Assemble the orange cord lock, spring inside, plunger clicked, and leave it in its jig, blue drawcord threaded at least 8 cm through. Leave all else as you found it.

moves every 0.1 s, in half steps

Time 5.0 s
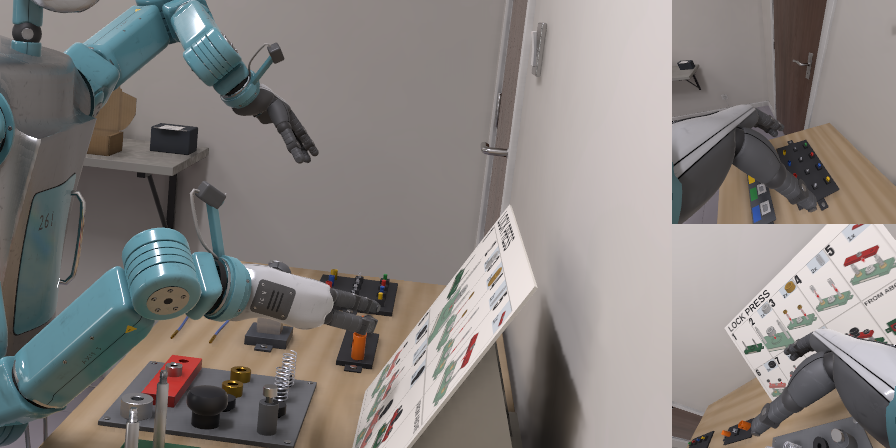C510 R505575550528517594592521468096t515488623i521606624m504606625e417610530 L493557696564576488487495401096t515512623i521394624m504394625e428507739

hold
B499503499
B495510496
B490521492
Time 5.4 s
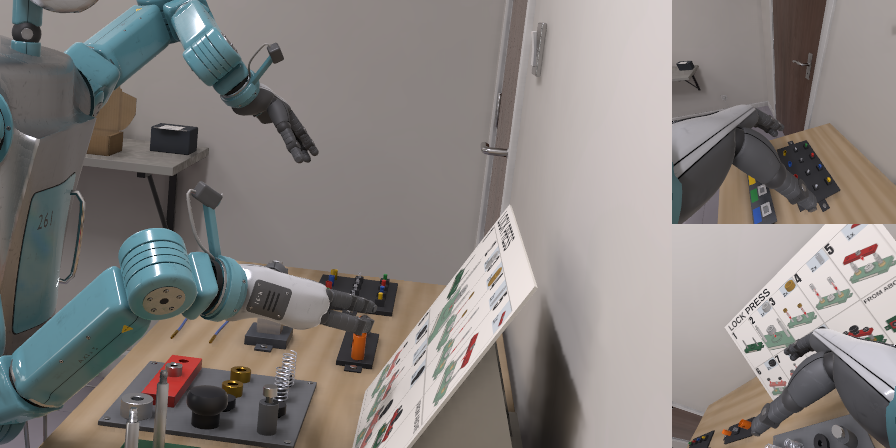C510 R504575551529517594592522468096t515488623i521606624m504606625e415610532 L492557697564576487487495401096t515512623i521394624m504394625e428507740

B486531488
B482540484
B479547482
B477553480
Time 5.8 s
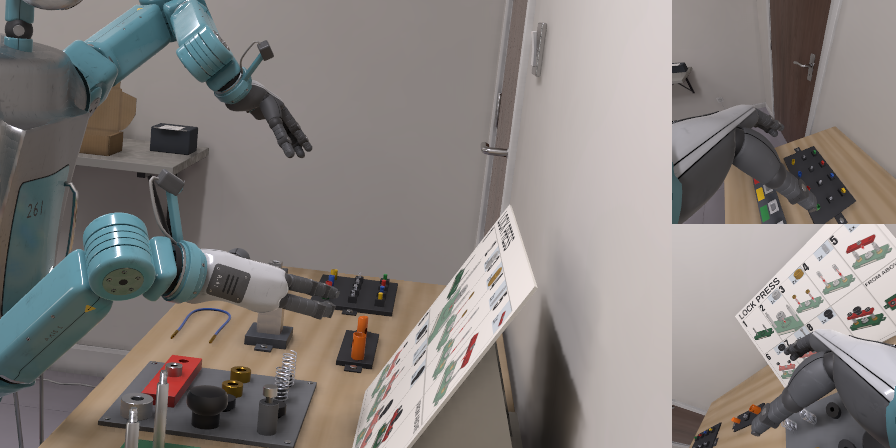C510 R492575564534517593590521463096t515488623i521606624m504606625e404610547 L489557710563576484482495402096t515512623i521394624m504394625e426507755

B475557478
B474559477
B474558477
B475556478
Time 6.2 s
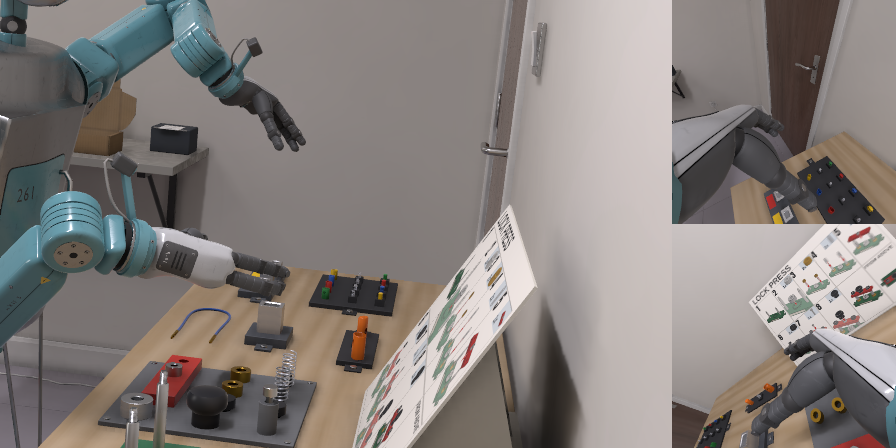C510 R478575583540517590588521457096t515488623i521606624m504606625e389610572 L484557729562576480475495403096t515512623i521394624m504394625e426507777

B477553479
B479548481
B482541484
B486533487
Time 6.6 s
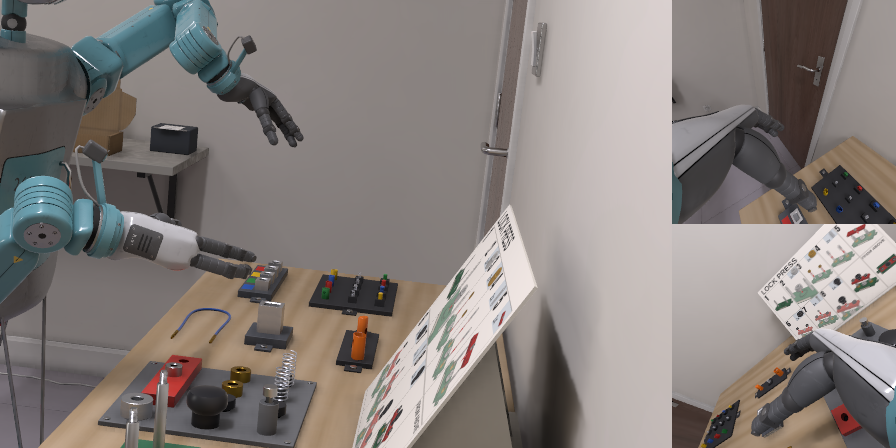C510 R467575598545517587585521452096t515488623i521606624m504606625e378610593 L482557743561576476469494405096t515512623i521394624m504394625e426507796

B490523491
B494513495
hold
hold
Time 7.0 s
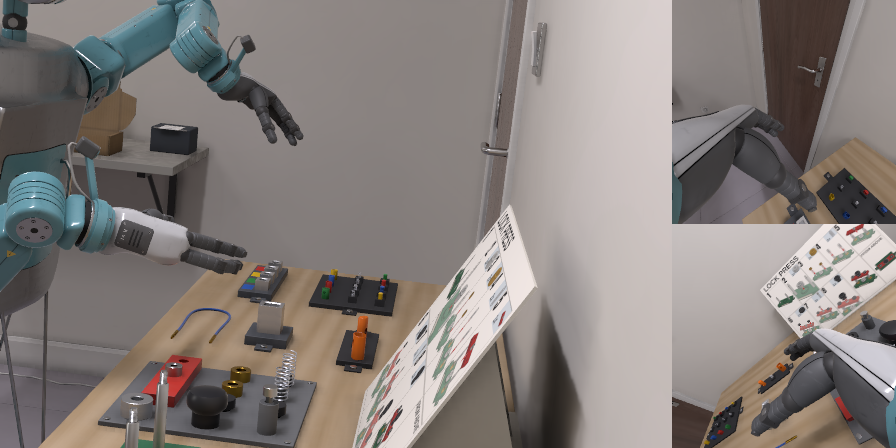C510 R465575601546517587584521451096t515488623i521606624m504606625e375610600 L482557747560576475468495405096t515512623i521394624m504394625e427507802

hold
hold
hold
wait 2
Ri499500500m500496500
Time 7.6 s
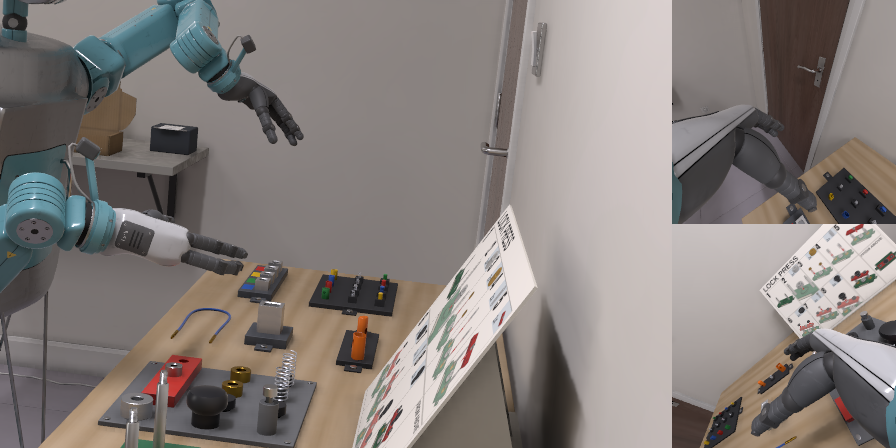C510 R465575601546517587584521451096t515488623i521606624m504606625e375610599 L482557747560576475468495405096t515512623i521394624m504394625e427507802

Ri497500500m500476497
Ri496500500m501449480
Ri495500500m502445456
Rm502465456
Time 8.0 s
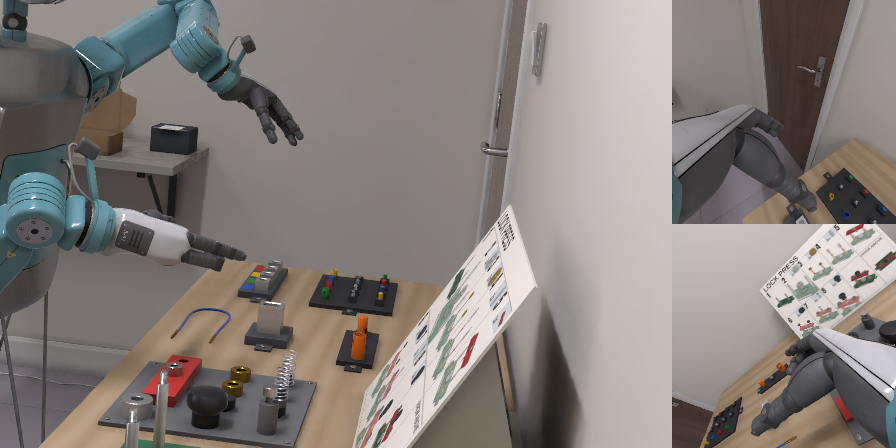C510 R465575601546517587584521451078t515488623i517605624m505557606e375610599 L482557747560576475468495405096t515512623i521394624m504394625e427507802

Rm501487472
hold
Rm500499495
hold
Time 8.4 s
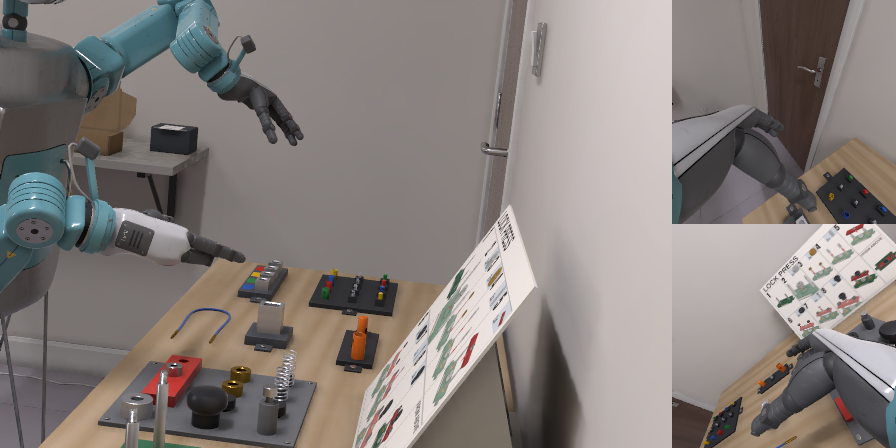C510 R465575601546517587584521451072t515488623i515605624m506544577e375610599 L482557747560576475468495405096t515512623i521394624m504394625e427507802

Lm500501500
Li498500500m500515500
Li496500500m500547485
Li495500500m501555465
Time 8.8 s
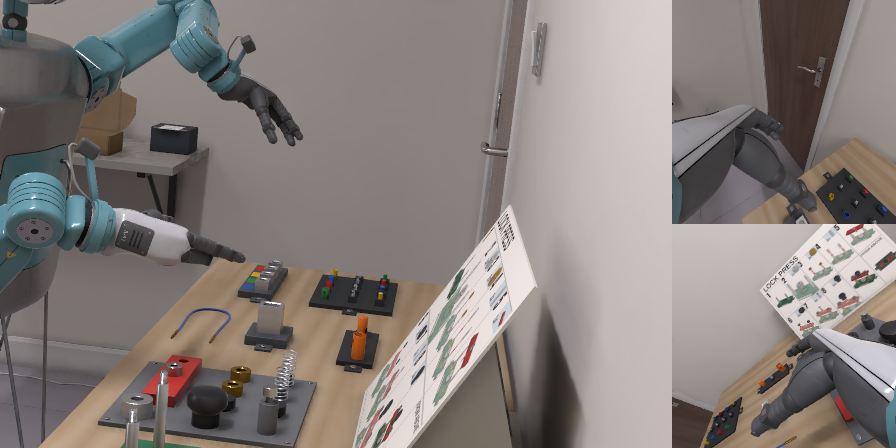C510 R465575601546517587584521451072t515488623i515605624m506544575e375610599 L482557747560576475468495405093t515512623i519394624m504413624e427507802

Lm502543453
Li498500500m502519463
hold
hold
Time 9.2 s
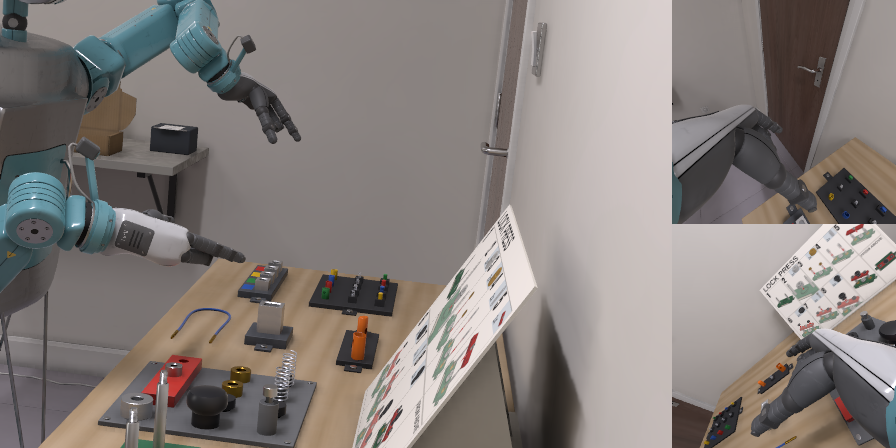C510 R465575601546517587584521451072t515488623i515605624m506544575e375610599 L482557747560576475468495405071t515512623i516395624m506456576e427507802

hold
hold
L500500504
L502500514500498500500
L506500528500496502500e482512520
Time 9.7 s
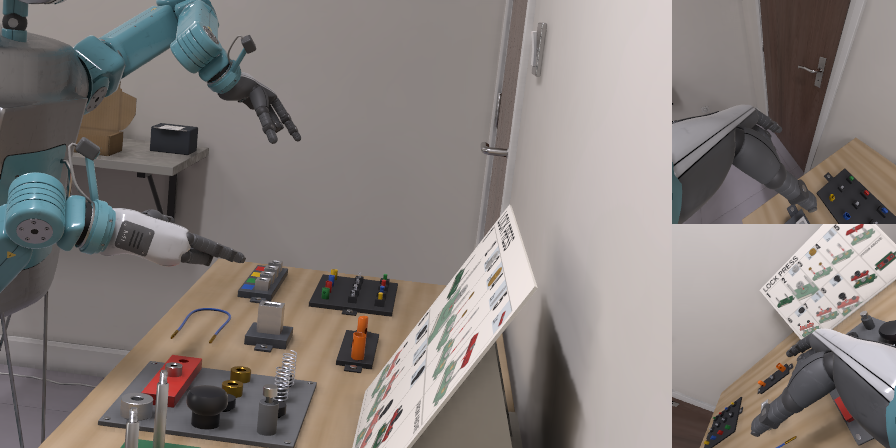C510 R465575601546517587584521451072t515488623i515605624m506544575e375610599 L482557748560576476469495405071t515512623i516395624m506457574e426508803

L508500540498496502500e472520528
L506504550496494504500e466530536
L504508556496494504500e462542542
L506516558496496506500e462554542
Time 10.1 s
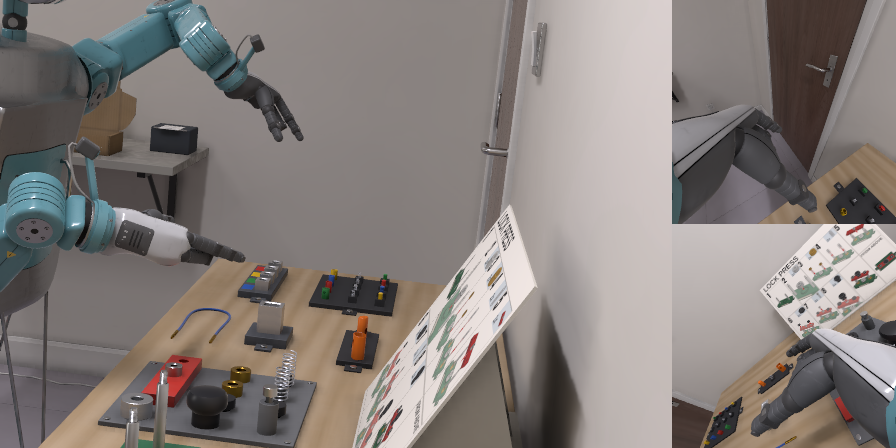C510 R465575601546517587584521451072t515488623i515605624m506544575e375610599 L483558758559577476472492404071t515512623i516395624m506457574e419514810

L506528556492500508500e460570542
L506538548490504510500e464582538
L504548532488508512500e476594528
L508556510486516512500e488604518
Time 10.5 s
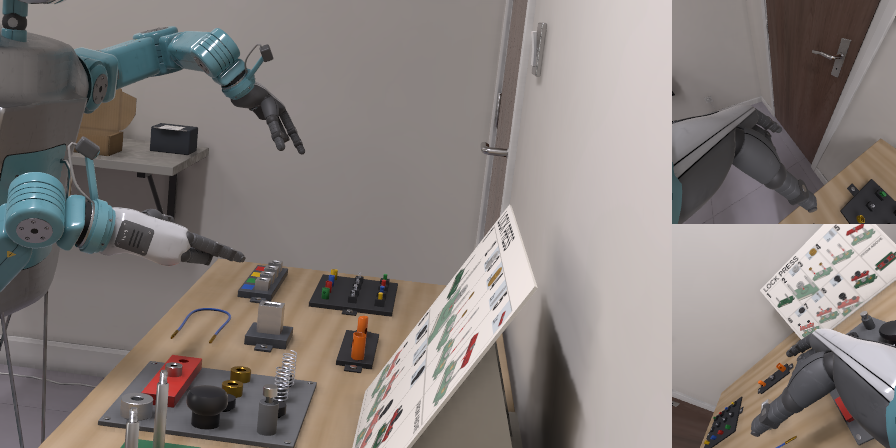C510 R465575601546517587584521451072t515488623i515605624m506544575e375610599 L484565767553579469471483406071t515512623i516395624m506457574e412532818

Re498500502 L512562484486524512500e498610506
L514564458486532510500e514614492
L520560426486540508500e534612474
L521552398488548504500e548608458
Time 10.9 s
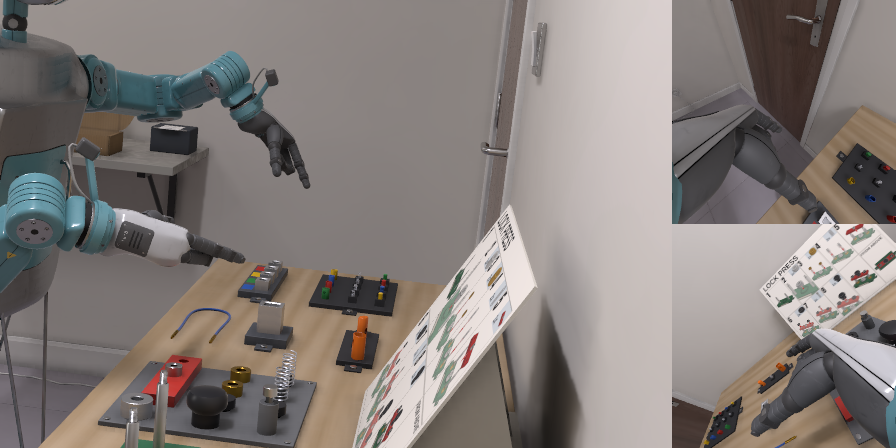C510 R465575601546517587584522451072t515488623i515605624m506544575e375610599 L487578758537578450452470417071t515512623i516395624m506457574e415555817

L517536374492554498500e560592446
L511524356496560494500e570578434
L507508346500562490500e575560423
L497496344502562486500e575542417
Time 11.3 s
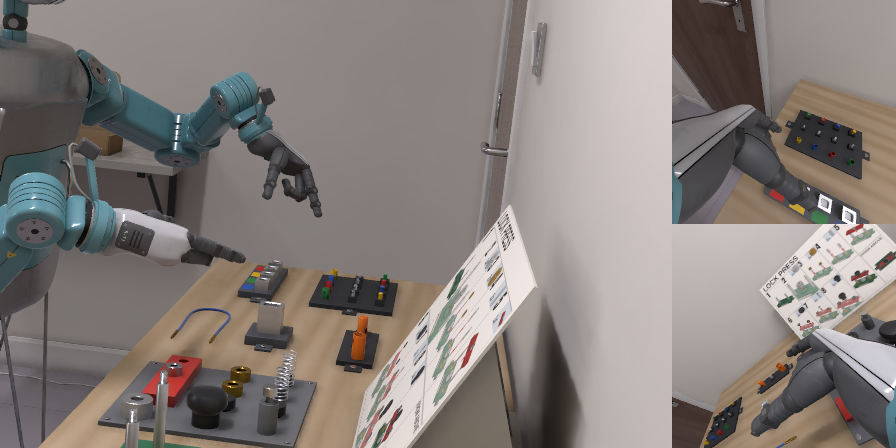C510 R465575601546517587584521451072t515488623i515605624m506544575e375610599 L489584729515576437422470445071t515512623i516395624m506457574e429572803

L487484348506562482500e573524418
L479478358508558480500e567512418
L475476370510554478500e559500422
L471476388510548478500e550492430
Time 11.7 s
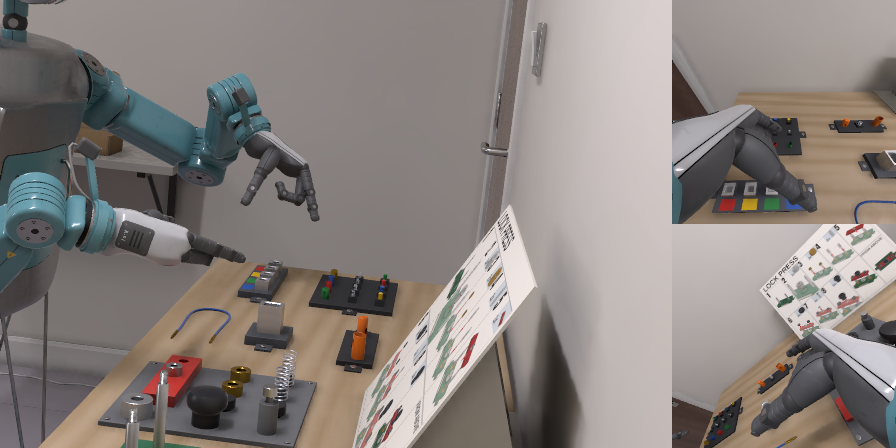C510 R465575601546517587584521451072t515488623i515605624m506544575e375610599 L485580698499579439403485482071t515512623i516395624m506457574e444575785

L469478408510540480500e542488440
L474482428508532482500e532488452
L480488448506524486500e522490464
L486492468504514492500e512492478
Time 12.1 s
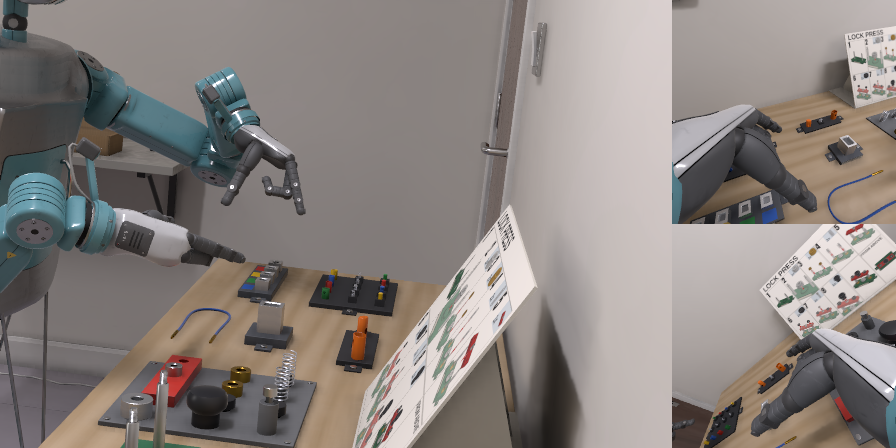C510 R465575601546517587584521451072t515488623i515605624m506544575e375610599 L479576682495583445400499506071t515512623i516395624m506457574e452573774

L494496486
L498498496500502500500
hold
hold
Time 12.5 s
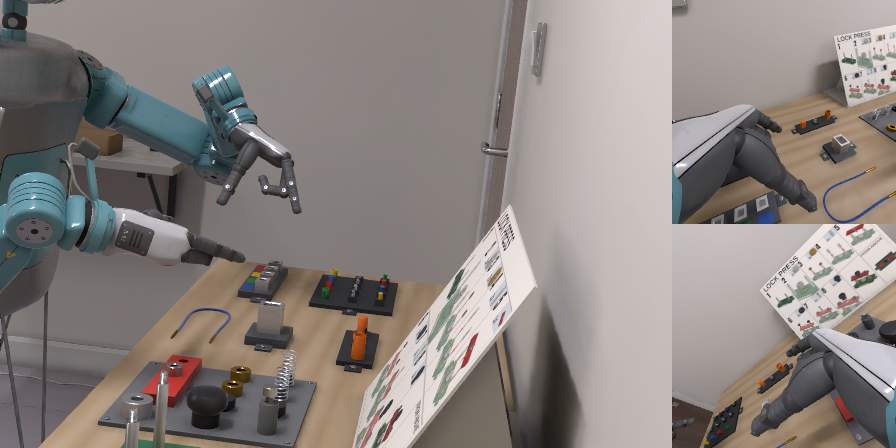C510 R465575601546517587584521451072t515488623i515605624m506544575e375610600 L478575680495584446400500509071t515512623i516395624m506457574e452572773

hold
R530500510496490502500t500502501i500494502 L498520492t500499500i500501500
R562502520490480506500t500507502i500487502 L498536484t500493501i499507501
R574504522480474508500t500512501i500484498 L500530486500500498500t500488501i500511501
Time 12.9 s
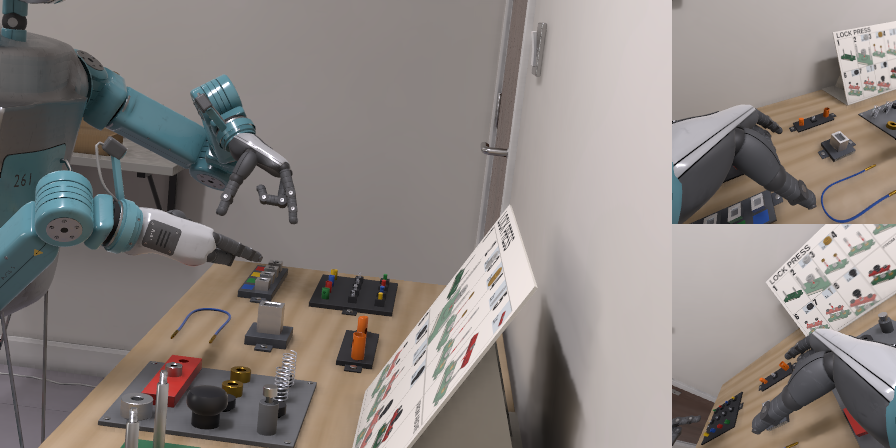C510 R473575604537523590588522458064t515491624i515596626m506544575e380607597 L478580678495584446400500509065t515508624i515399625m506457574e452574772

R570506522474474508500t500512501i500488496 Lt500486500i500514499
R562506522468476506500t500510500i500491489 Lt500487495i500514492
R556508520466480506500i500489484 L500500500t500488489i500514485
R550508518464482504500i501489487 Lt500488484i500511485
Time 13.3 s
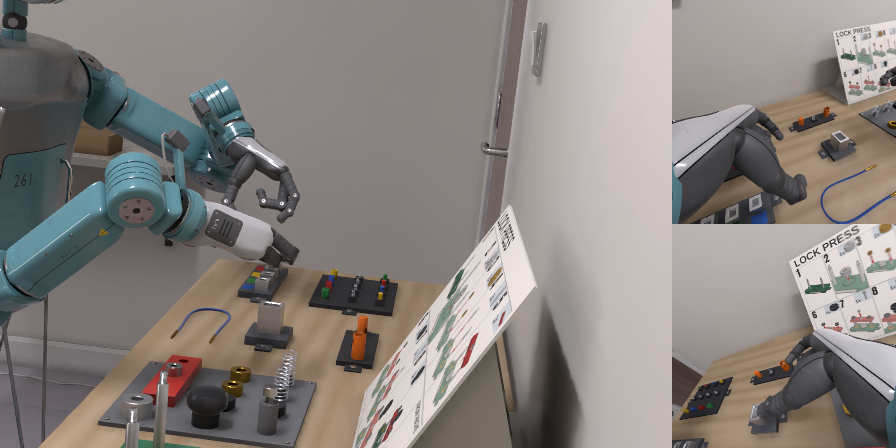C510 R485578608520545587594518469042t515504626i515579612m506544575e394597590 L478581678496584446400501509037t516490617i516419614m506457574e451575772

R546508518464482502500t500500497i501490493 Lt500491487i501510490
R544508516462484500500t500504493i501492498 Lt501489492i502510496
R540510516462484498500t501510486 Lt501489497i501509499
R538510516462484498500t501511484 Lt501490499i501510500
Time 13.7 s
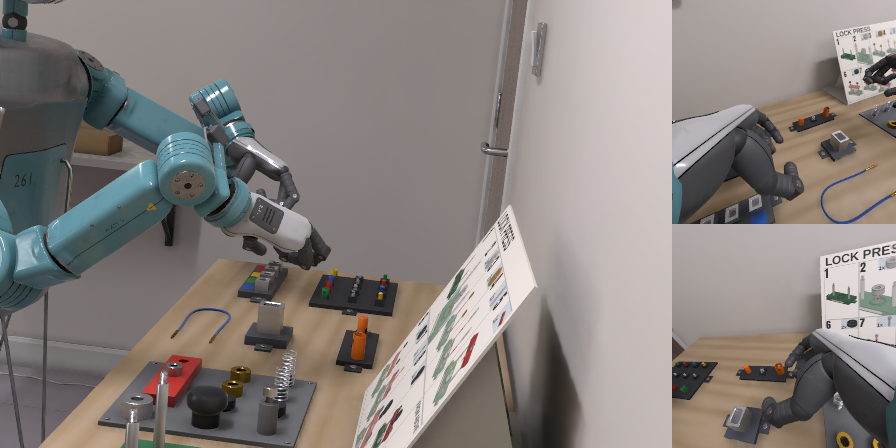C510 R494581611510567574597510478030t516512616i517570608m506544575e404588589 L478581678496584446400501509018t517477607i517431608m506457574e451575771

R536510518462486498500t500510487 Lt501491499i500505500
R536512518462486498500t500509493 Li501504500
R534512516462486496500t500506499i500499500 Lt500498500i500501500
R532512516462488496500t500499500i500497499m500500499 Lt500505500i501504499m500500499
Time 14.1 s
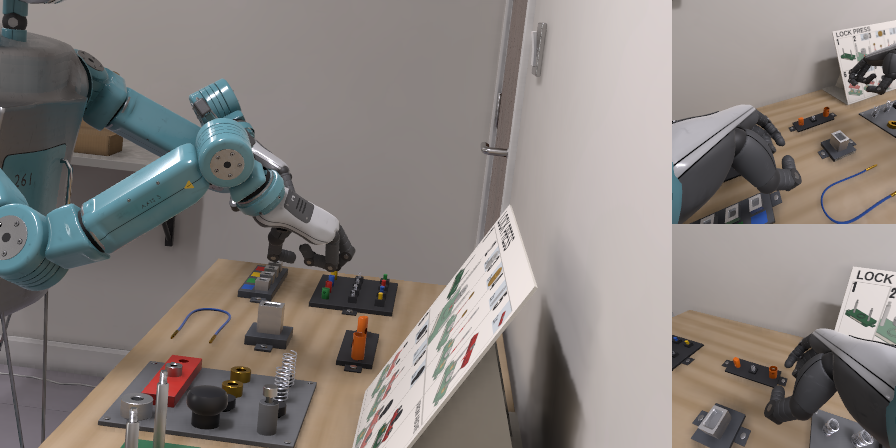C510 R501584614504585553599504486020t516522607i517569607m506544575e412580590 L478581678496584446400501509009t517471606i518435608m506457574e451575772

R530514516462488496500t500498500i500499500 Lt500503500i500501500m500499500
R530514516462488496500t501502499 Lt501500500
R530514516462488496500i500501501 Lt500497499i500502499m500500499
R528514516462488498500t501504500m500500501 Lt500499500i499500500m500500501
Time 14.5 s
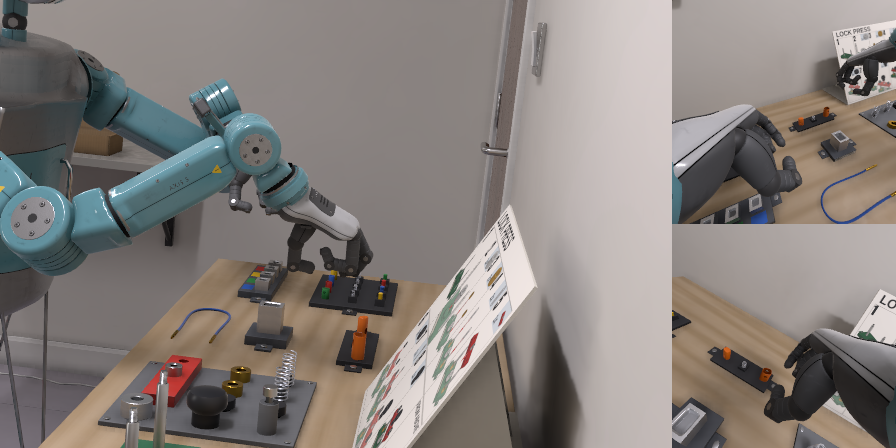C510 R507587616502596528600499495019t517523606i517569608m506544574e418575593 L478581678496584446400501509009t518472606i518437607m506456574e451575772

R528516516462488498500t500501500i500498500m500499500 Lt500499500i500501500m500501500
R528518516462488496500t500502500i500501500 Lt500497499i500503499m500500499
R526518516462488496500i500501500 Lt500499500i500501500m500499500
R526518516462488498500t500501500i500501500 Lt500499500i500499500m500500501
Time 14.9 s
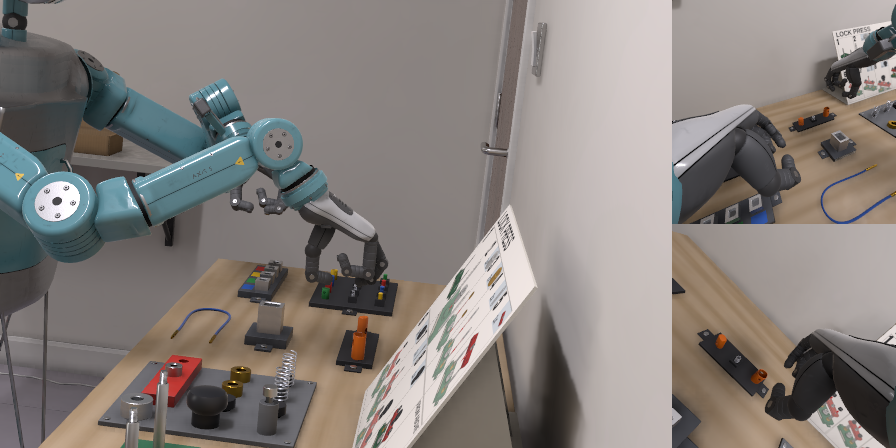C510 R513591618503600501600497505016t517525606i517569608m506543574e423571598 L478581678496584446400501509007t518470606i518439607m506456573e451575772

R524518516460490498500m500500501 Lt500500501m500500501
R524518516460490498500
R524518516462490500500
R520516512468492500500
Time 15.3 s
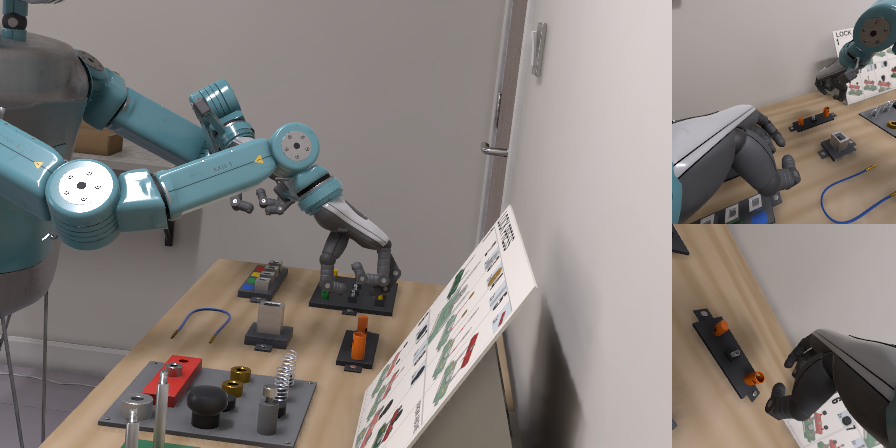C510 R518595620504596473599500512016t517525606i517569608m506543575e427568605 L478581678496584446400501509008t518470607i518437607m506457574e451575772

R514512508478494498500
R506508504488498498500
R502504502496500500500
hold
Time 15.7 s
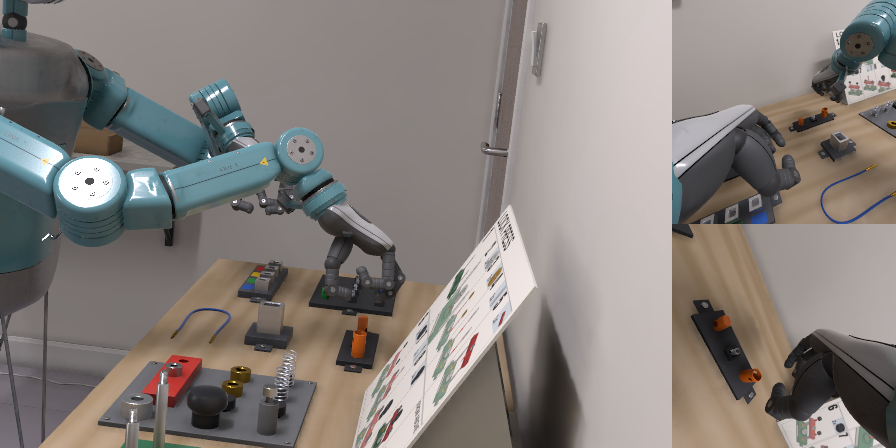C510 R520596621505594466599500514016t517525606i517569608m506543575e428567608 L478581678496584446400501509008t518470607i518437607m506457574e451575771

hold
hold
R502524496
R504550492500502500500
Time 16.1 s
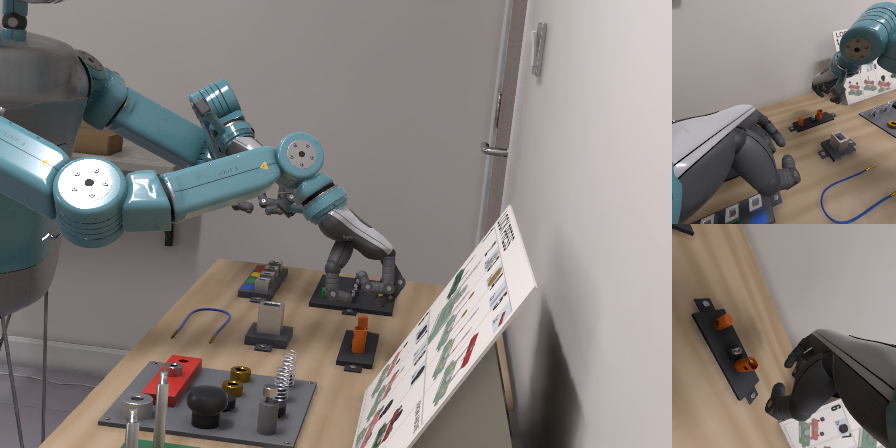C510 R520600620505594466599500514016t517525606i517569608m506543575e428568608 L478581678496584446400501509008t518470607i518437607m506457574e451575772

R504560492500504500500
R504552494
R502544498500502500500
R500536498
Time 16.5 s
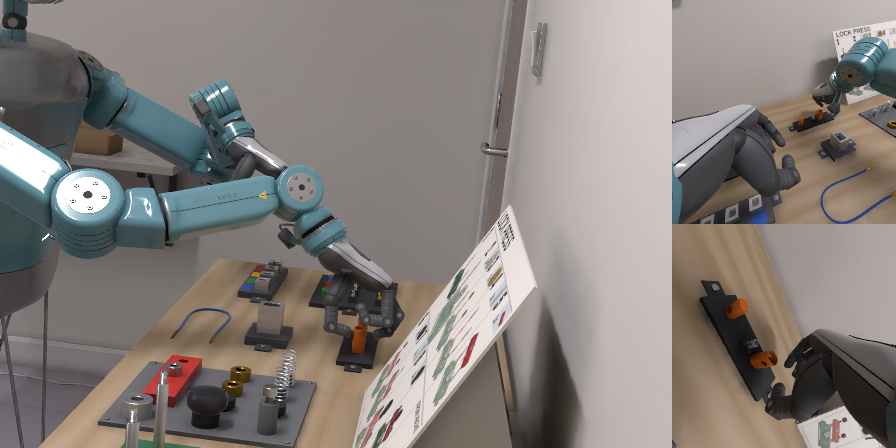C510 R520610620504594466599500512016t517525606i517569608m506543575e427572609 L478581678496584446400501509008t518470607i518437607m506457574e451575772

R500520500
R500508500
hold
hold
R500478500
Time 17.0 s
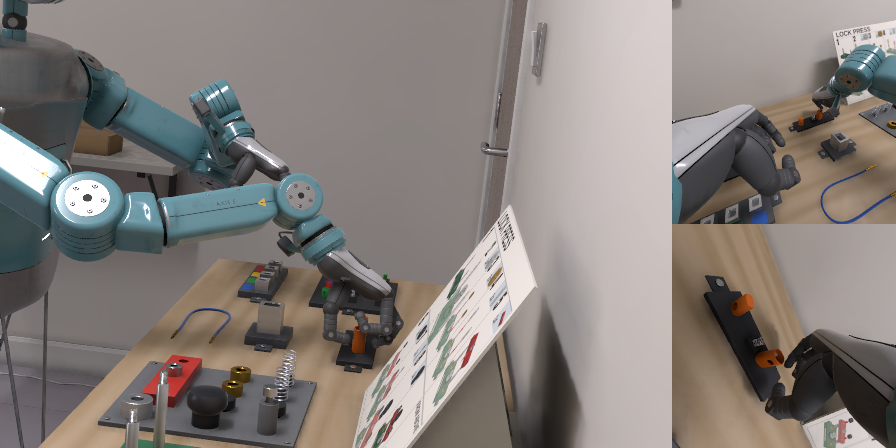C510 R520612619504594466599500512016t517525606i517569608m506543575e427573610 L478581678496584446400501509008t518470607i518437607m506457574e451575772

R500456500
R500444500
R498450500
R500466498
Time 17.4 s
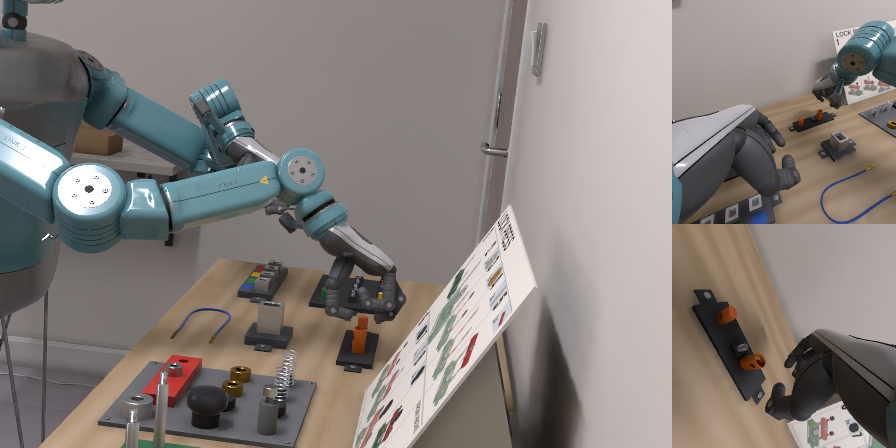C510 R520602620504594466599500512016t517525606i517569608m506543575e428569609 L478581678496584446400501509008t518470607i518437607m506457574e451575772

hold
hold
hold
R500516524500498500500
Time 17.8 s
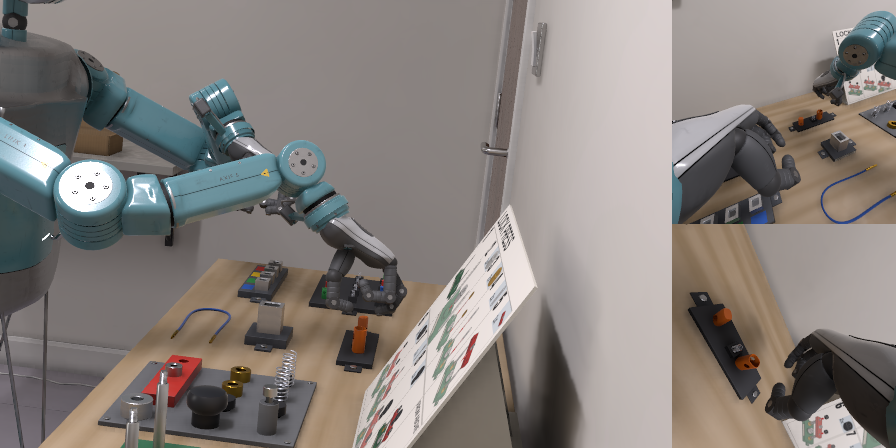C510 R520600619504594466599500512016t517525606i517569608m506543575e428569608 L478581678496584446400501509008t518470607i518437607m506457574e451575772

R502530542500496500500
R502538538
R500536522
R500536510
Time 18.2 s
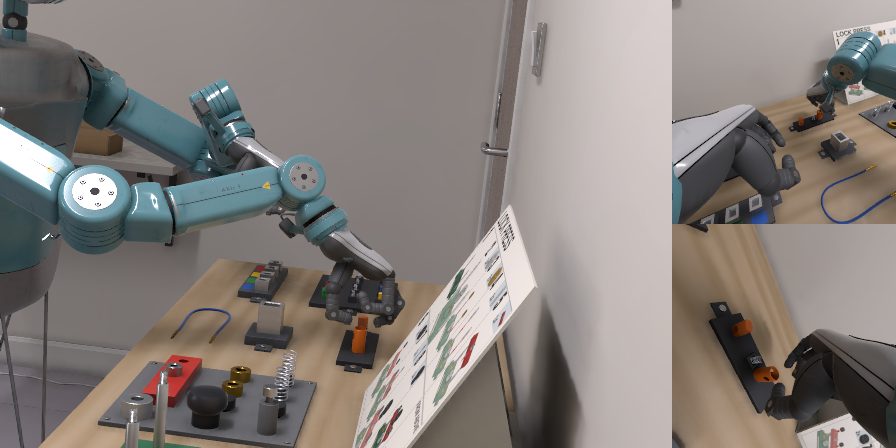C510 R521607626504594466599500513016t517525606i517569608m506543575e428571613 L478581678496584446400501509008t518470607i518437607m506457574e451575772

R500532504
R500522500
hold
hold
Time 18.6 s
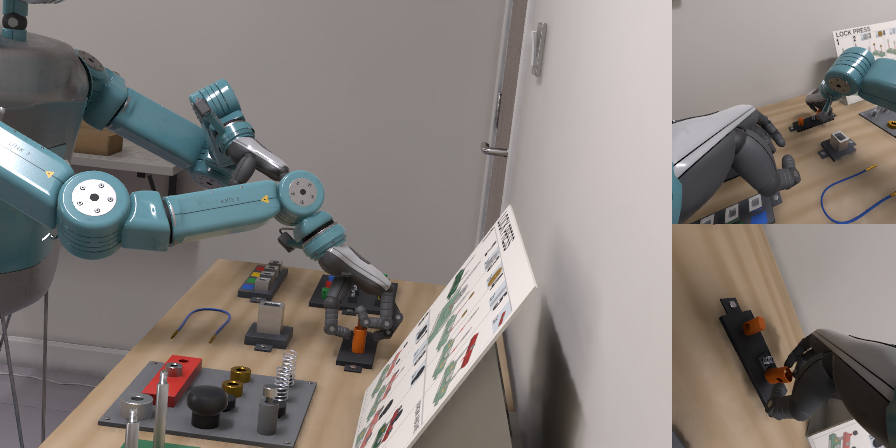C510 R521612627504594466599500513016t517525606i517569608m506543575e428573614 L478581678496584446400501509008t518470607i518437607m506457574e451575772

hold
Rt501505500i501495500
hold
Ri500495500
Ri500495500
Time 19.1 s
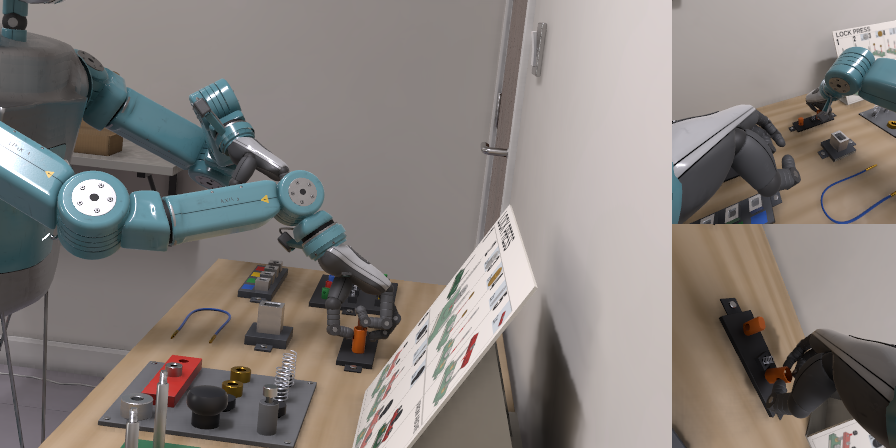C510 R521612627504594466599500513009t518529606i518564608m506543575e427573614 L478581678496584446400501509008t518470607i518437607m506457574e451575772

Rt500501500i500495500
Rt500502500i501495500
Rt500503500i501495500
Ri500497500
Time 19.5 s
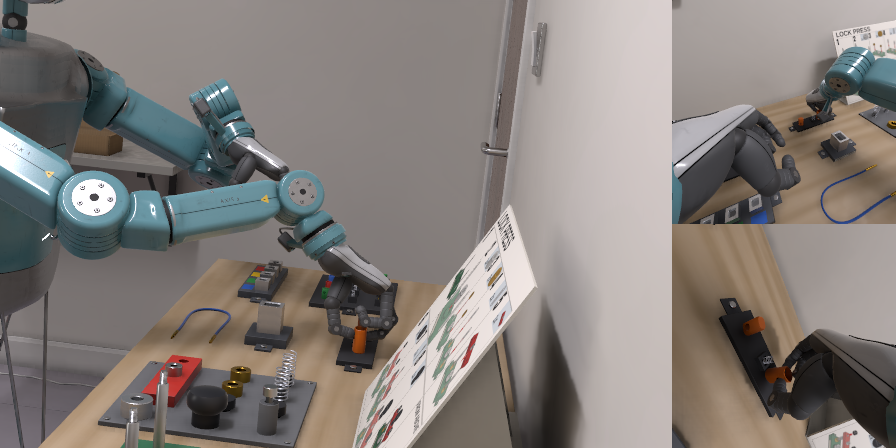C510 R521612627504594466599500513005t518531607i518559609m506543575e427573614 L478581678496584446400501509008t518470607i518437607m506457574e451575772

Rt500501499i500498498m500500499
Rt501504497i501495496m500500497
Rt501506497i502493496
Ri501494497m500500497
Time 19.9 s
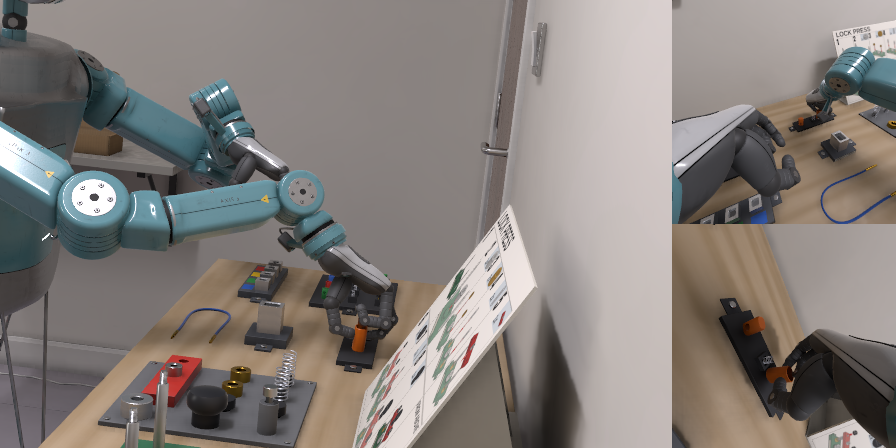C510 R521612627504594466599500513004t518532606i519559608m506543572e427573614 L478581678496584446400501509008t518470607i518437607m506457574e451575772

R500490500t499503498i500496498m500500497
R500476500t499500499i500497498m500500497
R496464500500494500500m500500497
R488462504500486500500m500500497
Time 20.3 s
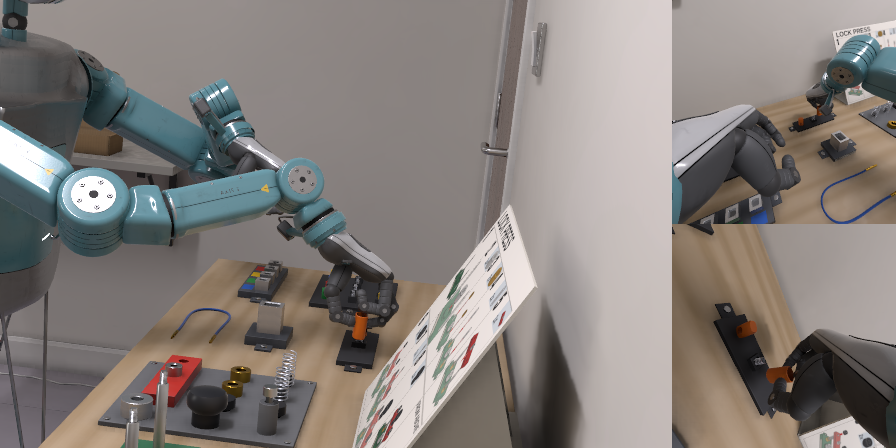C510 R520606627505594466599500516005t518532606i518559607m506543568e428572612 L478581678496584446400501509008t518470607i518437607m506457574e451575772

R478466506500476500500t500501499m500500497
R472476510500468500500e484508456
R468484510500462500500m500501498
R466486510500460500500t500502499
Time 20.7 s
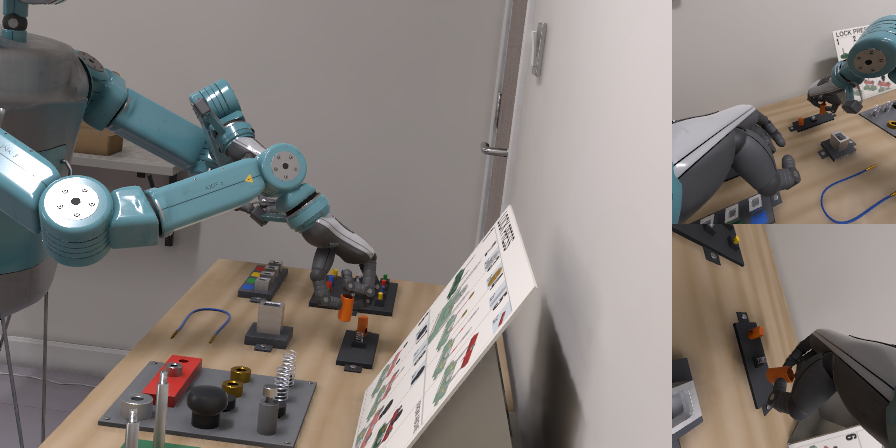C510 R514601629514594468592500539005t518532606i518559607m506544565e424574604 L478581678496584446400501509008t518470607i518437607m506457574e451575771

R466486510500460502500t500503498i501496498m500501498
R466488512502460502500t500504498i501495498m500501498
R468490512502460500500t500502498i501495498
R468492510500460500500t500503498
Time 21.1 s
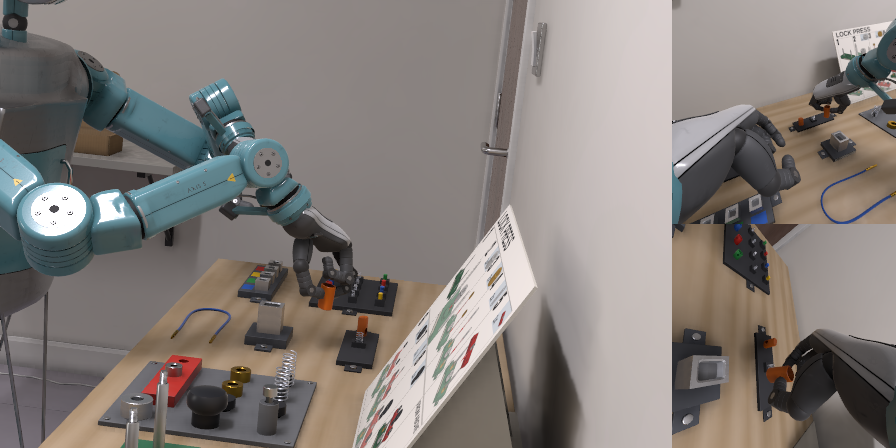C510 R508599632523594474576500564005t518532606i518560608m506545563e420575597 L478581678496584446400501509008t518470607i518437607m506457574e451575771

R466494510500460502500t500502498
R466494510500460502500t499500499i500497498
R468496510500462500500m500500501
R468498510500462500500
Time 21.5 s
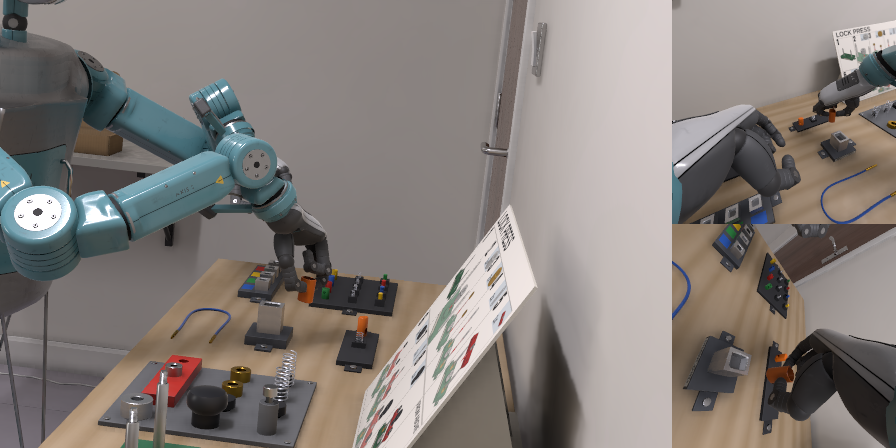C510 R501598634529594481555500584006t518532606i518559607m506545564e417576592 L478581678496584446400501509008t518470607i518437607m506457574e451575771

R468500510500460502500
R468502510500460502500
R468502508502460500500m500499501
R468502508502460500500
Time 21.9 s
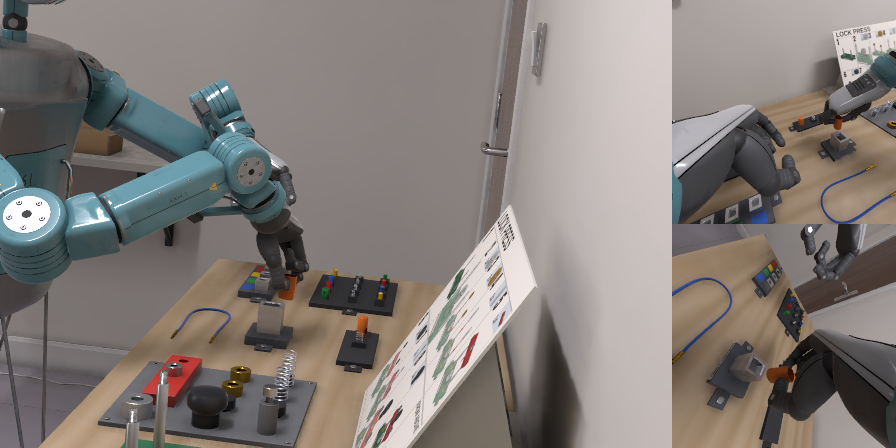C510 R494598636533594490528500596005t518532606i518559607m506544565e414576589 L478581678496584446400501509008t518470607i518437607m506457574e451575771

R470502508500464502500
R476502508500470502500
R484500506500480500500
R494500502500490500500
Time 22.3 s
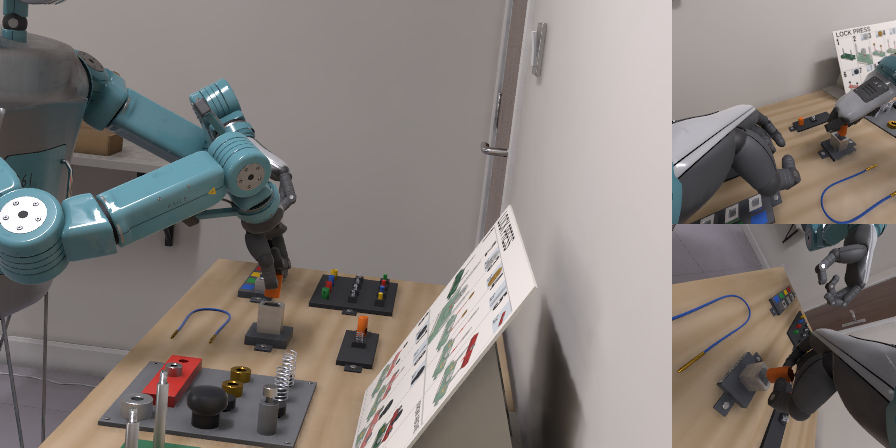C510 R490598638534594497510500600005t518532606i518559607m506544565e414576588 L478581678496584446400501509008t518470607i518437607m506457574e451575771

hold
hold
hold
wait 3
R500510502502498496500
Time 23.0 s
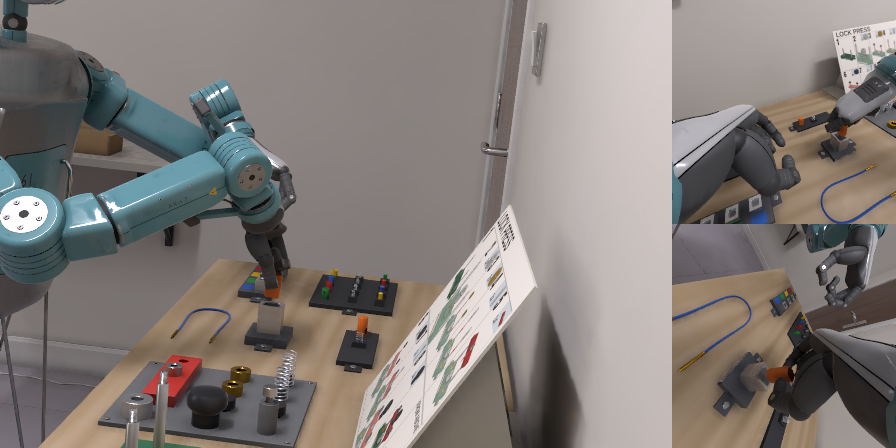C510 R490598638534594497509500600005t518532606i518559607m506544565e414576588 L478581678496584446400501509008t518470607i518437607m506457574e451575771

R500518502502494492500
R500520500502496492500
R500518500
R500520500
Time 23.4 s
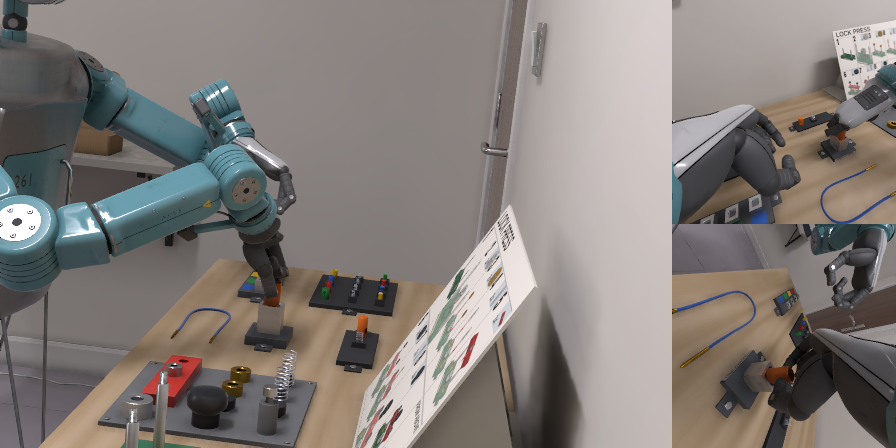C510 R490602638539592499507498600005t517532606i518559607m506544565e412579588 L478581678496584446400501509008t518470607i518437607m506457574e451575771

R500524500
Rt501502499
R498510500t501503499i501496499m500501499
Rt501504498i501495498
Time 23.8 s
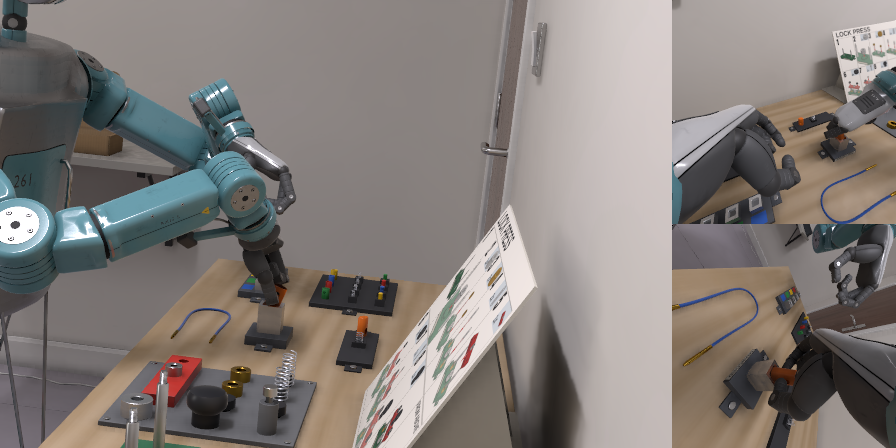C510 R490604638539592499507498600005t517532606i518560607m506544564e411580588 L478581678496584446400501509008t518470607i518437607m506457574e451575771

Rt501504498i501494498
Rt501505497m500500499
Ri501493497
hold
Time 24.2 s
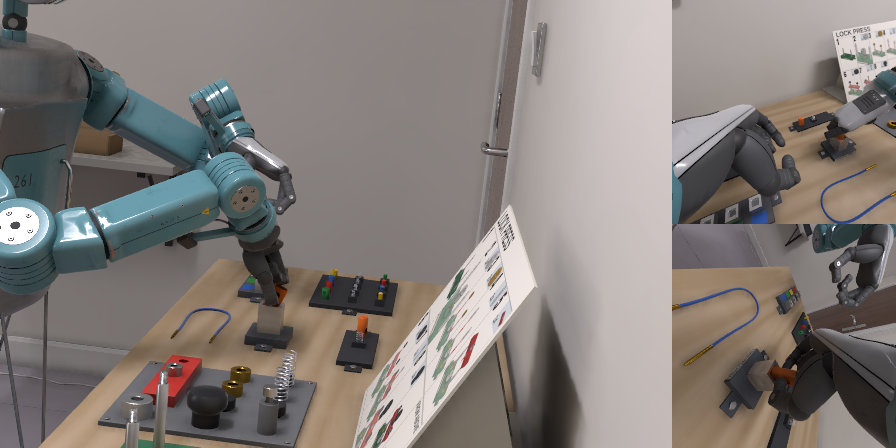C510 R490604638539592499507498600006t518532606i518560608m506545563e411580588 L478581678496584446400501509008t518470607i518437607m506457574e451575771

hold
hold
R500494502
R500486500500500498500
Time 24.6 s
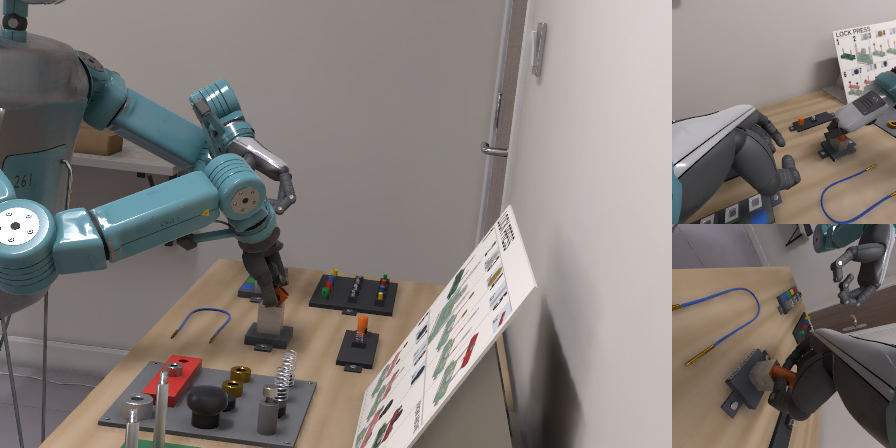C510 R490604638538592499507498600005t518532606i518560608m506545562e411580588 L478581678496584446400501509008t518470607i518437607m506457574e451575771

R500480500500500490500t500504497i501494497
R498480500500500482500t500503498i501495498
R496486500500500474500
R496492500498500468500
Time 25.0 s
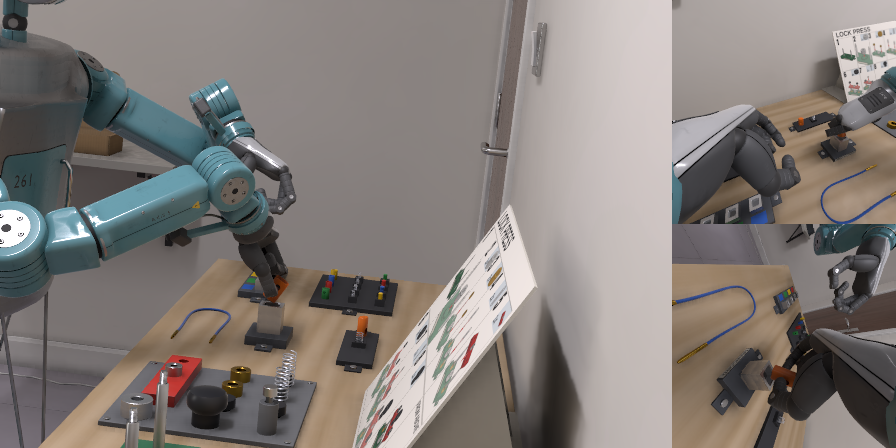C510 R490600638549587499506498600005t518532606i518560608m506545563e408581586 L478581678496584446400501509008t518470607i518437607m506457574e451575771

R496494500498500464500t500501498i501496498
R498496500500500464500i500497499m500500501
R498496500500500470500
R498496500498498476500m500499502
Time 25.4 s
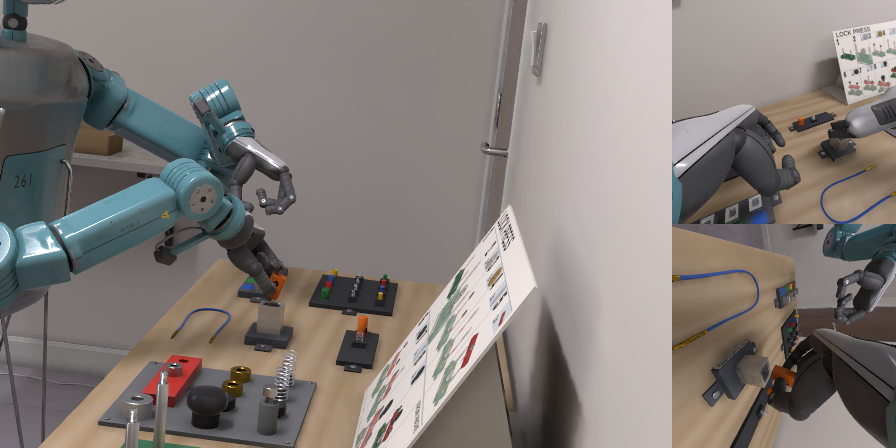C510 R490599638568573498506497600006t519532606i518560608m506545563e400586583 L478581678496584446400501509008t518470607i518437607m506457574e451575771

R498498502500498486500i501496498m500499501
Rt499503498i501495497
R500500500m500500499
Rt499504499i501494498
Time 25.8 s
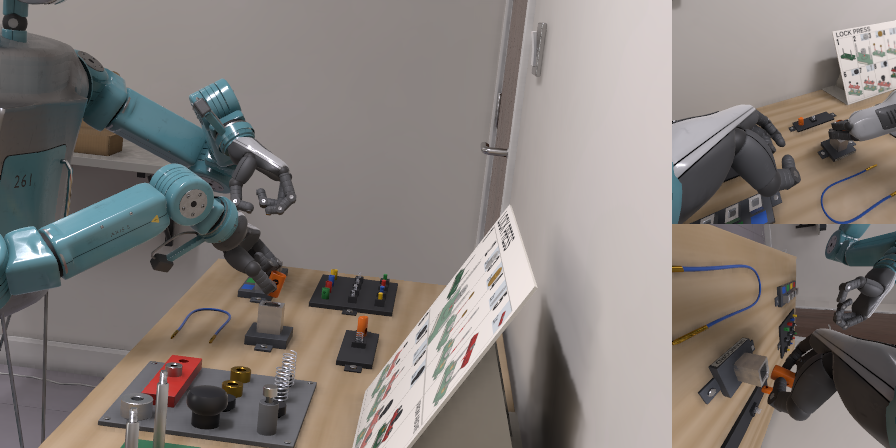C510 R490598638573568499505497600005t518532606i518560608m506544564e398587582 L478581678496584446400501509008t518470607i518437607m506457574e451575771

Rt500502499i501495499
Rt500502499m500500501
Ri501495498
hold
hold
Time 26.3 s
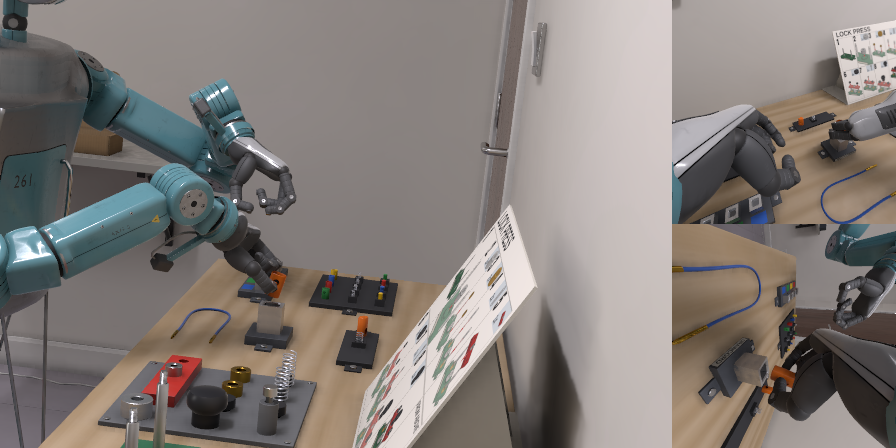C510 R490598638573569499505497600005t518532606i518560609m506544564e398587582 L478581678496584446400501509008t518470607i518437607m506457574e451575771

R498502500496504488500
R496504500494508476500
R494504500494508470500
R496502500494506470500
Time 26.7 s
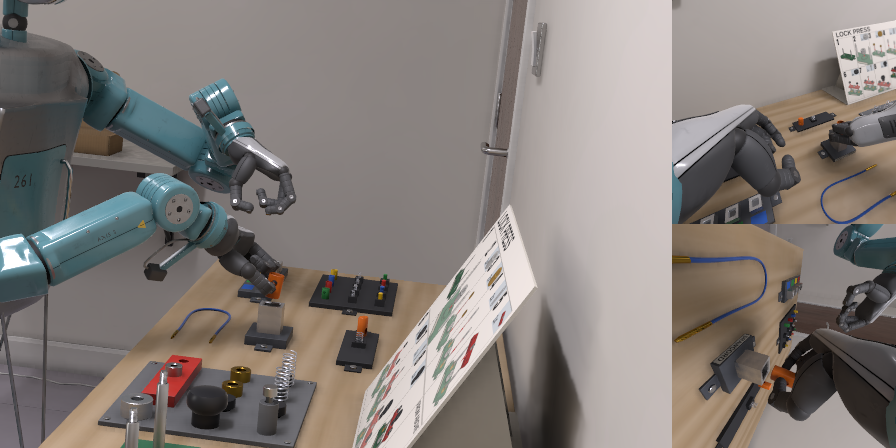C510 R490598638581558493509499600005t518532606i518560609m506544564e393590582 L478581678496584446400501509008t518470607i518437607m506457574e451575771

R498502500496504480500
hold
hold
hold
hold
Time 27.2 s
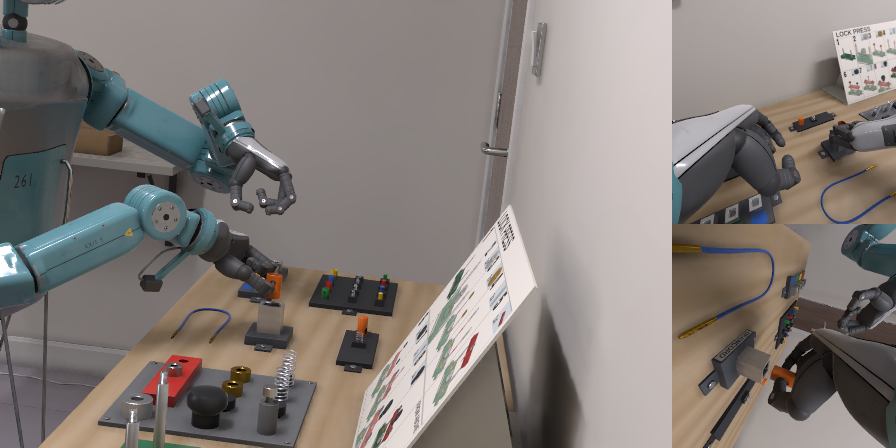C510 R490598638586550491510500599005t518532606i518560609m506544564e390593582 L478581678496584446400501509008t518470607i518437607m506457574e451575771

R500510498498492502500
R500518496496486502500
R500524498498488502500
R500522500
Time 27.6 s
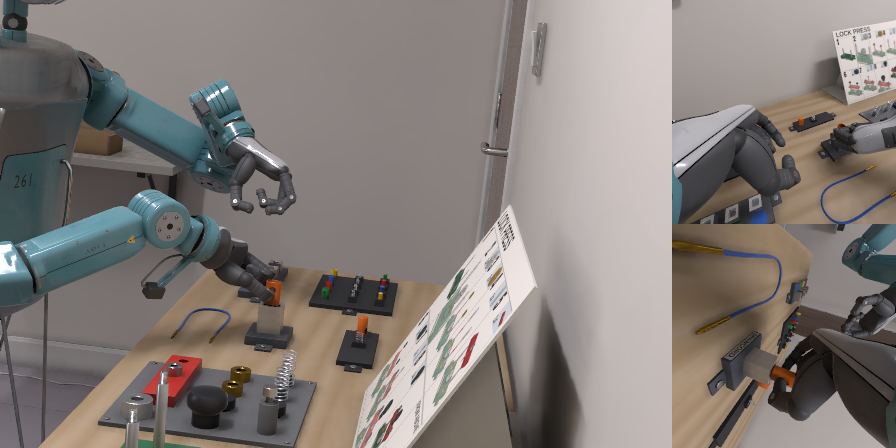C510 R490601638586551496504502600005t518532606i518560609m506544564e391591580 L478581678496584446400501509008t518470607i518437607m506457574e451575771

R500516500i501495497m500500501
Rt501503498i501494496
Rt501504498i501493496m500500499
Ri501492496
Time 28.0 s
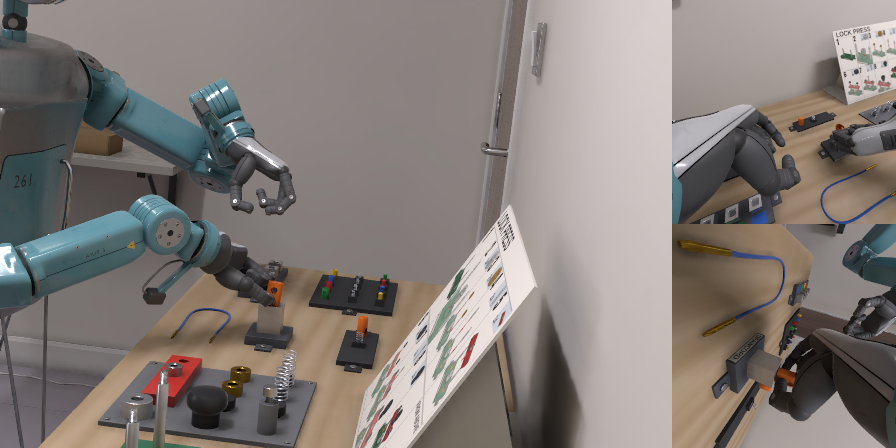C510 R490602638586551496503502600005t517532606i518560608m506545564e390591580 L478581678496584446400501509008t518470607i518437607m506457574e451575771

Rt501505497
Rt502506497i502491496
hold
hold
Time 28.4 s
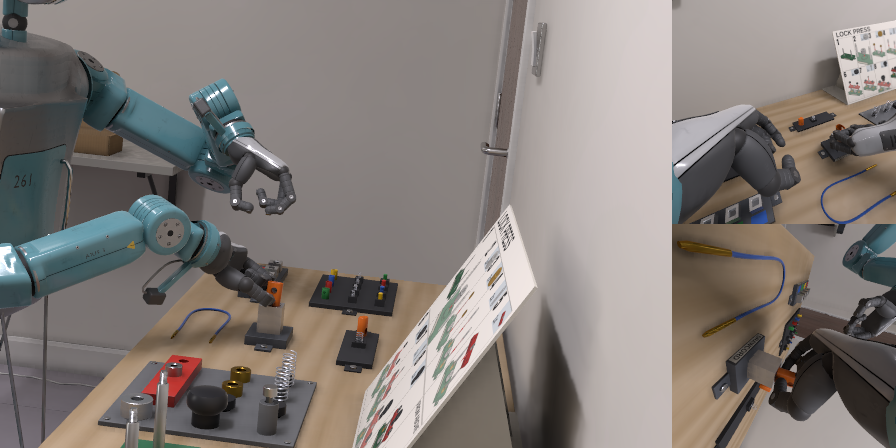C510 R490603638586551497503502600005t517532606i519560609m506545563e390591580 L478581678496584446400501509008t518470607i518437607m506457574e451575771

R500492498t501506497
R500482498
R500474500508506502500t501505497i501493496
R498476502516510506500t500503498i500495497
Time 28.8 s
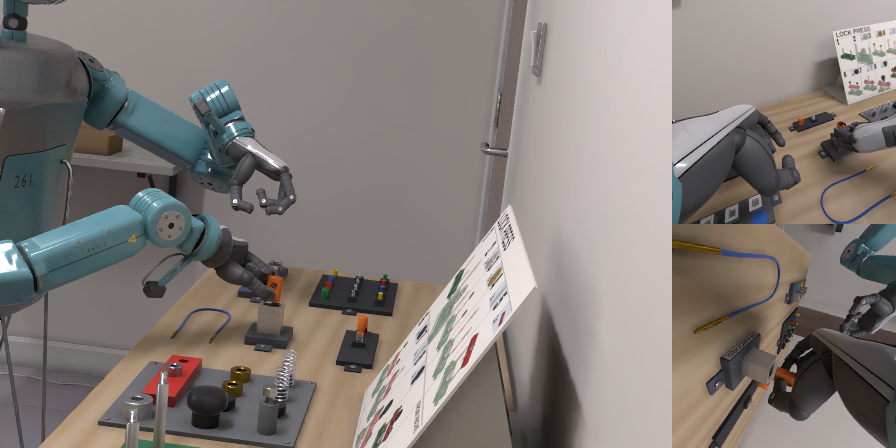C510 R490600638585552496505500600005t518532607i519560609m506545563e391590580 L478581678496584446400501509008t518470607i518437607m506457574e451575771

R498484502514508506500t500502499
R500494500m500500501
hold
Rm500500502
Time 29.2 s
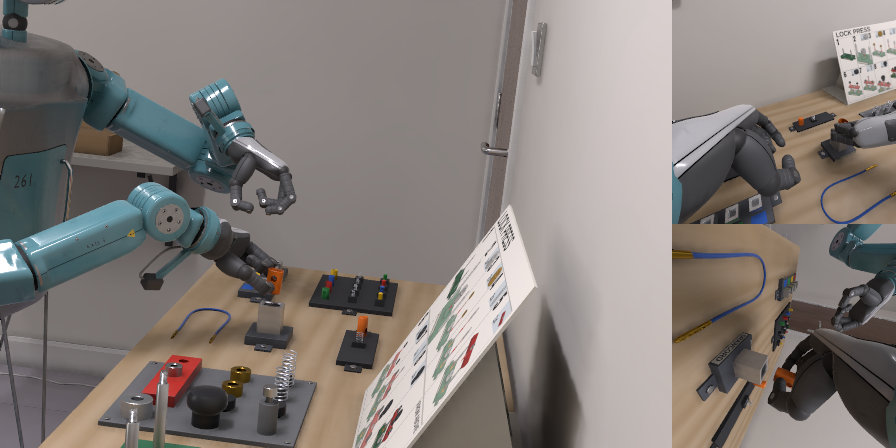C510 R490598638584554496508494599005t518532607i518560608m506545564e391591581 L478581678496584446400501509008t518470607i518437607m506457574e451575771

hold
hold
R500508500490496500500
R498514500482494498500
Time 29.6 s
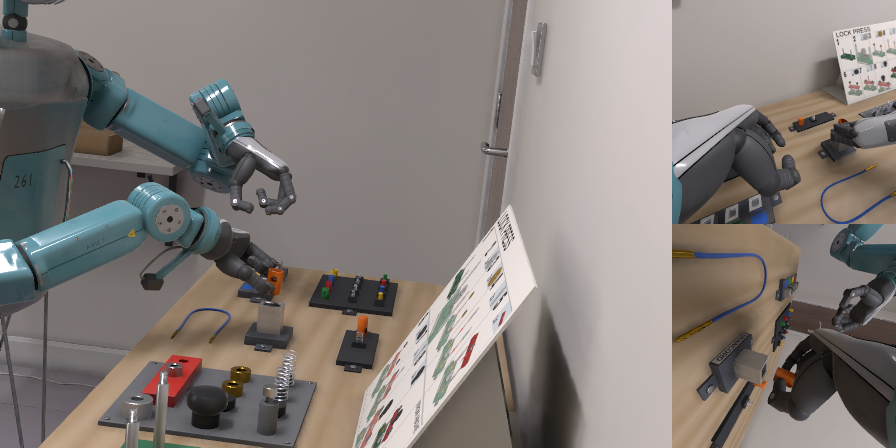C510 R490598638584554496507496600005t518532607i518560608m506545565e391591580 L478581678496584446400501509008t518470607i518437607m506457574e451575771

R498510500486496498500
hold
hold
hold
hold
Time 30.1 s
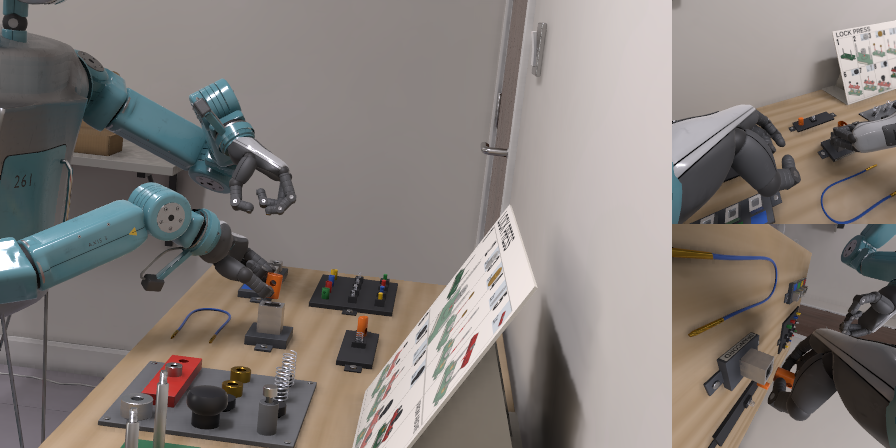C510 R489599638584553494506502600005t518532607i518560608m506545565e392590580 L478581678496584446400501509008t518470607i518437607m506457574e451575771

R500510500502496494500
R500518500502494488500
R500522498502496490500
R500518500
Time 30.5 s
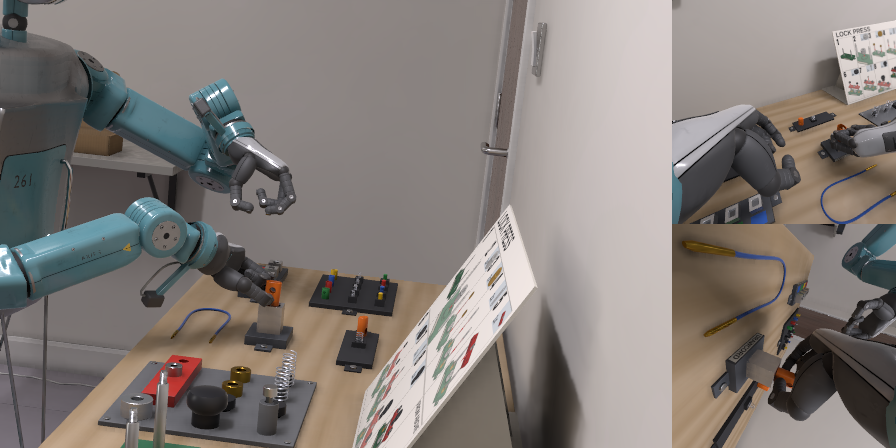C510 R490602638588548497503501600005t518532607i518560608m506545565e389591580 L478581678496584446400501509008t518470607i518437607m506457574e451575771

R500512500
Rt501503498
Ri501494497m500500499
Rt501504497i501493497m500500498
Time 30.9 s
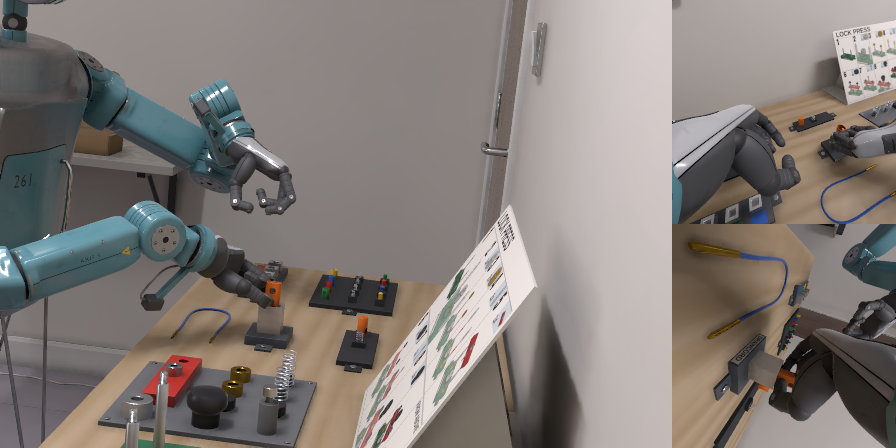C510 R490603638588548497503501600005t517532607i518560608m506545565e389592580 L478581678496584446400501509008t518470607i518437607m506457574e451575771

Rt501505497
Rt501506497i501492496
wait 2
Rt501503498i501496498
Rt501500500i500499500
Rt500499500i500501500
Rt500498500i500502500
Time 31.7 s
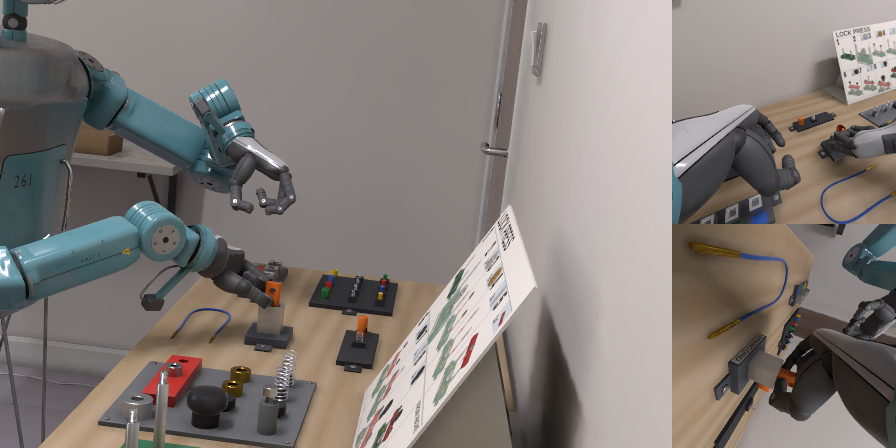C510 R490603638588548497503501600006t517532606i518561609m506545563e389592580 L478581678496584446400501509008t518470607i518437607m506457574e451575771

Rt500497500i500502500
Rt500496500i500503500
Rt500491501i499509500m500499504
Rt500491501i499510499m500500506
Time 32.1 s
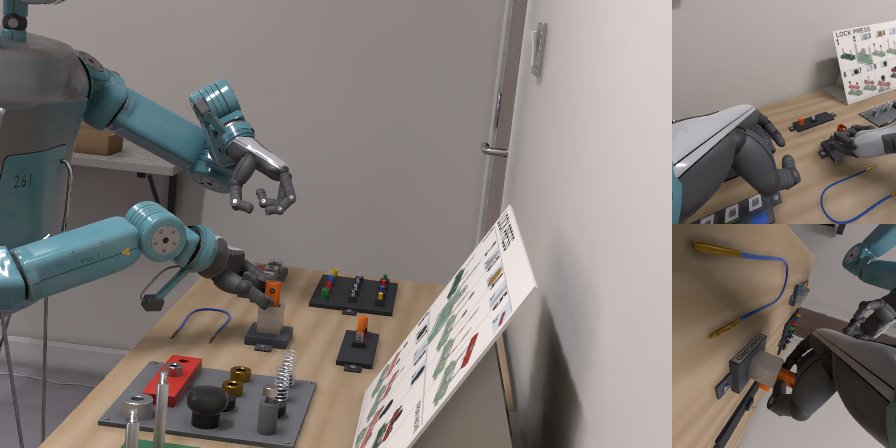C510 R490603638588548497503501600012t517527607i518564608m506544564e389592580 L478581678496584446400501509008t518470607i518437607m506457574e451575771

R500504502t500496500i499510499m500500506
Rt500501500i499503500m500500506
R500492500t500503499i500499500m500499505
R500478500i500497501
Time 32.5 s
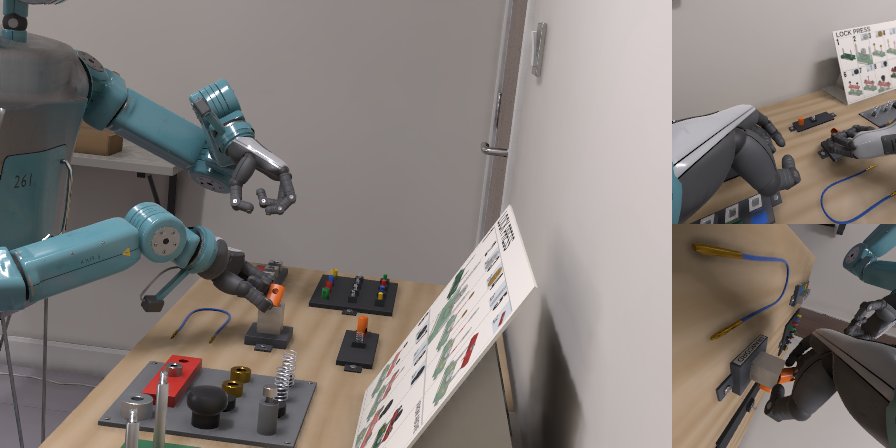C510 R490603638587548497503501600019t517523607i517572607m506544572e389592580 L478581678496584446400501509008t518470607i518437607m506457574e451575771

R506468500502504504500m500500502
R514468500504510508500
R524476500506516514500i500499500
R534484498508522518500
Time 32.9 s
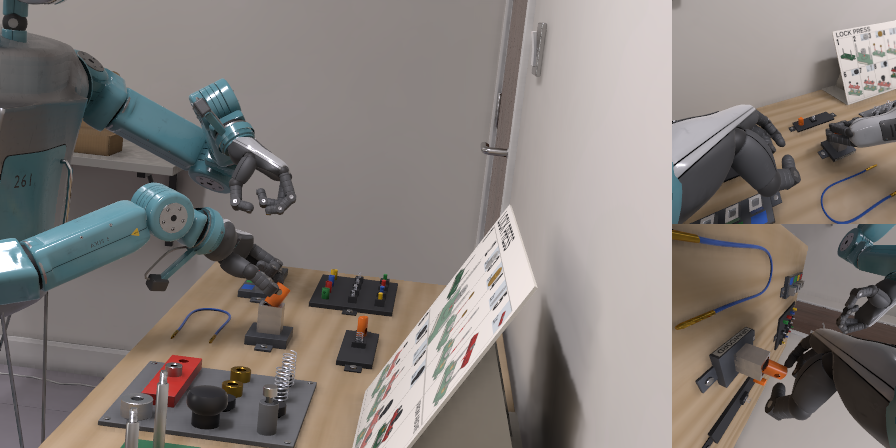C510 R492597638584553493509499600017t517525606i517570608m506544574e393590582 L478581678496584446400501509008t518470607i518437607m506457574e451575771

R538492500510526520500
R538494500512528522500
R540496498512528522500
R540498496510528522500
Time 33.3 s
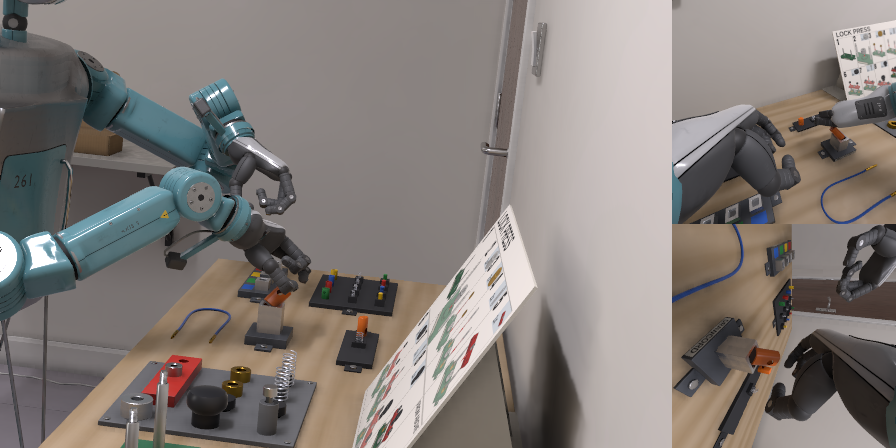C510 R500597637573567483529493596017t517525606i517569608m506544574e403590589 L478581678496584446400501509008t518470607i518437607m506457574e451575771

R540500498510528522500
R540500498510526522500
R540504498512526522500
R540506496510528522500
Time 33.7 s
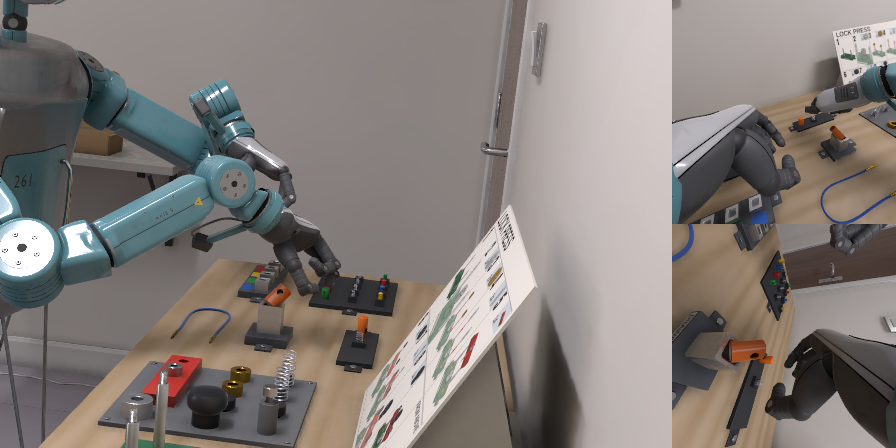C510 R508597636556579476548493587017t517525606i517569608m506544574e412586597 L478581678496584446400501509008t518470607i518437607m506457574e451575771

R542508498510528522500
R542510498510528520500
R540512496510526520500
R540512496510526522500
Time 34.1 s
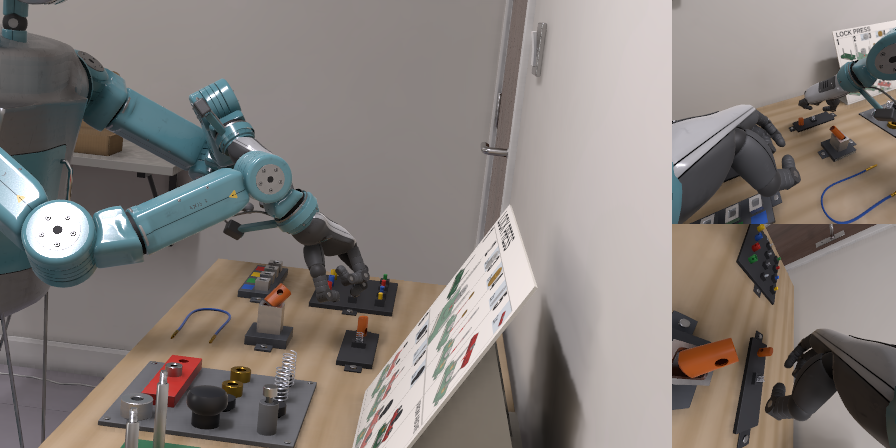C510 R516600635538589473566495575017t517525606i517569608m506544574e421581605 L478581678496584446400501509008t518470607i518437607m506457574e451575771

R536510498510524520500
R530508498508522516500
R520506498506514510500
R510502498502506504500
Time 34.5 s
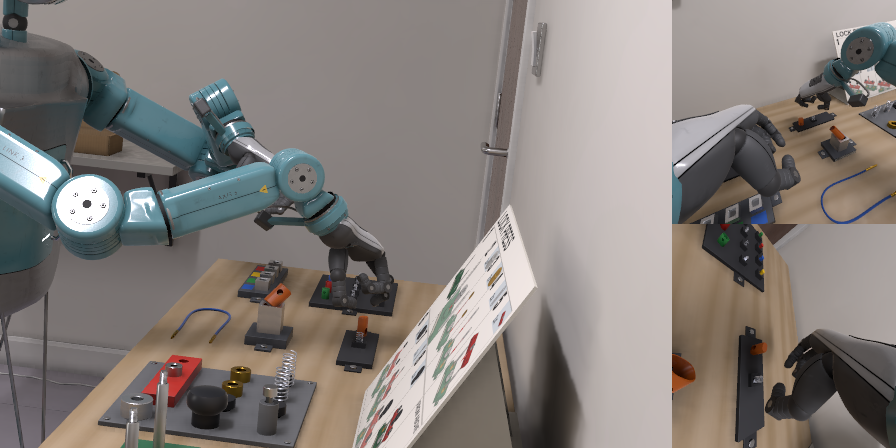C510 R522602635522594474576500564017t517525606i517569608m506544574e427573612 L478581678496584446400501509008t518470607i518437607m506457574e451575771

hold
hold
R500500500
R500498498 L502500498498500502500t500503500i500497500
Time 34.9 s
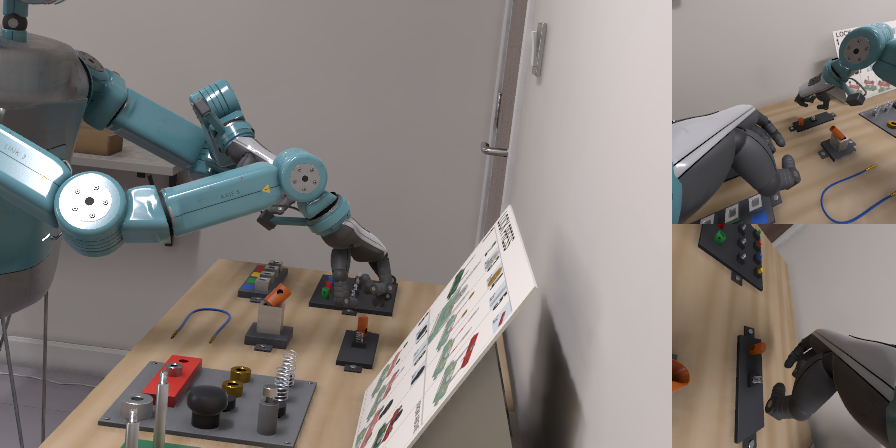C510 R522602635522594474577500564017t517525606i517569608m506544574e428573613 L478581678496584446400501509008t518470607i518437607m506457574e451575771

R498484488 L510500486498504508500t499508500i499492500
R494468474 L520500470496508516500
R482466446 L530500454494512522500
R467474422 L536502444492514528500
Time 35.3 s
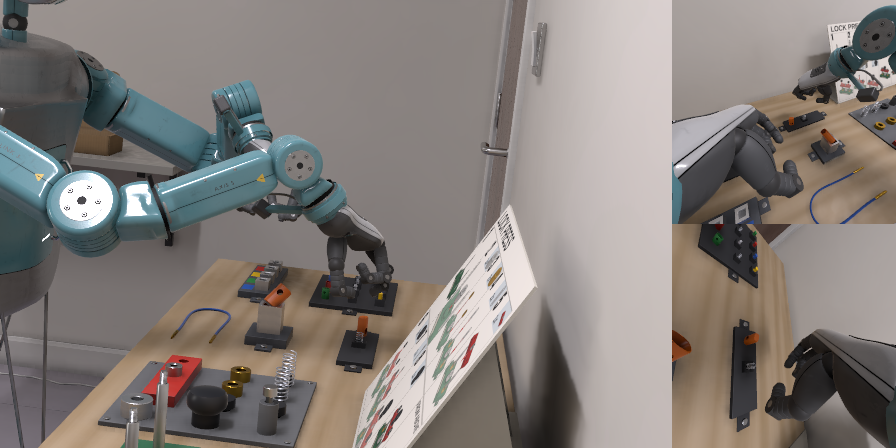C510 R519596627522594473577500564017t517525606i517569608m506544574e427572608 L482581671481581444402488516019t517477607i517429607m506457574e453575767

R459480406 L540502440492516530500
R459482406 L540502440492516530500
R465484420 L540502440490516528500
R474488438 L540502440490516528500
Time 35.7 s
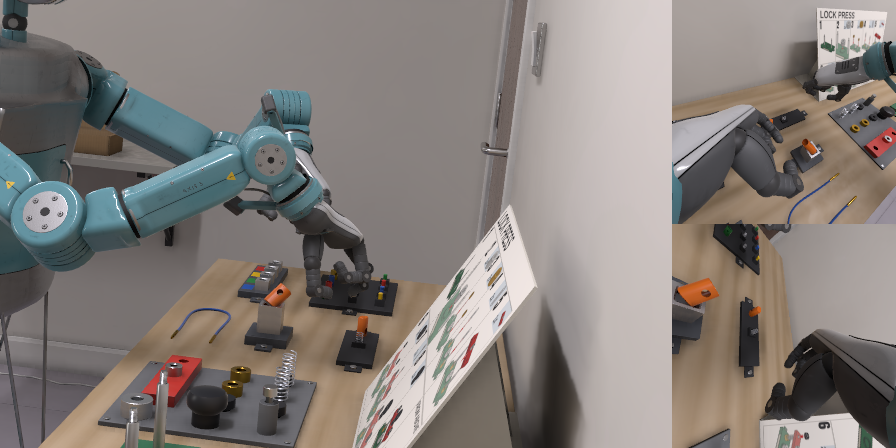C510 R512593609522594474577500564017t517525606i517569608m506544574e420574596 L489581658457570443410469529019t517477607i517429607m506457574e457572753

R484494466 L540504440492516530500
R494498488 L540506442492516528500
L532518454494512524500
L524532466496508516500
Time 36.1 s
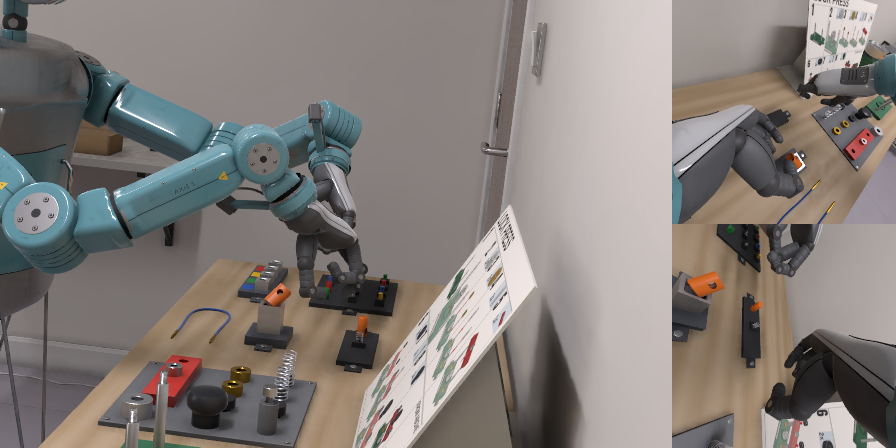C510 R510592606522594474577500564017t517525606i517569608m506544574e418574593 L496583647438557446421453540019t517477607i517429607m506457574e459566736

L512550482498504508500
L504560494
L502558502500498500500
L502546502
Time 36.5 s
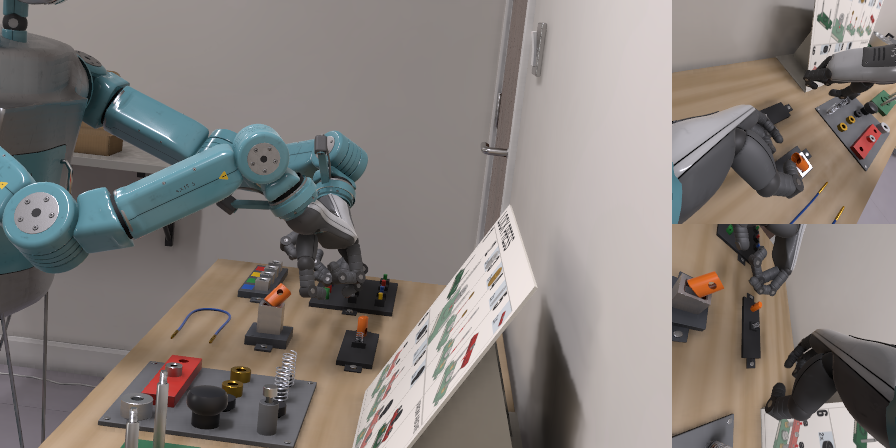C510 R510592606522594474577500564017t517525606i517569608m506544574e418574593 L497594646437555446423452542019t517477607i517429607m506457574e457569732

L500526502
hold
hold
L488508488
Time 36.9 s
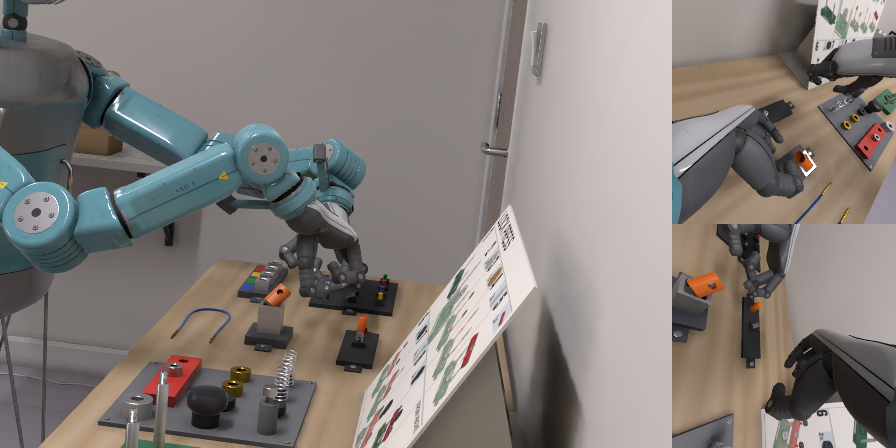C510 R510592606522594474577500564017t517525606i517569608m506544574e418574593 L496596646437556446422452541019t517477607i517429607m506457574e456571732

L476516476502500498500
L472520474502500496500
L476520480
L480518484
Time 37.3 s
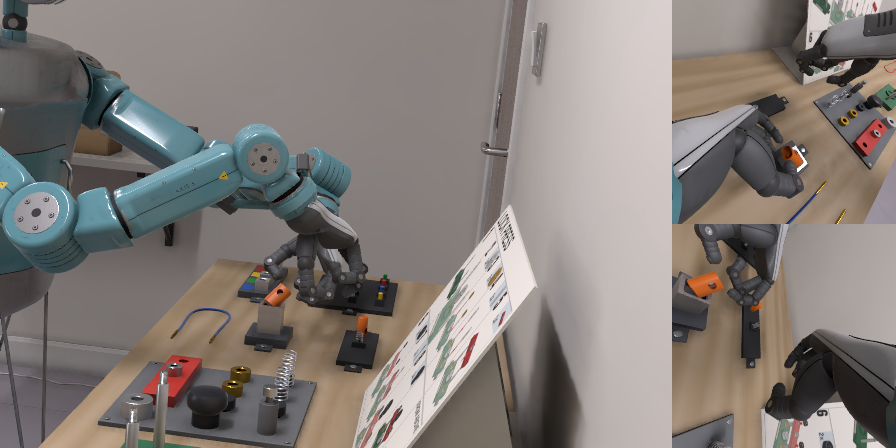C510 R510592606522594474577500564017t517525606i517569608m506544574e418574593 L491600641438557446421453541019t517477607i517429607m506457574e455574731

L484518488
L490510492
hold
L500500500
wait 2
Lt501495500i501505500
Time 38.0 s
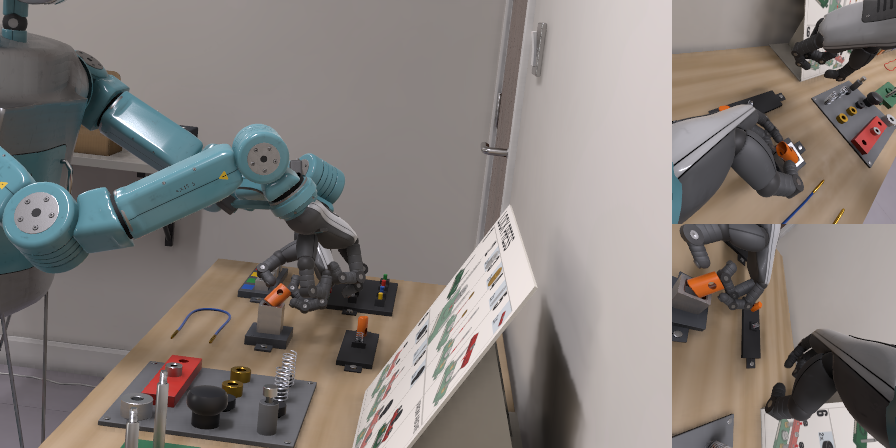C510 R510592606522594474577500564017t517525606i517569608m506544574e418574593 L489602639438557446422453541019t517477607i517429607m506457574e454576731

hold
Li500505500
Li500505500
Lt500499500i500505500
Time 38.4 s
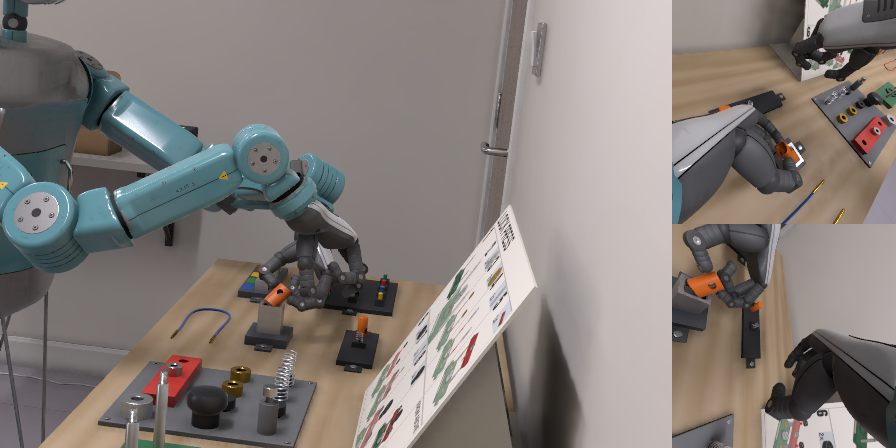C510 R510592606522594474577500564017t517525606i517569608m506544574e418574593 L489602639438557446422453541012t518473607i517435608m506457574e454576731

Lt500498500i501505500
Lt500497500i500502500
Lt500499499i500501499
Lt500497498i500504498m500500497
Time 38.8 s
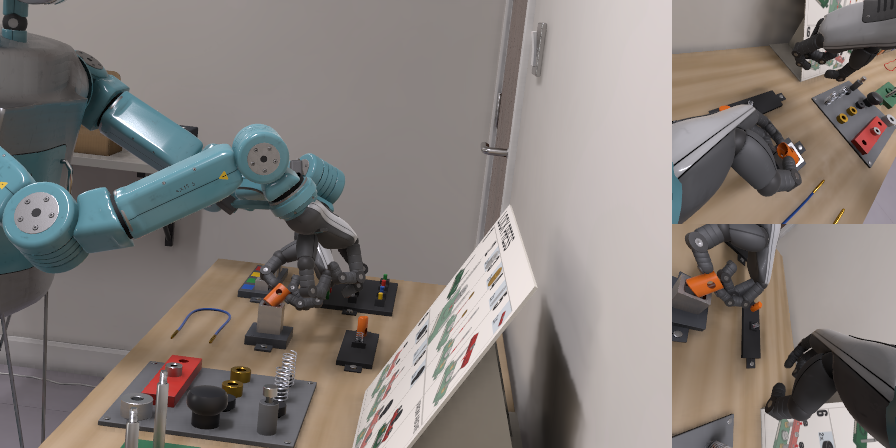C510 R510592606522594474577500564017t517525606i517569608m506544574e418574593 L489602639438557446422453541009t517471607i518437608m506457574e454576731

Lt500495497i501507497
L502496502i501506497m500500497
L506490504t501493498i502508497m500500497
L508486506504498496500m500500497e508484506
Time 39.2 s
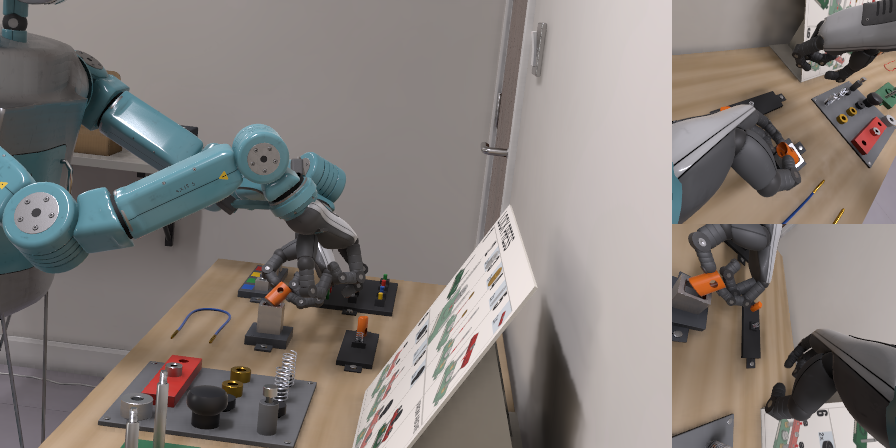C510 R510592606522594474577500564017t517525606i517569608m506544574e418574593 L490601640438557446422453541008t518470606i518438608m506457571e454575731

L506486504508496490500m500500497e510482508
L500486500514494482500m500500497
L496490498518494476500
L494492496522492472500m500500497
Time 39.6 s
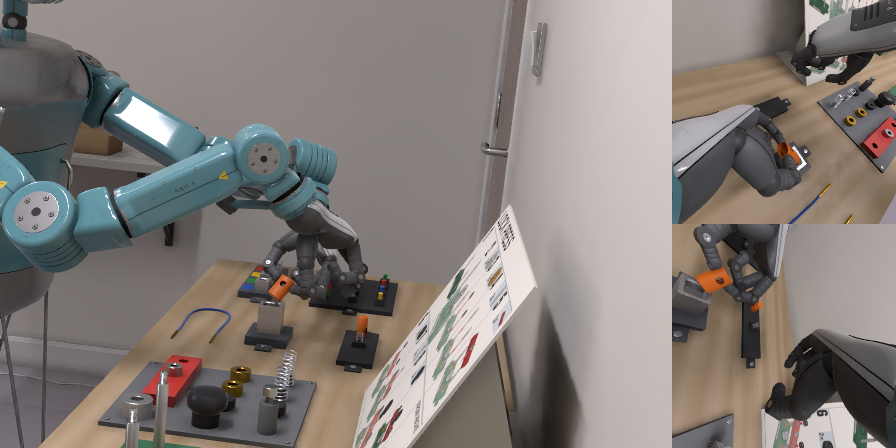C510 R510592606522594474577500564017t517525606i517569608m506544574e418574593 L491599640447569450415460534008t518470607i519438608m506457567e456572733

L492496494524492472500
L492496494524492472500
L492496494524492472500t500494497m500499498
L490496494524490472500
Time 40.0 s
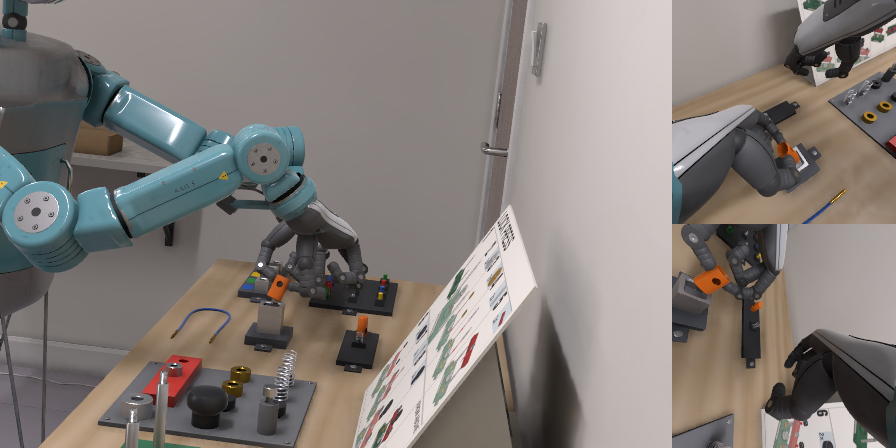C510 R510592606522594474577500564017t517525606i517569608m506544574e418574593 L490599640466585461406473522008t518470607i519438608m506456564e457569731

L490494492522490472500
L490496492522492472500
L492496492524492472500
L492498494522492474500
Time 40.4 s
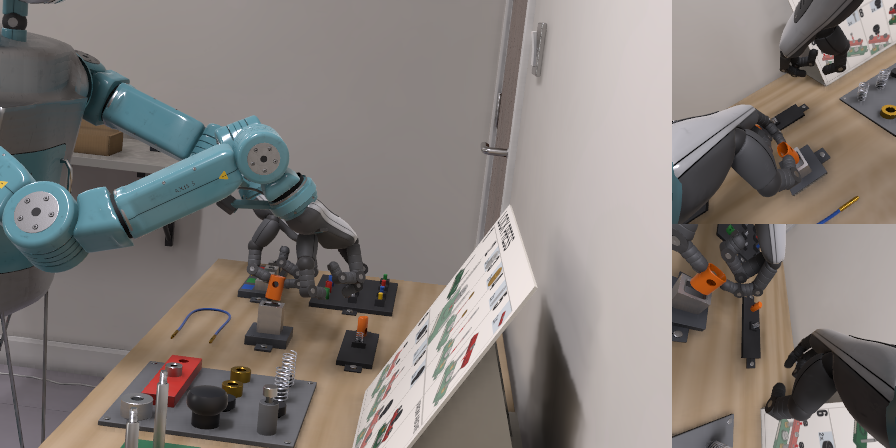C510 R510592606522594474577500564017t517525606i517569608m506544574e418574593 L489598639487596474401490513008t518470607i519438608m506456563e456565725

L494498494518492478500e500478476
L494500498512496486500
hold
hold
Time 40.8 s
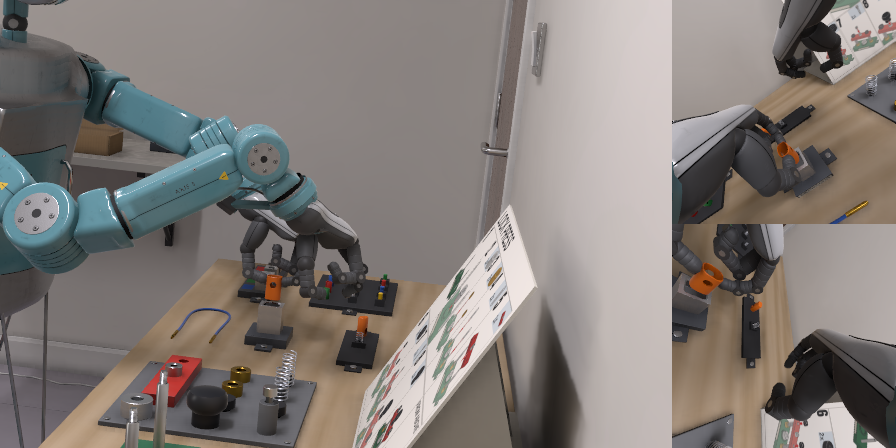C510 R510592606522594474577500564017t517525606i517569608m506544574e419574593 L488598638499598483400501509008t518470607i519438608m506456563e456562722

L500498498
hold
hold
hold
hold
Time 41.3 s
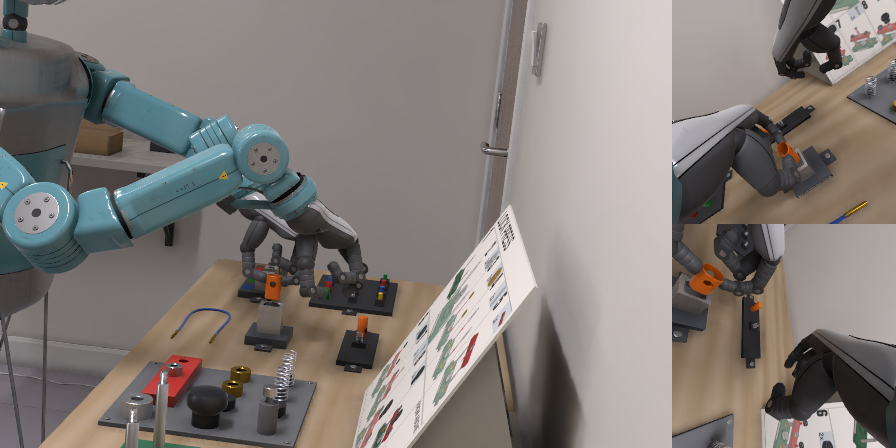C510 R510592606522594474577500564017t517525606i517569608m506544574e419574593 L488598638499598483400500509008t518470607i519438608m506456563e456562721

L500502500502496498500e500490498
L500504500502494496500e502484496
hold
L500504500502498498500e502488498
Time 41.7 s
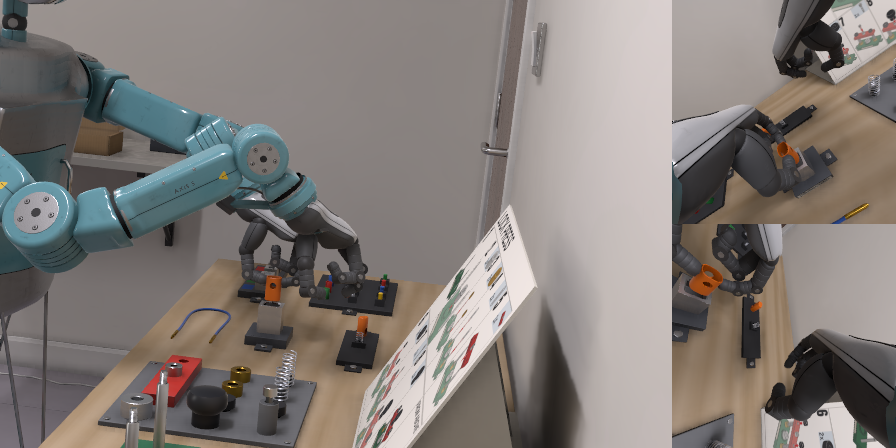C510 R510592606522594474577500564017t517525606i517569608m506544574e418574593 L488598638501599484400502507008t518470607i519438608m506455563e457560721

L500506500e504486500
L500506500e504486502
L500508502e502490502
L500506500e502490502
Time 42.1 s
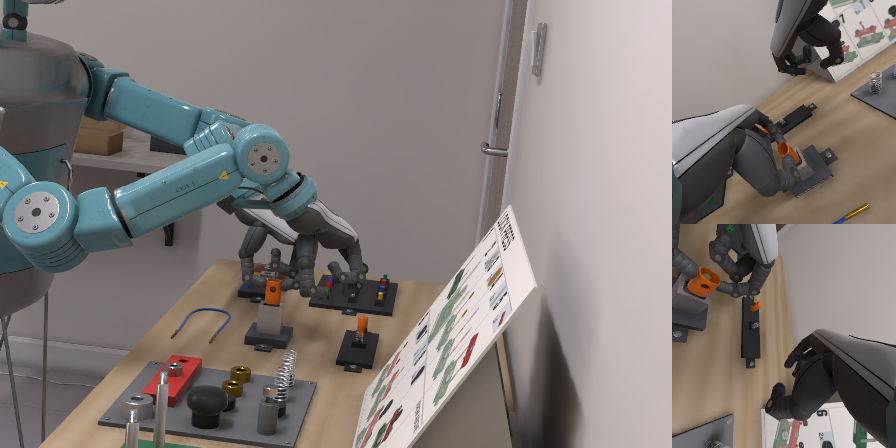C510 R510592606522594474577500564017t517525606i517569608m506544574e418574593 L488600638502599484400503506008t518470607i519438608m506455563e457557721

L500506500e502490502
L500508500e504490502
L500506500e502490500
L500506500e502492500
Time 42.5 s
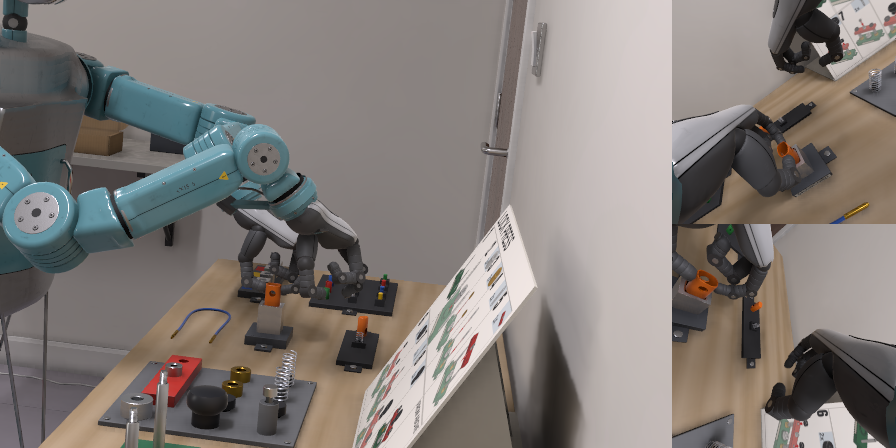C510 R510592606522594474577500564017t517525606i517569608m506544574e418574593 L488601638502599484400503506008t518470607i519438608m506455563e458555721

L500504500e500494500
hold
hold
Lt501494497i501509495m500499499
hold
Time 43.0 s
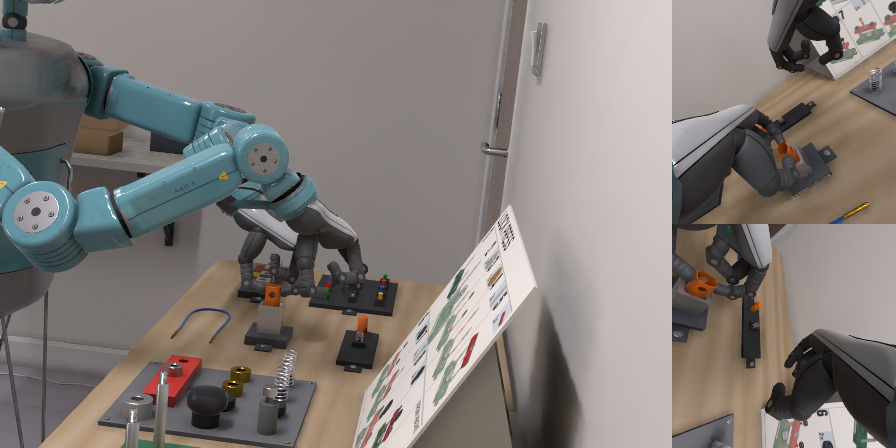C510 R510592606522594474577500564017t517525606i517569608m506544574e418574593 L488602638502599484400503506008t518470607i519438608m506455563e458555721

hold
L500504500
L500508500
L500510500
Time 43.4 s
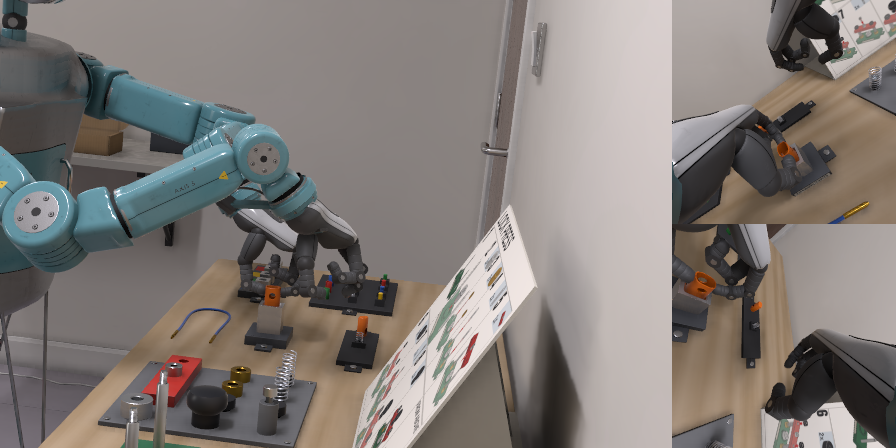C510 R510592606522594474577500564017t517525606i517569608m506544574e418574593 L488602638502599484400503506009t519470607i519438608m506455562e458555721

L500508500
L500506500
hold
hold
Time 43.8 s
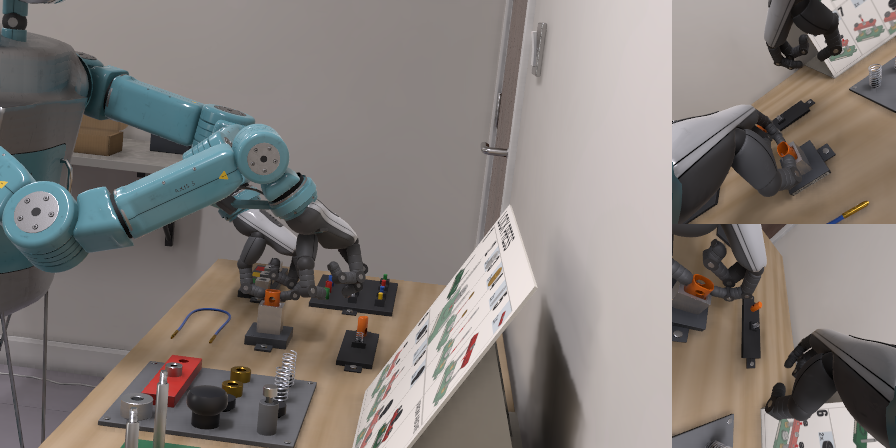C510 R510592606522594474577500564017t517525606i517569608m506544574e418574593 L488604638502599484400503506009t519470607i519438608m506455562e458556721

Lt500496498i501507497
Lt500498499i500502499
Lt500501500i500499500
Lt500502500
Lt500503500i500498500
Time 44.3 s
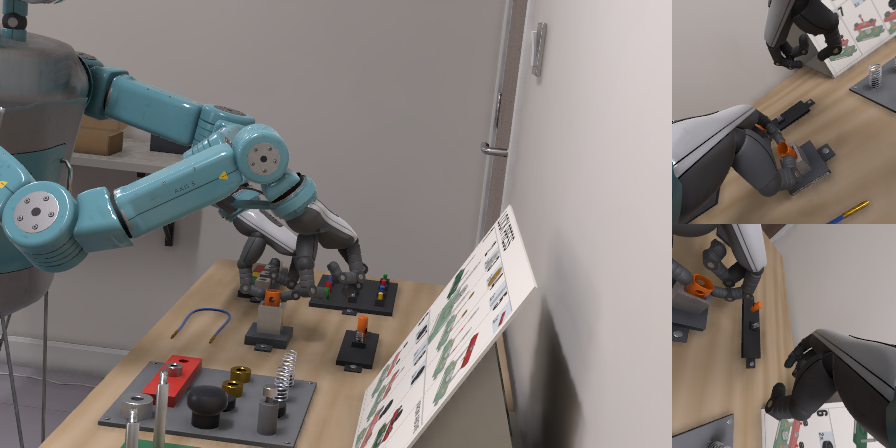C510 R510592606522594474577500564017t517525606i517569608m506544574e418574593 L488604638502599484400503506010t519471607i518436608m506455562e458556721

Lt500503500i500498500
Lt499506500i499493500m500501502
Li499492499m500502506
Lt498504499m500502507
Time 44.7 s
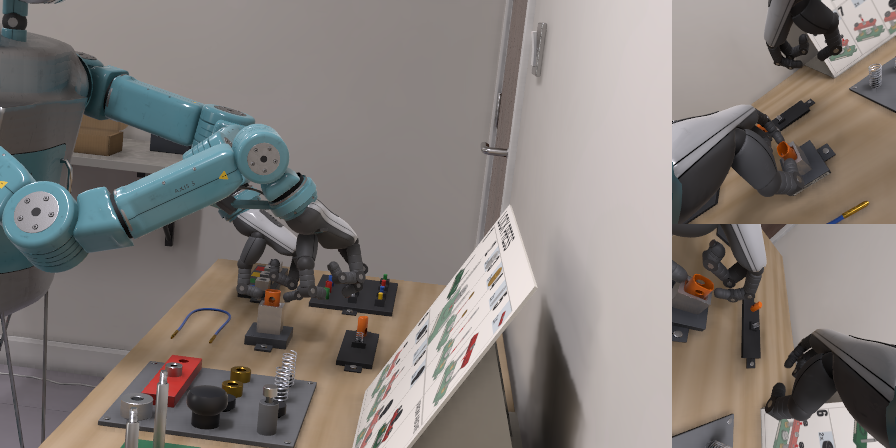C510 R510592606522594474577500564017t517525606i517569608m506544574e418574593 L488604638502599484400503506018t518477607i518430608m506456565e458556721

Lt499501500i499498500m500501507
R502502502 L500498500t499500500i499500500m500500506
R512506522 L500486500
R522512548 L500472502m500500503
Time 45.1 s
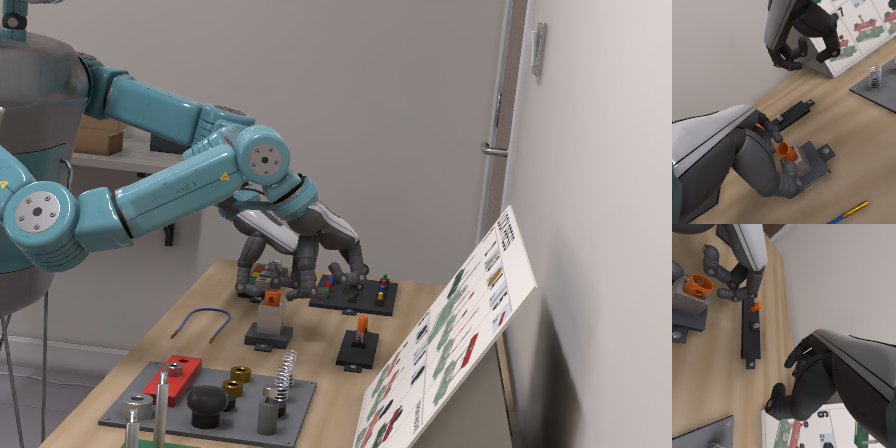C510 R511593608522594474577500564017t517525606i517569608m506544574e419574594 L488603638502599484400503506020t517478607i517428608m506457573e458555721

R532516572 L498460512496500500500
R539522586 L494456528492500502500
R541524592 L488458558482502504500
R537526588 L483464584474502504500e525504620
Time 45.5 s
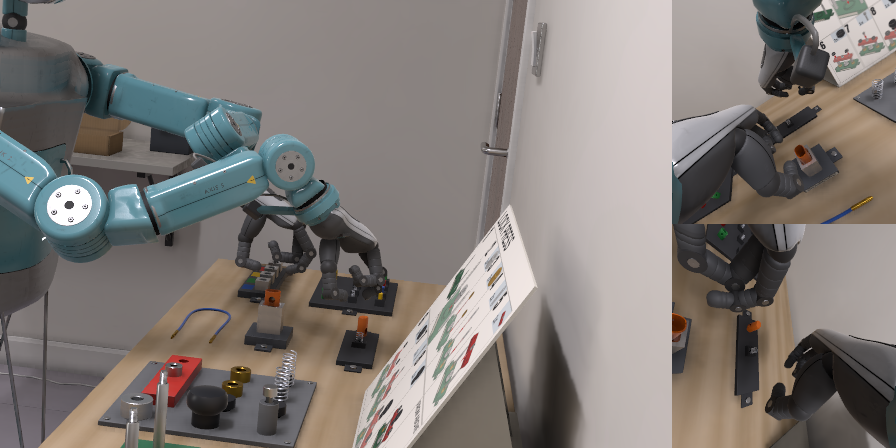C510 R519597624521594474577500564017t517525606i517569608m506544574e425572606 L487594644500597478400502507020t517478607i517428608m506457574e461553730

R524528568 L479468598472502504500e515508634
R512526542 L479468598472502504500e501512636
R502516518 L477468596472502504500e487514634
L479470594472502504500e475512632
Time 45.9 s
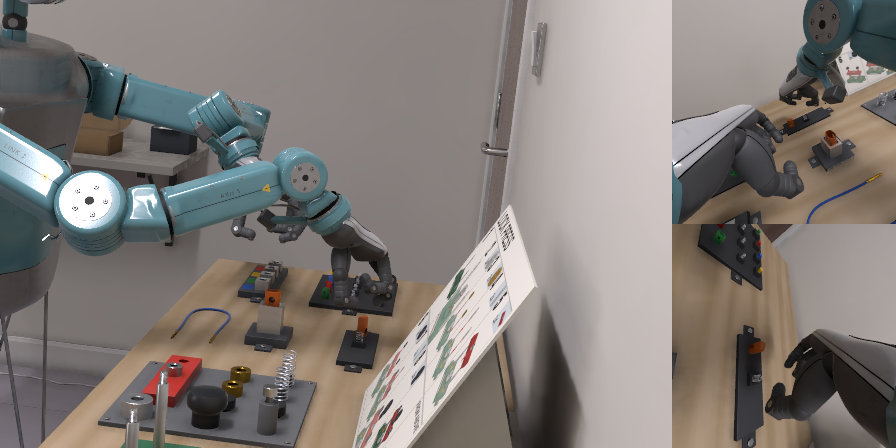C510 R522602635521594473577501564017t517525606i517569608m506544574e428572613 L482587664498591458400501508020t517478607i517428608m506457574e461556758

R500500500 L483474582476502504500
L484480562480502504500
L490490534
hold
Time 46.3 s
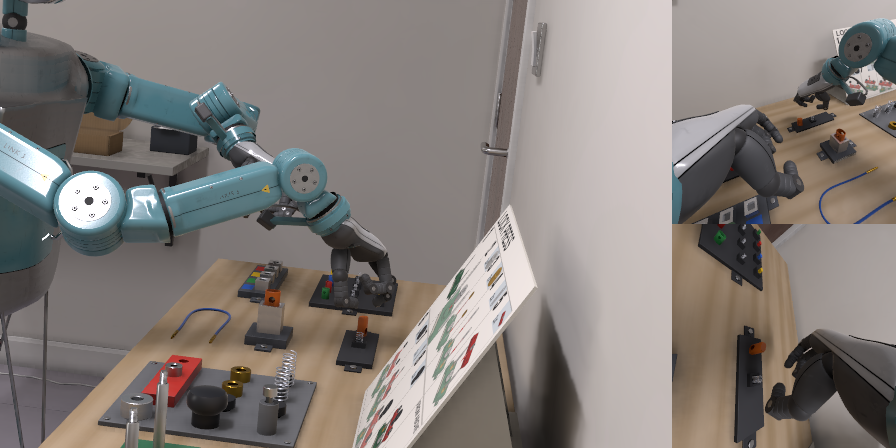C510 R522602635522594474577500564017t517525606i517569608m506544574e428572613 L479582677496584446400501508020t517478607i517428608m506457574e456557777

hold
hold
hold
R500528500t500503500i500498499
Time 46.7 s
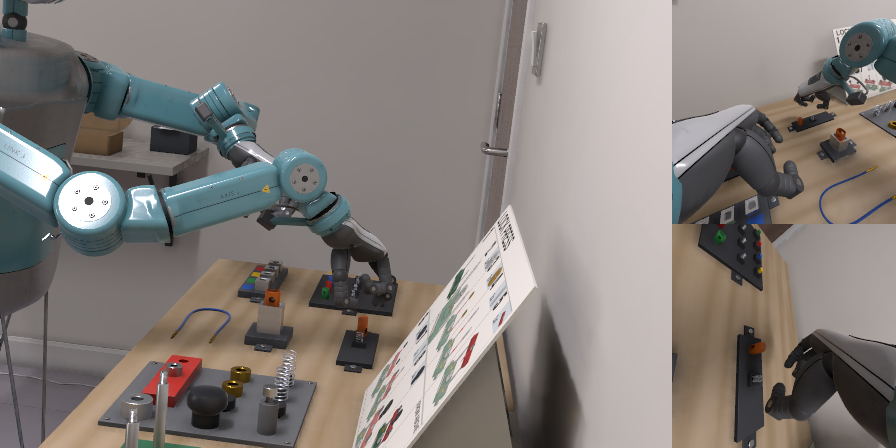C510 R522602635522594474577500564017t517525606i517569608m506544574e428572613 L479582677496584446400500509020t517478607i517428608m506457574e456557777

R498554500t500502500i500497499
R498558500i500498500
R500542500i500499500
R500524502t501503499i501497499m500500499
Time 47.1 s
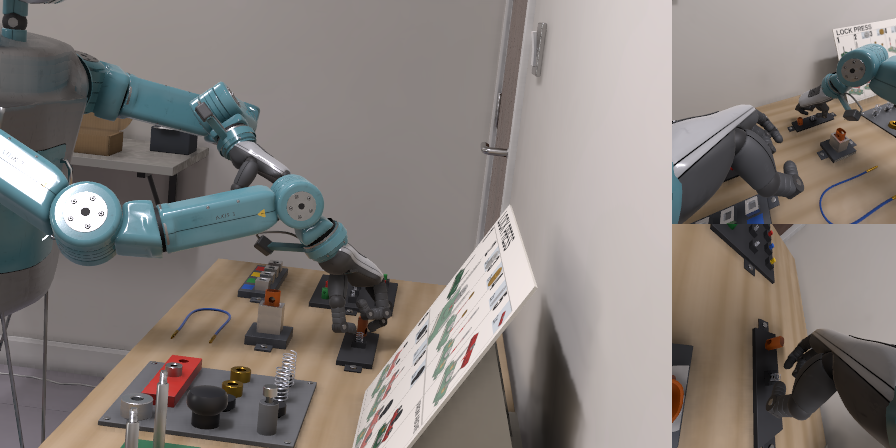C510 R522612634522594473577500564014t517527606i517567608m506544574e426576614 L479582677496584446400500509020t517478607i517428608m506457574e456557777

Rt501501500i500499500m500500501
Rt500501499i500497499m500500499
Rt500500501i500500501m500500501
Rt500501500i500498500
Rt500503501i500496501
Rt500504500i500495500
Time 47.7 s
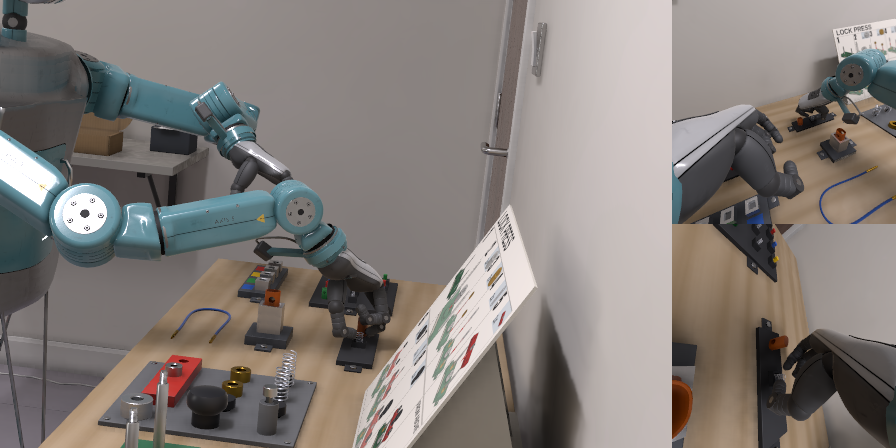C510 R522613635522594474577500564009t517529606i518564608m506543574e426577614 L479582677496584446400500509020t517478607i517428608m506457574e456557777

Rt500504500i500495500
Rt500503500i501495500
Rt500502500i500495500
Rt500502500i500495500
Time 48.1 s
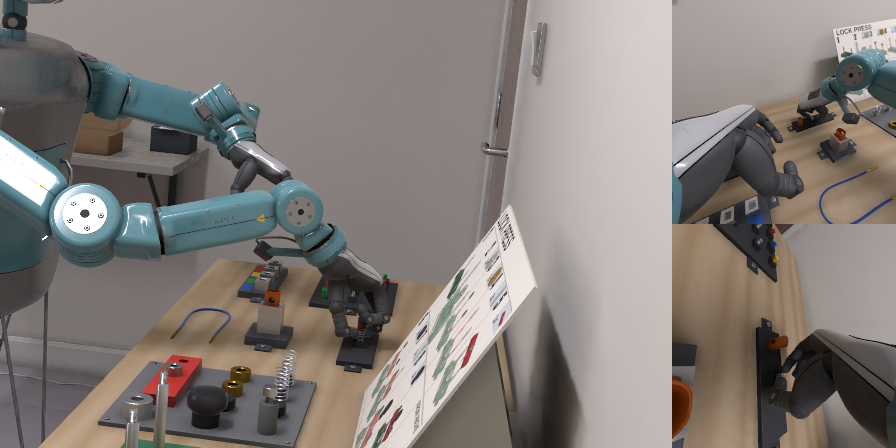C510 R522613635522594474577500564002t517533606i518558608m506543574e426577614 L479582677496584446400500509020t517478607i517428608m506457574e456557777

Rt500503500i500495500
Rt500503500i501495500
Rt500500499i500499498
Rt501501498i501498497m500500497
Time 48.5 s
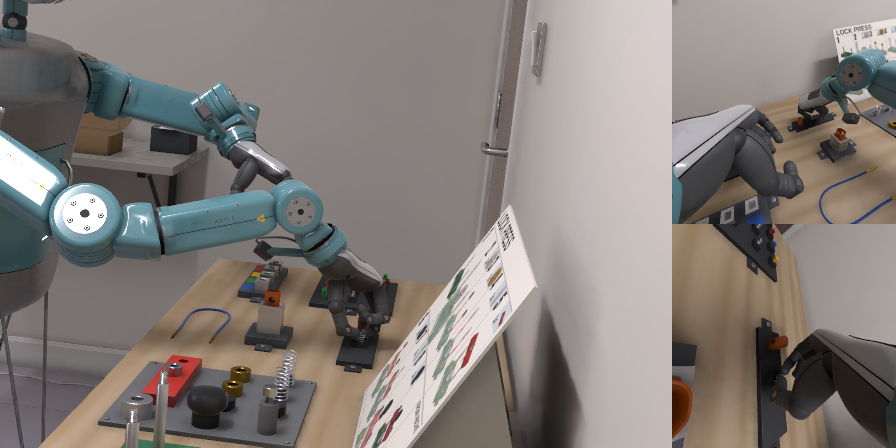C510 R522613635522594474577500564000t517534607i519555609m506543574e426577614 L479582677496584446400500509020t517478607i517428608m506457574e456557777

R500492498
R500474498t501504498i501496499m500500497
R488454500500496500500t500503499i500497499m500500497
R466438504500488500500t500502500i500497500m500500497
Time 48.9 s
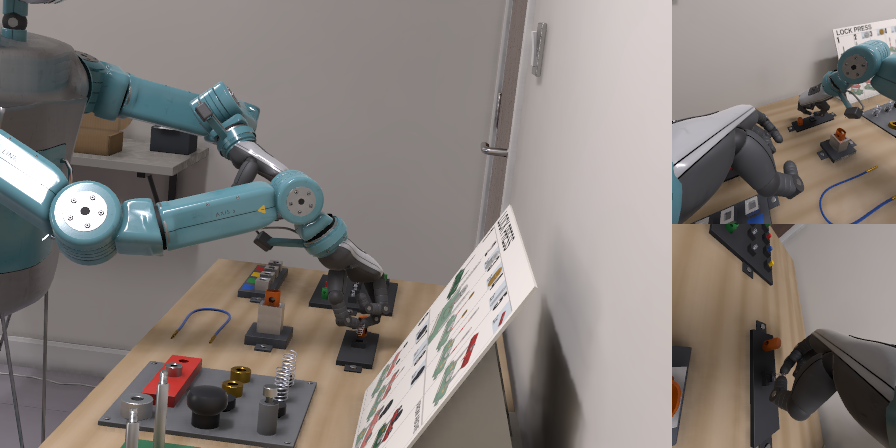C510 R521608635522594474576500565000t518535606i519555608m506544571e426576613 L479582677496584446400500509020t517478607i517428608m506457574e456557777

R442436506500478500500m500500497
R422438509500470500500t500502499
R408452509500466500500t500503499
R400472509500464502500t500503498i500497498
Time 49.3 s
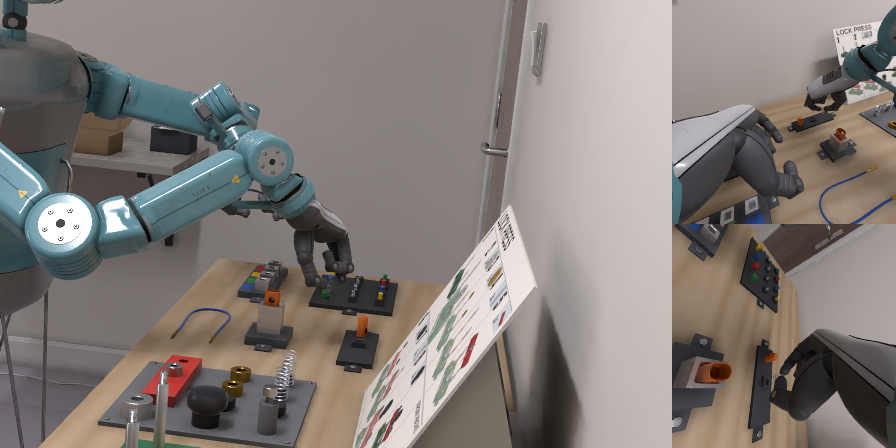C510 R506595636528594478562500578000t518534607i519554608m506544568e420580603 L479582677496584446400500509020t517478607i517428608m506457574e456557777

R406490509500466502500t500504498i501496498m500500499
R422500507500470502500t500505498m500501498
R448502504502480502500
R476502502m500501498
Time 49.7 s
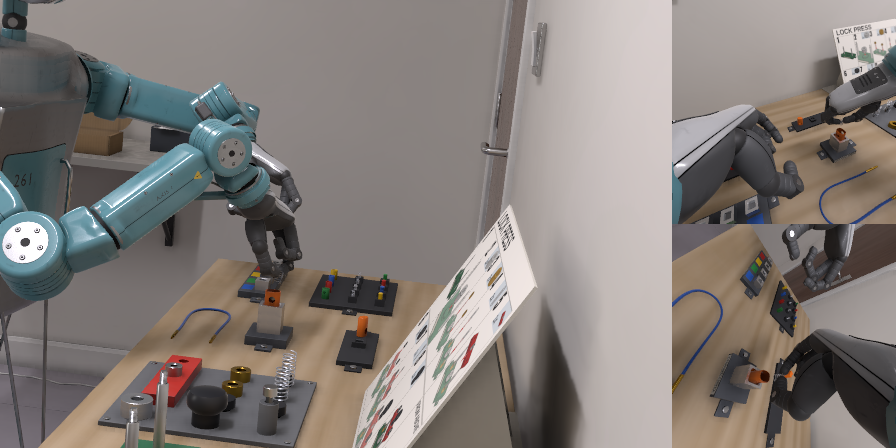C510 R490594638531594484545500589000t517535607i519554609m506544566e413585596 L479582677496584446400500509020t517478607i517428608m506457574e456557777

R494502502500498502500m500500499
Rt501503499i500497499
Ri500497498m500499501
R500502500m500499502
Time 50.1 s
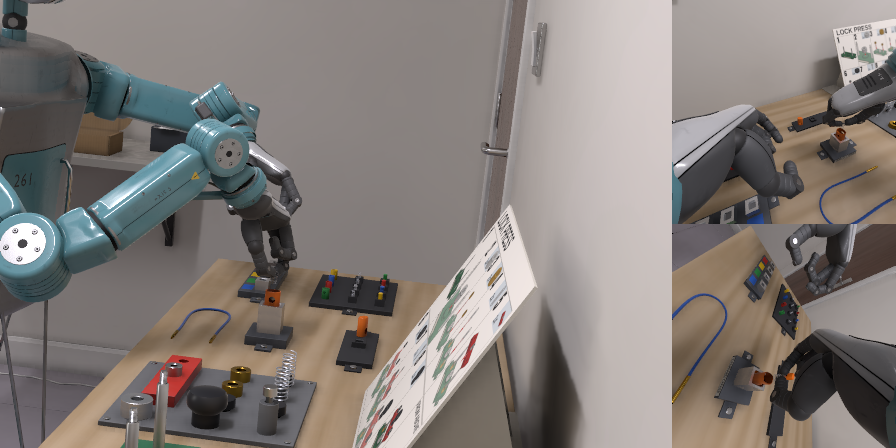C510 R489594638531594485544500590000t518535607i519554609m506544565e412585596 L479582677496584446400500509020t517478607i517428608m506457574e456557777

R500510500
R500520502
R500524500
R500520500
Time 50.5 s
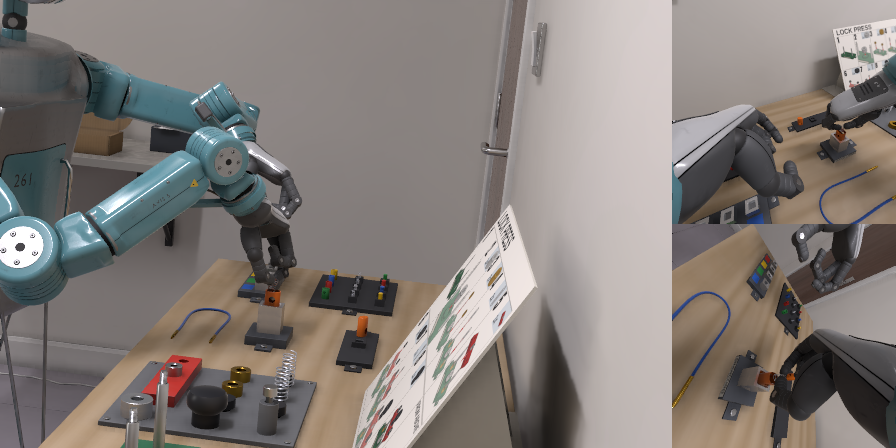C510 R489598638531594485544500590000t518534607i519554608m507543567e411586596 L479582677496584446400500509020t517478607i517428608m506457574e456557777

R500512500
hold
hold
hold
Rt500502499i500499499
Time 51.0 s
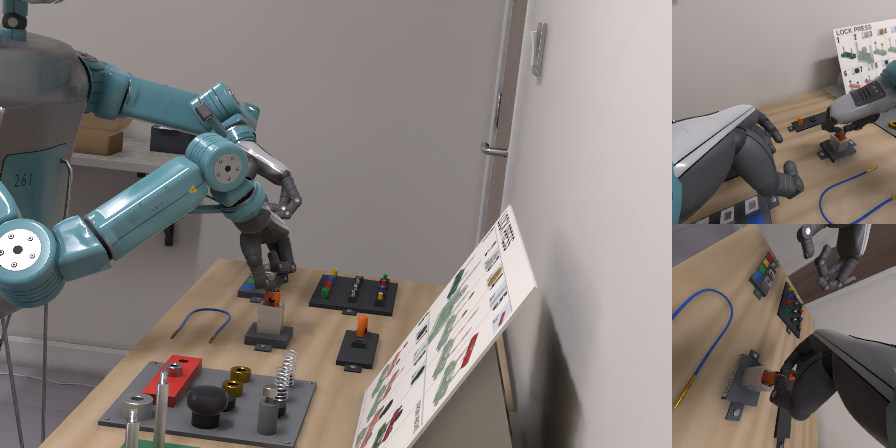C510 R489599638531594485544500590000t518534607i519554608m507543567e411587596 L479582677496584446400500509020t517478607i517428608m506457574e456557777

Rt500499500i500499500
Ri500501500
Rt500498500i500502500
Rt500498500i500503500
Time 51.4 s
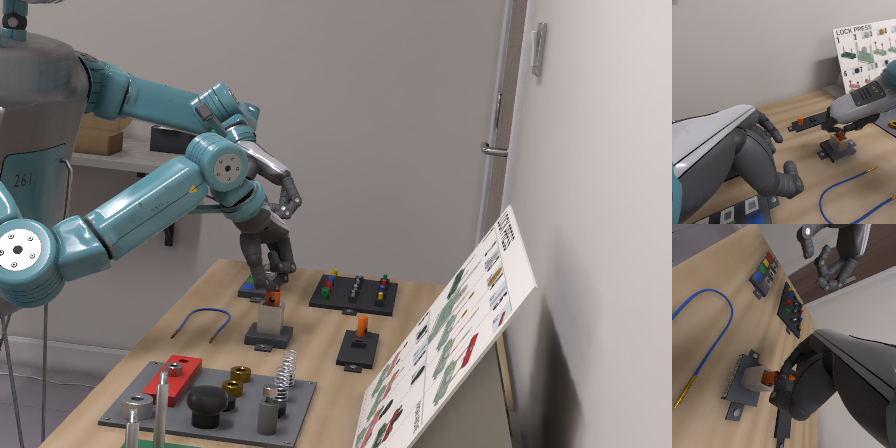C510 R489599638531594485544500590001t518533607i519555608m507544567e411587596 L479582677496584446400500509020t517478607i517428608m506457574e456557777

Rt500497500i499503500
Rt500492500i499510500m500500502
Rt499490500i498513500m500500505
Rt499494499i499510499m500500505
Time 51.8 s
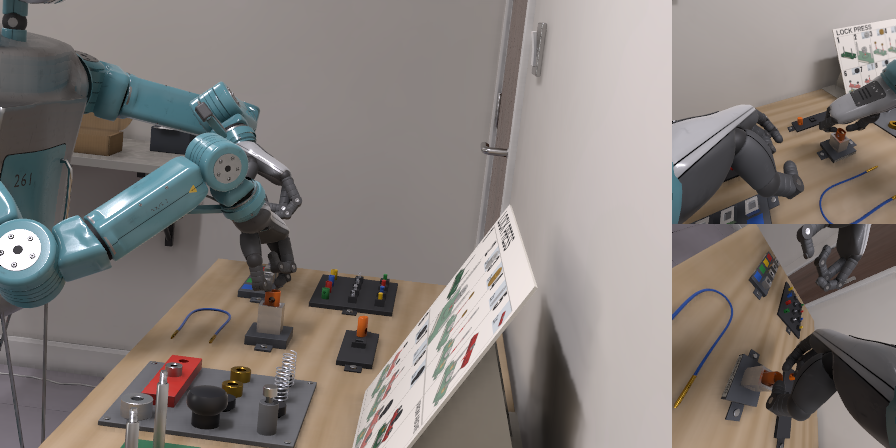C510 R489599638531594485544500590013t517526607i518565608m506543569e411587596 L479582677496584446400500509020t517478607i517428608m506457574e456557777

Rm500500504
Rt500501500m500500503
hold
R500492500
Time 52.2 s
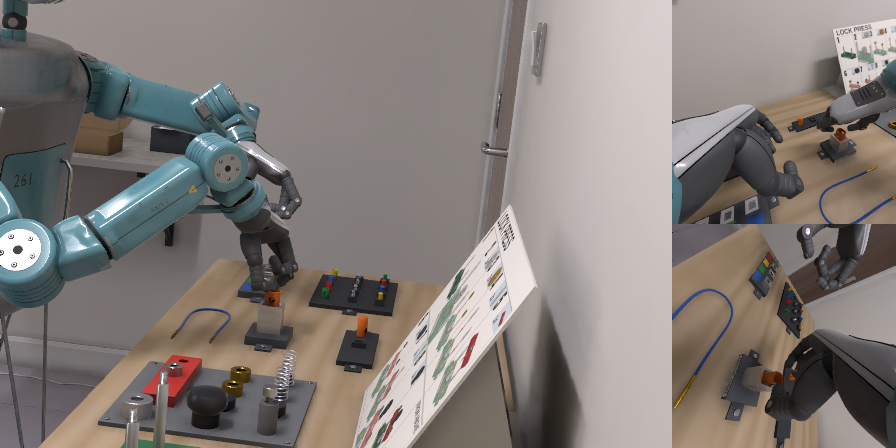C510 R489599638531594485544500590017t517524606i517569607m506543574e411587596 L479582677496584446400500509020t517478607i517428608m506457574e456557777

R504480500
R522476506
R554484514
R578496519
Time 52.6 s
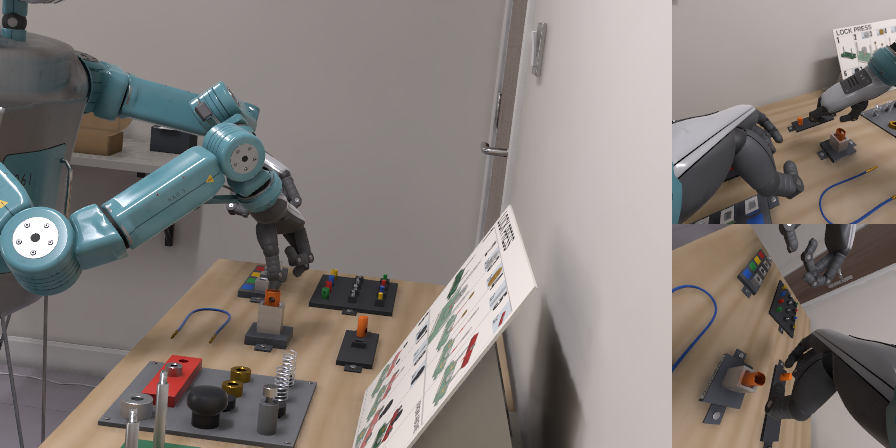C510 R497595640530594485544500590017t517524607i517569607m506543574e415583598 L479582677496584446400500509020t517478607i517428608m506457574e456557777

R590504523
R590512523
R590518523
R582520521
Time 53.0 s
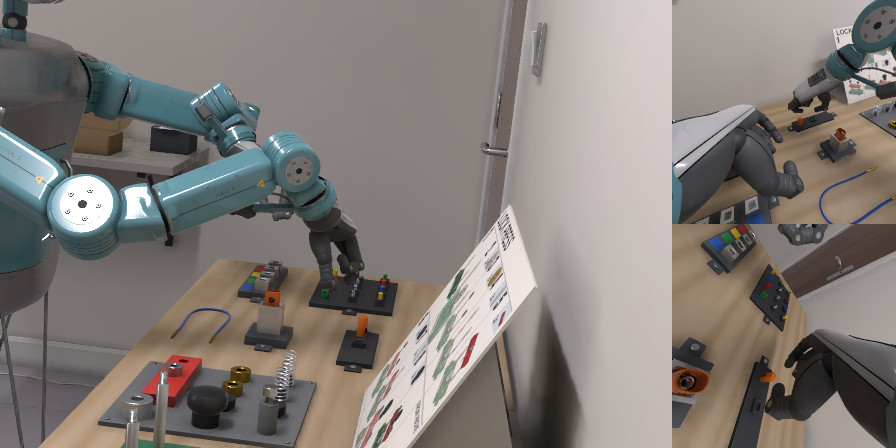C510 R515598645530594485544500590017t517524607i517569607m506543574e426573610 L479582677496584446400500509020t517478607i517428608m506457574e456557777

R568518518
R544514512
R520508504
hold
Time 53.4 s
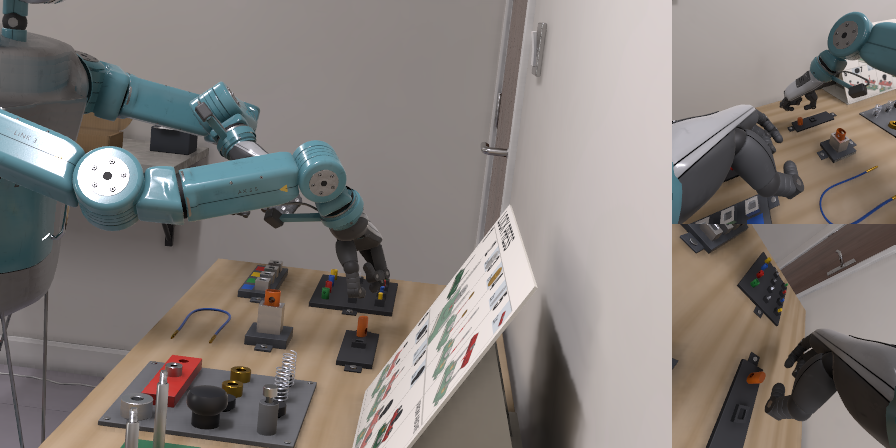C510 R523601647530594485544500590017t517524607i517569607m506543574e432565619 L479582677496584446400500509020t517478607i517428608m506457574e456557777

hold
R500500500
R500504500
R500528498500502500500
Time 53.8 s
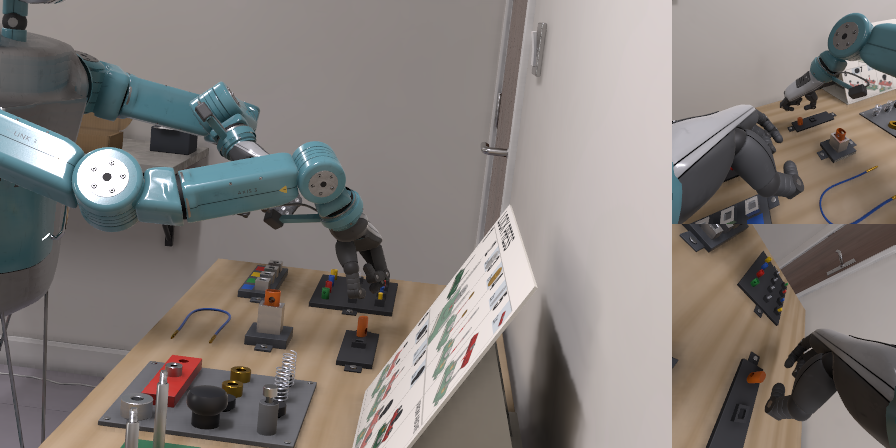C510 R523601647531594485544500590017t517524607i517569607m506543574e432565619 L479582677496584446400500509020t517478607i517428608m506457574e456557777

R500552498500504500500
R500556500500504500500
R500544500
R500522500
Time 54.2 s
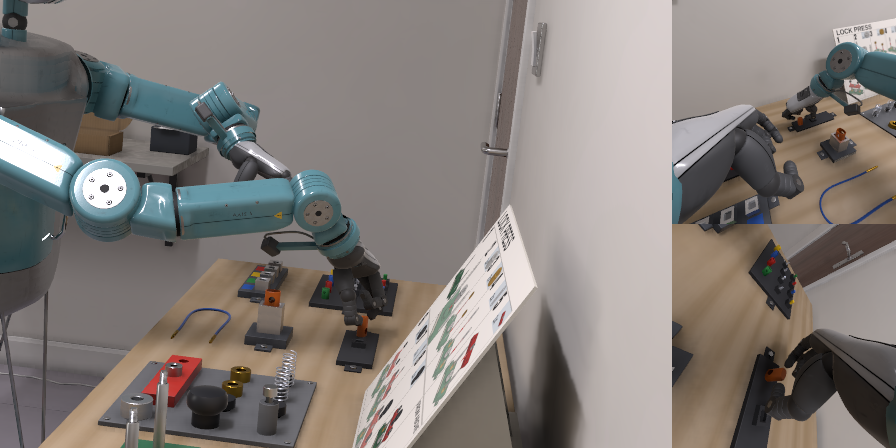C510 R523611647530594484546500589017t517524607i517569607m506543574e430569620 L479582677496584446400500509020t517478607i517428608m506457574e456557777

R500508500
hold
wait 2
Rt501505500i501495500
hold
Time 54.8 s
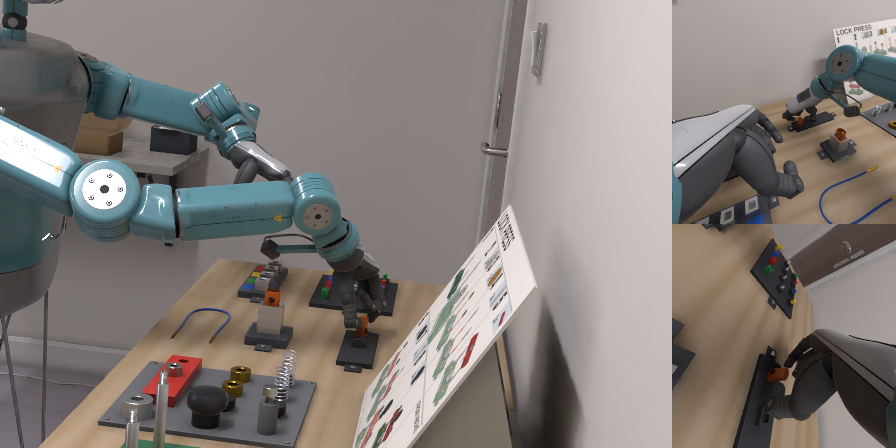C510 R523612647530594484546500589014t517526607i518567608m506543574e430569620 L479582677496584446400500509020t517478607i517428608m506457574e456557777

Ri500495500
Rt500502500i500495500
Ri500495500
Rt500502500i501495500
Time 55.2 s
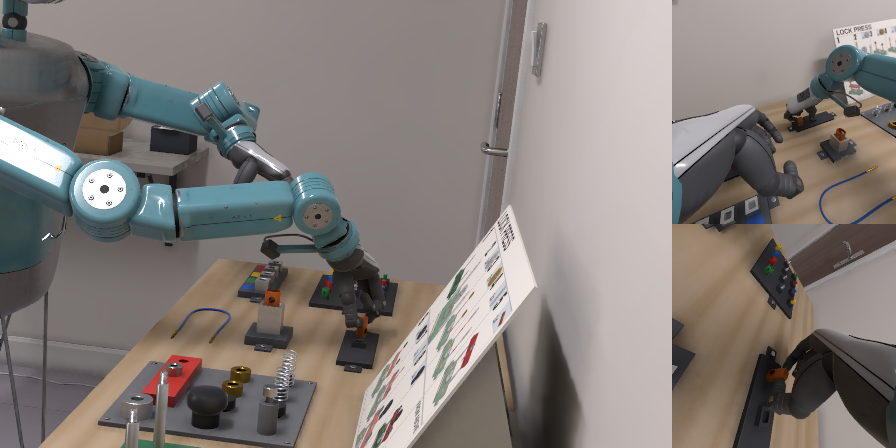C510 R523612647530594484546500589008t518530607i518561608m507543574e430569620 L479582677496584446400500509020t517478607i517428608m506457574e456557777

Rt500503500i501495500
Rt500500499i500499499
Rt500502498i500497498m500500498
Rt501506497i501495497m500500497
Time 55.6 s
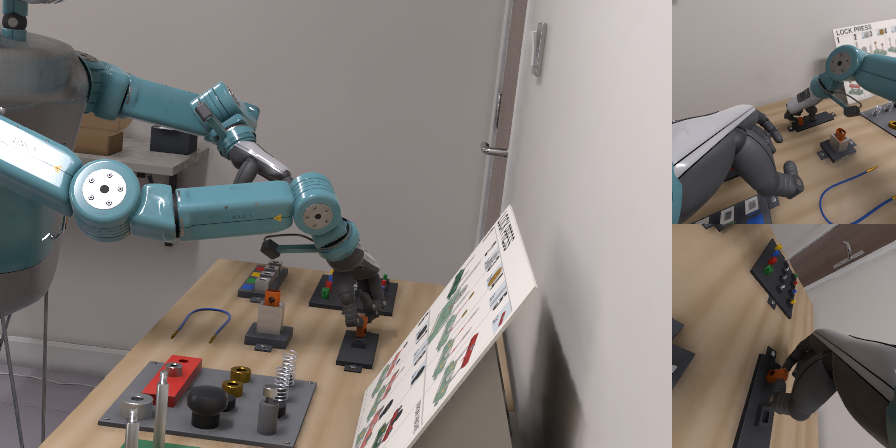C510 R523612647530594484546500589006t518530606i518560607m507543573e430569620 L479582677496584446400500509020t517478607i517428608m506457574e456557777

R500492500i501494497m500500497
R500476500t500507498i501493497m500500497
R496462498500504500500m500500497
R486456496500512500500m500500497
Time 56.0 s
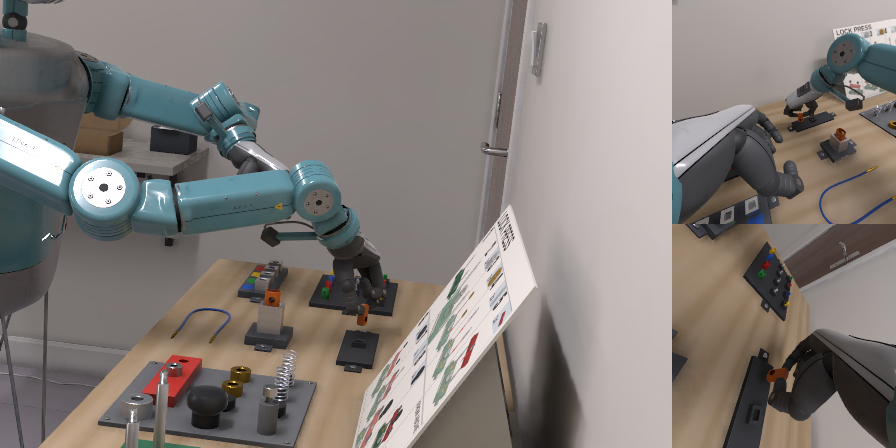C510 R523606646530594483548500588005t518532606i518560608m507544569e430568619 L479582677496584446400500509020t517478607i517428608m506457574e456557777

R476458494500524500500m500500497
R468464492500532500500
R462468490500538500500t501506497i502492496m500500497
R460470488500540500500
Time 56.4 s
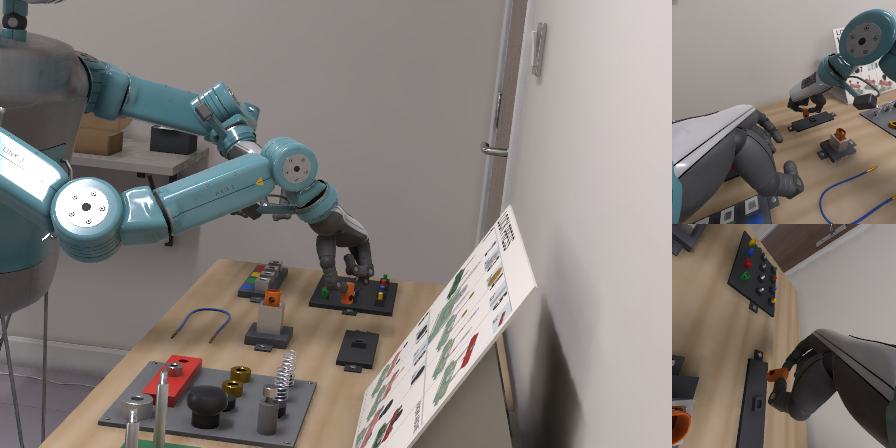C510 R515598644526594477568500574005t518532606i518560608m507544566e426575613 L479582677496584446400500509020t517478607i517428608m506457574e456557777

R460472488500540500500m500500497
R460476490500540500500
R460480488500540502500
R462484488502540502500m500501499e492510492
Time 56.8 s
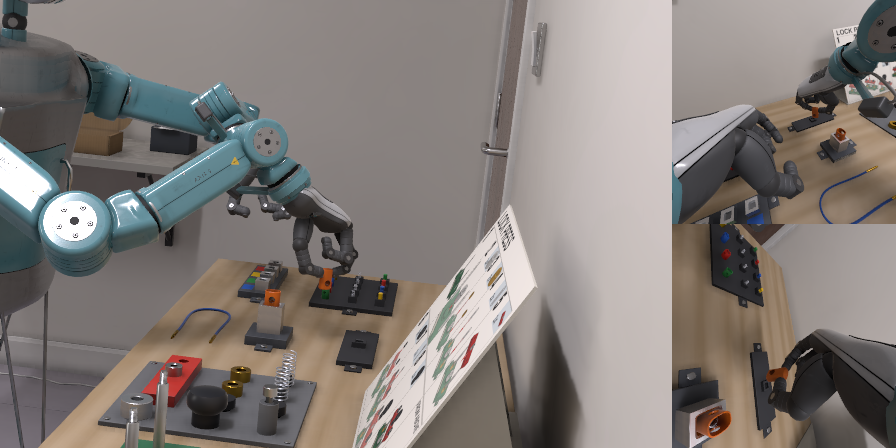C510 R507594642518594470586500551005t518532606i519560608m507544564e423579610 L479582677496584446400500509020t517478607i517428608m506457574e456557777

R462488488500540500500e496500482
R462492490500540500500e498488474
R462494488500540502500e500480472 L500498500
R462498488500540502500e502482476
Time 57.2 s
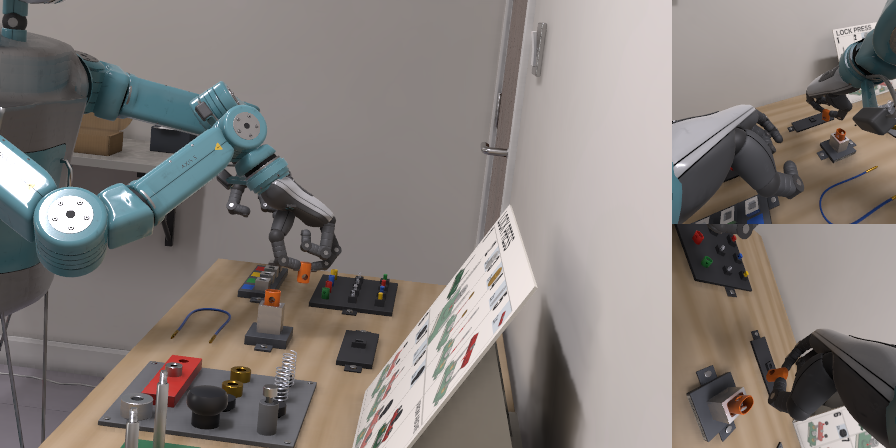C510 R498592639508594467597500524005t518532606i519560608m507545563e423578605 L479582677496584446400500509020t517478607i517428608m506457574e456557777

R462502488500540500500e500494490
R462502488500540500500
R464502490500536502500
R470502492500530502500
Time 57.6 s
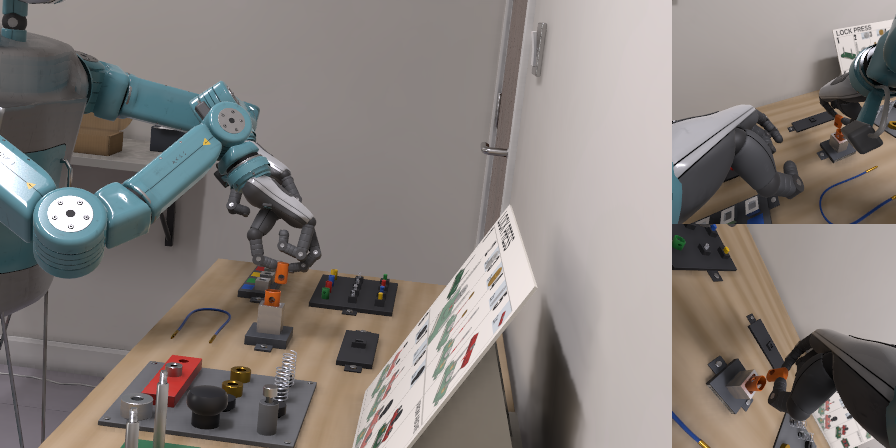C510 R490592637499594466600500497005t518532606i519560608m507545563e422578605 L479582677496584446400500509020t517478607i517428608m506457574e456557777

R482502494500520500500e502496498
R492502496
L500500500
hold
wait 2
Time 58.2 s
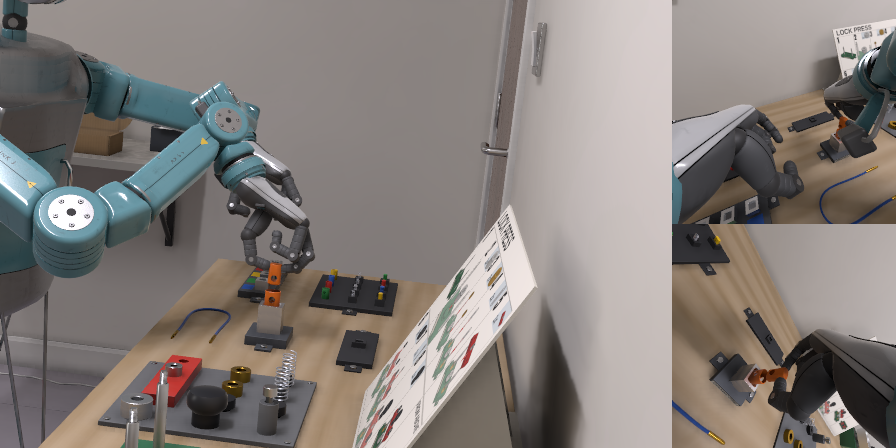C510 R488593636497594466600500491005t518532606i519560608m507545563e422577604 L479582677496584446400500509020t517478607i517428608m506457574e456557777

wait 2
R500502500500504498500
R498504500498506496500
R498508502498506496500
R500508502498504496500
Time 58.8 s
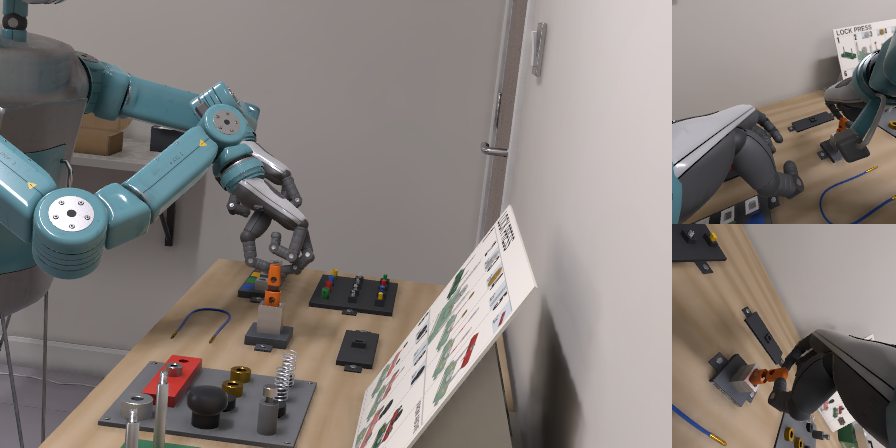C510 R488593636498594465599498488005t518532606i519560608m507545563e422578605 L479582677496584446400500509020t517478607i517428608m506457574e456557777

R500510500
R500510498
R500510500
R500512500
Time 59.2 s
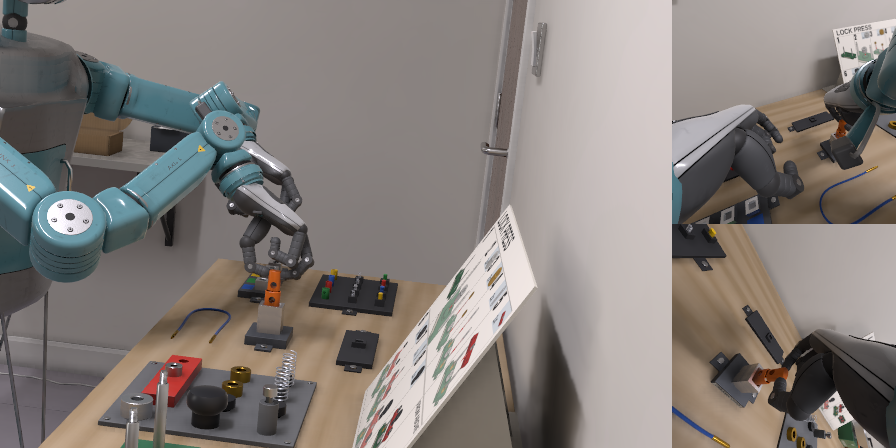C510 R488595636499594465599497487005t518532606i519560608m507545563e421579605 L479582677496584446400500509020t517478607i517428608m506457574e456557777

R500512500
R500512500
R500510500
R500508500
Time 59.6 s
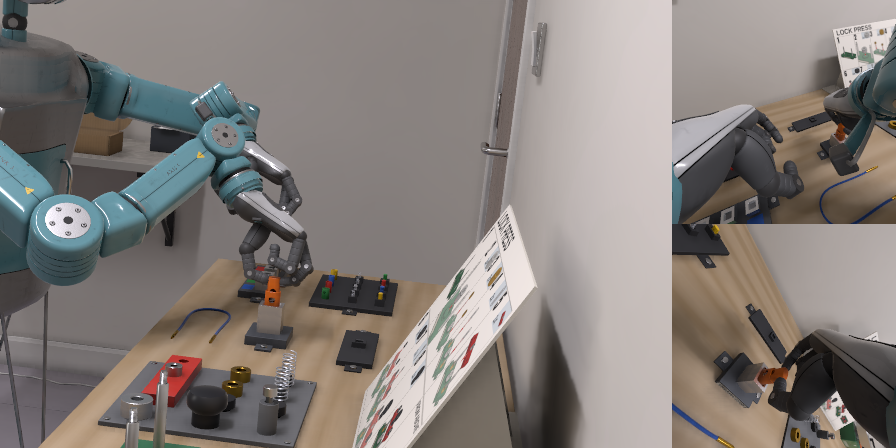C510 R488598636499594465599497487005t518532606i519560608m507545563e421580605 L479582677496584446400500509020t517478607i517428608m506457574e456557777

hold
hold
hold
Rt500503499i500496498
Rt501500500i500499500
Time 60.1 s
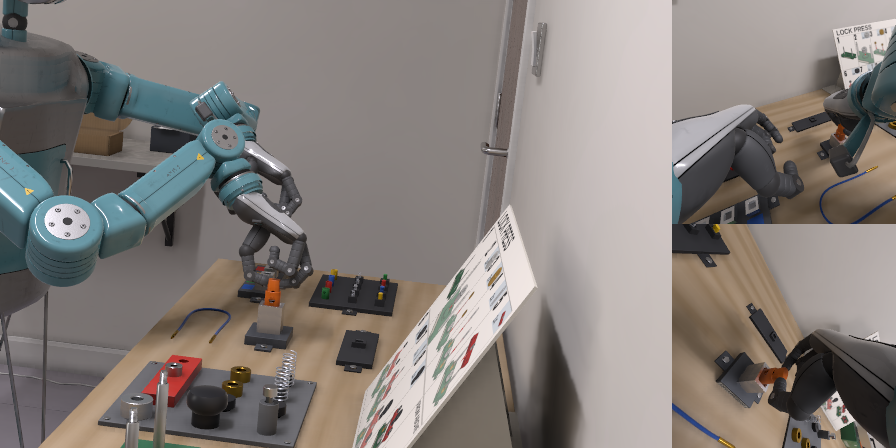C510 R488598636499594465599497487005t518532606i519560608m507545563e420581605 L479582677496584446400500509020t517478607i517428608m506457574e456557777

Rt500499500i500501500
Rt500498500i500502500
Rt499497499i500502499
Rt499497500i500502500
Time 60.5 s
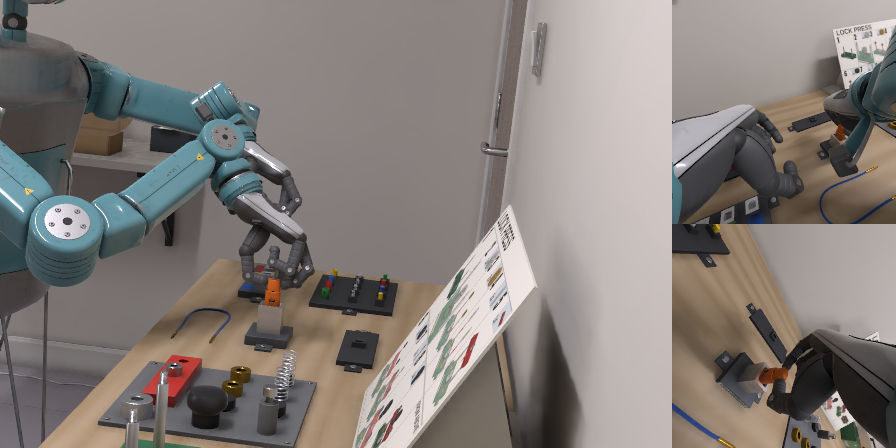C510 R488598636499594465599497487009t518530606i519563608m507545563e420581605 L479582677496584446400500509020t517478607i517428608m506457574e456557777

Rt499493501i499507500m500499504
Rt500495500m500500506
Rt500497500m500500506
Rm500500506
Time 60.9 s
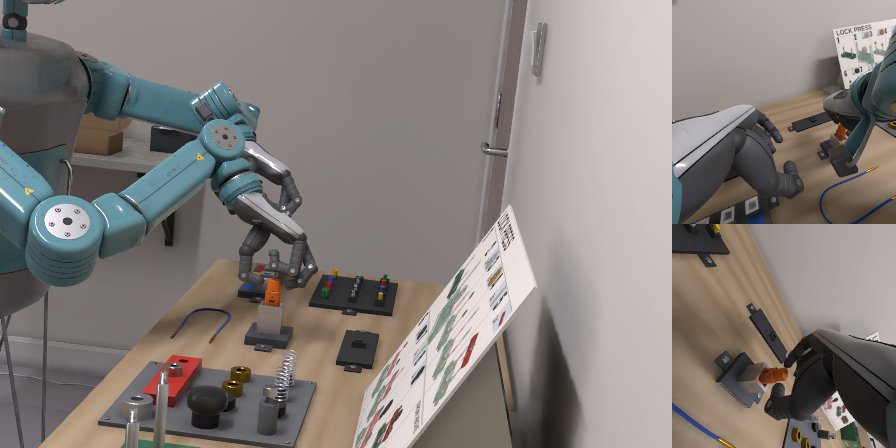C510 R488598636499594465599497487017t518524606i518569608m507544569e420581605 L479582677496584446400500509020t517478607i517428608m506457574e456557777

R500494500i499501499m500500505
R500484500t499500500m500500504
R500474500
R500472500
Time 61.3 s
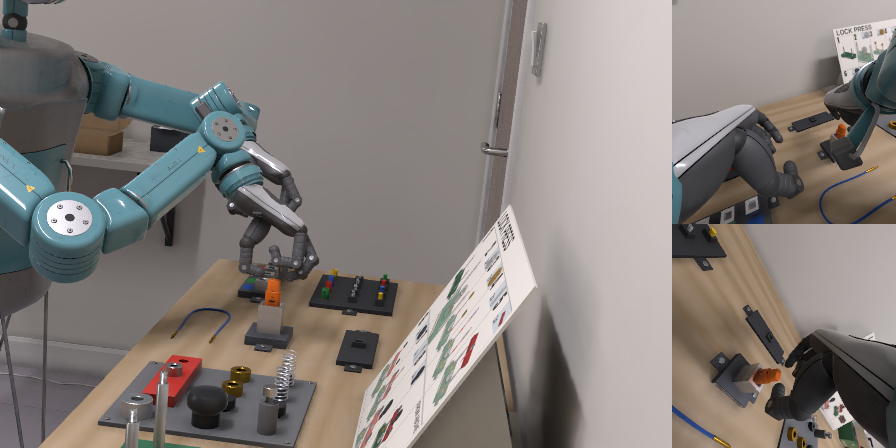C510 R488595636499594465599496487018t517524607i517570607m507544574e421579605 L479582677496584446400500509020t517478607i517428608m506457574e456557777

R500478500
hold
hold
hold
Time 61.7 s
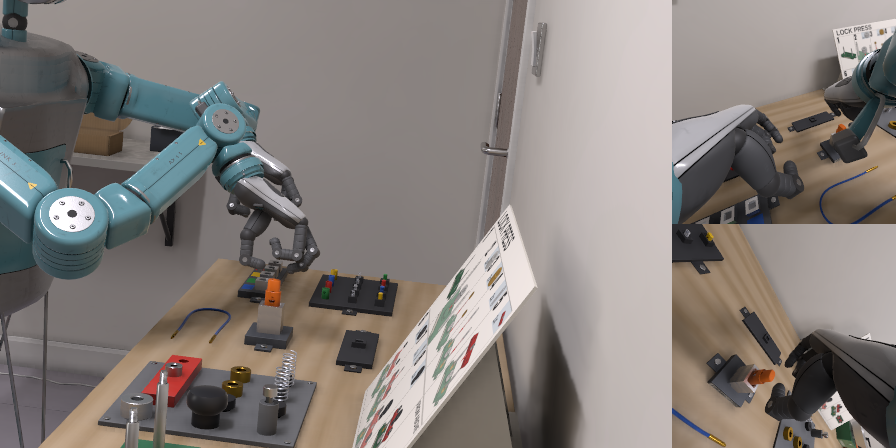C510 R488593636499594465599496487018t517524607i517570607m507544574e422578605 L479582677496584446400500509020t517478607i517428608m506457574e456557777

R500500500510498502500t501505500i501495501 Lt501495500i501505500
R500498500520494502500
R500498498528492502500 Li500505500
R500500498534490502500i500495500 Lt500498500i500505500
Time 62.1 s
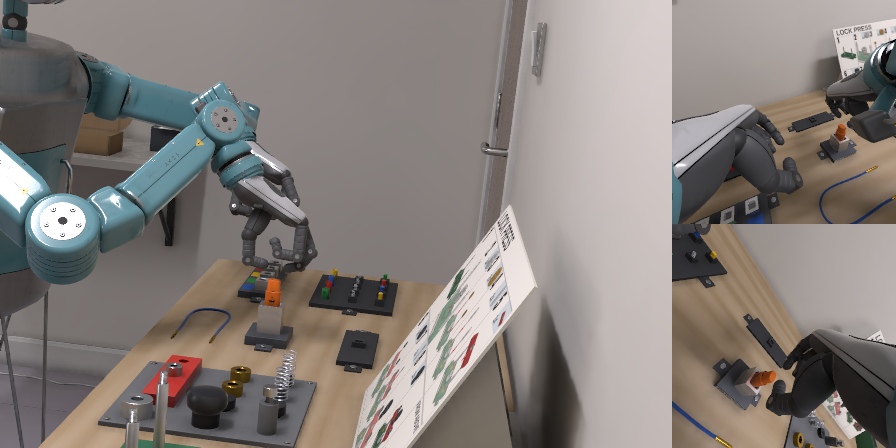C510 R488593636499598479600500491011t518529607i518565608m507544574e420580603 L479582677496584446400500509013t518473607i517433608m506457574e456557777

R500500498538488502500t500501500i500494500
R500500498538488502500t500501500 Lt500498500
R500500496538488502500t500503500i501494500 Lt500497500i500501500
R502502496538488502500t500504500i501494500e476516478 Lt500501499i500501499
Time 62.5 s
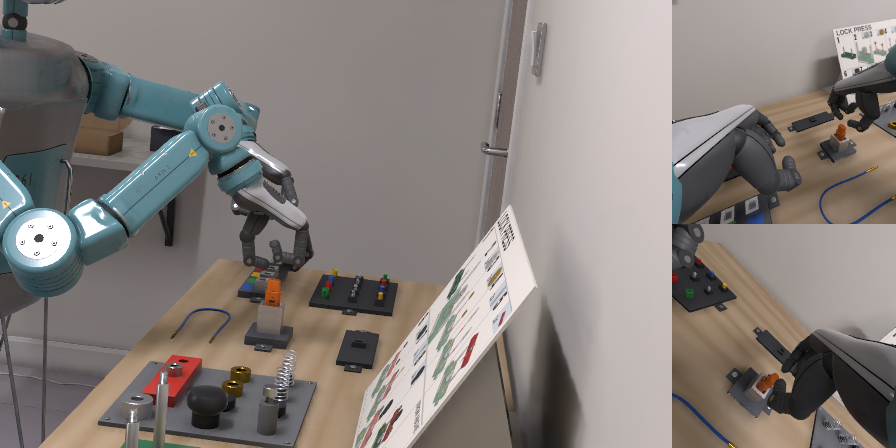C510 R488593637498600507600502501005t518531607i518558608m507544574e416584599 L479582677496584446400500509009t517471607i518436608m506457574e456557777

R502502498538488502500t500504500i501494500 Lt500498498i501505498m500500498
R500502498538488502500t500504500i501494500 Lt500500499i500501500m500499500
R500502498540488500500t500503500i500495499 Lt500495499i500504499m500500499
R502504498538488502500t500503499i500497499 L498502498t500499501i499497501m500500501
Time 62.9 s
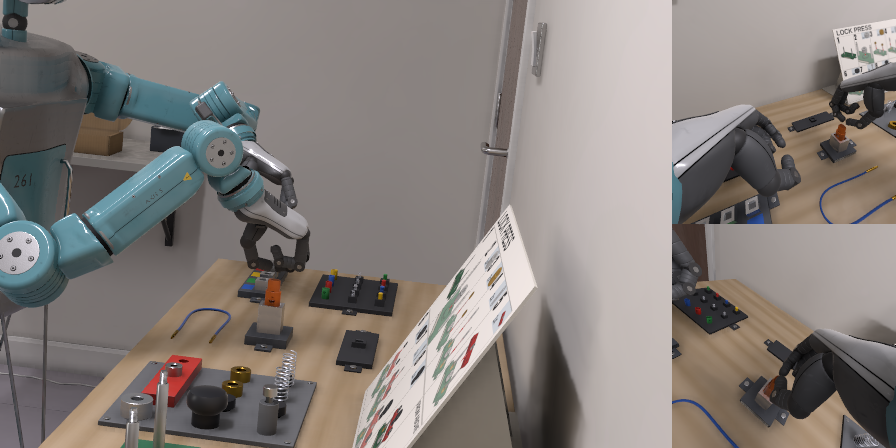C510 R488593638495594534599502510000t518536607i519552608m507544574e411587596 L479582677496584446400500509006t517469605i518439607m507457573e456557777

R502504498538488502500t500503499 L486512480
R502504500536488502500t500504500 L472526460
R500514498522492500500t500504500 L458540440502500500500
R500522500508498500500t500504500 L450548428e515530422
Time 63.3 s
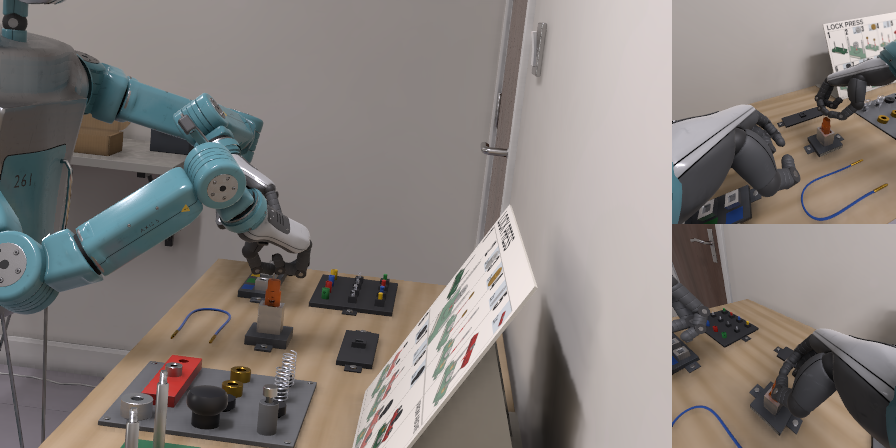C510 R488595638491585552599500517000t518539607i519552608m507544574e408591597 L472588667495584446400500509007t517469606i518436608m507457574e458561769

R500526500t500500499 L445550424502500500500e511530412
R500524500t500502499i500497499m500500499 L443550422e503534408
R500524500m500500497 L443552422502500500500e495536408
R500524500t500505498i501494497 L448552426e489534412
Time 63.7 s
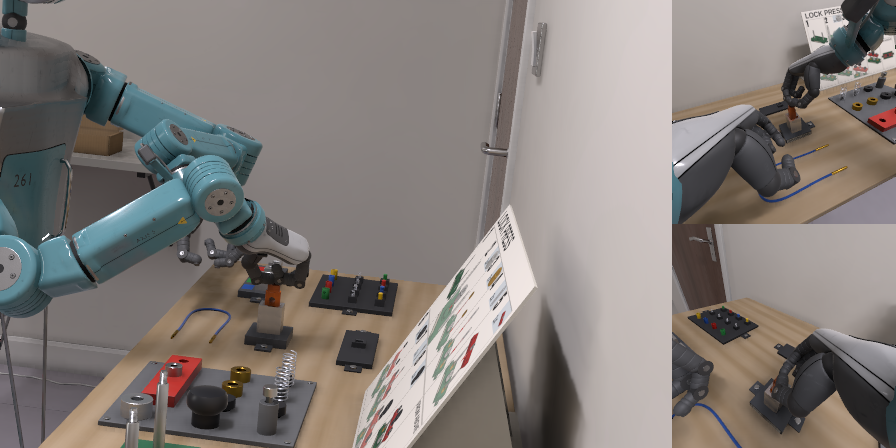C510 R488598638492585553599499517000t518539606i519551607m507544572e407592597 L460599651496585448400500509007t517469606i518436608m507457574e459568750

R498528500t501509496i502492495m500500497 L462554436502500500500
R498532500t501510495i502491494m500500497 L478554448
R500532502m500500497 L490548462
R500528502m500500497 L498538476
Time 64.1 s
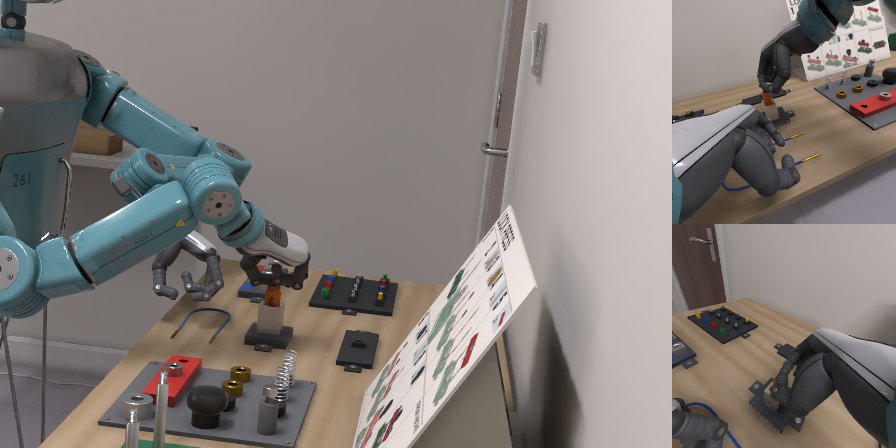C510 R488598638492585553599498517000t519539605i520550606m507544568e406593597 L455609641496586448400500509007t517469606i518436608m507457574e455575738

R500512502m500500497 L502524488
R498494500m500500497
R498480494m500500497 L502500498
R498468486m500500497
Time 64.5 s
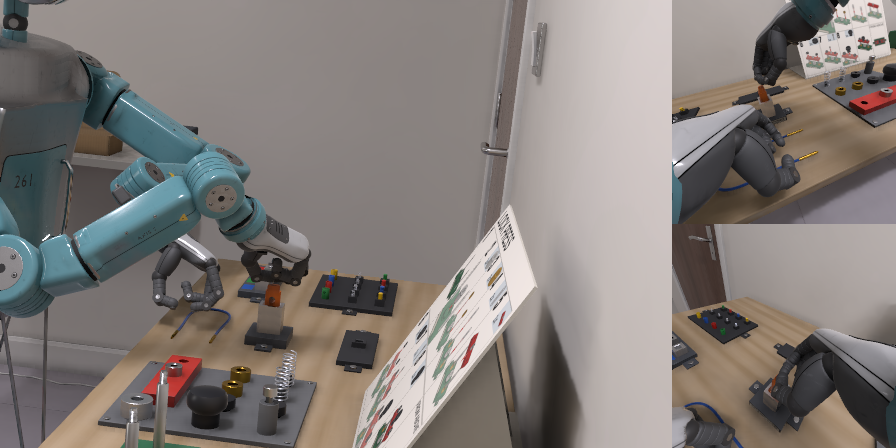C510 R488596637491585552599500517000t519540606i520550607m507544565e407592597 L456611640495585448400500509007t517469606i518436608m507457574e455576737

R498470470i502491495m500501498
R496480462
R498488472
Rt500510494
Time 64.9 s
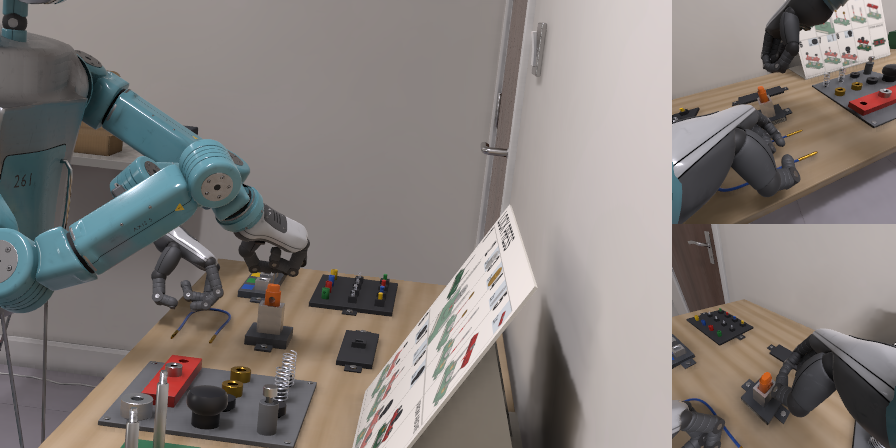C510 R488592631491585552599500517000t519540606i519550607m507545563e407589593 L456611640496585448400500509007t517469606i518436608m507457574e455576737

R500500498
Rt500509495i501493495m500500498
Rt500504498i501497498m500501497
Rt499500499i500500499m500500499
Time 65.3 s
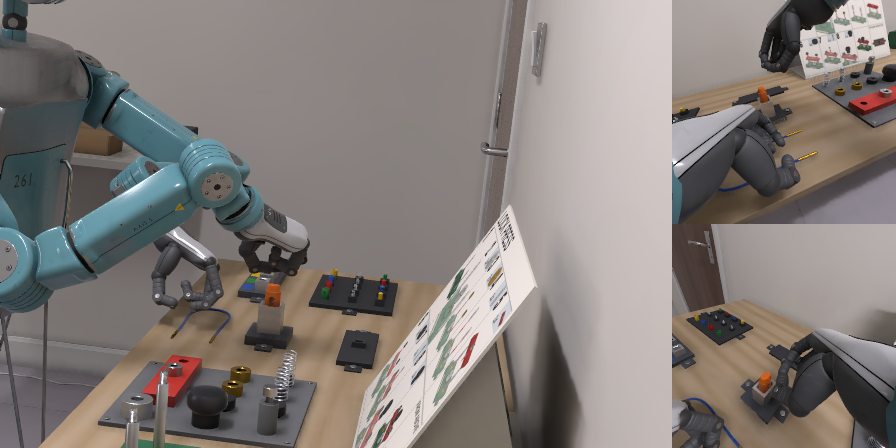C510 R488592631491585552599500517000t518540606i521550607m507546561e407589593 L456611640496585448400500509007t517469606i518436608m507457574e455576737

R500500500502500502500i499501500m500500502 L500502500
R500502500508504506500t499498499i499503500m499499505 L500514492
R500502498514510510500t500494501i499509501m499498507 L498526484
R500506494520516514500t500491502i499512501m500497509 L498530480e494508482
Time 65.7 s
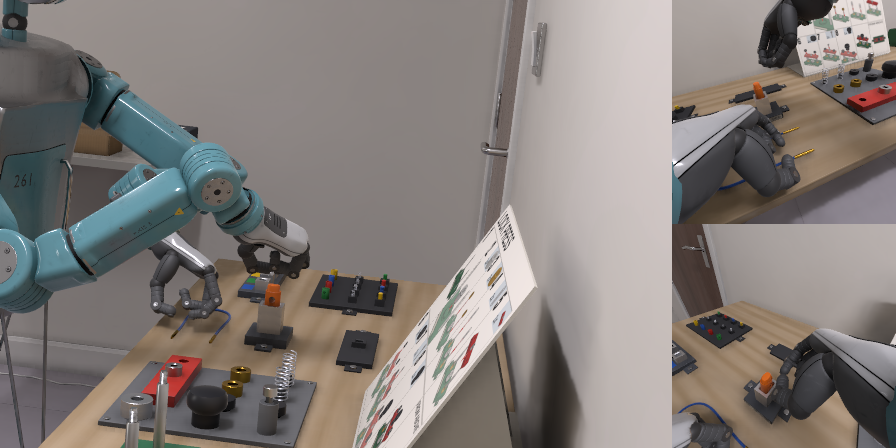C510 R487592631490580558599504512000t517536606i519556608m506544567e407590594 L455615638495585448400500509007t517469606i518436608m507457574e454578736

R502506494524518516500t500492501i498510501m500499508 L498526484
R502506494526520518500t500496500i499505500m500500506 L498520488
R500504496526520518500m500501503 L498514492
R498504498518512512500 L500510496
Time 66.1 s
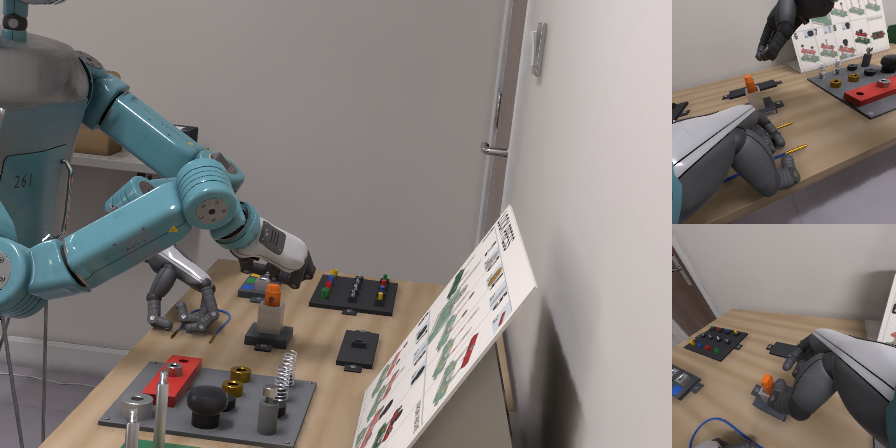C510 R488593631489567573599515500008t517530606i518564608m506543574e405592595 L455618636495585448400500509007t517469606i518436608m507457574e453579733

R500502500506504504500
Rt500501500i500499500
hold
hold
R500502496510508508500 Lt500495500i501505500
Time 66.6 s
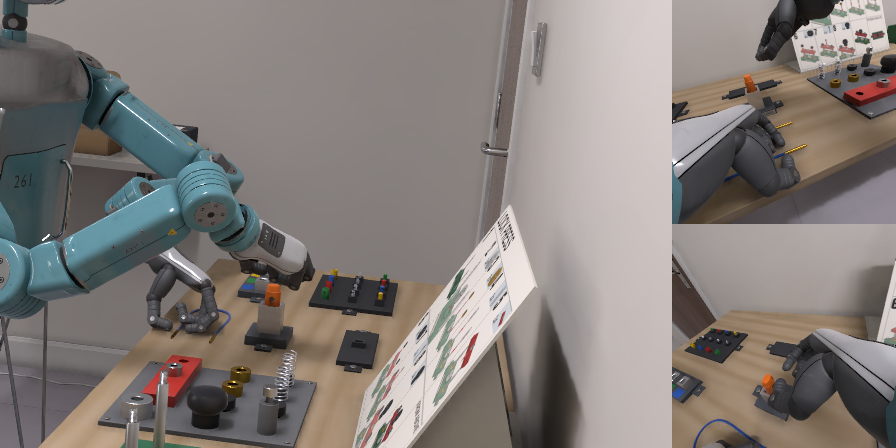C510 R488593631489566574599516500007t517531606i518563608m506543574e405593595 L455618635495585448400500509007t518469606i518436607m507457574e452579733

R500504494522516516500
R500506496524518516500
R500504498518514512500 L500502500i500505500
R500502498510508506500
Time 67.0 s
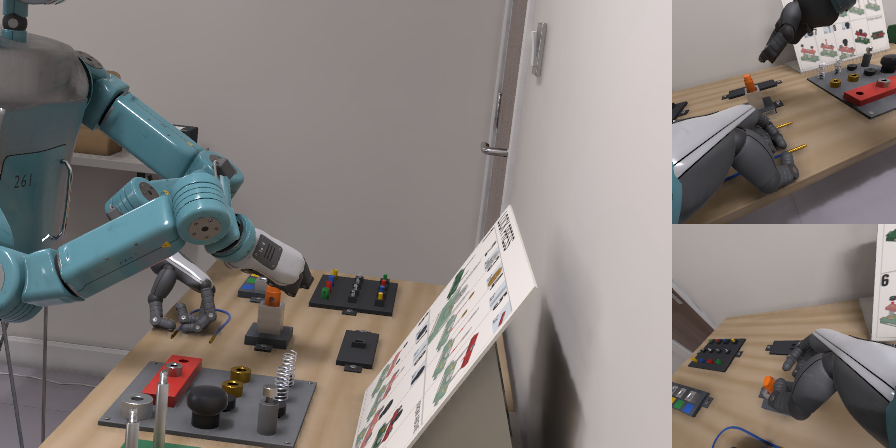C510 R488593630492554584596526492007t517531606i518563608m506543574e404595596 L455618635495585448400500509000t518465606i519442608m507457574e452579733

Lt499499500i500505500
Lt500498500i501505500
L500500500
L500492500t500497500
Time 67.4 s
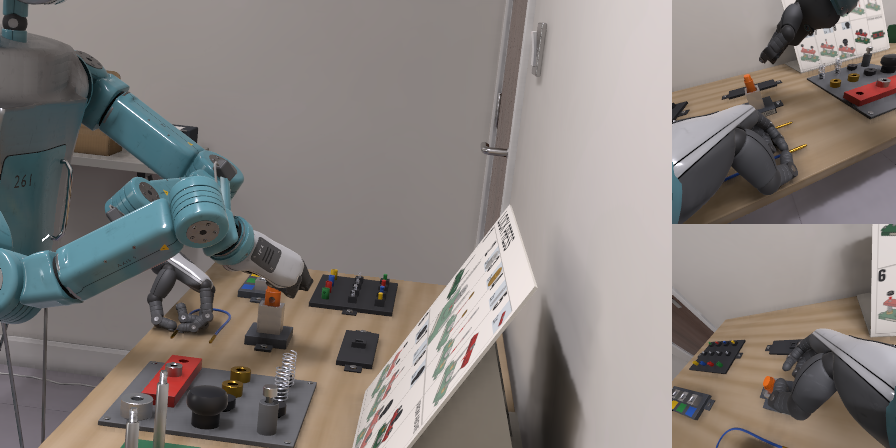C510 R488593630493552585596527491007t517531606i518563608m506543574e403595597 L455618635495585448400500509000t518463606i519447608m507457574e452579733

L504478504t499500500i499500500
L516464518t500498498i500503498m500500499
L532456538t500494496i501507496m500500497
L548450556t501491495i502510494e526462560
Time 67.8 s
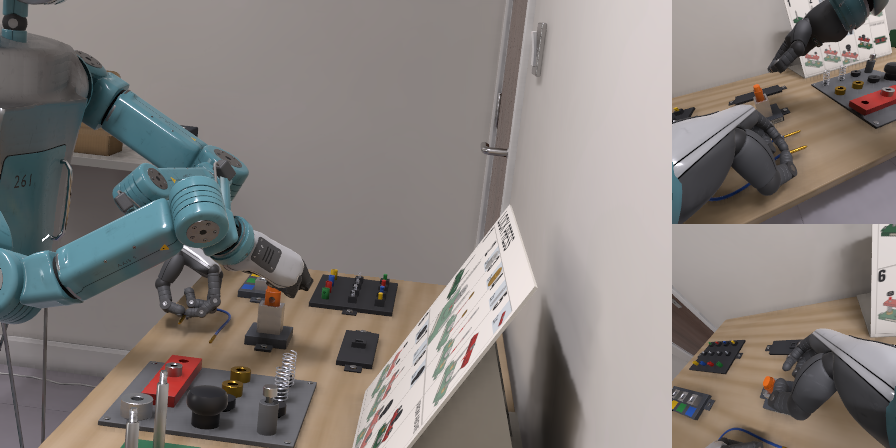C510 R488593630493552585596527491007t517531606i518563608m506543574e403595597 L459612639496585448400500508000t518463606i519448608m507457573e455576737

L558450566t501490495i502510494m500500497e524456574
L566458560t501489494m500500497
R500502500 L572470546i502510494m500500497
R500514500 L578484525m500500497
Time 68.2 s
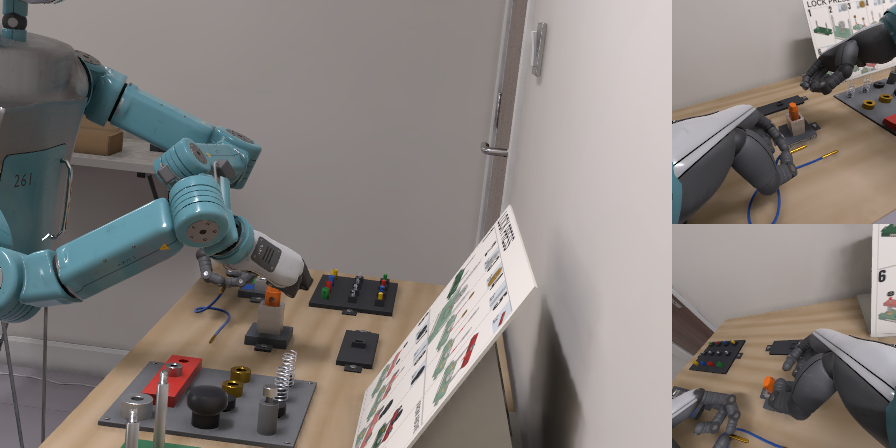C510 R488593630493552585596527491007t517531606i518563608m506543574e403595597 L472603651496585448400500509000t518463606i519448608m507457569e458569751

R500526500 L582496511m500500497
R500532500 L572502502e506484506
R500532500 L556504500i502511493m500500497
R500532500 L532502500
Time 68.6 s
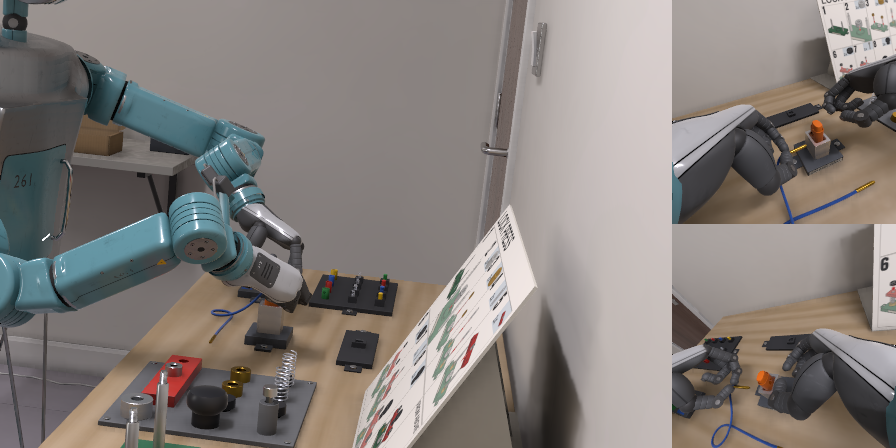C510 R488599630493552585596527491007t517531606i518563608m506543574e401597597 L487603653495585448400500509000t518463607i519448608m507457566e460565753

R500528500
R498518500 Lt501488493m500499498
R500508500
hold
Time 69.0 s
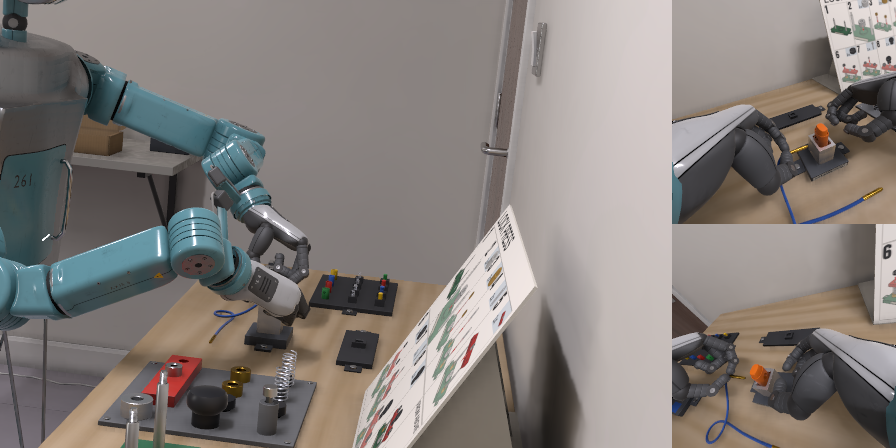C510 R488603630493552585596527491007t517531606i518563608m506543574e400598598 L488603653495585448400500509000t518463607i520449608m507456563e460565753

hold
hold
L504500494498500500500
L508500488496498500500
L508500482494498500500
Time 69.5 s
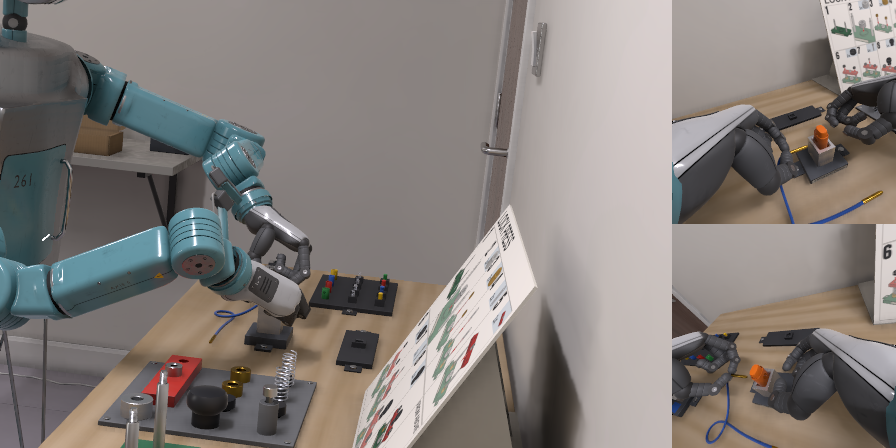C510 R488603630493552585596527491007t517531606i518563608m506543574e400598598 L489603652496585447400500508000t518463607i520449608m507456563e459566752

R500500502 L504500478
R500500508 L500500476496500500500
R500500514 L498500476
R500500518 L498500474
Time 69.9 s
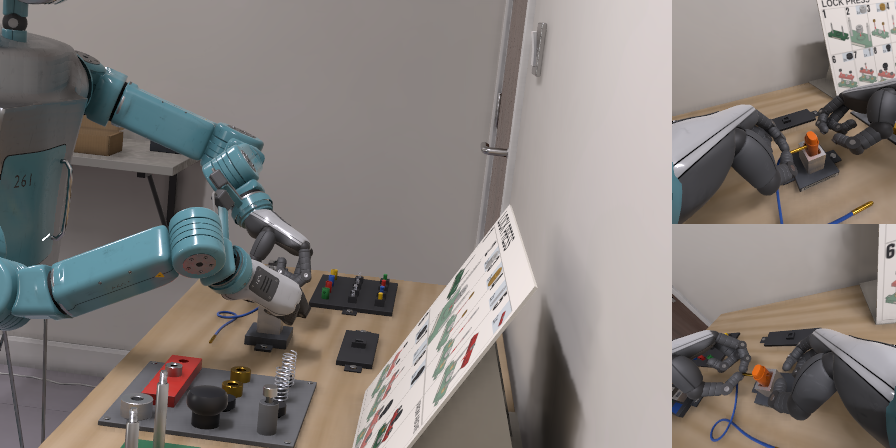C510 R488603632493552585596527491007t517531606i518563608m506543574e400598599 L489603647496583445400500508000t518463607i520449608m507456563e459567748

R502500518 L498500474
R502500516 L498498474
R502500516 L500500480
L500500490
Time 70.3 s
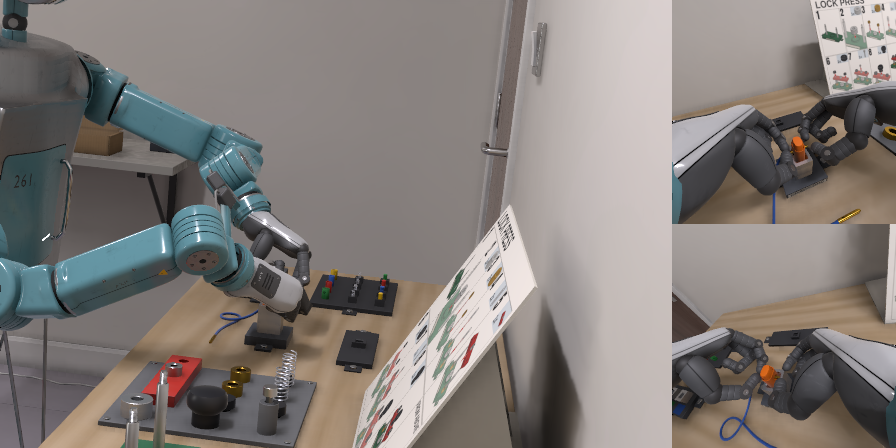C510 R488603635493553585596527491007t517531606i518563608m506543574e401599600 L489603642496583445400500508000t518463607i520449608m507456563e459567743

R500500504
hold
hold
Rt500504500i500495500
hold
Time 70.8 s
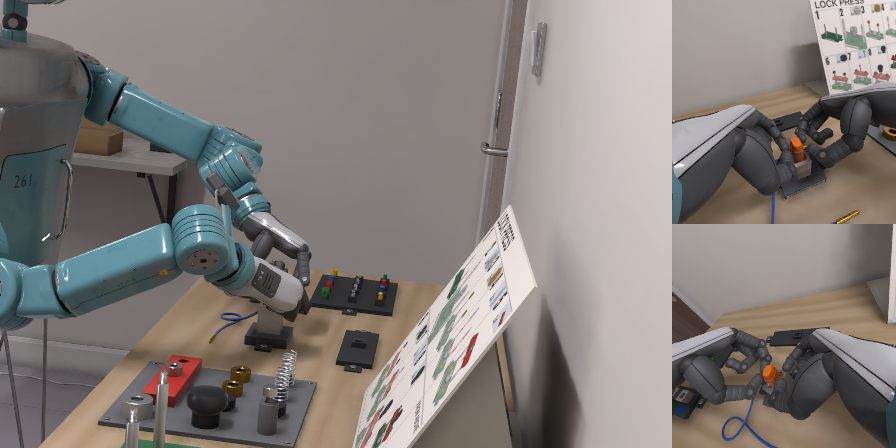C510 R488603636493552585596527491004t517533606i518561608m506543574e401599601 L489603641496583445400500508000t518463607i520449608m507456563e459567743

Ri500495500
Rt500502500i501495500
Rt500502500i501495500
Rt500502500i501495500
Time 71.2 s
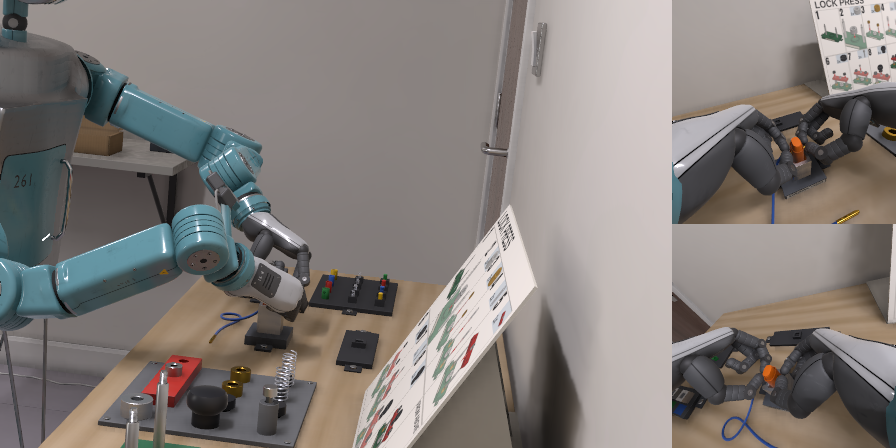C510 R488603636493552585596527491000t517536606i519555608m506543574e401599601 L489603641496583445400500508000t518463607i520449608m507456563e459567743

Rt500502500i500495500
Rt500503500
Rt500503500
Rt500501499i500498498
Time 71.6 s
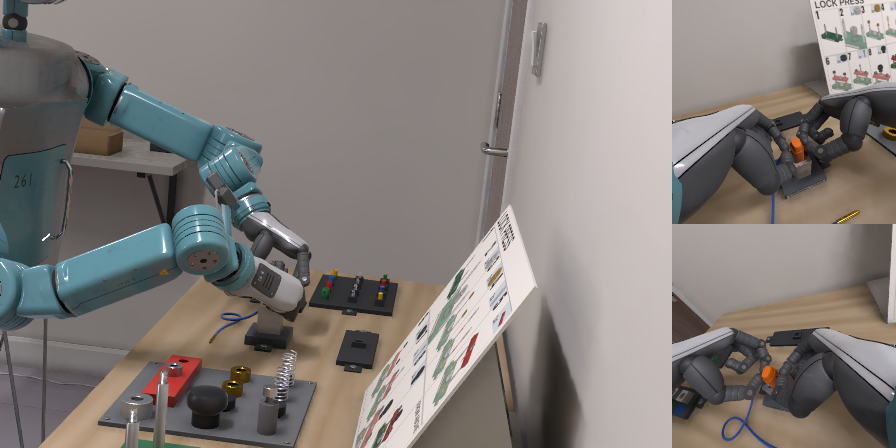C510 R488603636493552585596527491000t517538607i519552609m506543574e401599600 L489603641496583445400500508000t518463607i520449608m507456563e459567743

Rt501505496i502493495m500500498
Rt501509494i502490493m500500497
Rt501510494i502489493m500500497
Rt501511494m500500497 Lm500499500
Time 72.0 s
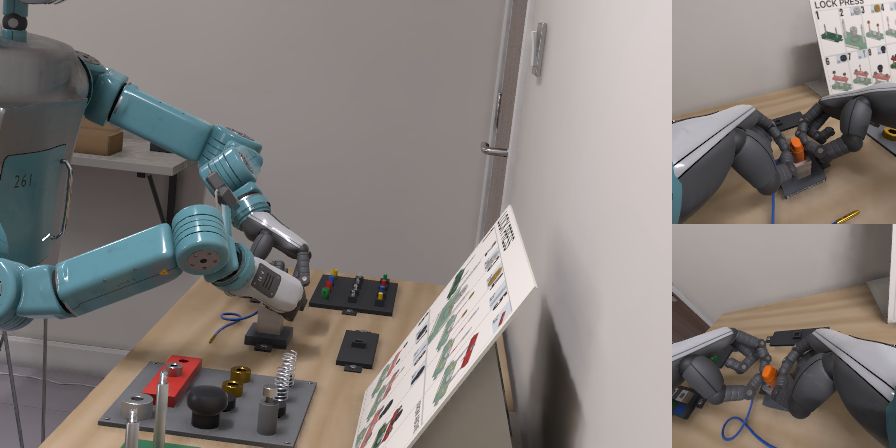C510 R488603636493552585596527491000t518537606i520552608m507543571e401599600 L489603641496583445400500508000t518463607i520449608m507456563e459567743

Rm500500497 Lt501491495i501507494m500500502
Rm500500497 Lt500499498i499498498m500501506
Rm500500497 Lt500505500i498490500m500501507
Lt500507501i499488500
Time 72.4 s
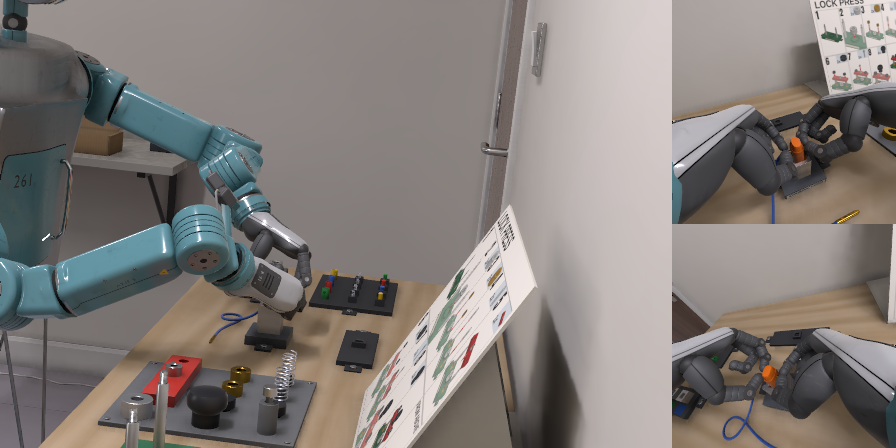C510 R488603636493552585596527491000t517538607i519552608m507544568e401599601 L489603641496583445400500508000t518465606i519443607m507456569e459567743

Rm500500497 Lt500509502i499489501
Lt500504500i499495500m499500502
Rm500500497 Lm499500504
hold
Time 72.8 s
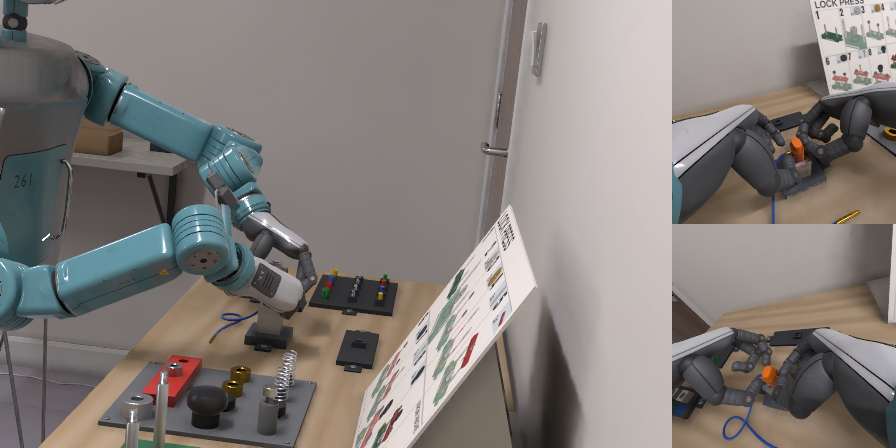C510 R488603636493552585596527491000t517538607i519552608m507544565e401599601 L489603641496583445400500508009t518470606i518435608m506456572e459567743

R500500494 Li500501500m500500502
R498500486m500501499 Lm500500501
R498498472
R496500460 Lm500500501
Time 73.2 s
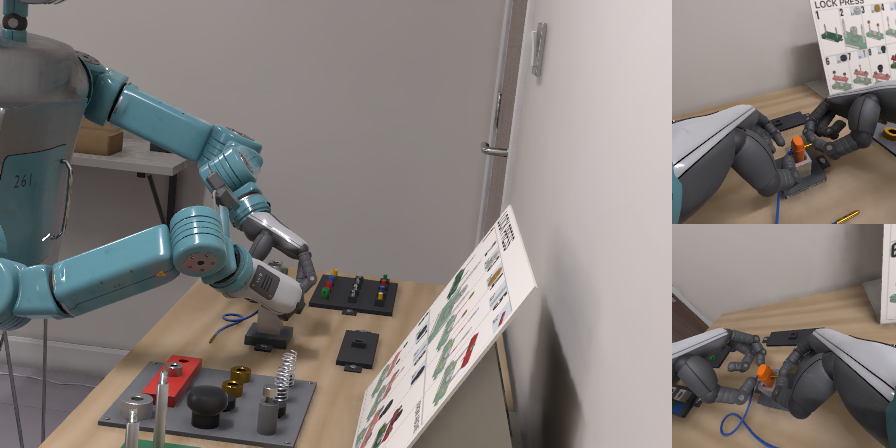C510 R488603632493552585596527491000t517538607i519552608m507544563e400599599 L489603641496583445400500508009t518470606i518436608m506457574e459567743

R496500448 L500492504
R494500442498500502500 L500480510e506484510
R494498438496498502500 L498470524502500500500e508476520
R494498438494498500500 L492464536506500500500
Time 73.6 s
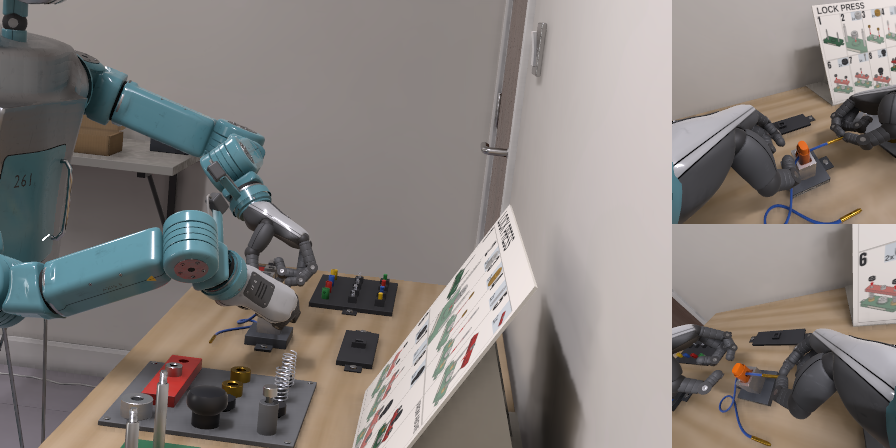C510 R486603619492554584596528492000t517538607i519552608m507545563e400596594 L489599645496584446400500508009t518470606i518436608m506457574e460565745

R496498436494498500500 L484460548508500500500
R494500436494498500500 L478462556512500498500
R496506448490498498500 L476462562514502498500
R498512466486498496500 L476462562514502500500
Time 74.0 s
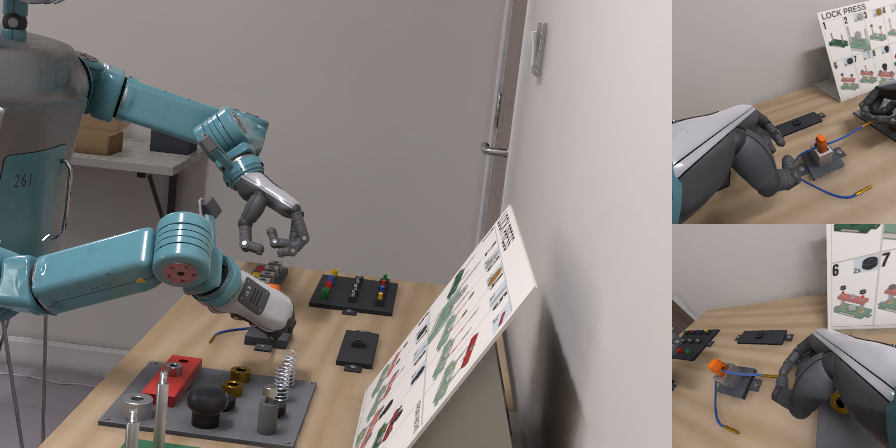C510 R486604607491559580596526491000t517538607i519552608m507545563e400592589 L484591657497588453400501508009t518470606i518436608m506457574e461559754

R500520490478496492500 L476462562514500500500e502462542
R500528508472494488500 L474464562514500500500e500460540
R500532522468494486500 L476468554512502500500
R502534526466494486500 L482474544510502500500
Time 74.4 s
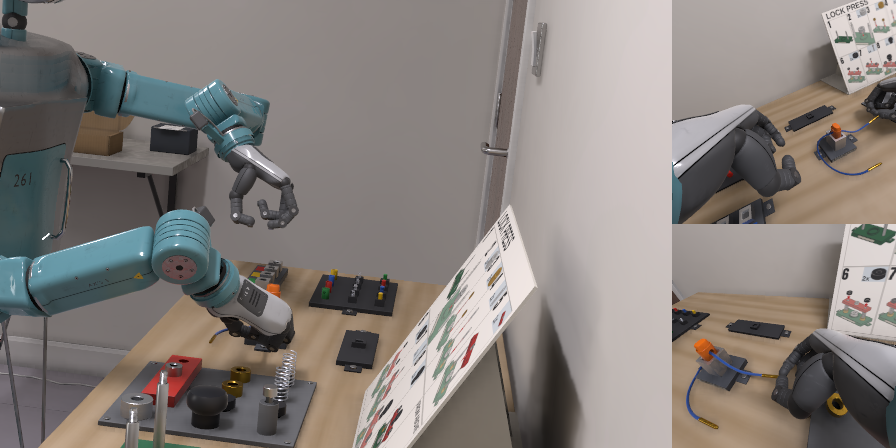C510 R486610609494575566598516491000t517538607i519552608m507545563e397593588 L479584669497592460400501509009t518470606i518436608m506457574e461552762

R502532524470496488500 L490484526508500500500
R502526520478496490500
R500516512488498494500
hold
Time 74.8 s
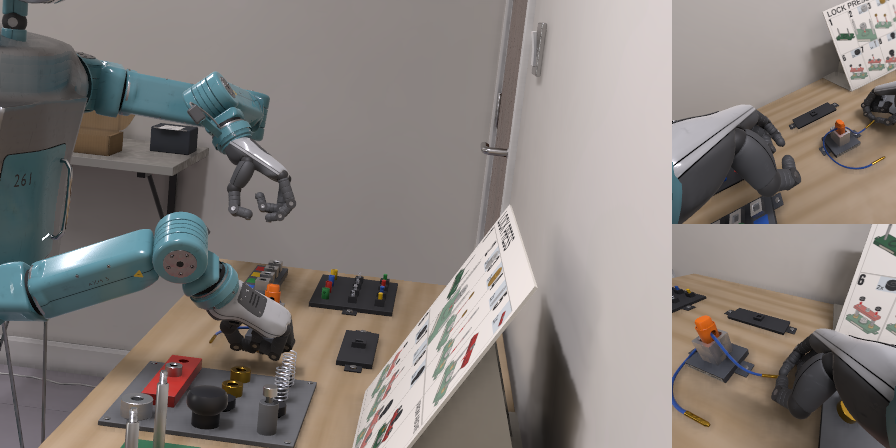C510 R486615612497583555599509491000t517538607i519552608m507545563e395596590 L478582672497593463400501509009t518470606i518436608m506457574e461551764

hold
R500500500500500500500 L500500500
hold
Rt503510494i502490494m500501499
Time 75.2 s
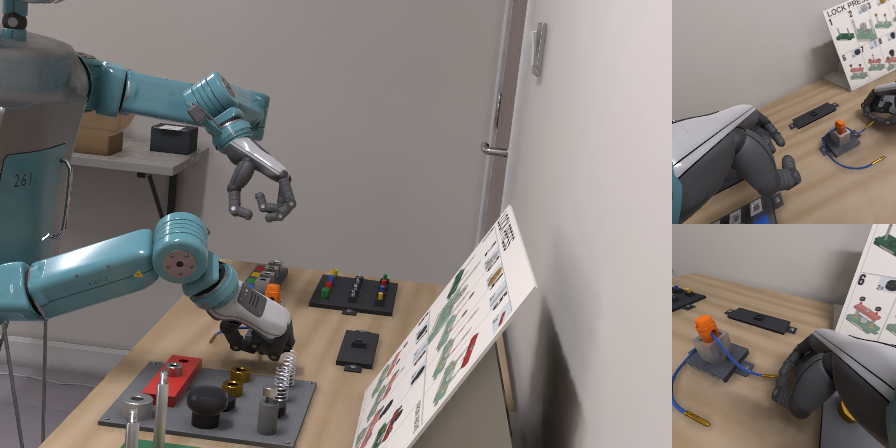C510 R486615612498583555599509491000t517538607i519552608m507545563e395596590 L478582672497593463400501509009t518470606i518436608m506457574e461551764

Rt501505497i501495497m500500499
Rt500499500i500501500m500499500
Rm500499501
Rt499498500i499503500m500500501
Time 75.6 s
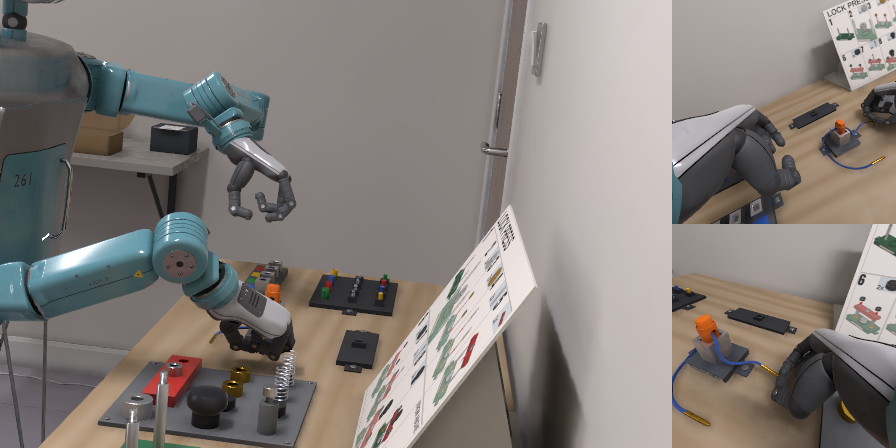C510 R486615612498583555599509491000t517537606i519552608m507544563e395596590 L478582672497593463400501509009t518470606i518436608m506457574e461551764

Rt500496500i500505500m500500501
Rt500491500i499511500m500499505
Rt500491501i499511500
Rt500495500m500500506
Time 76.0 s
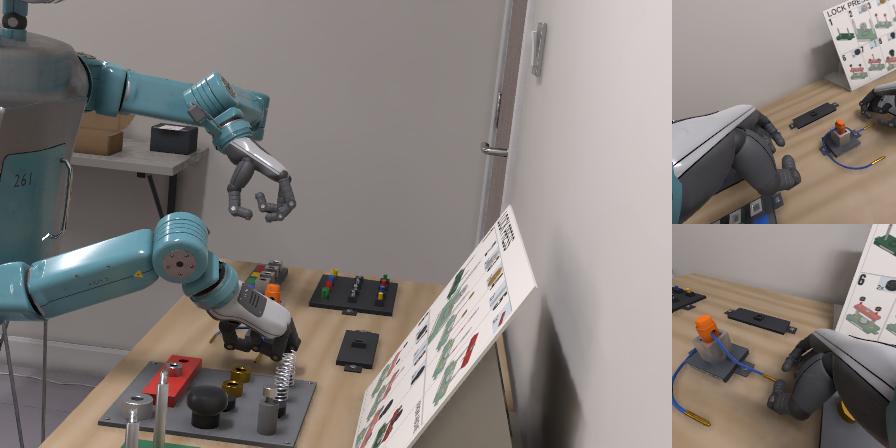C510 R486615612498583555599509491010t517529607i518563608m507543568e395596590 L478582672497593463400501509009t518470606i518436608m506457574e461551764

Rt500499500m500500506
Rm500500505
R500488500m500500504
R500472500
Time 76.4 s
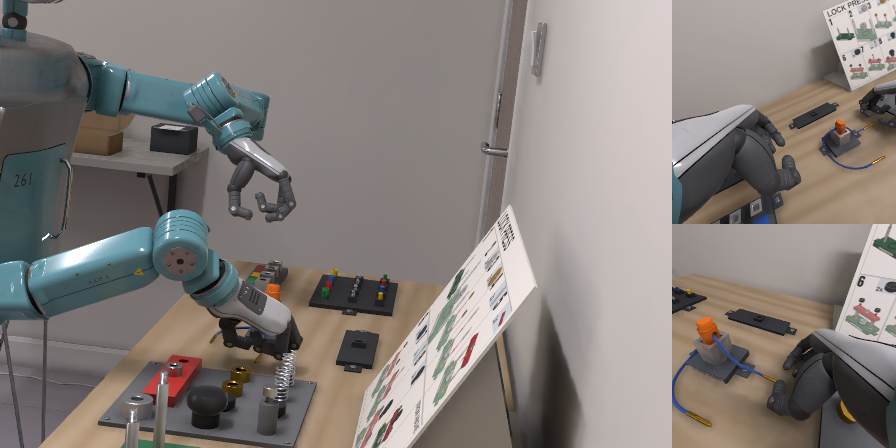C510 R486613612498583555599509491010t517529607i518565608m507543574e395596590 L478582672497593463400501509009t518470606i518436608m506457574e461551764

R492448500496500498500
R482428500492500496500
R470410500488500494500
R460402500484498492500
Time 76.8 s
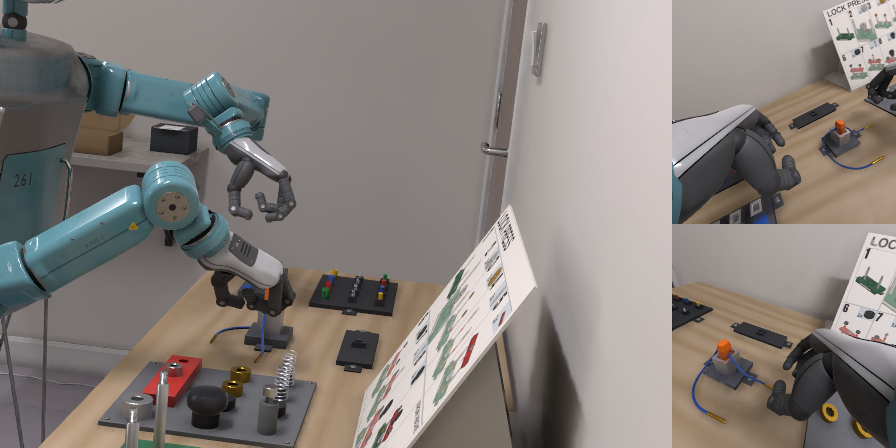C510 R482598612501587549599505490010t517529607i518565608m507543574e395593586 L478582672497593463400501509009t518470606i518436608m506457574e461551764

R458410500484498492500
R464426500488498494500
R478454500492500498500
hold
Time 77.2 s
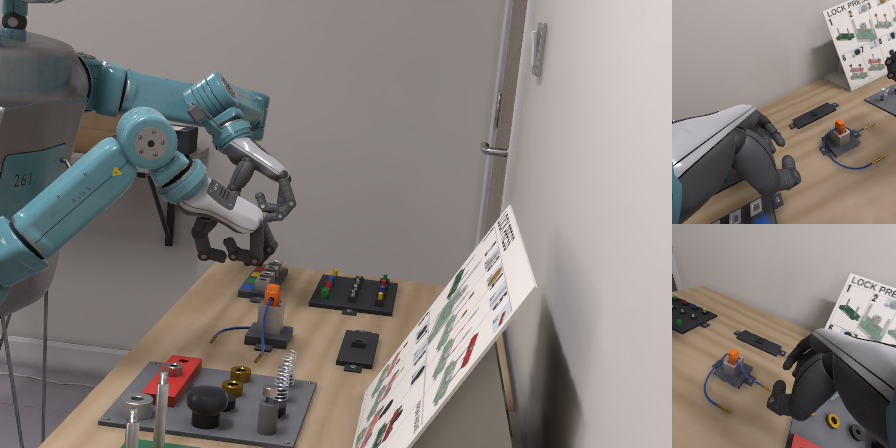C510 R475585611504591541600500491010t517529607i518565608m507543574e395588581 L478582672497593463400501509009t518470606i518436608m506457574e461551764

hold
hold
R500500500
hold
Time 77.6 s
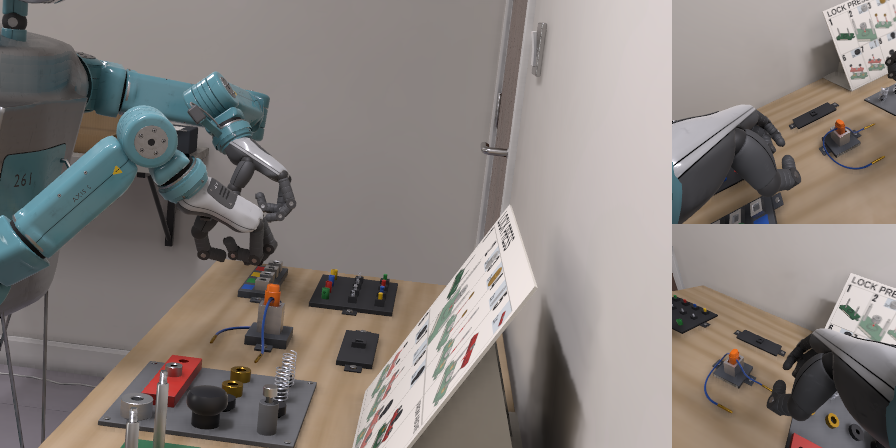C510 R475585611503591542600500491010t517529607i518565608m507543574e396588581 L478582672497593463400501509009t518470606i518436608m506457574e461551764

hold
hold
hold
hold
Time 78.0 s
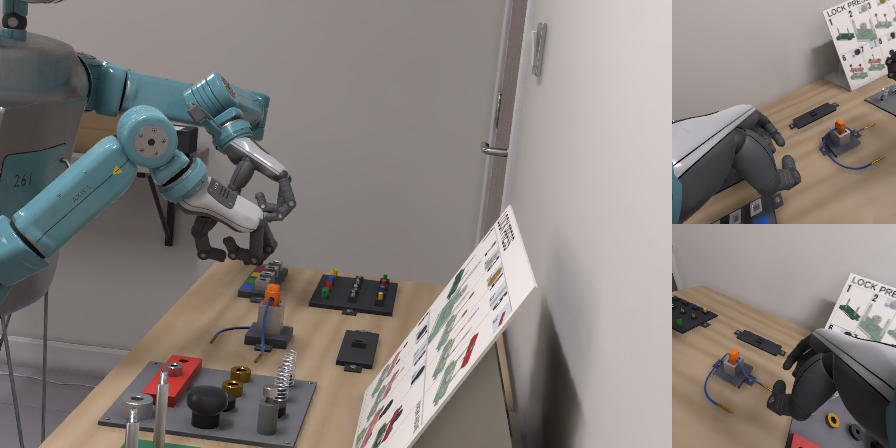C510 R475585611503591542600500491010t517529607i518565608m507543574e396588581 L478582672497593463400501509009t518470606i518436608m506457574e461551764

hold
hold
hold
hold
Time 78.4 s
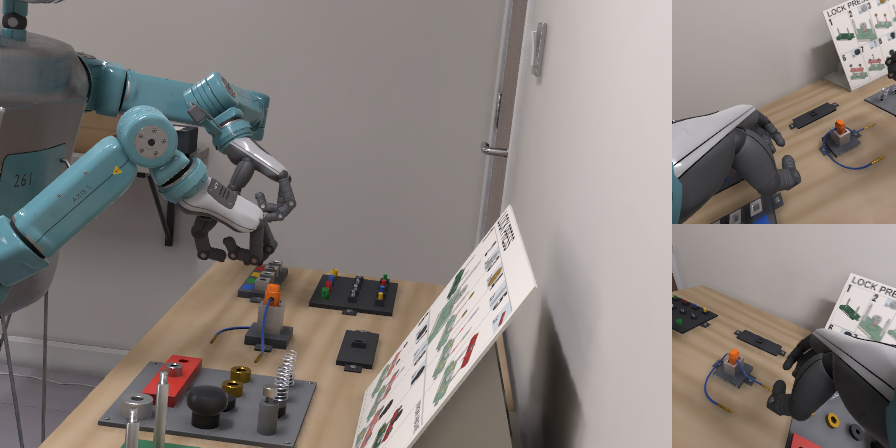C510 R475585611503591542600501491010t517529607i518565608m507543574e396588581 L478582672497593463400501509009t518470606i518436608m506457574e461551764

hold
hold
hold
hold
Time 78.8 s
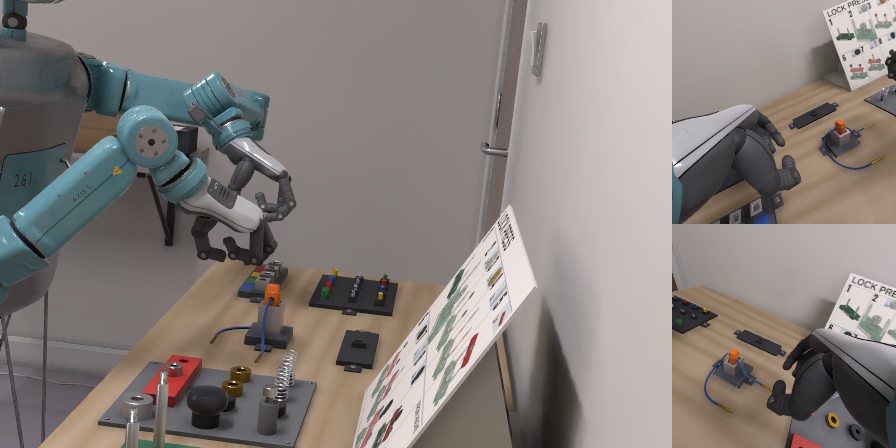C510 R475585611503591542600501491010t517529607i518565608m507543574e396588581 L478582672497593463400501509009t518470606i518436608m506457574e461551764

hold
hold
hold
hold
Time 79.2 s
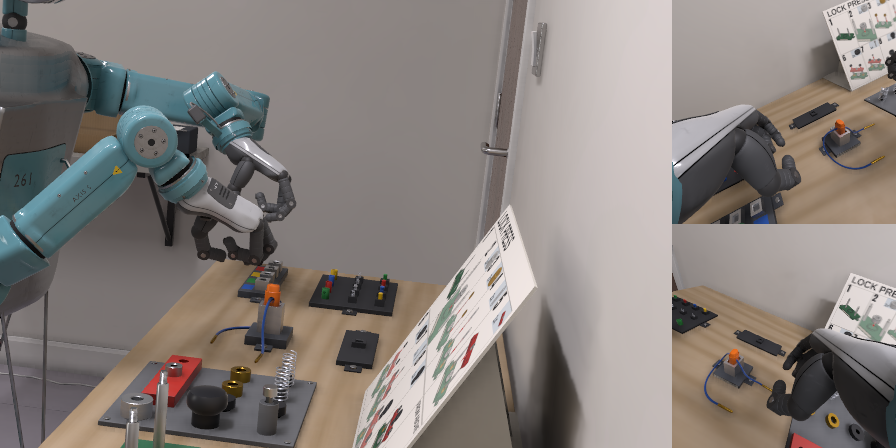C510 R475585611503591542600501491010t517529607i518565608m507543574e396588581 L478582672497593463400501509009t518470606i518436608m506457574e461551764

hold
hold
hold
hold
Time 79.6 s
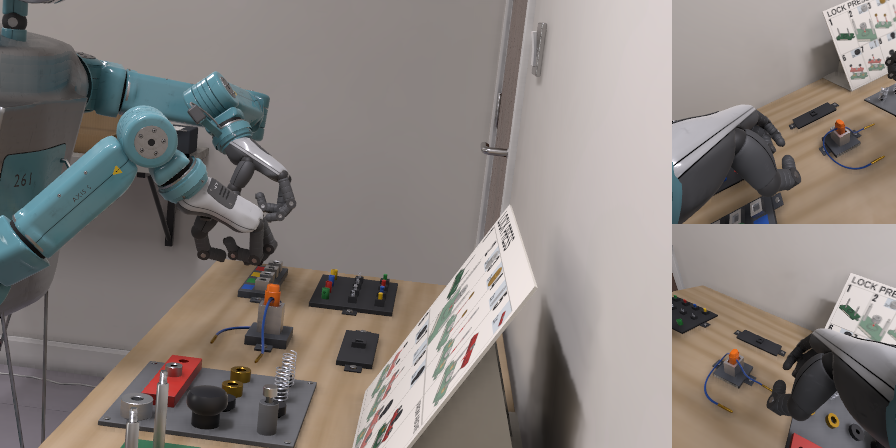C510 R475585611503591542600501491010t517529607i518565608m507543574e396588581 L478582672497593463400501509009t518470606i518436608m506457574e461551764

hold
hold
hold
hold
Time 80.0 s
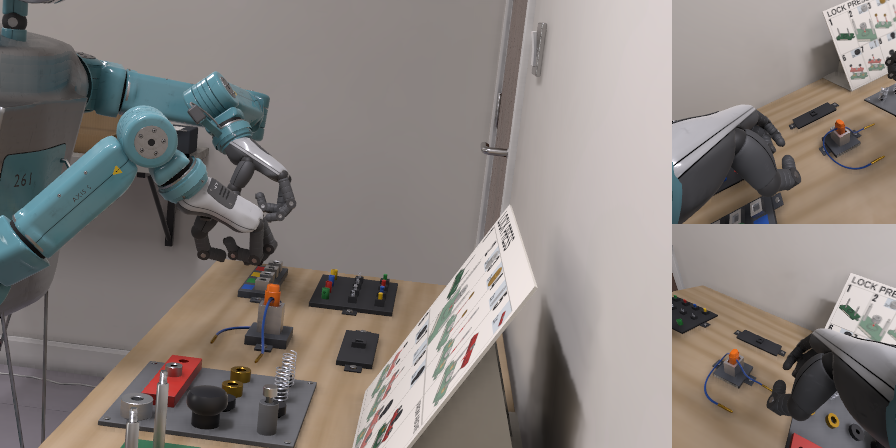C510 R475585611503591542600501491010t517529607i518565608m507543574e396588581 L478582672497593463400501509009t518470606i518436608m506457574e461551764

done
